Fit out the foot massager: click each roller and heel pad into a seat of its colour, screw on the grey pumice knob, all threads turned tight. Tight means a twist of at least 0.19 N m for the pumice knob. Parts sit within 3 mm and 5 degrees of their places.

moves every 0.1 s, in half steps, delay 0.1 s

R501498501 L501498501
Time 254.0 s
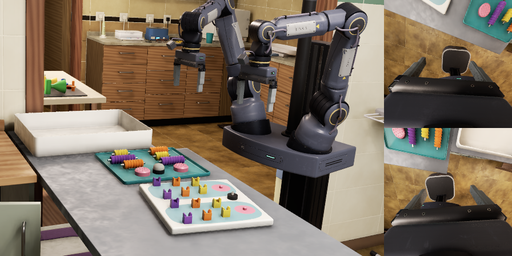C515 R503593737500600500431500572110e530521810 L556592673500600500431500572110e628521702

B502502498
B507509494
B515518489
B523527483
B530535478
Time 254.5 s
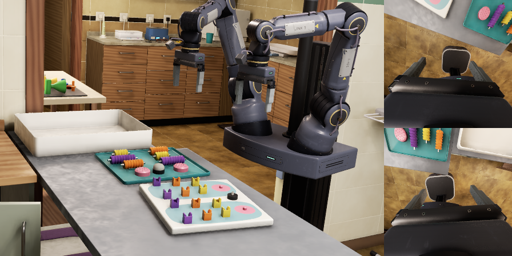C515 R503593734500600500433500574110e531521806 L554591668500600500433500574110e626521697

B535541474
B539545471
B542548468
B545552466
B544551467
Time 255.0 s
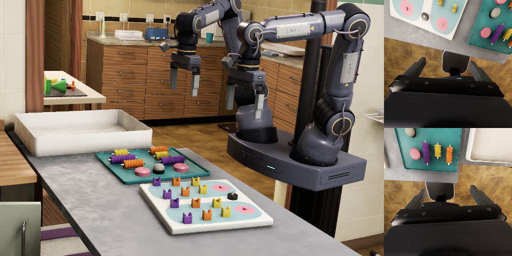C515 R499593714500600500441500581110e535521785 L543592643500600500441500581110e619521666

B542549469
B540546470
B535540474
B529534478
B523527482
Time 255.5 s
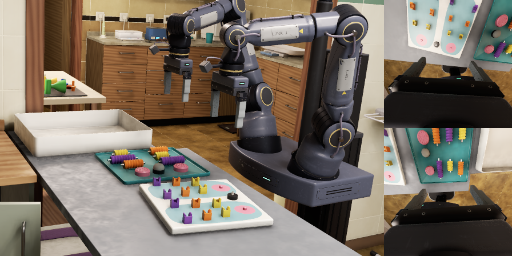C515 R493593693500600500450500586110e536521760 L529592619500600500450500586110e607521633

B516519488
R501500504 B507509495
hold
hold
hold
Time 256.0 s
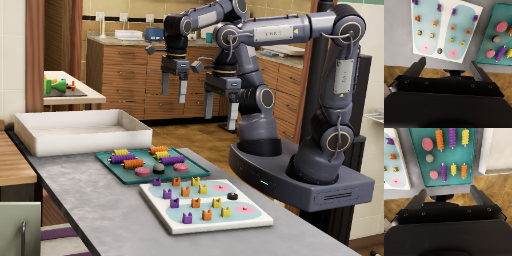C515 R492593689500600500452500588110e537521751 L525592613500600500452500588110e602521622

hold
hold
hold
hold
R500504511500500500460 L497504511500500500460
R496512524500500500460 L491510525500500500460
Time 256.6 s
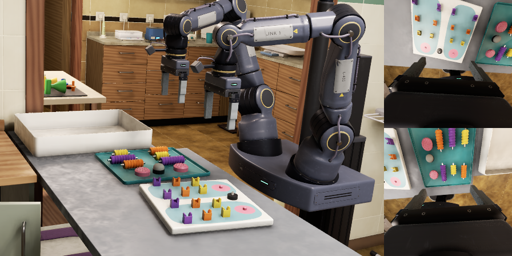C515 R491593689500600500452500588110e537521751 L525592613500600500452500588110e602521622

R491520542500500500460 L483518545500500500460
R488528559500502500500 L474526562
R484536575 L469532576500500500460
R483540585500502500460 L464538586500502500460
R483542588500502500461 L464538589500502500470
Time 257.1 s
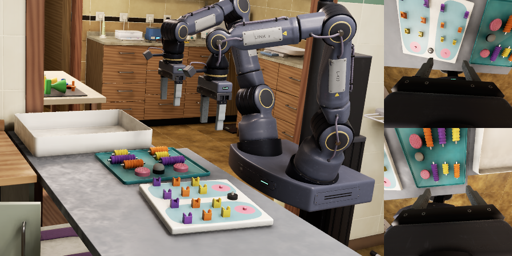C515 R489599701500600500453500588081e540520756 L520598625501600500452500588066e596521624

R483542585 L466538588
R481542586 L464540589
R483542585 L463540588500500503500
R483544585501502501500 L461540589
R484546583 L464538589
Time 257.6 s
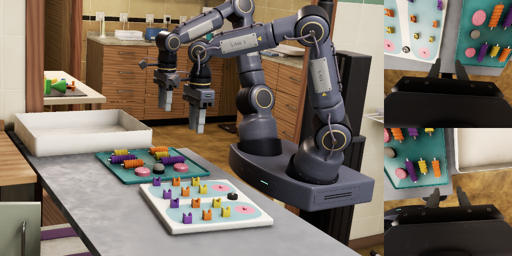C515 R484611723500600500454500589042e544520761 L510608649501600500453501588036e582523630

R484542572500502500500 L464540586
R488538557500502500500 L464540586
R494532537 L464546586
R500524517 L467546580501502501500
R501514504 L474548568
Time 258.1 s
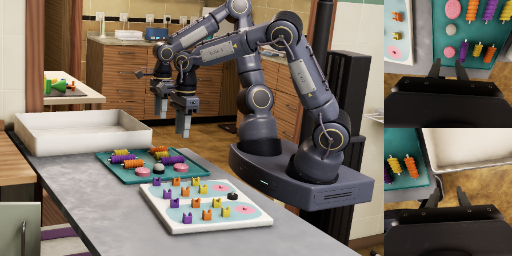C515 R480622741500600500455500589042e542521762 L500620672500600499453501588036e566530642

R501504501 L480546551
L490540527
L499528510
L503516500
L501506499
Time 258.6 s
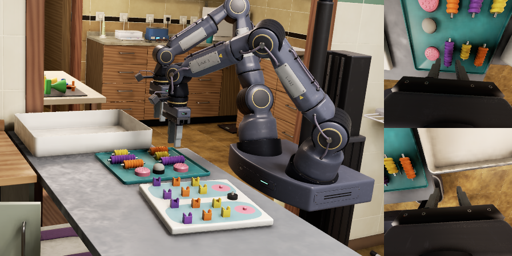C515 R480624741500600500455500589042e541521762 L496631684500600500454500589036e557536650

hold
hold
L503498500
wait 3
R504498499 L504498499
hold
R504496499 L504498499
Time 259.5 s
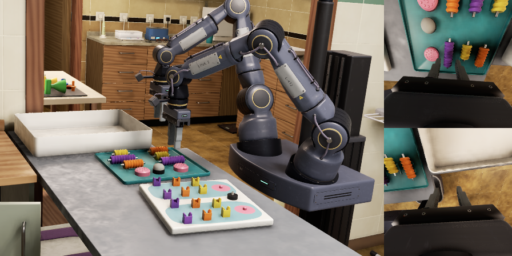C515 R480624741500600500455500589042e541521762 L496632684500600500454500589036e556536650

hold
hold
hold
L501506499
L500518500500498500500
L500540500
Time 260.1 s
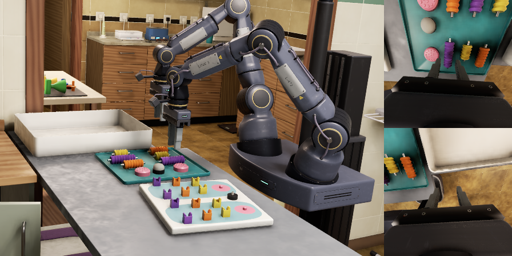C515 R480624741500600500455500589042e542521762 L496633684500600500454500589036e556536650

L500556500
L503554500
L503540500
L503524500
L501510499
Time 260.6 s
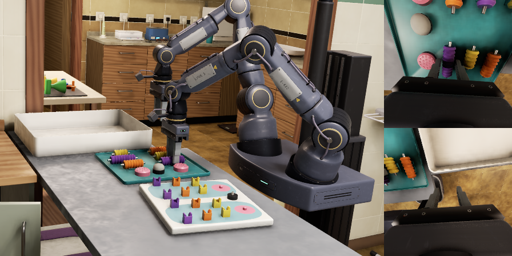C515 R480624741500600500455500589042e542521762 L495645684500600500453500588036e552541652

hold
hold
L503498500500500500464
hold
hold
hold
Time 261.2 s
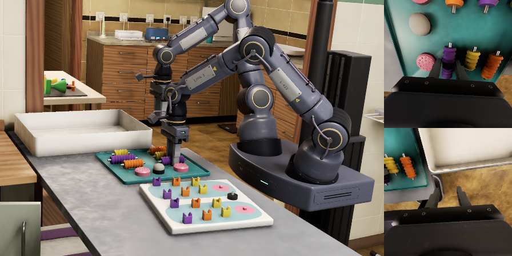C515 R480624741500600500455500589042e542521762 L495646684500600500453500588028e551542652

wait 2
R501490493 L501486499
R497482483 L501468499
R489480460 L503444497500496500500
R479486436 L504428490500490500500
R469492415 L506426466500480500500
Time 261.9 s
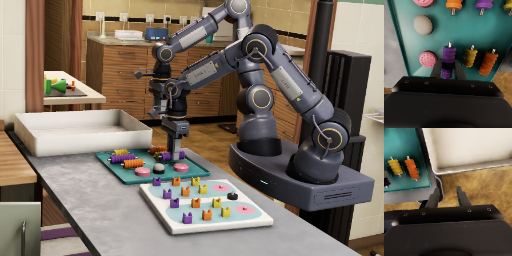C515 R479621738500600500455500589042e541521761 L495640684500600500452500588028e553539652

R466494404 L509436438500468500500
R466496398 L512452415500462500500
R466496401 L512470407500462500500
R465498402 L512484401500462500500
R464500401 L513492400500462500500
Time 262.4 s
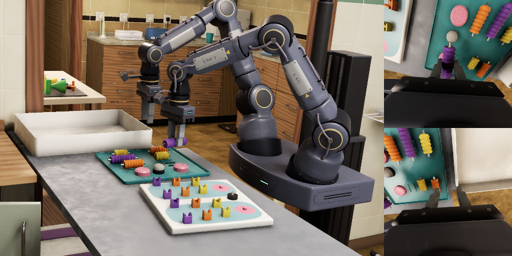C515 R469620713500600500455500589042e527525751 L497625667500600500430500571028e563531644

R465504399 L512496398500462500500
R466510401 L512498401500462500500
R468522405 L510498400500462500500
R471534411 L512498398500462500500
R478550438 L512498398499462499500
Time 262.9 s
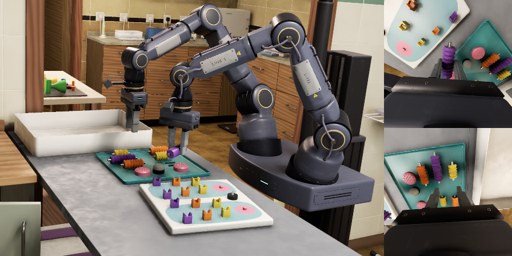C515 R459623687500600500455500589042e513533734 L499625641500600501410500543028e568529634

R487558465 L512498401499464499500e507506465
R496550487 L512498404499464501500
R500534497 L512498401499462501500
R501516501 L510498400500462500500
R503506503 L512498401500462500500
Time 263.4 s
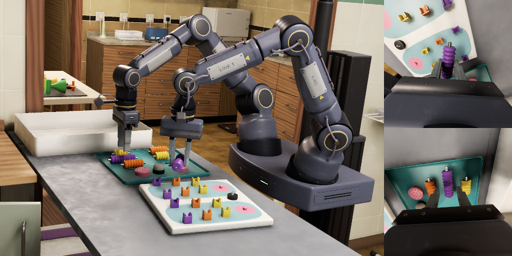C515 R455635678500600500455500589042e506540725 L501624614500600500400500510028e571531625

R501502501 L512498401500462500500
L512498404500462500500
L510500414499468501500
L509500426499472501500
L507498448500480500500
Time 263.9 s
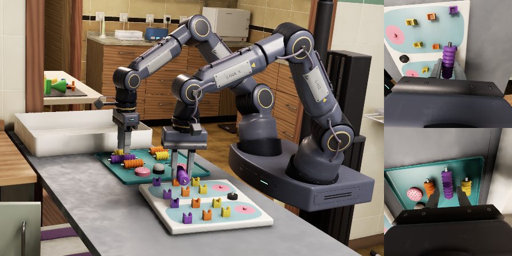C515 R455636678500600500455500589042e506540725 L503625589500600501403500476028e569535618

L504498467500486500500
L503498483
hold
hold
L501498501
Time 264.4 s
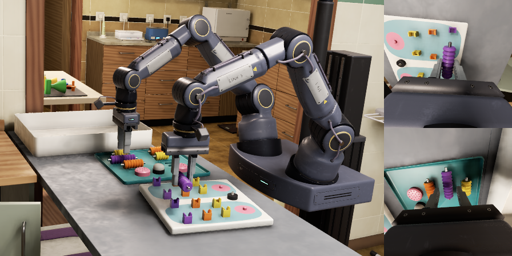C515 R455636678500600500455500589042e506540725 L503625580500600500406500466028e568537615

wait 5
R503498503 L503498503
hold
hold
hold
R508500497500498500493
R516504493
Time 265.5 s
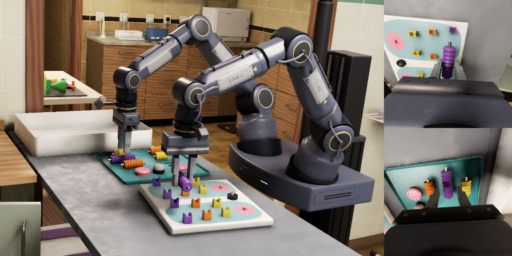C515 R455636678500600500455500589042e506540725 L503625580500600500406500466028e568537615

R513508493500498500500 L501498501
R507514499
R503520500
R501524501
R501524501
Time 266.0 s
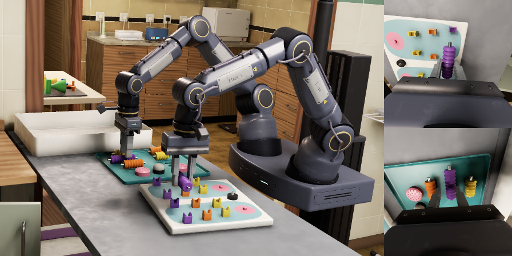C515 R457640677500600500454500589035e506541724 L503625580500600500406500466028e568537615

R503520503
R503514500
R503506500
hold
hold
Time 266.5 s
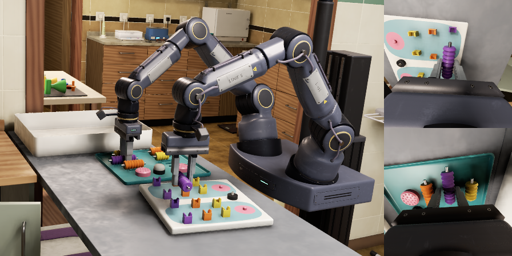C515 R457644677500600500454500589036e504543723 L503625580500600500406500466028e568537615

R501498501500500500465
hold
hold
hold
hold
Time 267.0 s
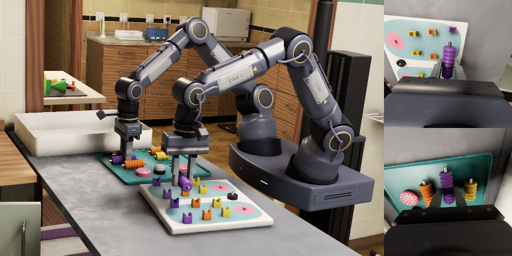C515 R457644677500600500454500589029e504543723 L503625580500600500406500466028e568537615

hold
hold
hold
R500486500 L501504496
R500470500 L501512487500498500500
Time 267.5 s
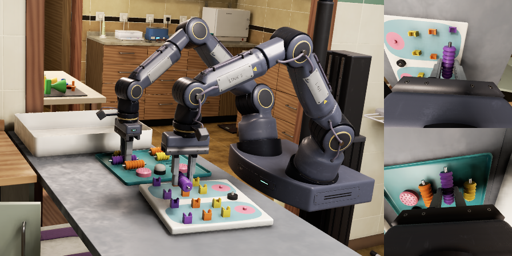C515 R457644677500600500454500589028e504543723 L503625580500600500406500466028e568537615

R503450500499494501500 L502524479
R504440499500488500500 L504530473
R507442490500478500500 L503526477497500500500
R510452479500468500500 L501518484
R516462470500462500500 L501508493
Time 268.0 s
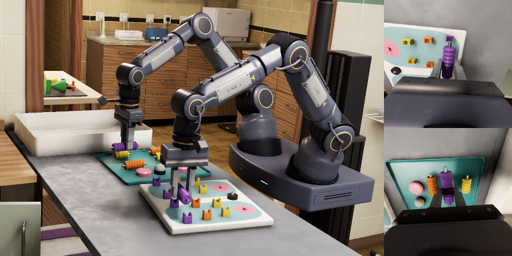C515 R458632675500600500444500583028e508539726 L503631574500600500406500465028e566541612

R519470465500462500500 L503502497
R521476459500462500500
R521482456500462500500
R521486453500462500500 L501498501
R521490456500462500500
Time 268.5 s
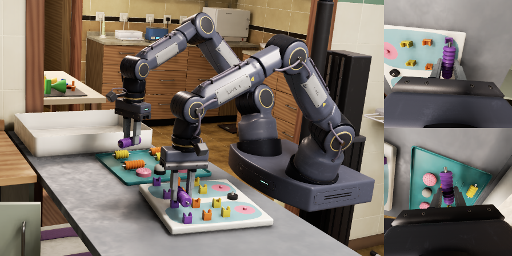C515 R463625663500600500417500556028e508539722 L503632574500600499406500465028e565541612

R523492455500462500500
R521494453499462501500
R521496453499462501500
R523496455500462500500
R521496456500464500500 L501498501
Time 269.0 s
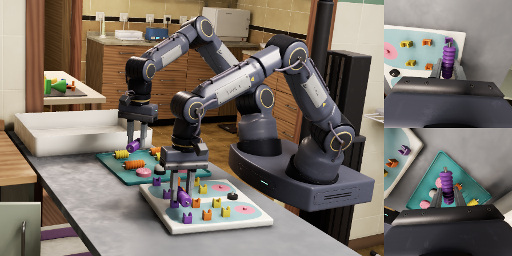C515 R468624652500600500404500527028e508541716 L503632574500600499406500465028e565541612

R523498455500462500500
R523498455500462500500
R521498453499462501500
R521498453499462501500
R521498456500462500500
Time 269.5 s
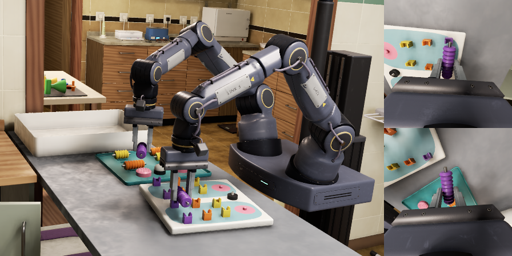C515 R473624639500600500400500492028e508545708 L503632574500600499406500465028e565541612

R520498460500466500500
R516500468500472500500
R513498476499480501500
R509498486499488501500
R506498494
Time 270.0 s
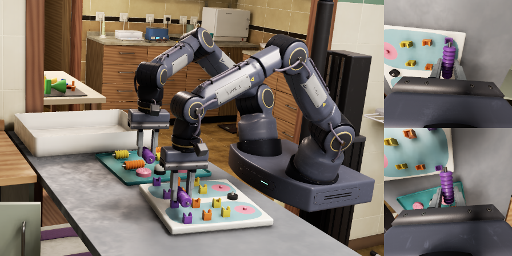C515 R477624630499600500406499467028e508549701 L503632574500600499406500465028e565541612

R503498500499498499500
R501498501
hold
hold
hold
L503504503
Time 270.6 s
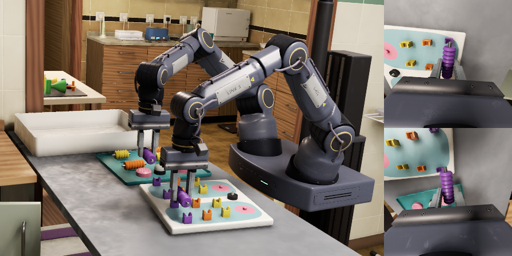C515 R477624629500600499406500465028e508550701 L503632574500600499406500465028e565541612

L504512504
L504516504
L501516504
L500518503
L501520501
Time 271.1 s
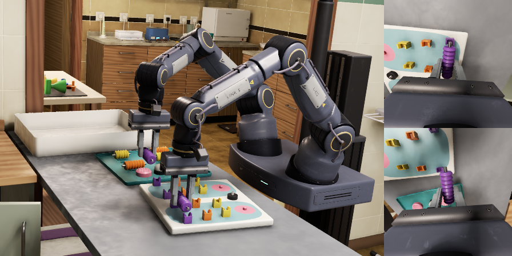C515 R477624629500600499406500466028e508550701 L504636574500600499406500465028e564542611

L503518503
L503514503
L501514501
L501516501
L501516501
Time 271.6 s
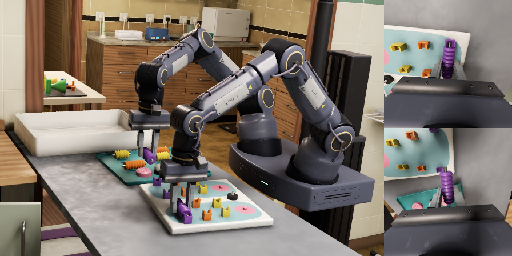C515 R477624630500600499406500466028e508550701 L504640574500600499406500465028e563544611

L501522501501500499500
hold
hold
L501512501
L501504501
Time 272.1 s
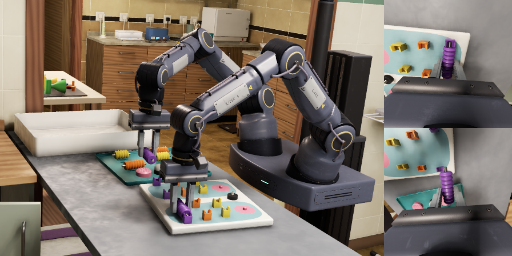C515 R477624630500600499406500466028e508550700 L504640574500600500406500465028e563544610

L501498501
L503496503
hold
hold
hold
L500494503
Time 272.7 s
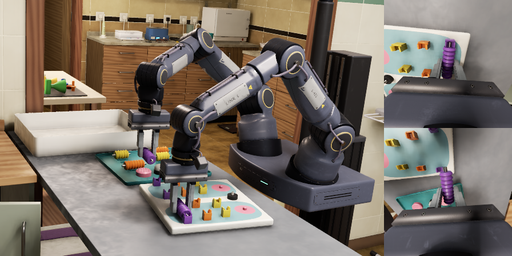C515 R477624629500600499406500466028e508550701 L504640574500600500406500465028e563544611

L500496503500500500512
hold
hold
L503496503
hold
hold
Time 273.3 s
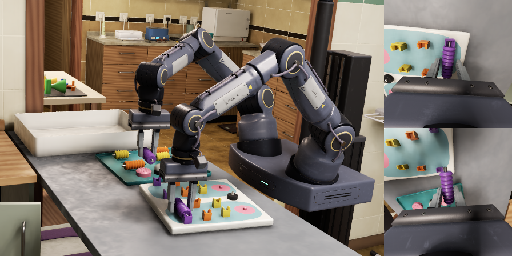C515 R477624629500600499406500466028e508550701 L504640574500600500406500465040e563544611

hold
L501486501
L501474501500500500503
L501466501500510500500
L501470501500520500500
L501472501500528500500
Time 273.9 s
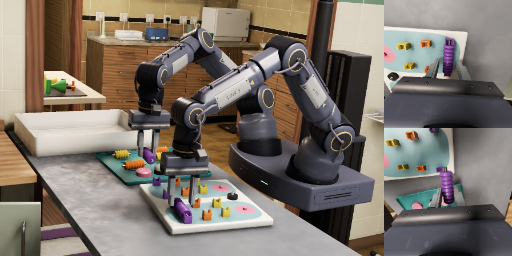C515 R477624629500600499406500466028e508550701 L504635574500600500405500470043e564542611

R503498500 L504472501500534500500
R509502492501498501500 L507474499500536500500
R517508480 L510474496500536500500
R531518461 L513476496500536500500
R541524445 L516478493500538500500
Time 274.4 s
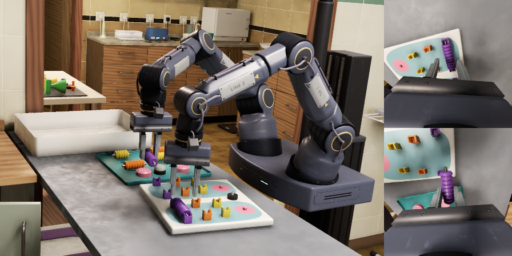C515 R479625626499600500406499465028e509551698 L505628573500600500400500500043e568540610

R545528441 L518484493500536500500
R541526445500500500500 L520486492500536500500
R534518458 L523488492500536500500
R523510472 L524490490500536500500
R511504486 L523492492500536500500
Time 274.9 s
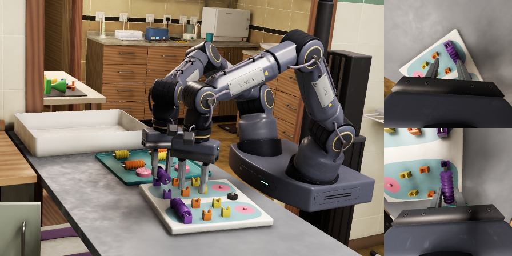C515 R489632612499600501406500465028e514559686 L510625570500600500406500533043e573538608

L523492492500538500500
L524494490500538500500
R500498503 L524496490500536500500
L523498489499536499500
L523498489499536499500
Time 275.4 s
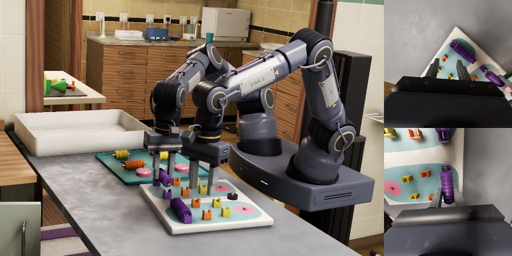C515 R490632610499600501406500465028e515560684 L516624567500600500422500563043e579537605

L524498490500536500500
L524498490500536500500
L521498493500532500500
L517498494500526500500
L513498496500518500500
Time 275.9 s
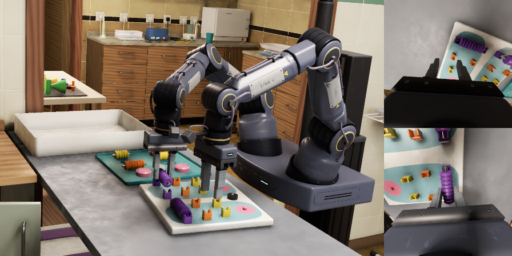C515 R490632610499600501406500465028e515560684 L522624564500600500446500584043e583536603

L510498499500512500500
L506498500500506500500
hold
hold
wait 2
L501498504500502500500
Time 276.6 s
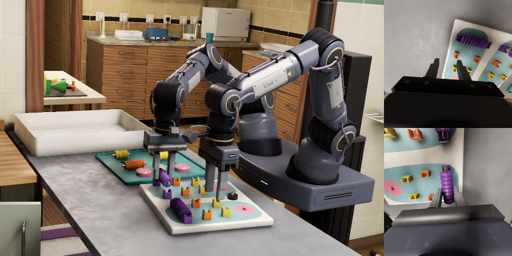C515 R490632611499600501406500465028e515560684 L523624563500600501453500588043e585536602

R501498504
L500496503
L500496503
hold
hold
R499504507
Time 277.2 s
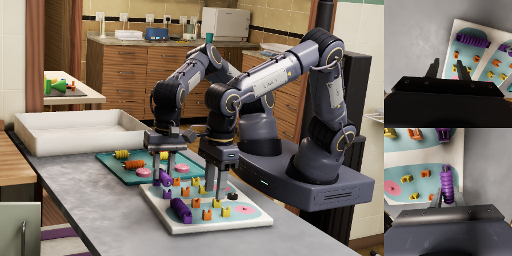C515 R490632611499600501406500465028e514560684 L523624563500600501453499588043e585536602

R496510510
R496508510500502500500
R499504507
R501510504
R501518504
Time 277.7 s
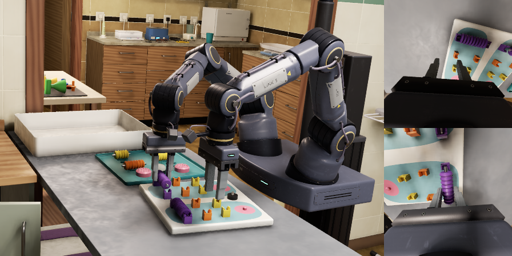C515 R489634612499600501406500466028e514560685 L523624563500600501453499588043e585536602

R500520503
R500516503
R501514504
R501516504
R500516503
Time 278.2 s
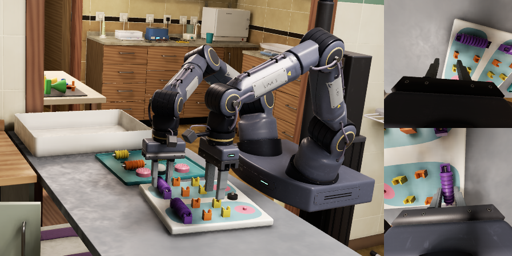C515 R489639612499600501406500465028e513561684 L523624563500600501453499588043e585536602

R500522503
hold
hold
hold
hold
R500512506
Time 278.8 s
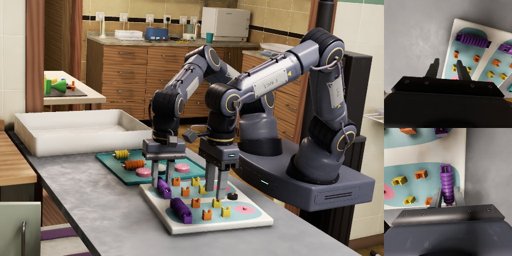C515 R489639612499600500406499465028e513562684 L523624563500600501453499588043e585536602

R500502506
R500498506
R500494506
hold
hold
R501498504500500500500
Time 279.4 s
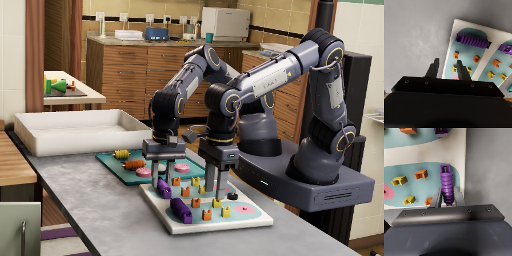C515 R489639612499600500406499465028e513561684 L523624563500600501453499588043e585536602

hold
hold
hold
R500498503
hold
hold
hold
R500498503500500500512
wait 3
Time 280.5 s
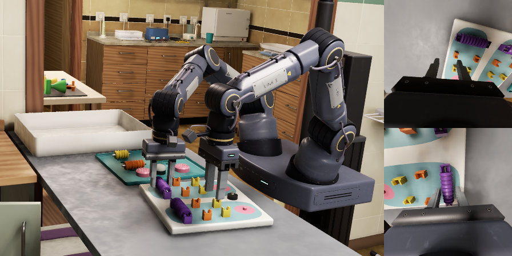C515 R489639612499600500406499465040e513561684 L523624563500600501453499588043e585536602

hold
hold
R501484504
R501466507500502500500 L500498506500500500496
R500448514500510500503 L494498514
R501438527500522500500 L486498528
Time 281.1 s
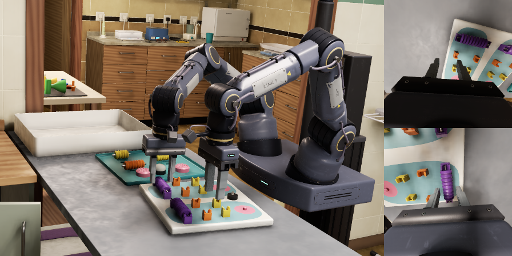C515 R489635612499600501406500467040e513560685 L523624563500600501453499588043e585536602

R501444558500530500500 L474498548
R501460586500534500500 L464498566
R500476602500536500500 L454498585
R501486603499536499500 L450498592
R501492606499538499500 L446498596
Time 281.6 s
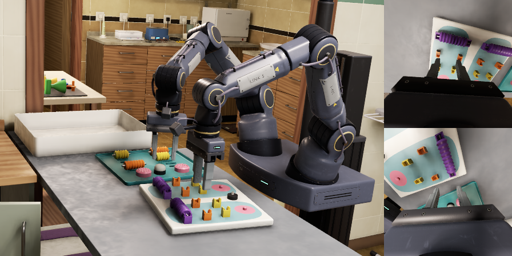C515 R490624631499600500400499494043e514545700 L514624579500600501453500588039e582534606

R500496607501538499500 L444500597
R502498605501536499500 L446500596
R502498605500536500500 L447498595
R501498603500536500500 L447498595
R501498603501536499500 L446498596499500501500
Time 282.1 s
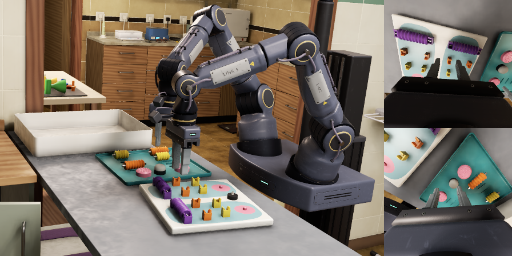C515 R490624658500600500404500528043e518531721 L500624604500600500453500588039e573534615

R501498603501536499500 L446500596
R502498605500536500500 L446498596
R502498605501536501500 L447500595
R502498602501536501500 L449500593
R501498603500536500500 L447500595
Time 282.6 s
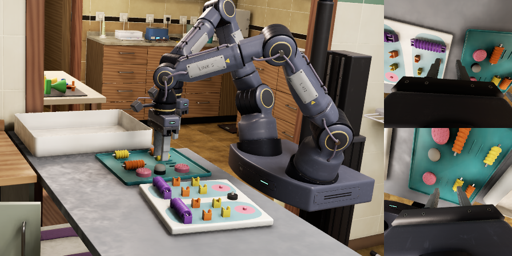C515 R490623686500600500419500558043e526524740 L486624629500600500453500588039e561537626

R501498603501536499500 L447500595500500500500
R502498602501536499500 L447502595
R502500596500534500500 L449506590
R504500589500532500500 L447512592
R503498576500526500500 L450522589
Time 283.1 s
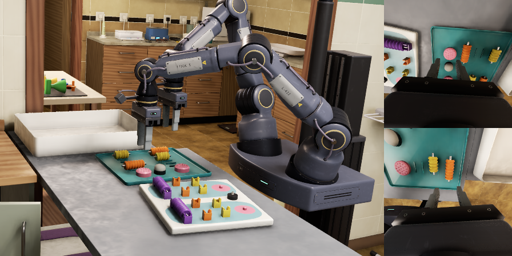C515 R491624712500600500442500581043e537521755 L472625654501600500453501588039e548546640

R503498554501518499500 L462536569
R501498535503512500500 L476546544
R503498517501508501500 L489542520
R503498506 L497532506
L501518499
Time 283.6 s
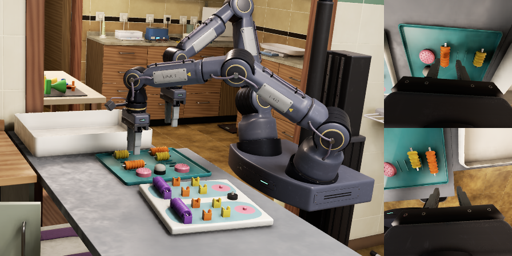C515 R491624723500600500453500588043e544520760 L464635668501600500453501588039e539558651

R503498500
L504500499
hold
hold
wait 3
R504498496 L504498496
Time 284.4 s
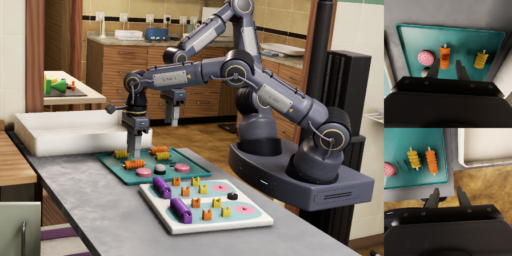C515 R491623723500600500453500588043e544520760 L464637668500600500453500588039e538559651

hold
hold
R501500499
hold
L501498499500500500497
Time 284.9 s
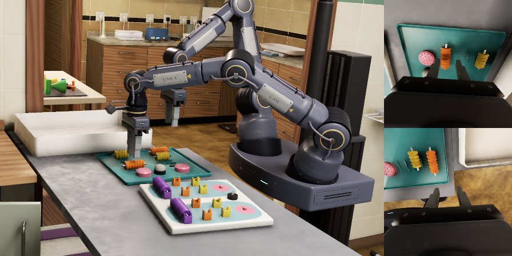C515 R491624723500600500453500588043e544520760 L464637668500600500453500588039e539559651

L501498496
L497500492
L492500486500498500500
L490502482500496500500
L492500483
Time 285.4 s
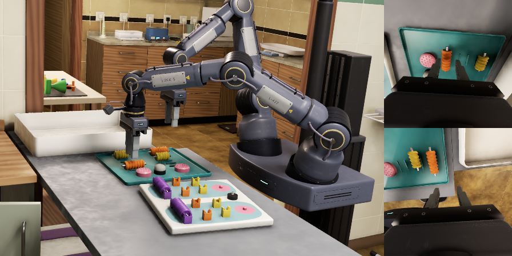C515 R491624723500600500453500588043e544520760 L463637666500600500452501588036e538560650

L493500487
L496504493
L500512497
L501522499
L503530500
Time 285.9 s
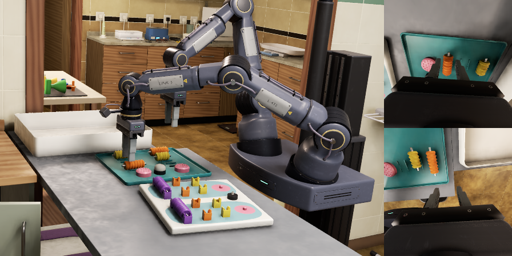C515 R491624723500600500453500588043e544520760 L461639663501600500452501588036e536563650

L504528499
L503522500
L503516500
L503508500
L503502497
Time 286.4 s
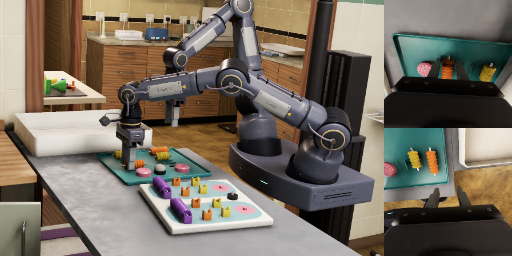C515 R491624723500600500453500588043e544520760 L461645663501600500452501587036e535565650

L501500499501500501464
hold
L503498500
hold
hold
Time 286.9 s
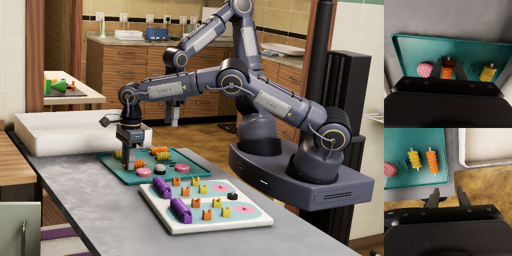C515 R491624723500600500453500588043e544520760 L461646663500600500452500587028e535565649

hold
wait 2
R497504489 L503484500
R492510477 L503468500500498500500
R482520459 L503444497500496500500
R475528446 L507428493500492500500
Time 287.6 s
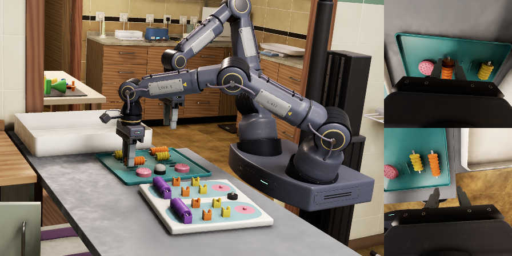C515 R489625720500600500453500588043e541520758 L461642663500600500451500587028e536564649

R473536442 L521426476500482500500
R476538448 L536434456500470500500
R485534465 L551450438500462500500
R496526484 L557468430500460500500
R499516496 L560480427500460500500
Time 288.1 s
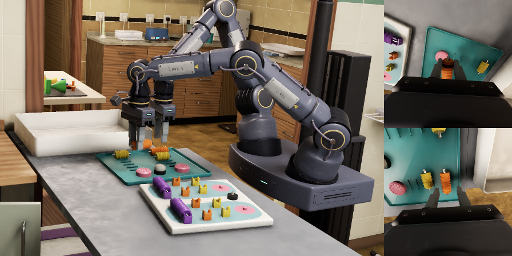C515 R483635708500600500453500588043e527524747 L469626653500600500432500573028e543551644

L558488425500462500500e545458455
R500500500 L560494424500462500500
L561496422500462500500
R503498500 L560496424499464499500
L560498424500462497500
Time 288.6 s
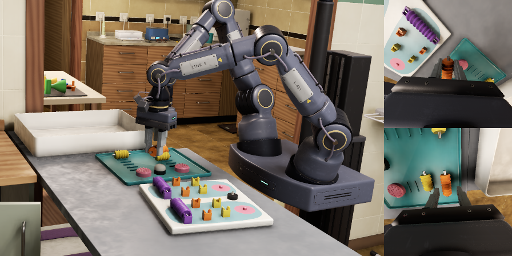C515 R483636707500600500453500588043e526525746 L483624633499600500411499545028e557539633

L560498424500462500500
L560498424500462500500
L558498428500462500500
L558500425500462500500
L558498425500464500500
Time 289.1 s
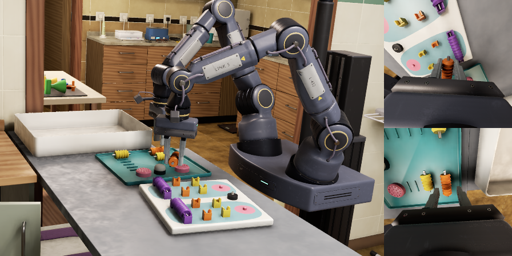C515 R483636707500600500453500588043e526525746 L498624613500600500401500511028e568532626

L560498427500464500500
L560498427500462500500
L558498425499462499500
L553498434499466499500
L544498445500472500500
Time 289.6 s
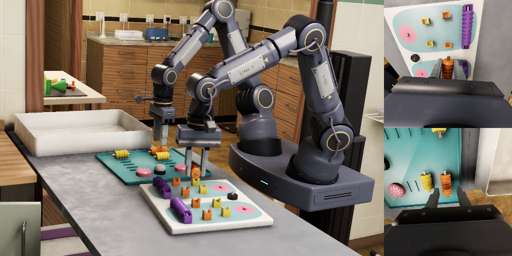C515 R483636707500600500453500588043e526525746 L513623593500600500403500477028e577529621

L531498461500480500500
L523498475500488500500
L511498489500494500500
L506498494
hold
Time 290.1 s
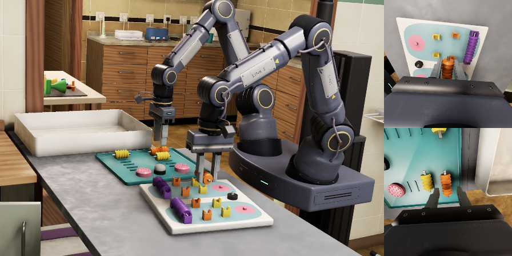C515 R483636707500600500453500588043e526525746 L519623585500600500407500464028e580528618

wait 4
R501500501 L501500504
hold
hold
R501498501
hold
R503498500
R510496493500498500500
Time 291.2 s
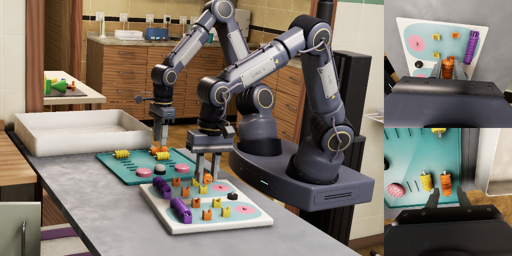C515 R483636707500600500453500588043e526525746 L519624585500600500407500464028e580528618

R516492487500496500500
R514492489
hold
R504498499
hold
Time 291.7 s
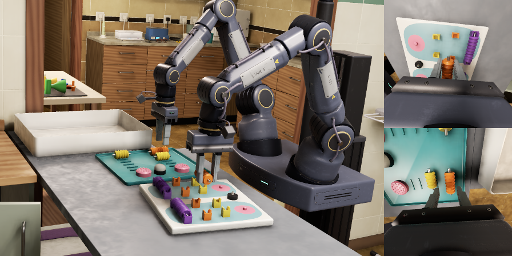C515 R485635705500600500452500587043e527524746 L519624585500600500407500464028e580528618

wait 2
R507500504500500500492
R513500507
R518500510501498501500
R521500510
R520500509
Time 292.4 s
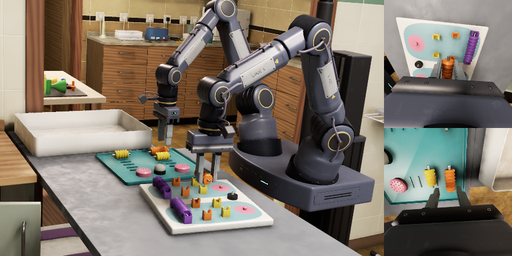C515 R487636706500600500451500587036e528524747 L519624585500600500407500464028e580528618

R513502507
R508508506
R506514503
R501522501
R501528501
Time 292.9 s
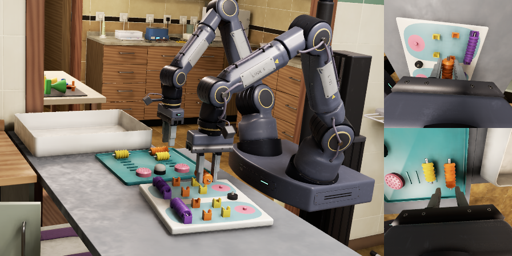C515 R490637708500600501451499587035e529523747 L519624585500600500407500464028e580529618

R501526501
R503520503
R503514500
R503508500
hold
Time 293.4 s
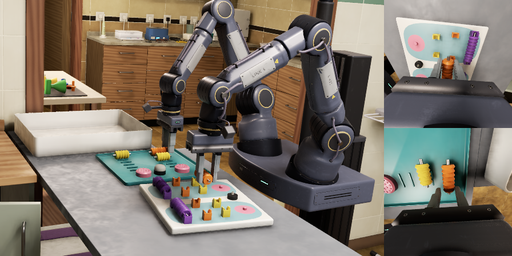C515 R490644708500600501451499587035e525525745 L519624585500600500407500464028e580528618

hold
R501498501500500500465
hold
hold
hold
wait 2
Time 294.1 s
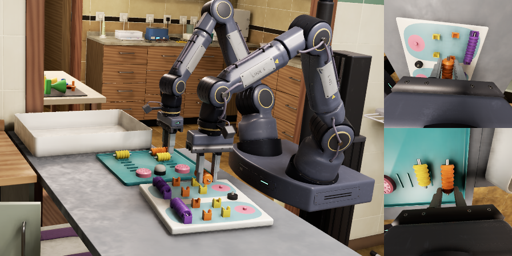C515 R490644708500600501451499587028e525525744 L519624585500600500407500464028e580528618

hold
hold
L501500499
R500486500 L501504490
R500470500 L499510479
R501450499500496500500 L499520462
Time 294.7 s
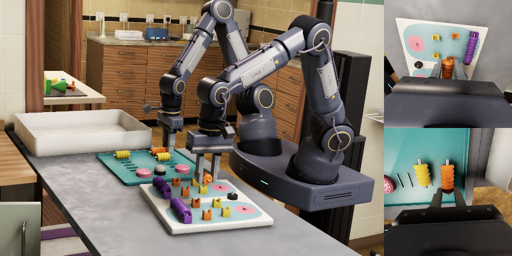C515 R490643708500600501451499587028e525525745 L519624584500600500407500464028e580529618

R503438494500488500500 L497528449
R504438479500478500500 L499524456499500501500
R506444463500468500500 L499516470
R506458449500464500500 L500508486
R507470439500462500500 L500502494
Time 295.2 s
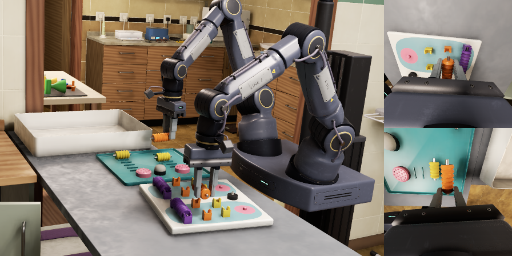C515 R490629703500600501438499579028e532522749 L518630574500600500407500464028e575534613

R507480434499464499500
R506486432499464499500 L501498501
R507492431500462500500
R507494431500462500500
R506496429499462501500
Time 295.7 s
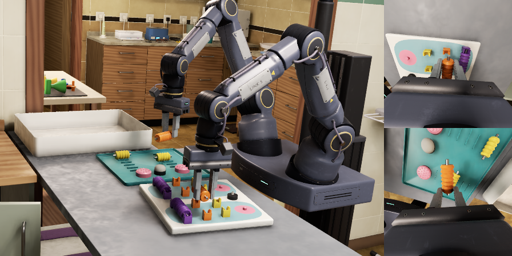C515 R491624686500600501416500554028e527524742 L517630573500600500407500464028e575534612

R506498429499464501500
R507498431500464500500
R507498431500464500500
R506500432499464499500
R507500431497462500500
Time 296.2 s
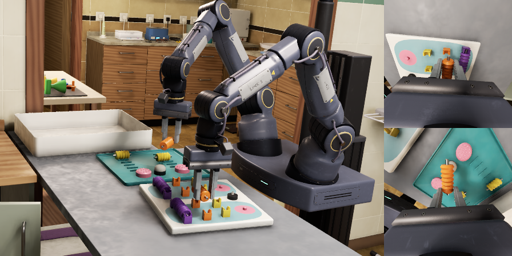C515 R493623667500600501402500522028e521528730 L517630573500600500407500464028e575534613

R507498434499462501500
R507498434499464501500
R507498431500464500500
R507500431499464499500
R506498438499468499500
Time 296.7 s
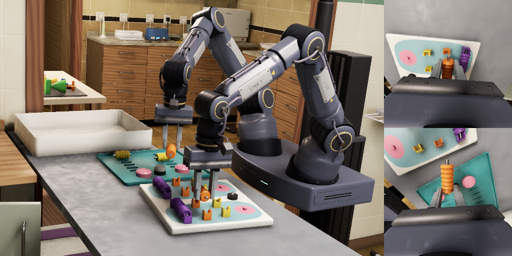C515 R494623648500600500401500488028e516534717 L518630573500600500407500464028e575534613

R506498449499472501500
R504498465499480501500
R503498477499486501500
R500498489
R501500496500498500500
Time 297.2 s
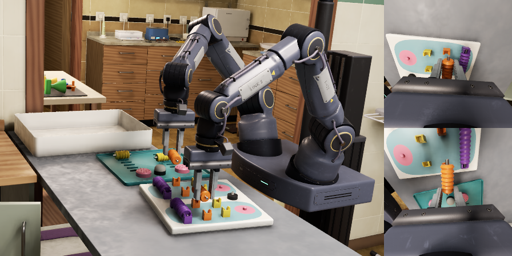C515 R495623636500600500406500466028e514539708 L518630573500600500407500464028e575534613

R501500501
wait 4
R501498504
hold
R500498503
hold
hold
L504504504500502500500
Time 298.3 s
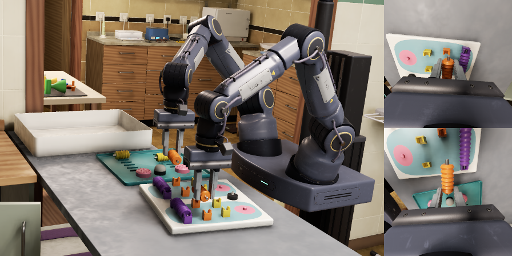C515 R495623636500600500406500465028e514540707 L518630573500600500407500464028e575534613

L510512507
L508522506501502501500
L504528504
L501530504
L501526501
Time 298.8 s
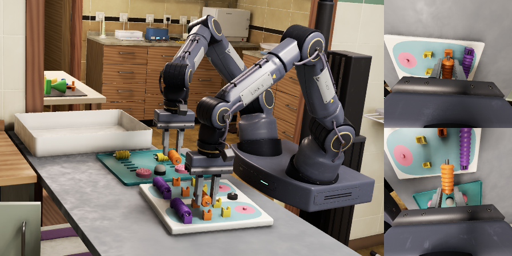C515 R495623636500600500406500465028e514540707 L519635574499600500406500466028e574535612

L501518501
L501514501
L500514503
L501516501
L501516501
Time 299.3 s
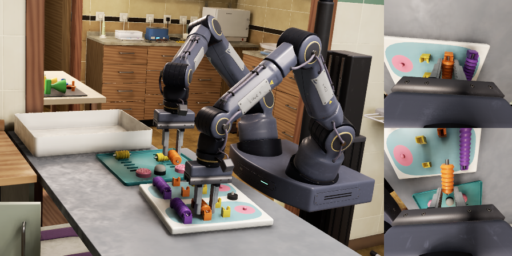C515 R495623636500600500406500465028e514540707 L519640574499600500406499466028e572537611

L501522501
hold
hold
L501512501
L501504501
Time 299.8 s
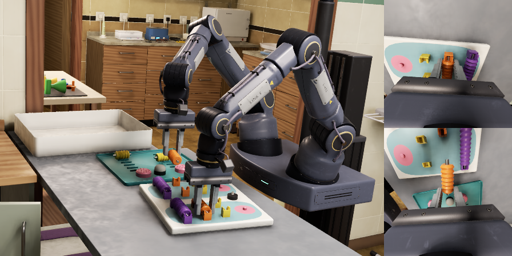C515 R495623636500600500406500465028e514540707 L519640574499600500406499466028e572537610

L503498503
L503496503
hold
hold
hold
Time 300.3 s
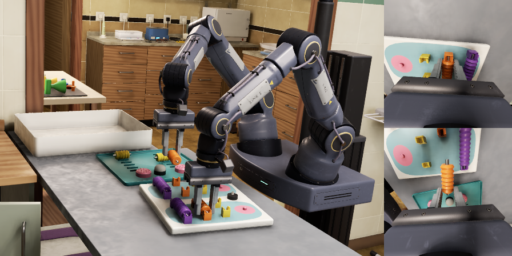C515 R495623636500600500406500465028e514540707 L519640574499600500406499466028e573537611

L501496501500500500512
hold
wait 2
L500498503
hold
hold
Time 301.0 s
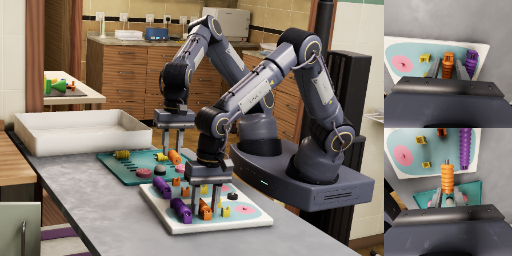C515 R495623636500600500406500465028e514540707 L519640574499600500406499465040e573537611

hold
R506504494 L501484501
R510510484 L501472501499502499503
R517518469 L501466501499510499500
R521524456 L501468501500520500500
R524528451500498500500 L504468501500528500500
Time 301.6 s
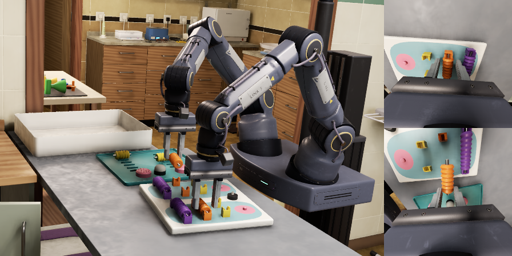C515 R496626632500600500406500465028e514541704 L519636574500600500405500468040e574535612

R521526453 L507470501500534500500
R519520465 L510472501500536500500
R513514479 L513474501500538500500
R507506490 L518476501500538500500
R503500497497500500500 L521480502500536500500
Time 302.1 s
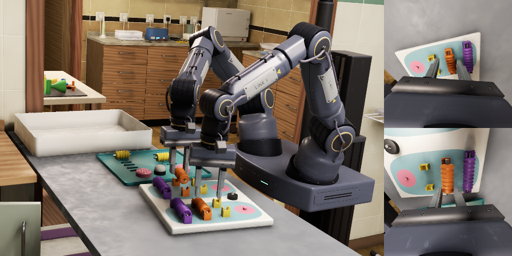C515 R501632621500600501406500465028e516548693 L521628573499600500400499502043e581532611

L525482500500536500500
L525486500500536500500
L528488500500536500500
L528492500500538500500
L528492500499538499500
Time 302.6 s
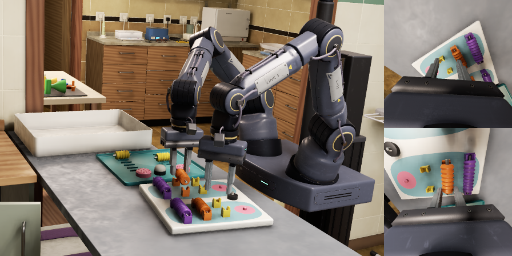C515 R501632620500600500406500465028e516548694 L527625573499600501405499531043e586530610

L528494500499536499500
L528494500500536500500
L531496500500536500500
L530498499500536500500
L527498502500538500500
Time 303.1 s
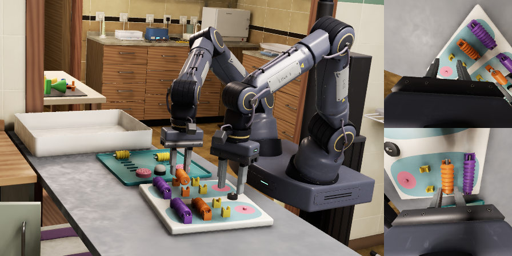C515 R501632620500600500406500465028e516548694 L534623572500600500421500561043e593528610

L528498500500536500500
L528498500500536500500
L525498500500532500500
L521498502499526499500
L516498501499520499500
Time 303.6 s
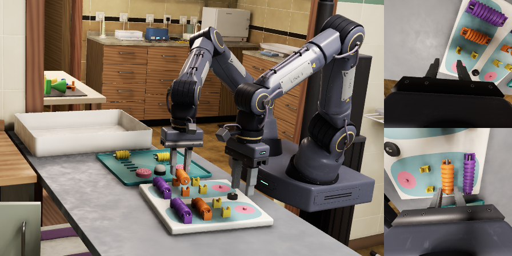C515 R501632620500600500406500465028e516548694 L541623571500600501445499584043e599527609

L510498501500512500500
L507498501500506500500
hold
hold
hold
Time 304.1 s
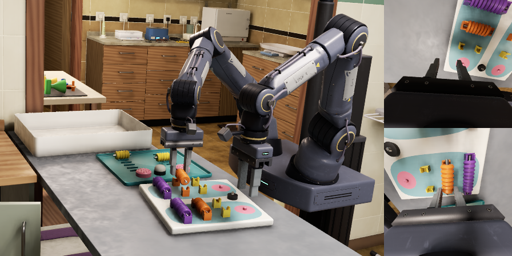C515 R501632620500600500406500465028e516548694 L544623571500600500454500589043e601527610

hold
R496500507500492500500
R494502511500488500500
R494506511500490500500
R499510507
R500518506500498500500
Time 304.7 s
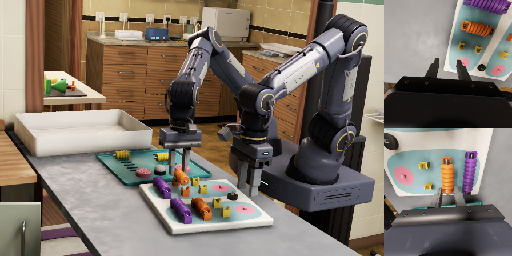C515 R500633622500600500409500459028e515548695 L544623571500600500454500589043e601527610

R501522504
R500520503
R500516503
R500514503
R500516503
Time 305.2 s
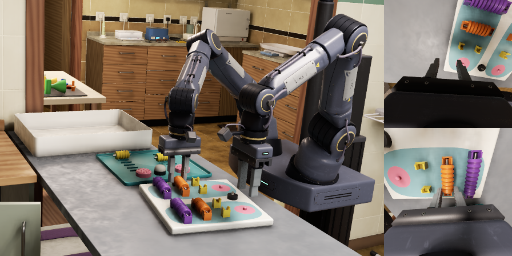C515 R500639622500600500409500458028e514550694 L544623571500600500454500589043e601527610

R501516501
R500522503
hold
hold
R500512503
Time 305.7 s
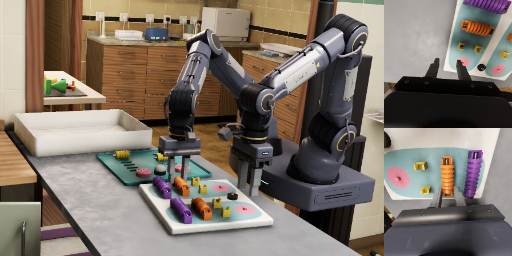C515 R500639622501600499409500459028e513550693 L544623571500600500454500589043e600527609

R500504503
R500498503
R500496503
hold
hold
R500496503500498500512
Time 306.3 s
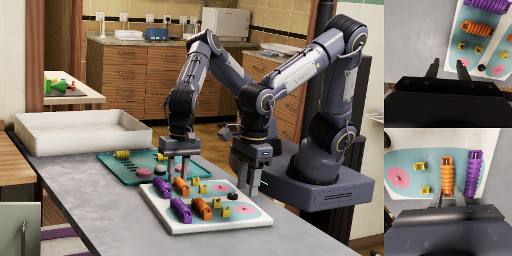C515 R500639622501600500409500459028e514550694 L544623571500600500454500589043e601527609

hold
hold
hold
hold
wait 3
R501484501500502500500 L496498516
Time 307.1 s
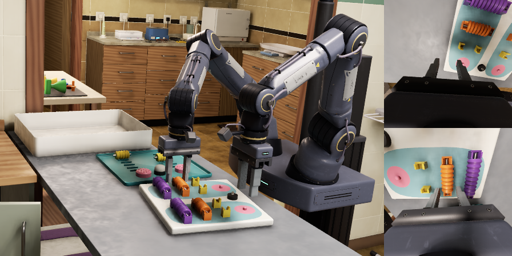C515 R500639622501600500409500458040e514550694 L544623571500600500454500589043e601527610

R501468504500504500503e500492508 L487498530
R501444510499512501500e503480517 L477498551
R497430523500522500500 L467498569
R491432554500530500500 L460500588
R487448586500532500500 L456500597
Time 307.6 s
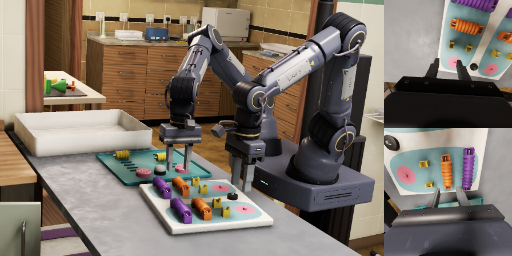C515 R500628624500600500406500466043e515546697 L539623580500600500454500589043e600525612

R483466607500534500500 L453498603
R483480613500536500500 L453498600
R484492612501536499500 L453500600
R483496613501534499500 L453500600
R483498610500534500500 L454500599
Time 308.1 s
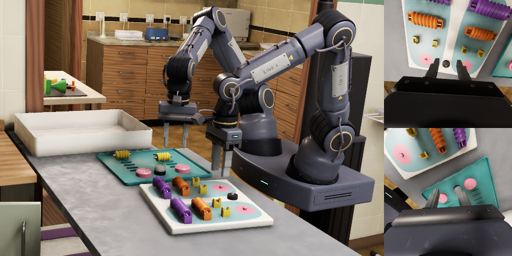C515 R496620650500600499400500497043e518532720 L527624606500600500454500589043e593524617

R481498614501536501500 L451500602
R483498613501534501500 L453498600
R483498610501534499500 L454498596
R483498613501534499500 L454500599
R483498610500534500500 L454500599
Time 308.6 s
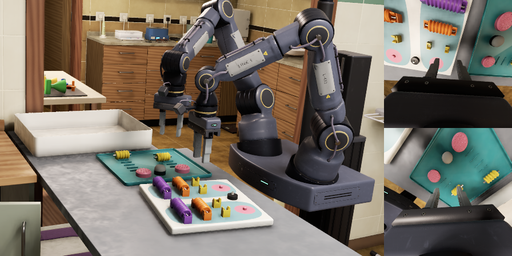C515 R491620680500600500404500529043e525525740 L515624633500600500454500589043e582525624

R483498613500534500500 L453500600e448516535
R485498610500534500500 L456500597
R484498612503536500500 L454500599
R484498612503536500500 L453500600
R483498610500534500500 L453502597
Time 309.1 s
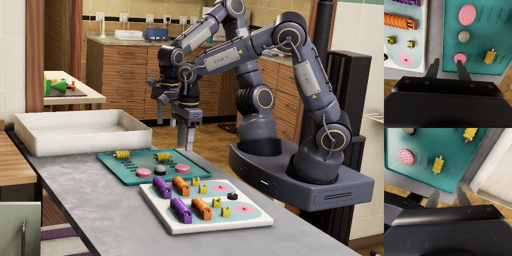C515 R487620709500600500418500557043e536521755 L503624659501600500454500589043e568529635

R483500613500534500500 L454506599
R483500613501534501500 L456512597
R485502607501534501500 L459520592
R485504596501532501500 L466532576
R488508576503524500500 L477542551500500503500
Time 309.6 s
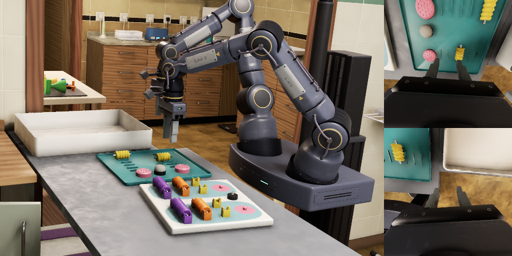C515 R482620739500600499440500580043e545521763 L491627685501600500454501589043e555538652

R493512552503518500500 L487542524
R498516530500512500500 L496532507
R501512510500506500500 L503516497
L504508499
hold
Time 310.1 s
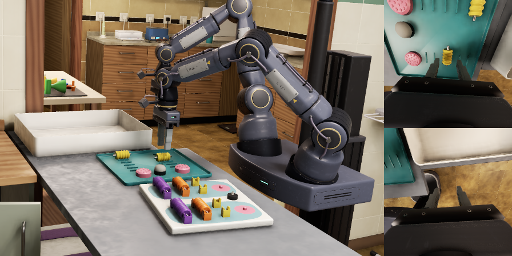C515 R480624751500600500453500588043e544521763 L487636692500600500454500589043e549544657

hold
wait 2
L503498497
R504498496
L503498497
L503498497
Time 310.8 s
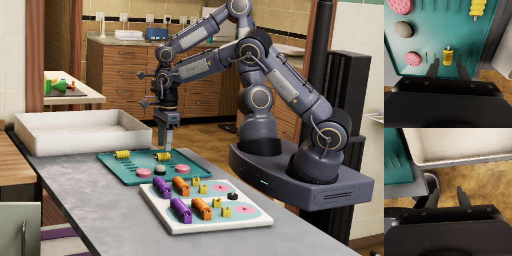C515 R480624751500600500453500588043e544521763 L487636692500600500454500589043e549544657

hold
hold
L501506499
L500516497500498500500
L501528496
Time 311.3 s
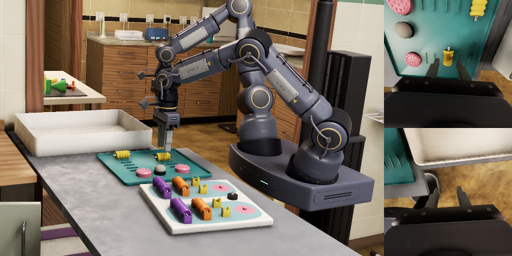C515 R480624751500600500453500588043e544521763 L487637691500600500454500589043e549544657

L501534499
L501532499
L503524500
L504516499
L503508500
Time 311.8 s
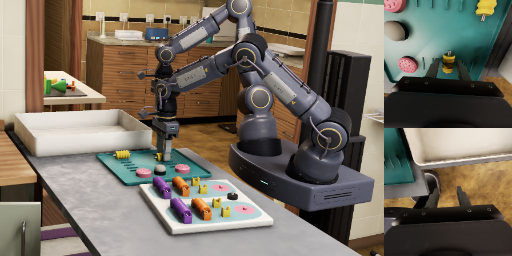C515 R480624751500600500453500588043e544521763 L487645691500600500453500588043e547547658

hold
hold
L501496499500500500460
L501498499500500500460
L503498500501500501460
hold
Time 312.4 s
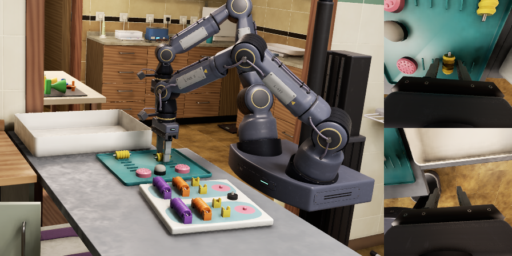C515 R480624751500600500453500588043e544521763 L487646691500600500453500588043e546548658

hold
L501498499500500500470
hold
hold
hold
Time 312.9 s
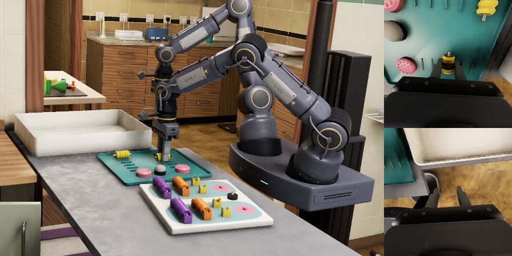C515 R480624751500600500453500588043e544521763 L487646691500600500453500588028e546547658

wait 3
R501488493 L503484500
R496480484 L504468499
R487480462 L504444496500496500500
R476486439 L506428489500490500500
R468492416 L516424465500478500500
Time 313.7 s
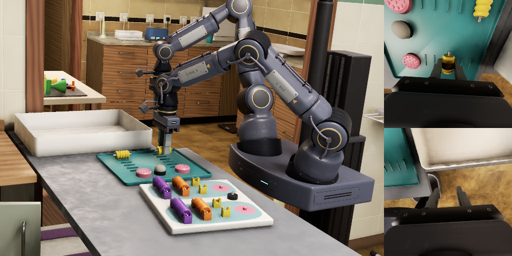C515 R478621745500600500453500588043e544521762 L487638691499600500451500587028e549545657

R462494405500502500500 L530434436500468500500
R462496402 L539454417501464499500
R461498404 L541470405501462499500e544464445
R461498401 L544484400499460499500
R461500401 L546492398499462499500
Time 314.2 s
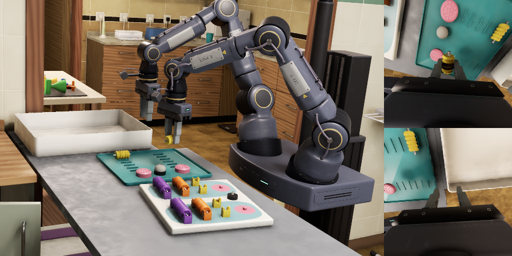C515 R467620721501600500454500589043e530524754 L495625672500600501428499569028e560533647

R461504401 L547496400499462499500
R461510401 L546498398500460500500
R464522407 L544498400500462500500
R466534415 L544498403500462500500
R476548439 L544498403500462500500
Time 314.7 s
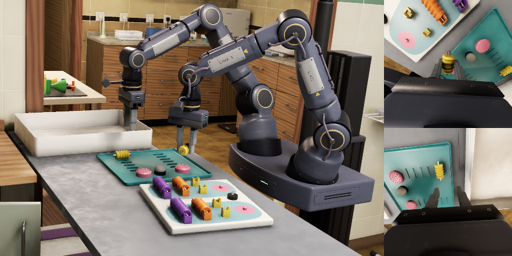C515 R456624696501600500454500589043e515531739 L506624645500600500408500540028e572527635

R487556465 L544498403499462499500
R496548487 L546498401499462499500
R500536497 L544500400499462499500
R501518501 L543498401500462500500
L544498403500462500500
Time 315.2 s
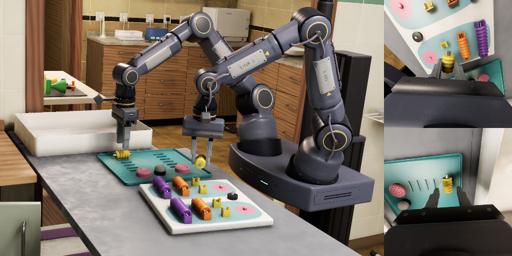C515 R453636689500600500454500589043e507538730 L517624618501600500400500505028e582524627

R501500501 L544498403500462500500
L543498401497462500500
L537498415497468500500
L534498427499472499500
L524498448500480500500
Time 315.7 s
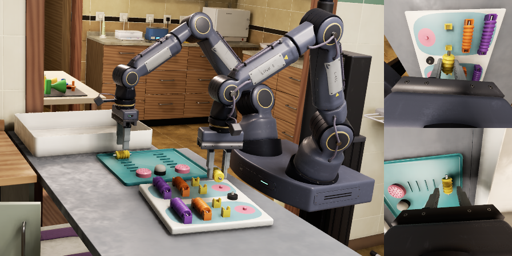C515 R453636689500600500454500589043e507538730 L527624593500600500404500473028e588524621

L516500468500488500500
L509500483500494500500
L504498493500496500500
hold
hold
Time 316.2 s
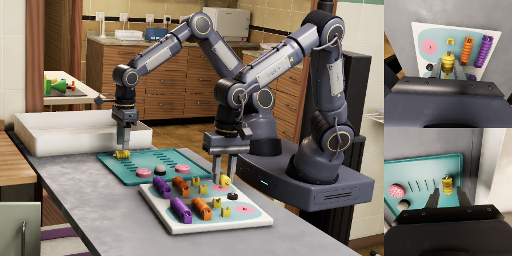C515 R453636689500600500454500589043e507538730 L529624587501600500407501464028e588525619

hold
hold
hold
R501500504 L501500504
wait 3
R501506499 L501498501
R503516497
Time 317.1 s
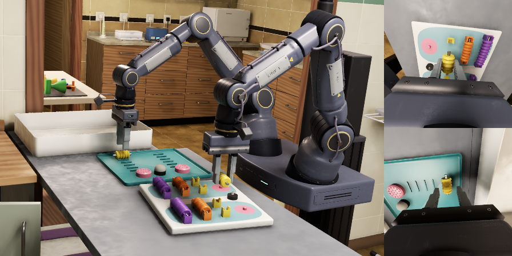C515 R453637689500600500454500589043e507538730 L529624587501600500407501464028e588525619

R501526499500498500500
R501532501
R501530501
R503522500
R503514500
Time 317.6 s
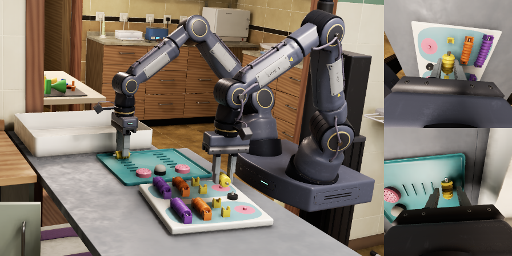C515 R453643689500600500453500588043e505541729 L529624587501600500407501464028e588525619

R501508501
hold
hold
R503498500499500501460
R503498500499500501460
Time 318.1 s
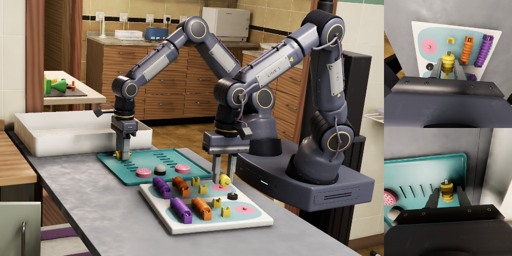C515 R453646689500600500453500588043e504542728 L529624587501600500407501464028e588525619

R500498500500500500460
R500498500500500500463
hold
hold
hold
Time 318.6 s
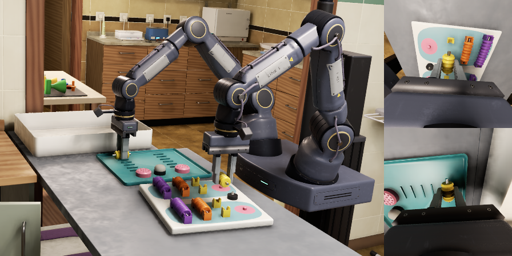C515 R453646689500600500453500588028e504542728 L529624587501600500407501464028e588525619

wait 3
R501486501 L501506499
R501468501 L503514494
R503448500500496500500 L504526487499500501500
R507436496500490500500 L504530484
R517434486500478500500 L506528486
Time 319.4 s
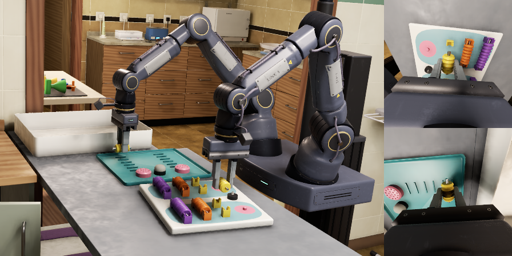C515 R453638689500600500451500587028e506539730 L530628585500600500407500464028e587526618

R527442476500468500500 L503518492
R536458465501462499500 L501508496
R544470456501462499500 L501502499
R548478452500462500500
R550484451500462500500
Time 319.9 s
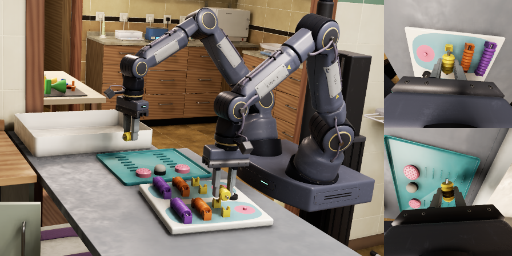C515 R461626680500600500427500569028e511535730 L530632583500600500407500464028e585527617

R548490452500462500500
R548494452500462500500
R550496451500462500500
R550498454500462500500
R551500452500462500500
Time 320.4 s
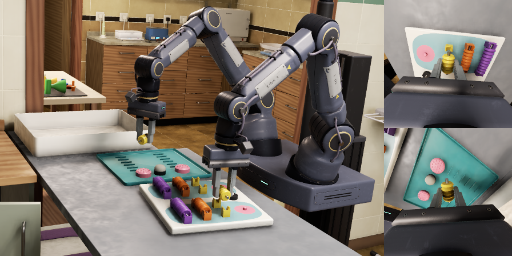C515 R475624665500600500407500536028e514533725 L530632583500600500407500464028e585527617

R548500452500464500500
R550498451500462500500
R548498452499462499500
R548500452499462499500
R550500451500462500500
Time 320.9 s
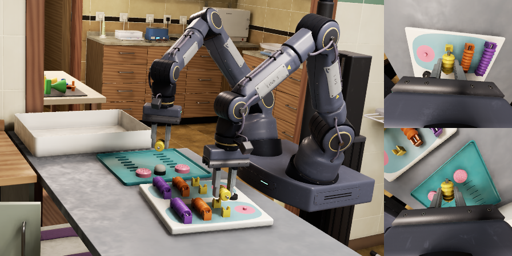C515 R486625653500600500400500505028e515534720 L530632583500600500407500464028e585527617

R550498451500462500500
R548498452500462500500
R544500459500466500500
R537500466499474501500
R528498475499480501500
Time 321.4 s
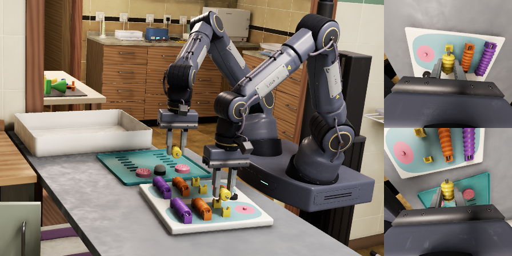C515 R498625640500600501404500473028e515537711 L530632583500600500407500464028e585527617

R517498483499486499500
R510498493
R504498499500498500500
R501498501
hold
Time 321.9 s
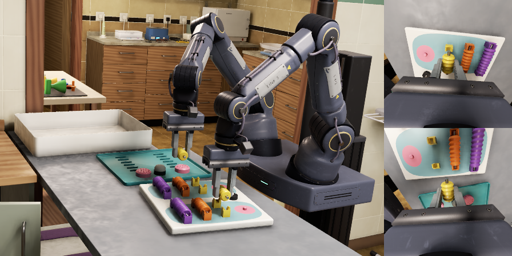C515 R501624637500600500407500464028e516538708 L530632583500600500407500464028e585527617

hold
hold
hold
R501498504
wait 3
L500506503497502500500
L500512503496502499500
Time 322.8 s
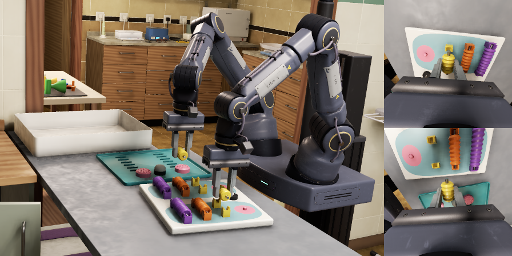C515 R501625637500600501406500465028e516538709 L530632583500600500407500464028e585527617

L501518504
L501520501
L501522501
L501522501
L500520503
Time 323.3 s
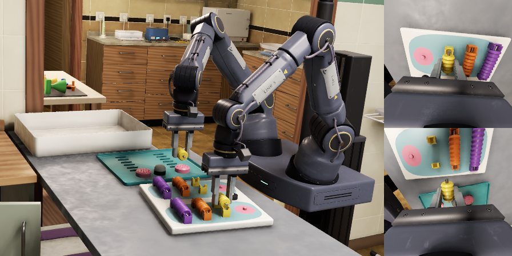C515 R501625637500600501406500465028e516538708 L530638583501600498406500465028e582529616

L500514503
L500514503
L501516501
L501520501
L501524501
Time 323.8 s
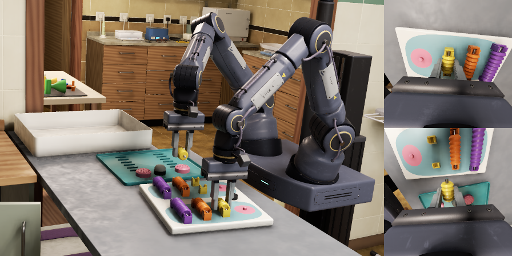C515 R502624637500600500407500465028e516537708 L530640583500600498406499465028e580530615

L501526501
hold
hold
L501514501500502500500
L503504503
R500498500 L503500503
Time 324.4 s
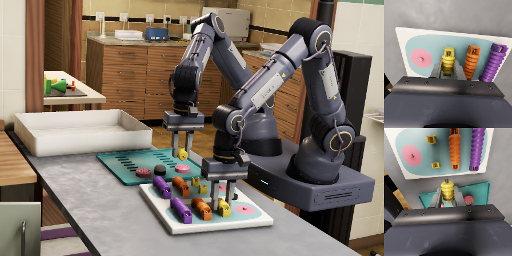C515 R501625637500600501406500465028e516538708 L530641583500600498406500465028e580530615

L501496501
hold
hold
hold
L501496501500502500512
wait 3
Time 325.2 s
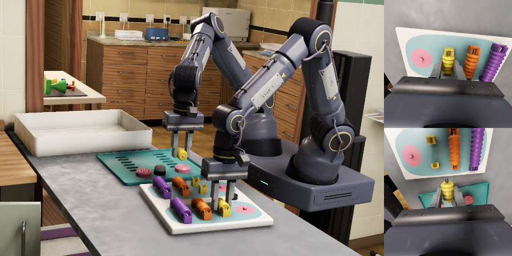C515 R501625637500600501406500465028e516538708 L530641583500600498406500465028e580530616

L501498504500500500500
hold
L501498501
hold
hold
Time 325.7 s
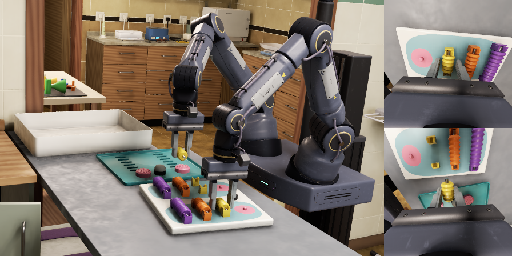C515 R501625637500600501407500465028e516538708 L530640583500600498406500465040e580530616

hold
R510502493 L500486503
R521508482 L500470503500502500521
R534516466 L503460503500510500500
R544522454 L506456500500522500500
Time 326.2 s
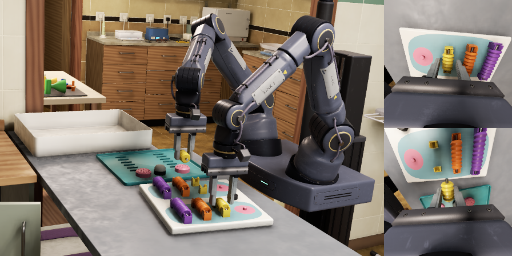C515 R505627633500600501406500465028e517539704 L530635584500600498405500468040e583528617

R550524448 L516454496500530500500
R547524451 L530456490501534499500
R536518462 L542466489501536499500
R526512475 L548476486500538500500
R514504489 L552484485500538500500
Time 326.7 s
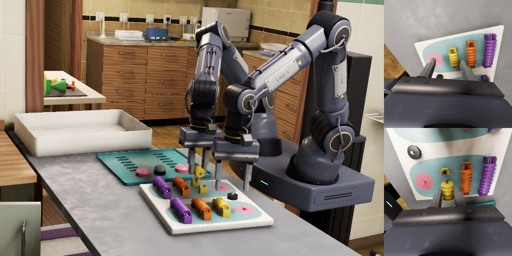C515 R515632622500600501406500465028e520543694 L536626581500600498400500495061e592525616

R506500497 L555488485501538499500
L557492483501538499500
R501500501 L552496485500536500500
L548498486500532500500
L542498489501526499500
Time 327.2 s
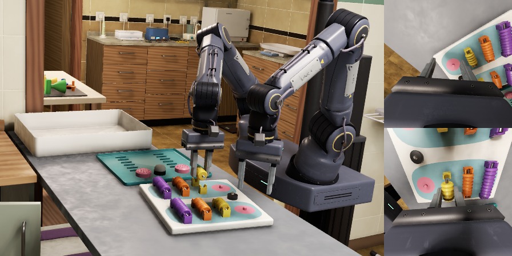C515 R516633620500600501406500465028e521544693 L550624576500600499404500529061e603523616

L531498492501520499500
L518500496500512500500
L510500499500506500500
hold
hold
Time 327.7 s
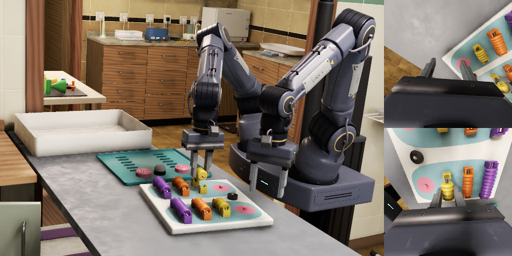C515 R516633620500600501406500465028e521544693 L556624574500600500409500541061e607523616

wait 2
R500504503497500500500
R500510503496500499500
R500514503
R501514504
R501518504
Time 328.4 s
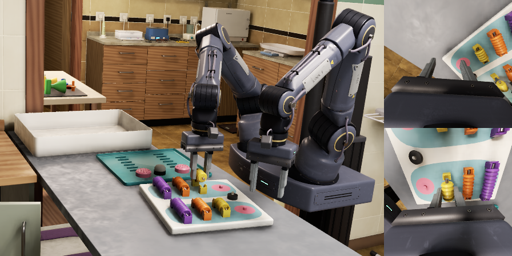C515 R516634620501600499407500465028e520545693 L556624574500600500409500541061e607523616

R500522503
R500520503
R501516501
R501514501
R501516501e490512496
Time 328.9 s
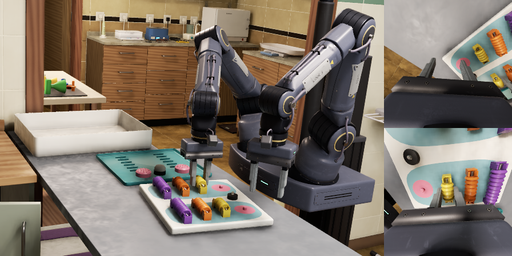C515 R516640620501600499406500465028e519546692 L556624574500600500409500541061e607523616

R500518503
R500522503
R500524503
hold
hold
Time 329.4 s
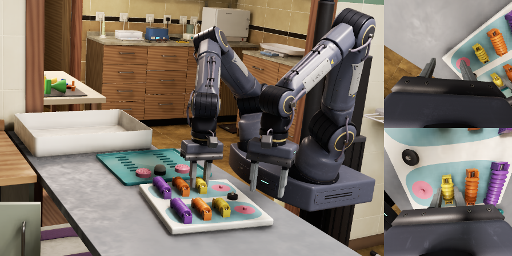C515 R516640620500600499406500465028e518547691 L556624574500600500409500541061e607523615

R500512503
R500504503
R500498503
R500496503
R500494503
hold
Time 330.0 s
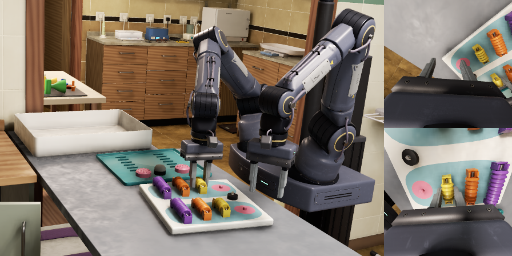C515 R516640620500600499406500465028e519547692 L556625574500600500409500541061e607523616

hold
R500498503
hold
R500498503500500500500
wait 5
R500498503500500500512
hold
hold
hold
hold
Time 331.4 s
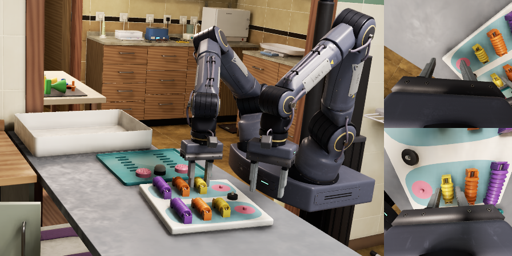C515 R516640620500600499406500465040e519547692 L556624574500600500409500541061e607523616

hold
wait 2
R503484503 L490498513
R501466504499500499521 L479498524
R500446511499502499500 L460498542
R496438527500504500500 L446498556
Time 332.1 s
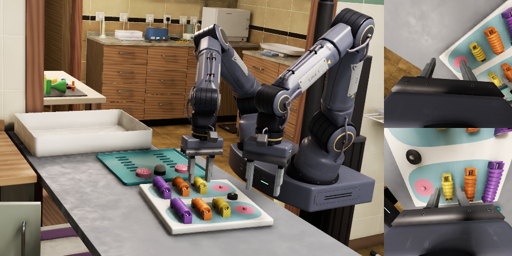C515 R516636621501600498406500465040e519546693 L553624577500600500409500541061e606523616

R491444557500504500500 L430498569
R486458585500506500500 L422498577
R481476600500506500500 L419498580
R483486605503506500500 L419498580
R483492607503506500500 L418498582
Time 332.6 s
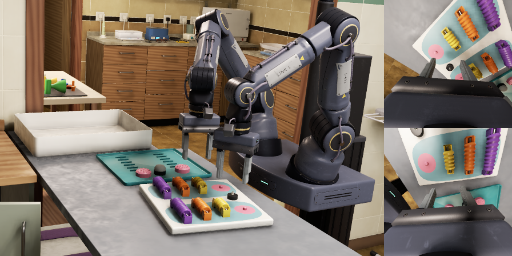C515 R512625642500600498405500470061e520533713 L532624598500600500409500541061e594523619

R483496607500506500500 L418498582
R483498605500506500500 L420498579
R483500607501506499500 L418498582
R483500605501506499500 L419498580
R483500605501506501500 L419500580
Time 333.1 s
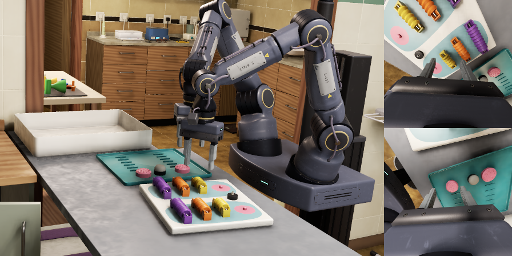C515 R508624667501600499403500474061e522527731 L512624617501600500409501541061e581526624

R483498605501506501500 L420500579
R483498607501506499500 L419500580
R481498606501506499500 L416500580
R484500600501506501500 L420504576
R487500592501506501500 L419510577
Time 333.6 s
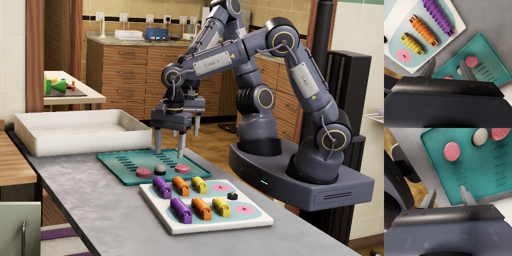C515 R503624695501600499402500480061e532522751 L491625638501600500409501541061e564533634

R488500576 L425518575
R491498554501502499500 L440534559
R496498535 L457546542
R500498517501502501500 L480544517
R501498507 L496534504
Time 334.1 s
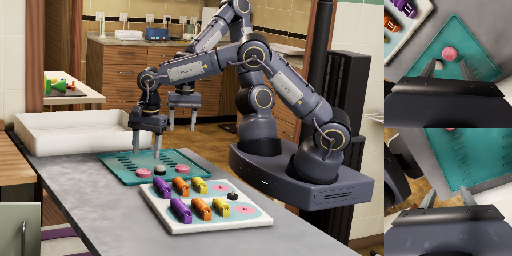C515 R501625711501600499402501483061e541521760 L475633654501600500409501541061e548545644

R501498501 L503518497
R501498501500500500500
hold
L503500500
R503500497
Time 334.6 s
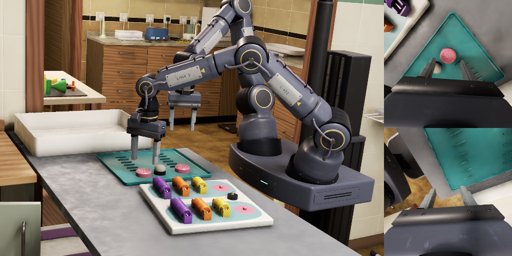C515 R500625711500600499401500483061e542521760 L474637654500600500409500541061e546548645

hold
L501498499
R503498500
R504498499
hold
hold
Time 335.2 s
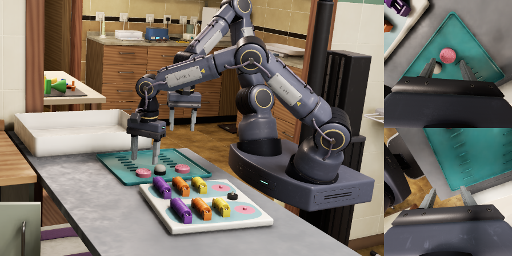C515 R501625711500600499401500483061e542521760 L474637654500600500409500541061e546548645

hold
L503506497
L503516494499502501500
L503528494
L503534497
L501532499
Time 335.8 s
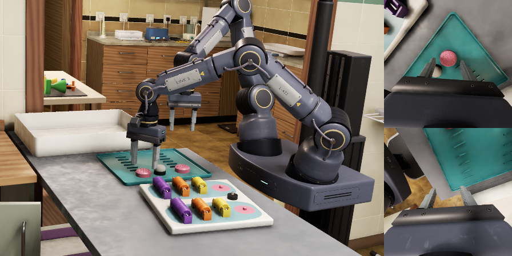C515 R501625711500600499401500483061e542521760 L474641654500600499409500542061e545549645

L501524499
L503514500501500501500
L503506500
hold
hold
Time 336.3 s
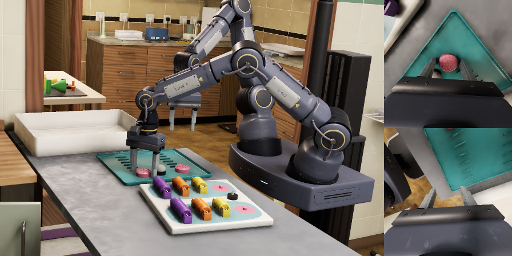C515 R501625711500600499401500483061e542521760 L474646653499600500409500542061e544551644

L501498501500500500460
L503498500500500500460
L503498500500500500460
hold
hold
L501500499500500500460
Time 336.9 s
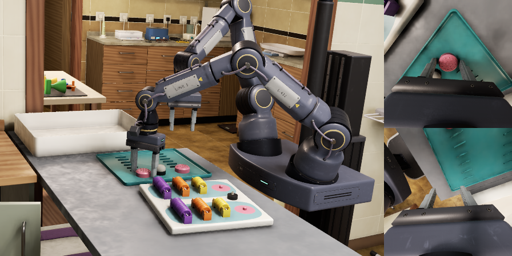C515 R501625711500600499401500483061e542521760 L474646654500600500409500541051e544551645

L501500499500500500490
L503500500500500500490
R503498497 L503500500500500500490
hold
hold
R503498500
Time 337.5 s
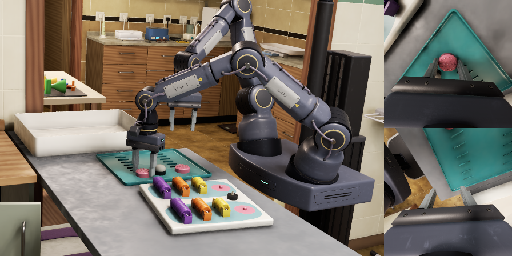C515 R501625711500600499401500483061e542521760 L474646654500600500409500541047e544551645

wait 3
L503486500
L503468500
L506440497
R503498497 L511424492
R504498487 L534422472
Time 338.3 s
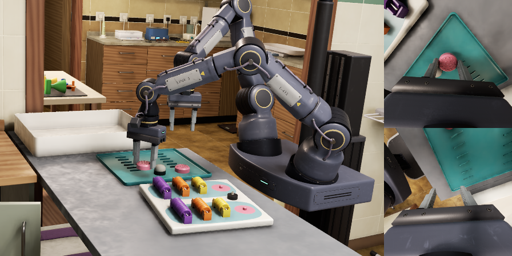C515 R501625711500600499401500483061e542521760 L475638653500600500409500542047e546548644

R504498470 L558434451
R507498445 L577452435
R509498424 L584472428
R512500407 L588486427
R513502394 L591494424
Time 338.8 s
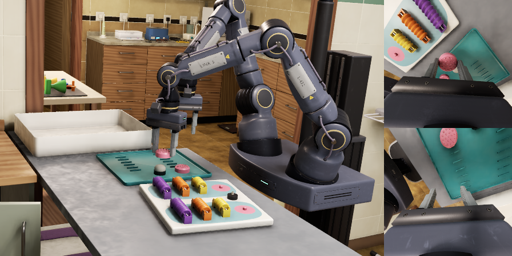C515 R502624698500600500401500483061e536522755 L491625638499600500409499542047e561534636

R513508391 L589498425
R512518395 L588498427
R510534417 L588498427
R507546442 L589498425
R503544472 L591500427
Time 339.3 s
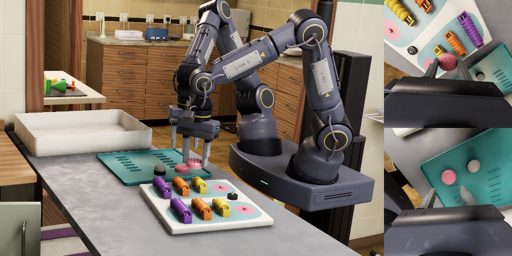C515 R504630672500600500401500483061e522526736 L514624618499600500409499542047e580526626

R501534493 L589498428
R503520503 L591498427
R501508504 L587498428500498500500
R500502503501500501500 L578500434
L565498447
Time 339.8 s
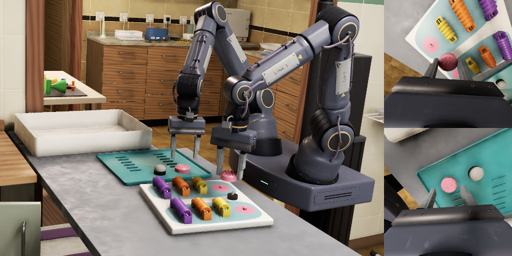C515 R504637670500600500401500483061e519529730 L537625598499600500409499541047e597522620

L547498462
L531498475499500499500
L517500489
R501498501 L507498496
hold
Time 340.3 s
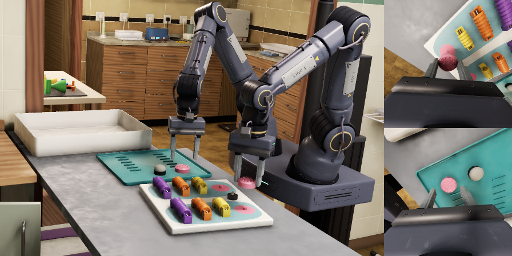C515 R504637670500600500401500483061e518529729 L546625590500600500409500541047e604521619

L501498501
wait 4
R500500503
hold
hold
hold
R497506503
R497516503499500499500
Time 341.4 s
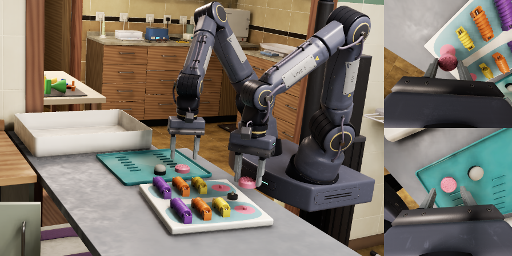C515 R504637670500600500401500483061e518529729 L546625590500600500409500541047e604521619

R497528503
R500534503
R501532501
R501524501
R501514501
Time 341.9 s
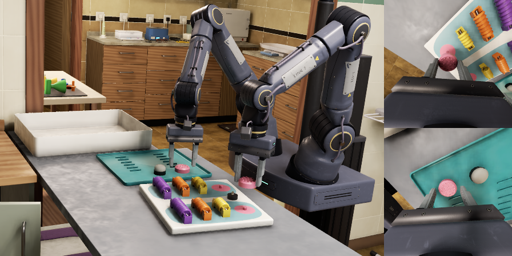C515 R503644670501600500401501483061e515532726 L546625590500600500409500541047e604521619

R500508503
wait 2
R501498501500500500460
R501498501500500500460
R501498501500500500460
hold
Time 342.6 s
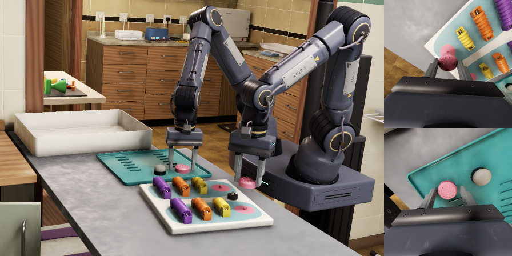C515 R503646670501600500401501483061e515533725 L546625590500600500409500541047e604521619

R501500501499500501460
R501500501499500501490
R501500501500500500490
R501500501500500500490
hold
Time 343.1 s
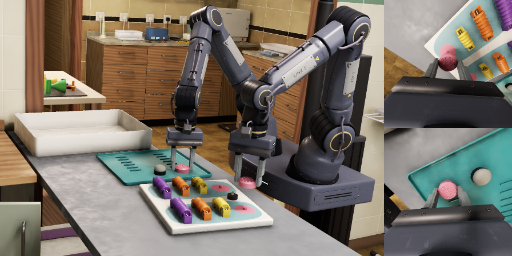C515 R503646670500600500401500483046e515533725 L546625590500600500409500541047e604521619

hold
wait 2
R501488501 L501504501
R501472501 L501514501
R501448499 L501524499
R504432496 L501530499
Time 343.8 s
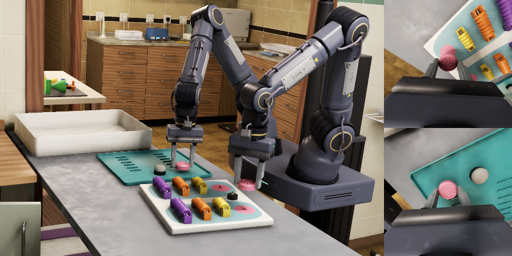C515 R503642670500600500401500483046e516532727 L546627590500600500409500541047e603522618

R514424480 L501526499
R526426458 L503518500
R540446435 L503508500500500500500
R546468424 L501504501
R544486425
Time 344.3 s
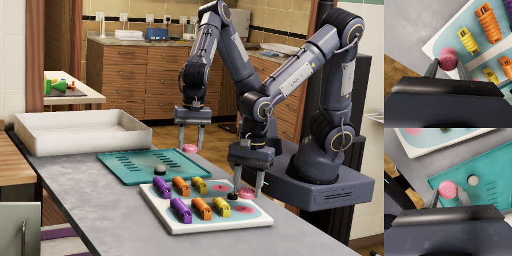C515 R509625659500600500401500483046e522528728 L546632590500600500409500541047e600523617

R538496437500500500500
R530500453
R519500470
R510498487
R504498496
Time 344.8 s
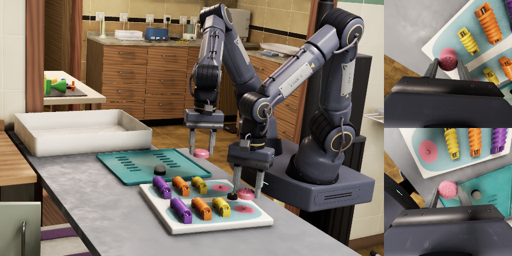C515 R517625646500600500401500483046e522530716 L546632589500600500409500541047e600523617

hold
hold
hold
L501504501
L501512504
L501520504
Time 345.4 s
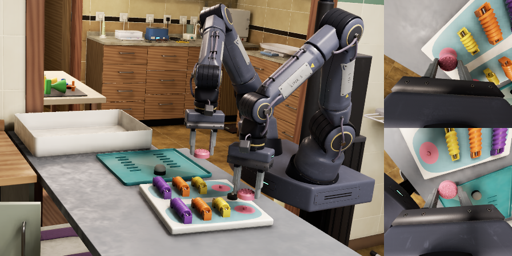C515 R517624645500600500401500483046e522530715 L546633590500600500409500541047e599523617

L501522501
L501524501
L503524503
L501518501
L501514501
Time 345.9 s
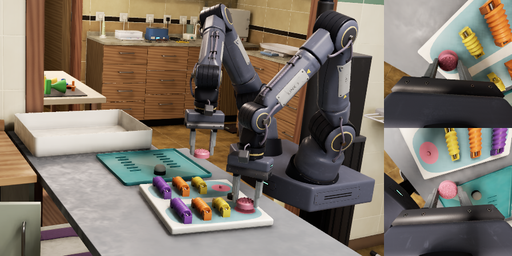C515 R517624645500600500401500483046e522530715 L546640590500600500409500541047e595525615

L500514503
L500516503
L500518503
L501522501
L501522501
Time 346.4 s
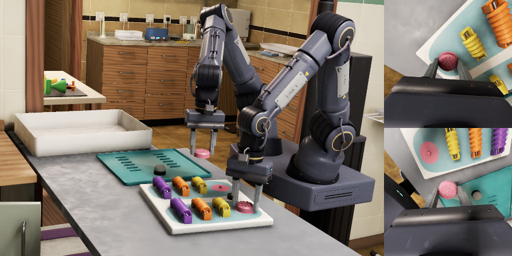C515 R517624646500600500401500483046e522530715 L546642590500600500409500541047e593525614

hold
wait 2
L503508503
L503502503
L503498503
L501494501
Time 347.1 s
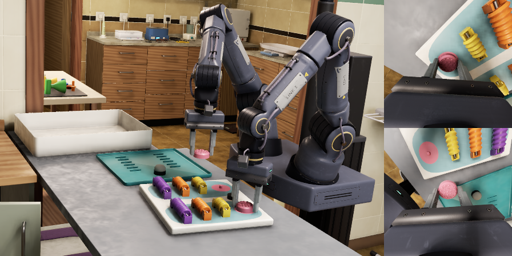C515 R517625645500600500401500483046e522530715 L546642590500600500409500541047e593526614

hold
hold
L501498501
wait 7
L501498501500500500511
hold
hold
hold
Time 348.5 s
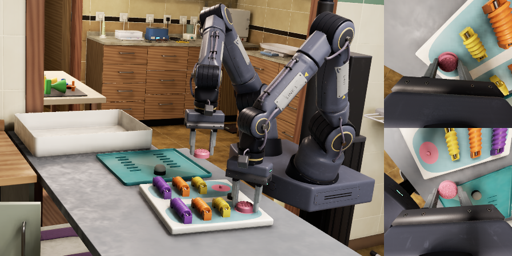C515 R517624646500600500401500483046e522530715 L546642590500600500409500541047e593526614

hold
hold
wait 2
R507502496 L500484503
R514506486 L501466504500498500492
R526510475 L503454503500490500500
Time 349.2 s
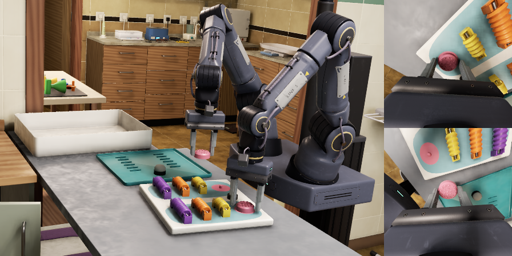C515 R517625645500600500401500483046e523530715 L546640590500600500409500541058e594525614

R534516463 L506448500500482500500
R543520452 L516448496500472500500
R545522446 L528452494500466500500
R544520451 L541462490500462500500
R537518461 L550474487500462500500
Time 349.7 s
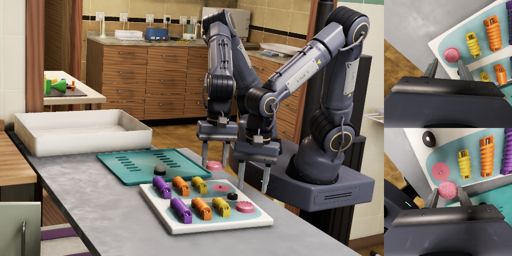C515 R527630633500600500401500483046e525534703 L550628588500600500402500519050e604522619

R528512472 L554482486500462500500
R518506482 L558488485500462500500
R509502492 L557492486500462500500
L557496486499462499500
L550498487499468499500
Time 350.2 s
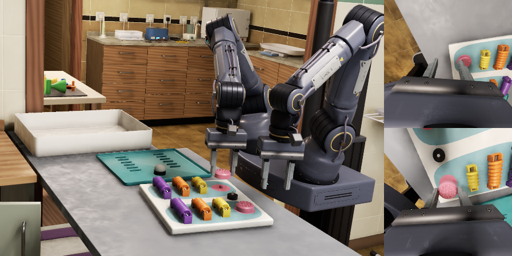C515 R532633626500600500401500483046e527537696 L564624584499600500401499484050e615520622

L541498490500474500500
L530498493500480500500
L521498496501486499500
hold
L504498501500498500500
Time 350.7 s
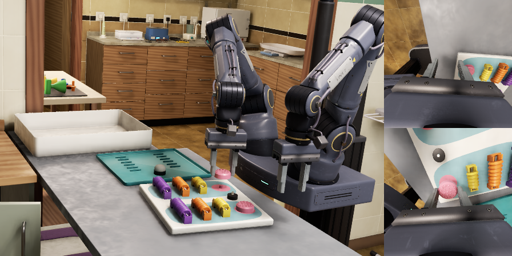C515 R532633627500600500401500483046e527537696 L573624581500600501406500465050e621520623

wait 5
L500498503
hold
hold
R501506501 L500498503
R501514501
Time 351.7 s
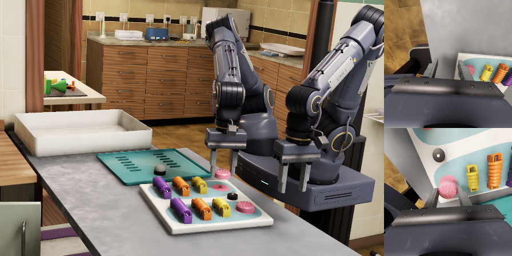C515 R532633626500600500401500483046e527537696 L573624581500600501407500465050e621520623

R501518501
R500520503
R500520503
R500522503
R500520503
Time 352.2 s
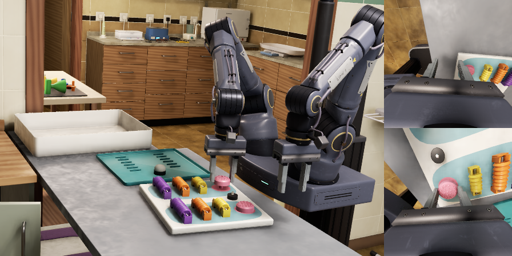C515 R532638626500600500401500483046e527539694 L573624581500600500406500465050e621520623

R500518503
R500514503
R501516504
R501520504
R501524504
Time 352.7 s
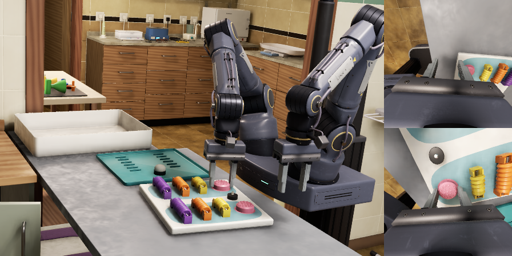C515 R532641626500600499401500483046e526540692 L573624581500600500406500465050e621520623

R501526504
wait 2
R501526504
R501530504
R501532504
R501534504
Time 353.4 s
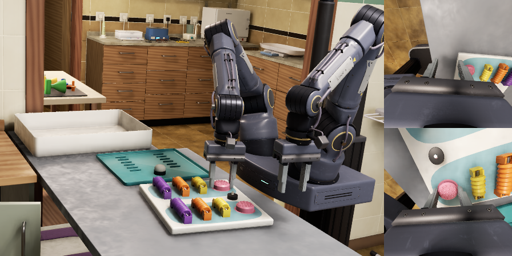C515 R532642626500600499401500483046e526541692 L573624581500600500406500465050e621520623

hold
hold
R501518504
R501506504
R501500504
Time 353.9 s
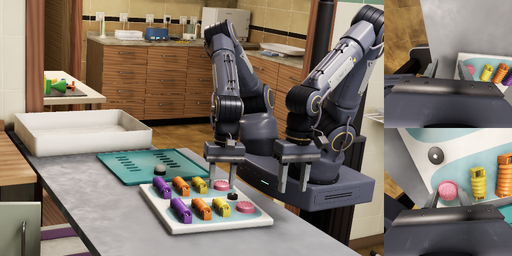C515 R532642626500600500401500483046e526541692 L573624581500600500407500465050e621520623

R501496504
hold
hold
R500498503
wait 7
R500498503500500500512
hold
hold
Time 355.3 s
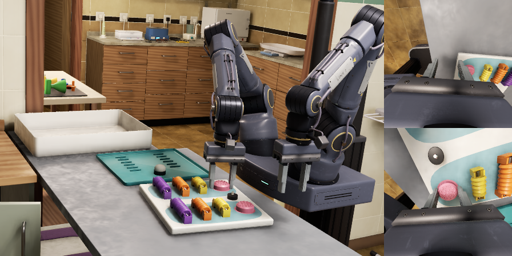C515 R532642626500600500401500483046e526541692 L573624581500600501407500465050e621520623

hold
hold
hold
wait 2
R503484503 L491498511
R501466504 L477498523
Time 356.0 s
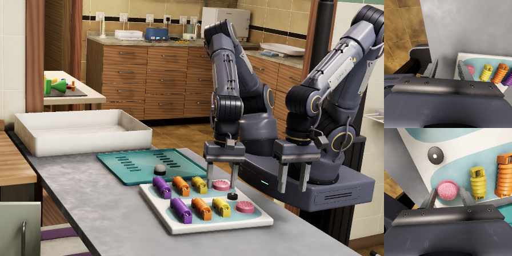C515 R532642626500600500401500483058e526541692 L573624581500600501406500465050e621520623

R499444510 L462498538
R494432523 L446500551
R481436552 L432500562
R470450580 L425498569
R463466599 L421498573
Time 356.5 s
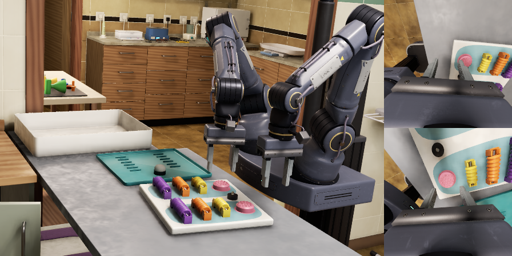C515 R530629631500600500401500483058e527534701 L562624591500600500407500464050e617520623

R463482604 L422498572
R461492606 L422500572
R460496607 L421500573
R460498604 L423498570
R461498606 L422498572499500501500
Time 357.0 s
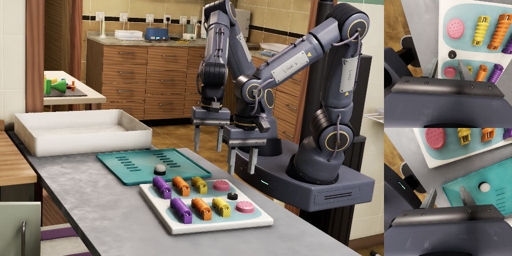C515 R520624658500600499401500483058e526525726 L541624610500600500407500464050e603520624

R461498606 L422500572
R461500606 L422500572
R460500604 L421498570
R460498604 L421498573
R463498604 L423500570
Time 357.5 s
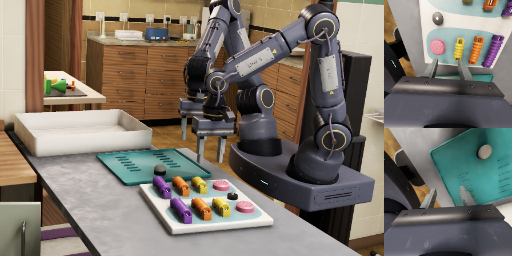C515 R510624686500600499401500483058e532522747 L520624629500600499407500464050e585522630

R464498603 L423500570
R467498592 L422502569
R471498576 L422506569
R480500554 L423514568
R489500534 L428520563
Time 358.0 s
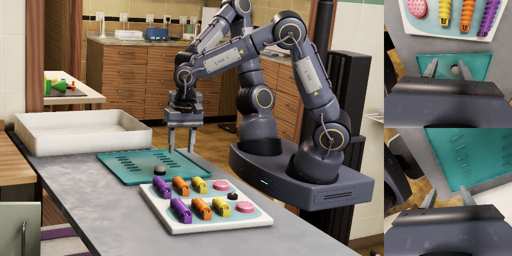C515 R501624711500600499401500483058e543520760 L499625648500600499407500464050e567529640

R494498517501500501500 L442534552
R499498507 L462544535
R501498501 L483542514
L497532503
L501518499
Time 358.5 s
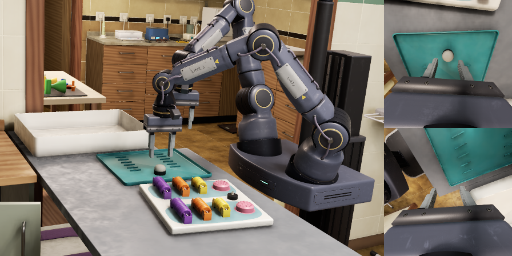C515 R499624716500600500401500483058e544520762 L486634660500600499407500464050e554538648

L503506500
hold
hold
L503498497
hold
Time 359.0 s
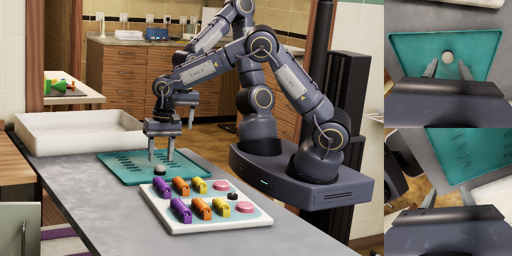C515 R499624716500600500401500483058e544520762 L486637660500600499407500464050e553539648

hold
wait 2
R503498497 L504498496
R504498496
hold
hold
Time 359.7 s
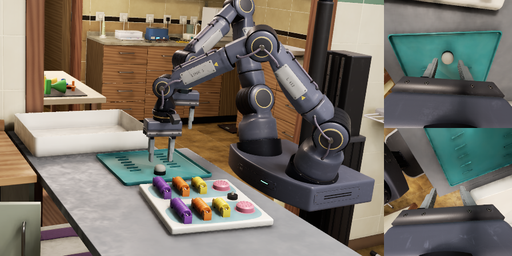C515 R499624716500600500401500483058e544520761 L486637659500600500407500464050e553539648

hold
L504508499
L506518500
L506528500
L503532500
L501528499
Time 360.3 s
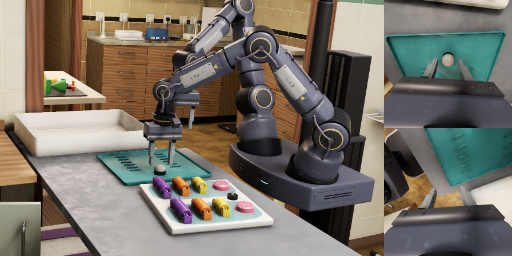C515 R499624716500600500401500483058e544520761 L487641660500600499407500464050e552540648

L503522500
R503498500 L503514500
L503508500
hold
hold
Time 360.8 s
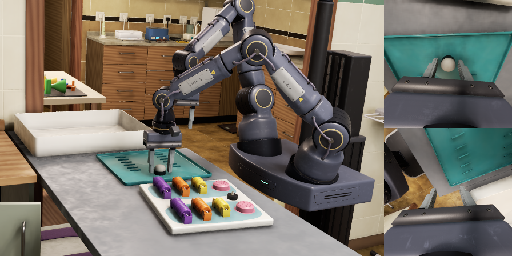C515 R499624716500600500401500483058e544520761 L487646660500600499407500464050e550542649

L501498499501500499460
L501498499501500499460
L503500500500500500460
hold
hold
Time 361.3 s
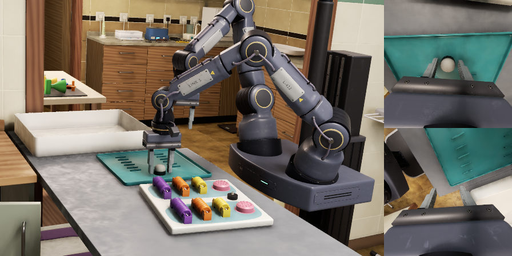C515 R499624716500600500401500483058e544520761 L487646660501600500407500464046e550543648

L501498499500500500461
hold
hold
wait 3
L503484500
L503468500501498501500
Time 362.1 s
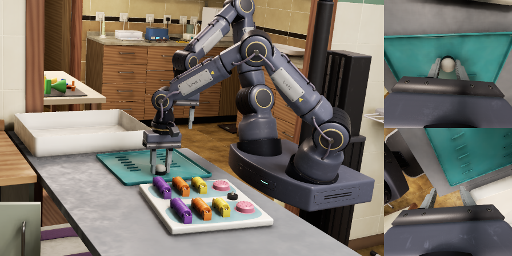C515 R499624716500600500401500483058e544520761 L486646660501600500407500464036e550543648

L504444499501496501500
L509432494500492500500
L521428482500480500500
L535438468500468500500
L550452454500462500500
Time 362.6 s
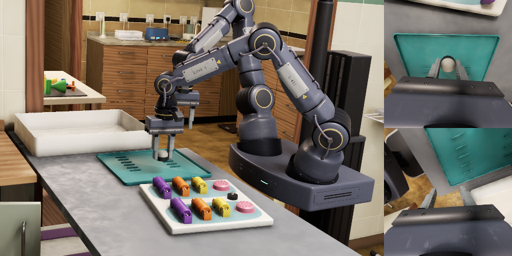C515 R499624716500600500401500483058e544520761 L488633658500600500410500457036e556536647

L558468448500462500500e551464475
L562480444500462500500e551468472
L565486441499462499500
L564492442499462499500
L562496444500462500500
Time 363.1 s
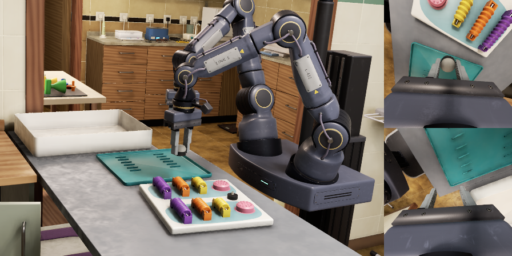C515 R499624716500600500401500483058e544520761 L502625644500600500430500429036e571527641

L562498441500462500500
L564498439500462500500
L564500442500464500500
L564500442500464500500
L564502442500462500500
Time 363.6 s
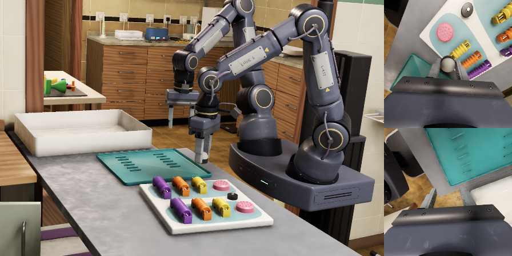C515 R499624716500600500401500483058e544520761 L518624628500600500458500409036e583521636

L562504444500462500500
L565508441500462500500
L561510442500464500500
L553518451499466499500
L538524465499472499500
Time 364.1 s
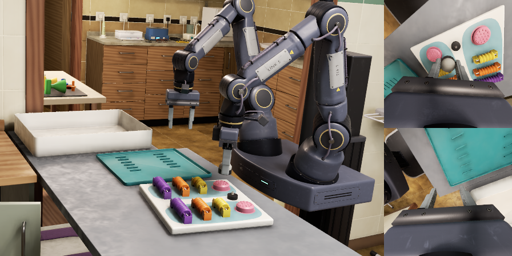C515 R499624716500600500401500483058e544520761 L535626613499600501491501400036e594519632

L524526482500480500500
L509522494500488500500
L503514500500494500500
L499506501500496500500
L501500501
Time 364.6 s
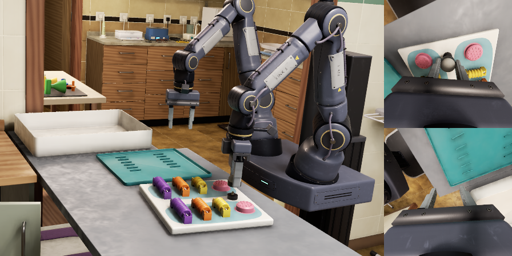C515 R499624716500600500401500483058e544520761 L540632608500600500508500400036e592520631

hold
hold
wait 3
L500500503
hold
hold
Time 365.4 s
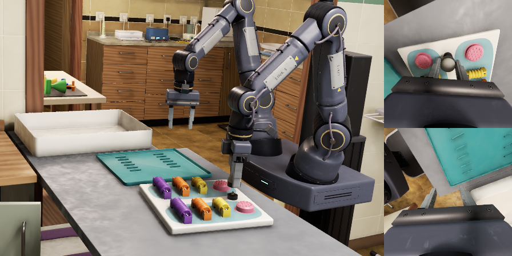C515 R499624716500600500401500483058e544520761 L539633608500600500509500400036e592520631

hold
L501504501
L499510501
L499514501
L500514500
L503512500
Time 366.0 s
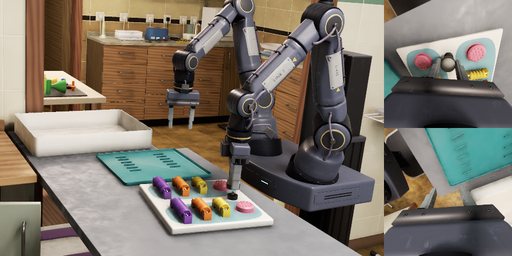C515 R499624716500600500401500483058e544520761 L539635608500600500509500400036e590520631

L503510500
L503510500
L501510501
L501508501
L501510501
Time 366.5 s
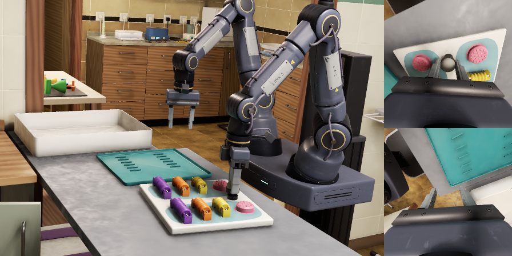C515 R499624716500600500401500483058e544520761 L539637608500600500509500400036e588521630

L501510501500500500500
hold
hold
L503500500
L503488500
L503478500500502500500
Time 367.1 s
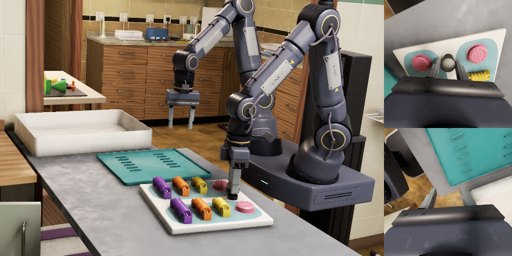C515 R499624716500600500401500483058e544520761 L539637608500600500509500400036e588521631

L501474501
L501482501
L501490501
hold
hold
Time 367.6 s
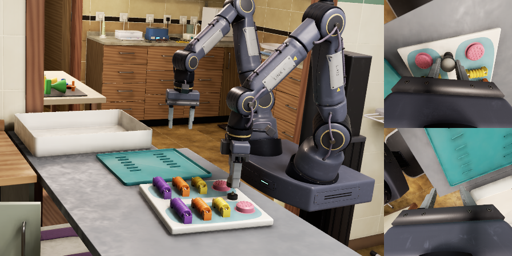C515 R499624716500600500401500483058e544520761 L539633608500600500508500400036e591520631

hold
L503504500
L504510499
L503512500
L503510500
L503510500
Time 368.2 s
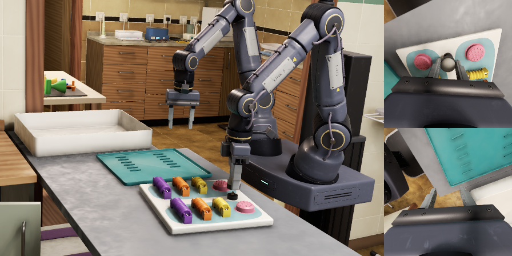C515 R499624716500600500401500483058e544520761 L539634608500600500508500400036e590520631

L503510500
L500510500
L500508500
L501506501
L503504500
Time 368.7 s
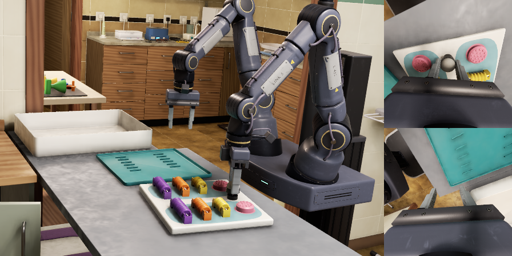C515 R499624716500600500401500483058e544520761 L539637608500600500508500400036e588521631

L501502501
hold
hold
L501500501500524500500
L503500500500552500500
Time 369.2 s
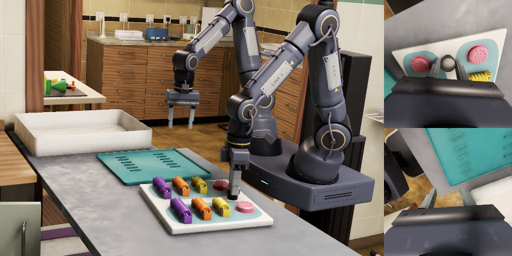C515 R499624716500600500401500483058e544520761 L539638608500600500507500400036e587521631

L503500500500578500500
L501500499500594500500
L500500500500602500500
L500500500500604500500
L500500500500608500500
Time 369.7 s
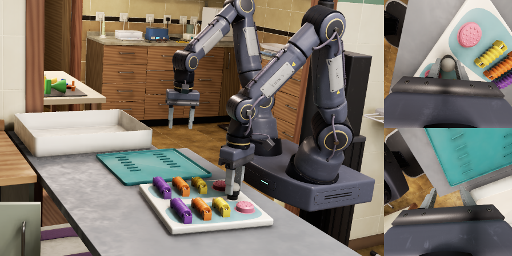C515 R499624716500600500401500483058e544520761 L539638608500600500434500425036e590522625

L500502500500606500500
L500502500500606500500
L500502500500606500500
L501502501500606500500
L501502501500606500500
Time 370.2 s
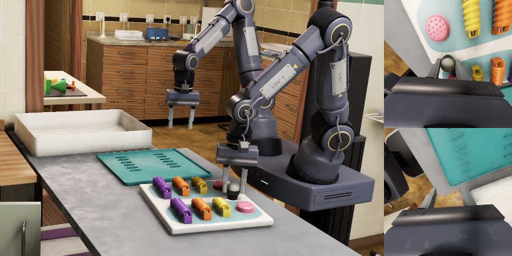C515 R499624716500600500401500483058e544520761 L539638608500600500401500512036e593523619

L501502501500608500500
L501502501500606500500
L501502501500608500500e510510476
L501502501500604500500
L501502501500608500500
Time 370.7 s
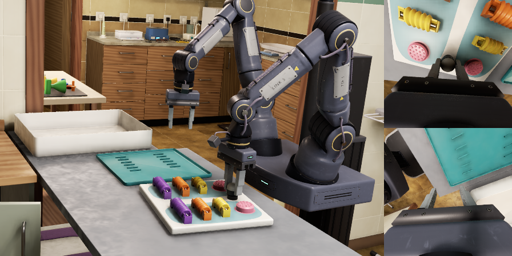C515 R499624716500600500401500483058e544520761 L539638608500600500454500589036e595525614

L501502501500606500500
L501502501500606500500
L501502501500608500500
L501504501500606500500
L501504501500604500500
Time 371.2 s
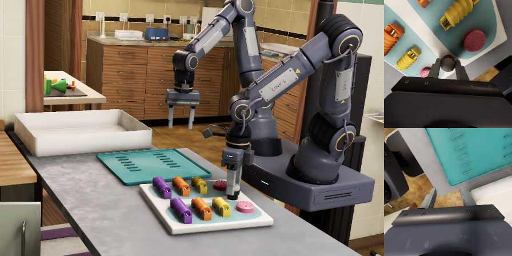C515 R499624716500600500401500483058e544520761 L539638608500600500548500588036e597527610

L503502503500606500500
L503502503500608500500
L504502501500606500500
L503504500500606500500
L503504500500604500500
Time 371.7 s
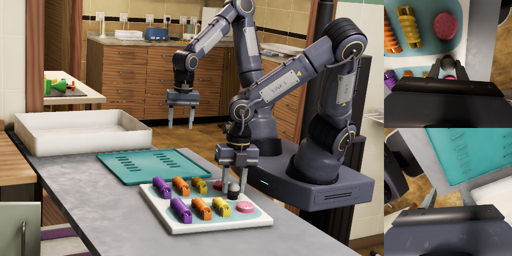C515 R499624716500600500401500483058e544520761 L539638608500600500599500510036e599529605

L503504500500604500500
L503504500500608500500
L503504500500602500500
L503504500500584500500
L503502500500562500500
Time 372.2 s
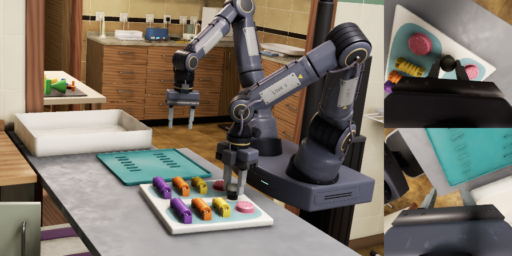C515 R499624716500600500401500483058e544520761 L539638608500600500567500426036e601532601

L503502500500534500500
hold
hold
L501504501500498500511
hold
hold
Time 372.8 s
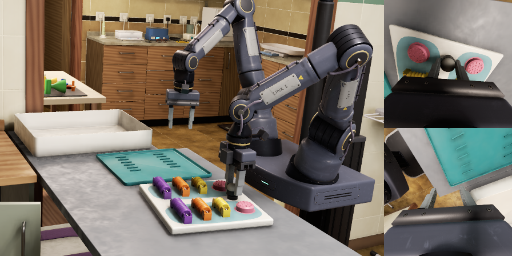C515 R499624716500600500401500483058e544520761 L539638608500600500550500413036e602533600

hold
L503500500500494500500
L504498501500474500500
L501498501500450500500
L501498501500422500500
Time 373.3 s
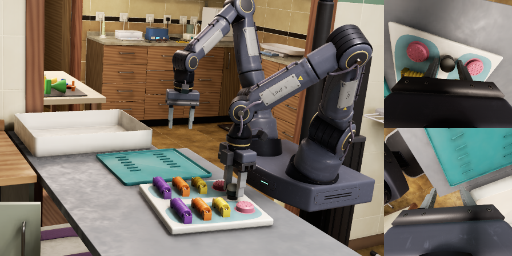C515 R499624716500600500401500483058e544520761 L539639608500600500557500418047e601533600

L501498501500402500500
L501498501500392500500
L500498500500390500500e494492511
L500498500500388500500
L501498501500388500500
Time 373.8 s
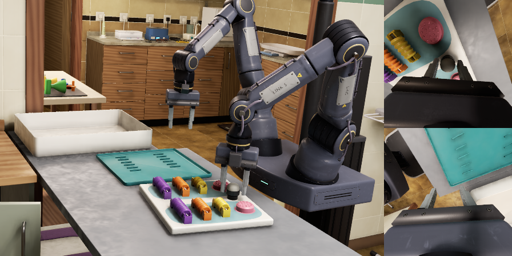C515 R499624716500600500401500483058e544520761 L539639608500600500599500489047e600530604

L501498501500388500500
L501498501500388500500
L501498501500388500500
L503498500500390500500
L503498500500390500500
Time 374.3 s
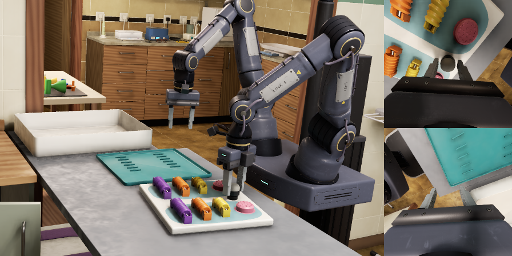C515 R499624716500600500401500483058e544520761 L539638608500600500561500579047e598528608

L501498501500390500500
L501498501500390500500
L501498501500388500500
L501498501500390500500
L500500500500388500500
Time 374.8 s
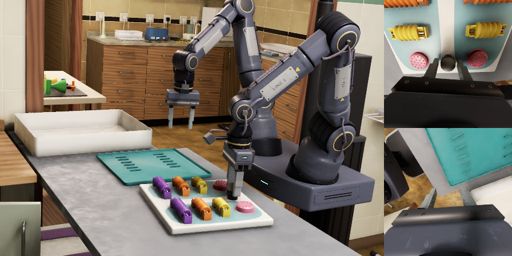C515 R499624716500600500401500483058e544520761 L539638608500600500467500594047e596525613

L500500500500388500500
L501498501500388500500
L501498501500390500500
L503500500500392500500
L503500500500390500500
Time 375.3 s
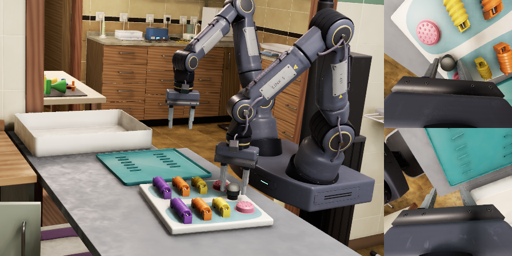C515 R499624716500600500401500483058e544520761 L539638608500600500402500521047e593524618

L501498501500388500500
L501498501500390500500
L500498500499390501500e491496517
L501500501499390501500
L501500501500388500500
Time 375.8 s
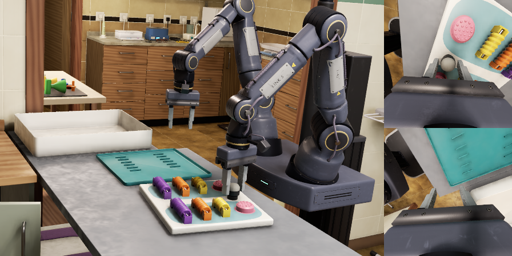C515 R499624716500600500401500483058e544520761 L539638608500600500430500429047e590522624

L501498501500390500500
L503498500500392500500
L503500500500412500500e476496541
L503500500500436500500e473498547
L500498500499466501500
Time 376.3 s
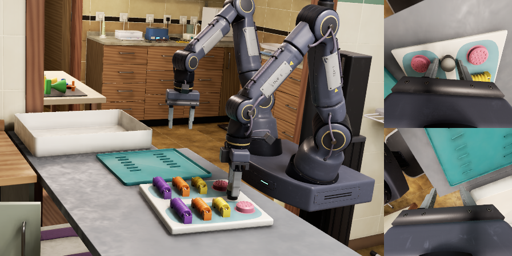C515 R499624716500600500401500483058e544520761 L539638608500600500517500402047e586521631

L500498500499488501500
hold
L503500500500502500460
L503500500500502500460
L501498501500500500460
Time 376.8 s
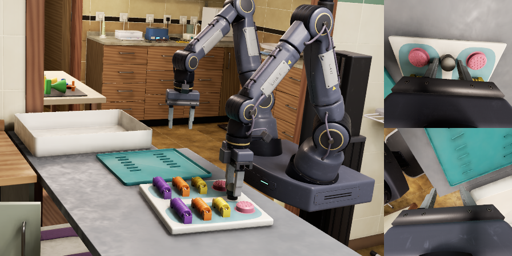C515 R499624716500600500401500483058e544520761 L539638608500600500532500405047e584521635

L501498501
L501498501500500500490
L501498501500500500490
L501498501500500500490
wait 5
L501498501500524500500e494500506
L501498501500552500500
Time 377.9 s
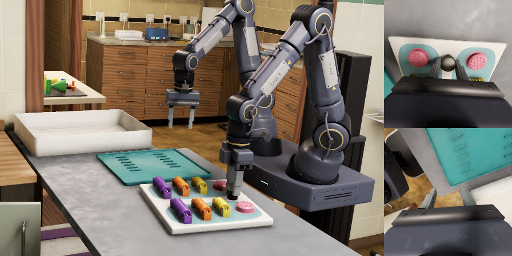C515 R499624716500600500401500483058e544520761 L539638608500600500531500405035e584521635

L501500501500578500500
L501500501500596500500
L501500501500604500500
L501500501500606500500
L501500501500604500500
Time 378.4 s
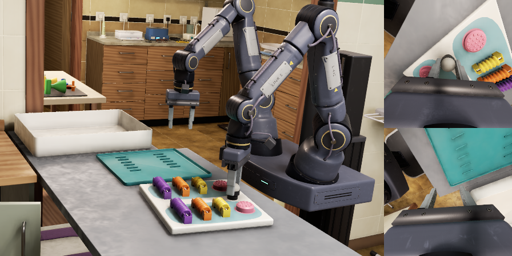C515 R499624716500600500401500483058e544520761 L539638608500600500454500411035e587521631

L501500501500604500500
L501500501500604500500
L501500501500606500500
L501500501500608500500
L501502501500606500500
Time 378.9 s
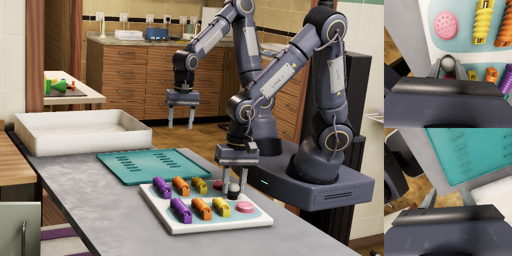C515 R499624716500600500401500483058e544520761 L539638608500600500401500488035e590522623

L501502501500604500500
L501502501500606500500
L501502501500606500500
L501502501500606500500
L501502501499606501500
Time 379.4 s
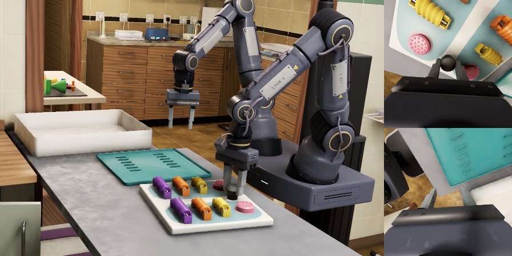C515 R499624716500600500401500483058e544520761 L539638608500600500433500575035e593524618

L501502501499606501500
L501502501500608500500
L501502501500604500500
L501502501499606501500
L501502501499606501500
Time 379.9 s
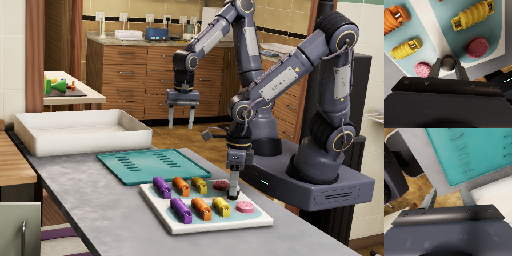C515 R499624716500600500401500483058e544520761 L539638608500600500523500597035e596526613

L501502501499608501500
L501502501500606500500
L501502501499604501500
L501502501499606501500
L501502501500606500500
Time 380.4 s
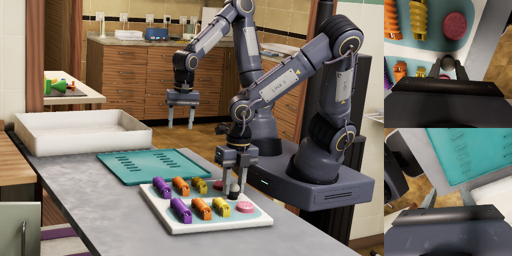C515 R499624716500600500401500483058e544520761 L539639608500600500593500536035e598528609

L501502501500608500500
L501502501500606500500
L501502501500604500500
L501502501500584500500
L501502501501560501500
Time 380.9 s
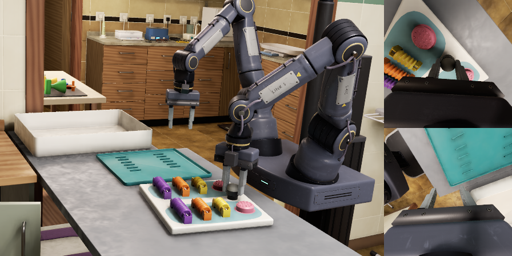C515 R499624716500600500401500483058e544520761 L539639608500600500584500445035e599530604

L501502501501534501500
hold
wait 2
L501502501500498500512
hold
hold
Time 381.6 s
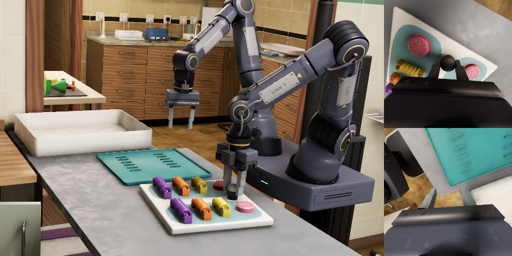C515 R499624716500600500401500483058e544520761 L539639608500600500570500428035e600531603

hold
hold
hold
L503498500500486500500
L503498500500462500500
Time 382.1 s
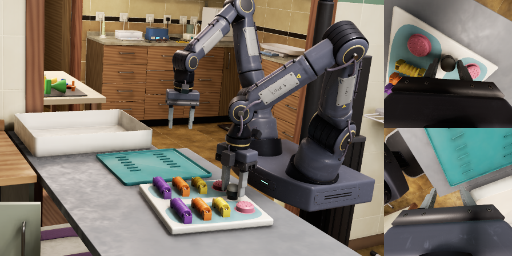C515 R499624716500600500401500483058e544520761 L539639608500600500571500429047e600531603

L501498501499434501500
L501498501499410501500
L501498501500396500500
L501500501501390501500
L501500501500390500500
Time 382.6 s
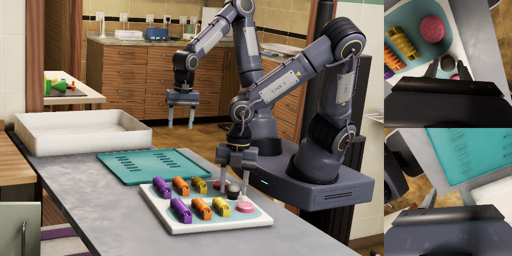C515 R499624716500600500401500483058e544520761 L539639608500600500600500494047e599529606

L503498500500388500500
L501496501500390500500
L501498501500390500500
L501498501500388500500
L501498501500390500500
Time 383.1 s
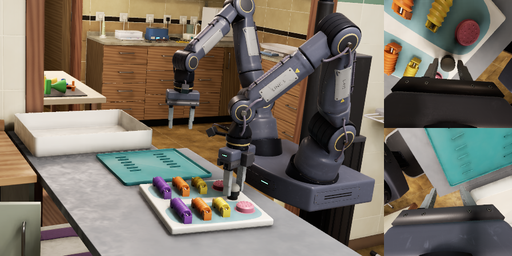C515 R499624716500600500401500483058e544520761 L539639608500600500549500587047e596526612

L501498501500390500500
L503498500500390500500
L501498499500390500500
L501498501500388500500
L501498501500388500500
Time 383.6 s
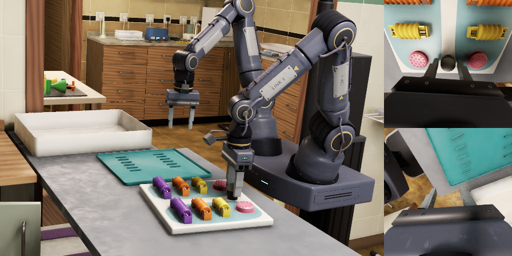C515 R499624716500600500401500483058e544520761 L539638608500600500462500592047e594525615

L501498501500388500500
L501498501500390500500
L501500501499390501500
L503500500499390501500
L503500500500390500500
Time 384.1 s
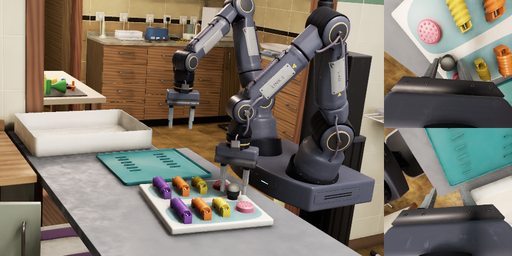C515 R499624716500600500401500483058e544520761 L539638608500600500401500516047e592523621

L501498501500390500500
L500498500500390500500
L501498501501390501500
L503500500501388501500
L503500500500388500500
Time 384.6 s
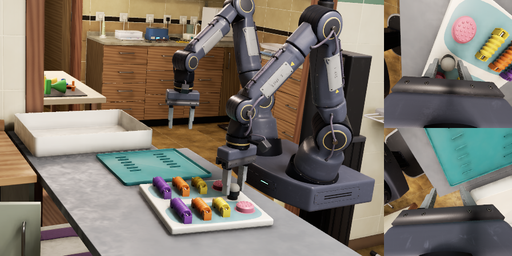C515 R499624716500600500401500483058e544520761 L539638608500600500433500426047e588522627

L501500501499388499500
L501498501500390500500
L501498501500392500500
L503500500500402500500e463506559
L500500500500424500500e456510569
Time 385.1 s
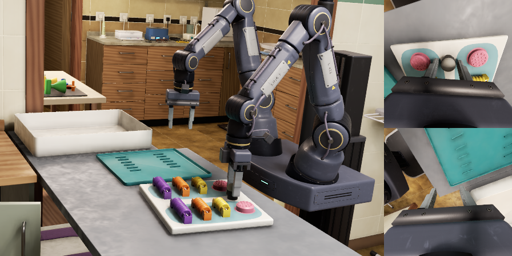C515 R499624716500600500401500483058e544520761 L539638608500600501527500404047e583521637

L500498500499452501500
L503498500500480500500
hold
L503500500500500500500
L500500500500500500460
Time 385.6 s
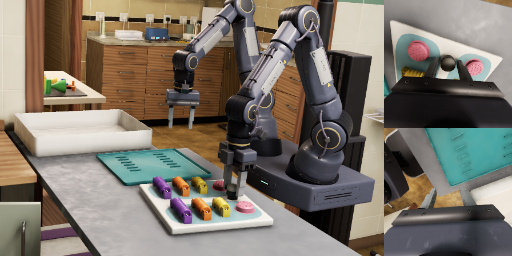C515 R499624716500600500401500483058e544520761 L539638608500600500555500416047e577523646

L501498501500500500460
L503498500500502500460
L503498500499502501460
hold
L501498501500500500500
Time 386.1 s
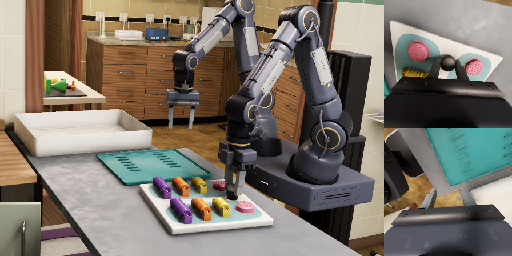C515 R499624716500600500401500483058e544520761 L539638608500600500555500416036e578523646

hold
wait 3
L501500501500524500500e489504511
L501500501500550500500
L501500501500578500500
L501500501500596500500
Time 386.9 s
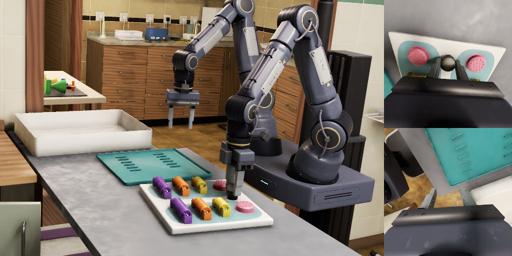C515 R499624716500600500401500483058e544520761 L539638608500600500533500406036e577523647

L501500501500604500500
L501500501500606500500
L501500501500608500500
L501500501500606500500
L501502501500606500500
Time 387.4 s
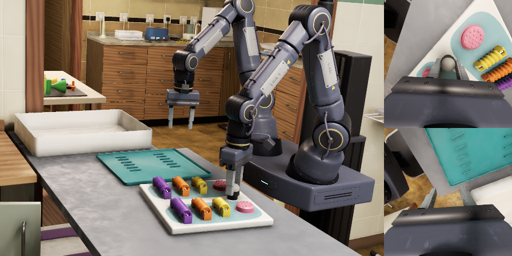C515 R499624716500600500401500483058e544520761 L539638608500600500443500418036e583521637

L501502501500602500500
L501502501500578500500
L501502501500554500500
L501502501501538501500
L501502501501534501500
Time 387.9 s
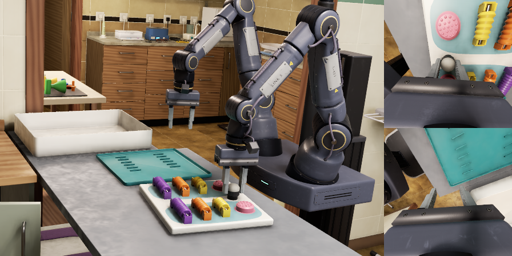C515 R499624716500600500401500483058e544520761 L539638608500600500403500476036e587522630

L501502501500534500500
L501502501500538500500
L501502501500562500500
L501502501500590500500
L501502501500604500500
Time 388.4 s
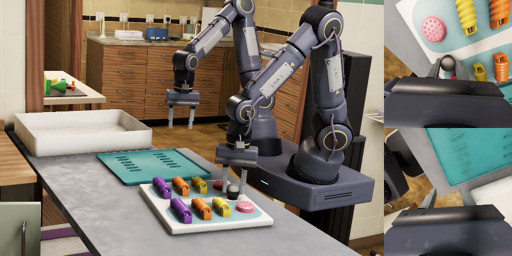C515 R499624716500600500401500483058e544520761 L539638608500600500402500521036e589522626

L501502501500606500500
L501502501500606500500
L501504501500604500500
L501504501500606500500
L501504501500606500500
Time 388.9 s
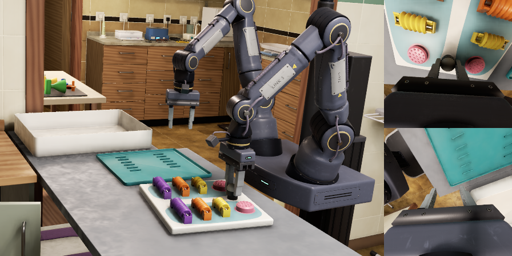C515 R499624716500600500401500483058e544520761 L539639608500600500462500592036e592523620

L501504501500608500500
L501504501500600500500
L503504500500576500500
L503504500500552500500
L501502501500540500500
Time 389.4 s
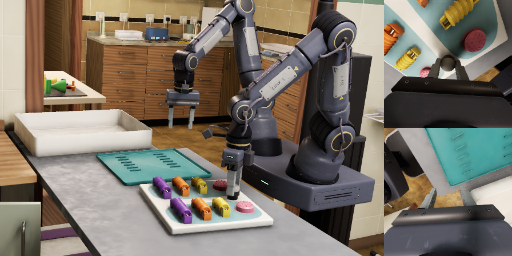C515 R499624716500600500401500483058e544520761 L539639608500600500543500590036e594525615

L501502501500536500500
L501502501500534500500
L501502501500538500500
L501504501500564500500
L503504500500590500500
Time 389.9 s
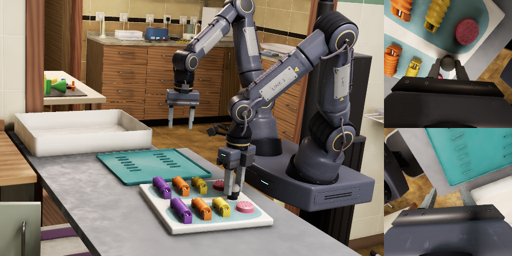C515 R499624716500600500401500483058e544520761 L539639608500600500572500569036e595525613

L503504500500604500500
L503504500500600500500
L503504500500578500500
L501504501500554500500
L501502501500538500500
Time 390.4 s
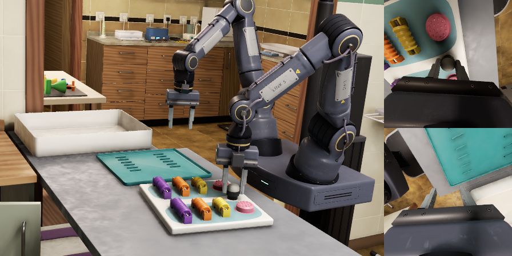C515 R499624716500600500401500483058e544520761 L539639608500600500600500492036e597527609

L501502501500534500500
L503502500500536500500
L503502500500536500500
L503504500500542500500
L503504500500544500500
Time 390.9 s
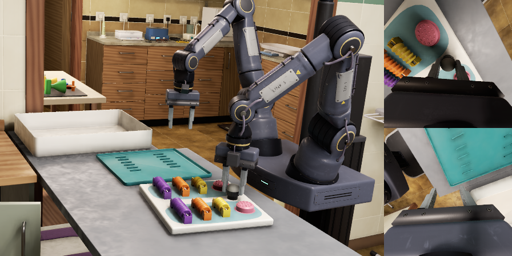C515 R499624716500600500401500483058e544520761 L539639608500600500593500463036e598528608

L501504501500530500500
hold
hold
L501498501500500500500
hold
hold
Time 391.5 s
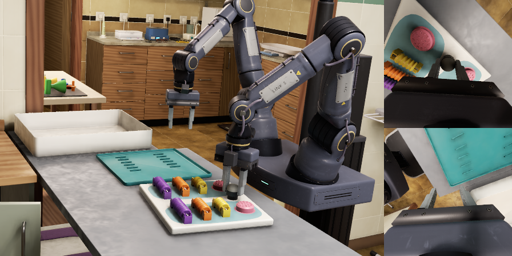C515 R499624716500600500401500483058e544520761 L539639608500600500584500446036e598529607

hold
L501498501500498500511
hold
L501498501500500500500
hold
hold
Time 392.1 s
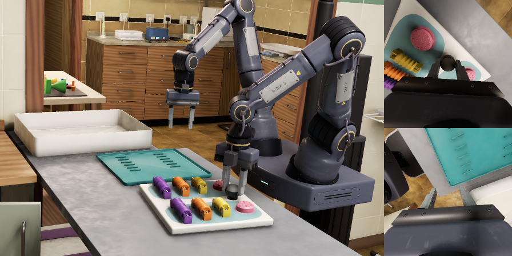C515 R499624716500600500401500483058e544520761 L539639608500600500584500446044e598528607

hold
L503500500500498500500
L503502500500480500500
L503502500500454500500
L501502501500426500500
L501500501500402500500
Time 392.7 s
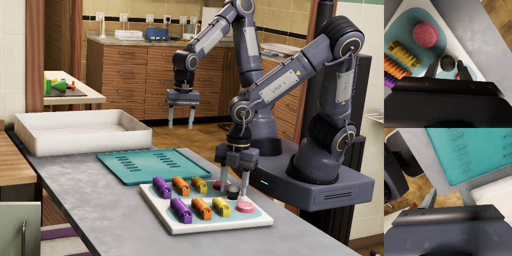C515 R499624716500600500401500483058e544520761 L539639608500600500594500466047e598528607

L501498501500392500500
L500496500500390500500
L500498500500390500500
L503498500500390500500
L503498500500388500500
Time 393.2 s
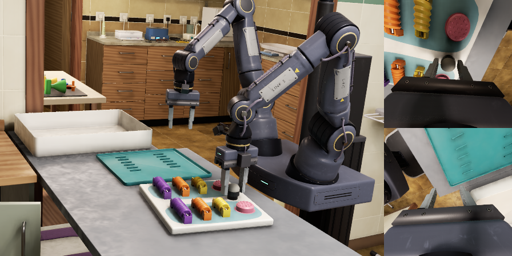C515 R499624716500600500401500483058e544520761 L539639608500600500580500559047e596526612

L501498501500388500500
L501498501500390500500
L501498501500390500500
L501498501500390500500
L501498501500388500500
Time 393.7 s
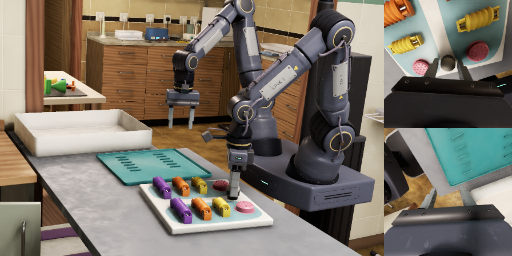C515 R499624716500600500401500483058e544520761 L539639608500600500492500600047e594524617

L503498500500390500500
L503498500500390500500
L501498501500390500500
L501498501500390500500
L501500501500390500500
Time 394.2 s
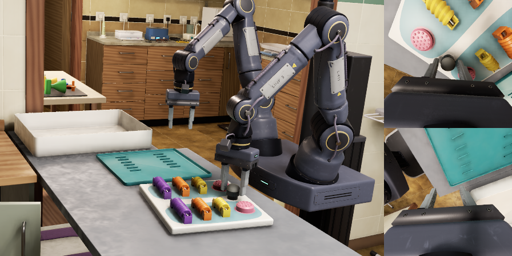C515 R499624716500600500401500483058e544520761 L539638608500600500411500546047e591523622

L503500500500390500500
L501498499500390500500
L500498500500388500500
L501500501500390500500
L501500501499390501500
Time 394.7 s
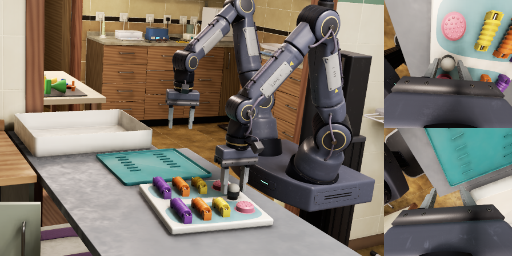C515 R499624716500600500401500483058e544520761 L539638608500600500414501449047e587522629

L503498500499390501500
L503498500500392500500
L501500501500392500500
L501500501500388500500
L501500501500390500500e464508555
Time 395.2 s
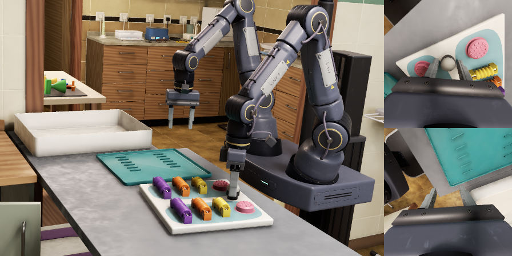C515 R499624716500600500401500483058e544520761 L539638608500600500496500400047e582522639

L503500500500390500500e446520579
L501498501500406500500e439528586
L500498500500430500500e447530575
L501498499499460501500
Le487510518
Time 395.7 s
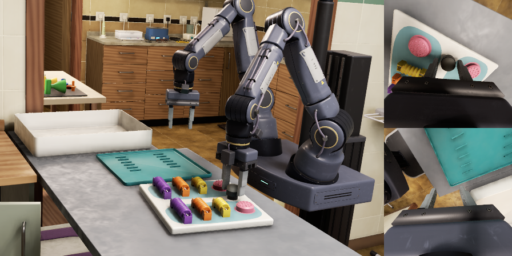C515 R499624716500600500401500483058e544520761 L539638608500600500570500429047e570527657

L503500500500498500500
L501500501501502499460
L501500501500500500460
L503498500500500500460
L503498500500500500463
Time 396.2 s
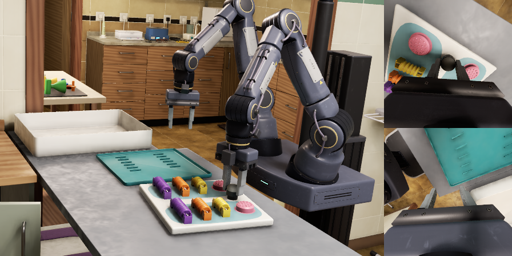C515 R499624716500600500401500483058e544520761 L539638608500600499573500431036e568528659

hold
hold
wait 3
L501498501501526501500e496502504
L501500501500552500500
L501500501500580500500
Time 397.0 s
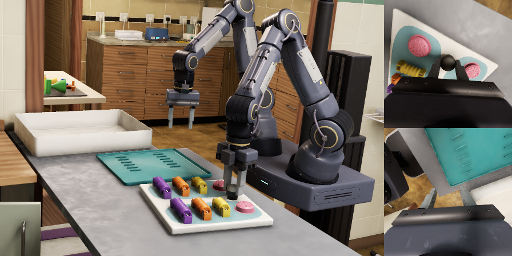C515 R499624716500600500401500483058e544520761 L539638608500600500563500423035e568528660

L503500500501598501500
L503500500500608500500e540476444
L503500500500610500500
L503500500501608501500
L503500500500608500500
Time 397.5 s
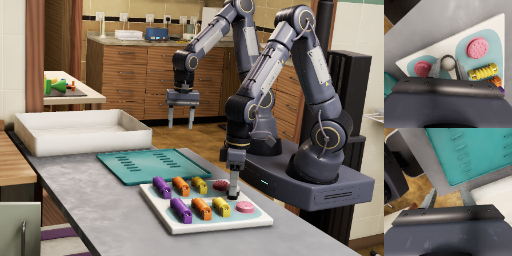C515 R499624716500600500401500483058e544520761 L539638608500600500478500402035e575523649

L503500500500610500500
L503502500500610500500
L503502500500610500500
L503502500500610500500
L503502500500608500500
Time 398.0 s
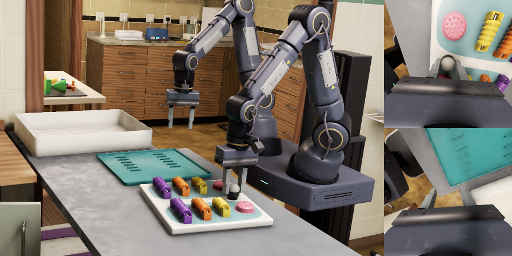C515 R499624716500600500401500483058e544520761 L539639608500600500406500466035e583521637

L503502500500608500500
L503502500500610500500
L503502500500610500500
L503502500500610500500
L503502500500608500500
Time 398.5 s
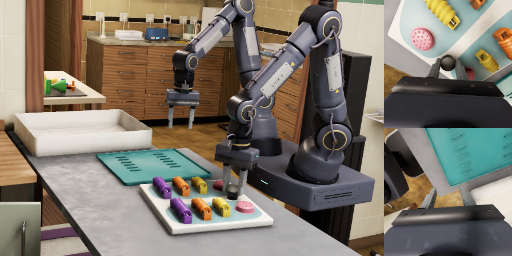C515 R499624716500600500401500483058e544520761 L539639608500600500421500561035e588522628

L503502500500608500500
L503502500499608499500
L503502500499610499500
L501502501500610500500
L501502501500610500500
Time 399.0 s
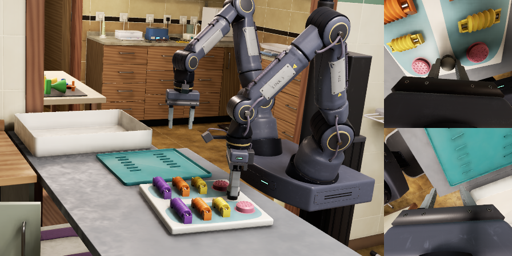C515 R499624716500600500401500483058e544520761 L539639608500600500508500600035e592523621

L501502501500610500500
L501502501500610500500
L501502501499610501500
L501502501499610501500
L501502501500610500500
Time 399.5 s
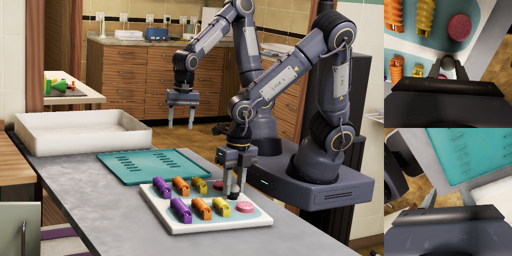C515 R499624716500600500401500483058e544520761 L539639608500600500588500547035e594525615

L501498501500500500500
hold
hold
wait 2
L501498501500502500500
L501498501500516500500
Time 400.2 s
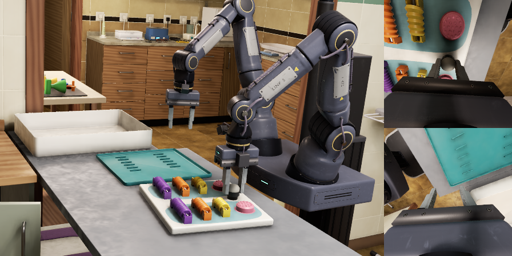C515 R499624716500600500401500483058e544520761 L539639608500600500593500538035e595525614

L501498501500528500500
L501498501500524500500
hold
hold
L501498501500512500500
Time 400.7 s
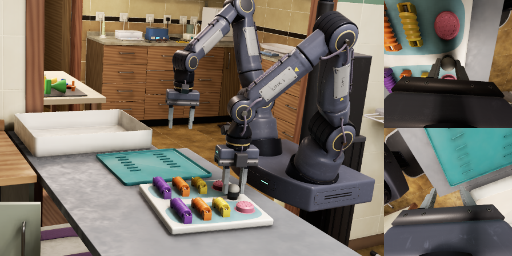C515 R499624716500600500401500483058e544520761 L539639608500600500597500524035e595525613

L501498501500522500500
L501498501500518500500
hold
hold
L501498501500506500500
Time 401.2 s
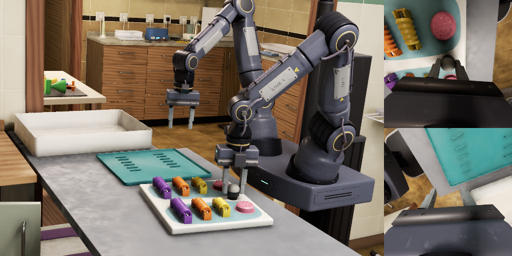C515 R499624716500600500401500483058e544520761 L539639608500600500599500514035e595526613

L501498501500508500500
L503498500500506500500
hold
hold
L503498500500502500512
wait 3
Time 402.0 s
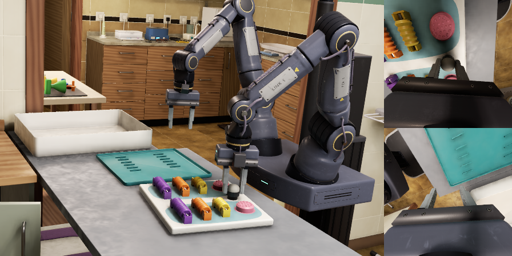C515 R499624716500600500401500483058e544520761 L539639608500600500599500511035e596526613

hold
hold
hold
hold
L501486501
L501468501
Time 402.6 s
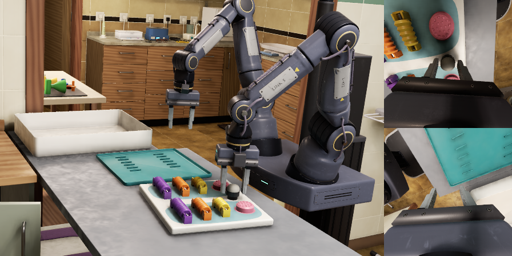C515 R499624716500600500401500483058e544520761 L539639608500600500599500510047e596526612

L501444501
L500426500
L501418501
L501422501
L503438500
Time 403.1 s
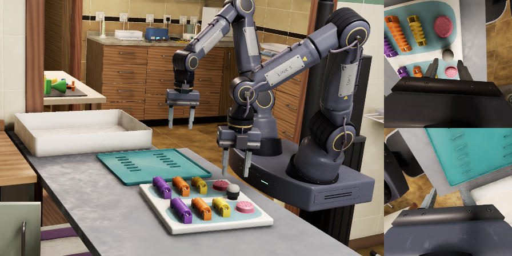C515 R499624716500600500401500483058e544520761 L539624608500600500599500511047e604523616

L503460500
L501480501
L501492501
hold
hold
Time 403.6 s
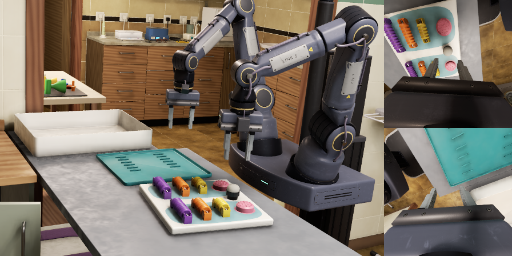C515 R499624716500600500401500483058e544520761 L539614608500600500599500510047e609521618

hold
hold
hold
hold
L501498501
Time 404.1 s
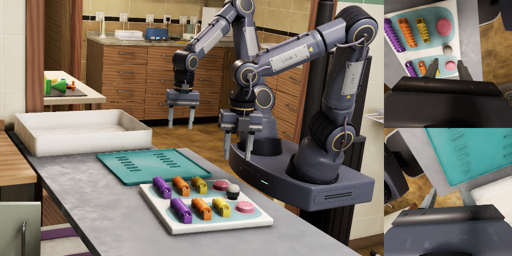C515 R499624716500600500401500483058e544520761 L539614608500600500599500510047e609521618

hold
hold
hold
hold
hold
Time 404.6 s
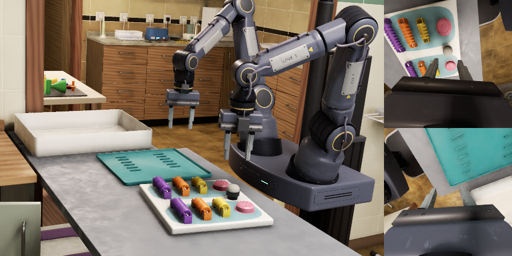C515 R499624716500600500401500483058e544520761 L539614608500600500599500510047e609521618

done
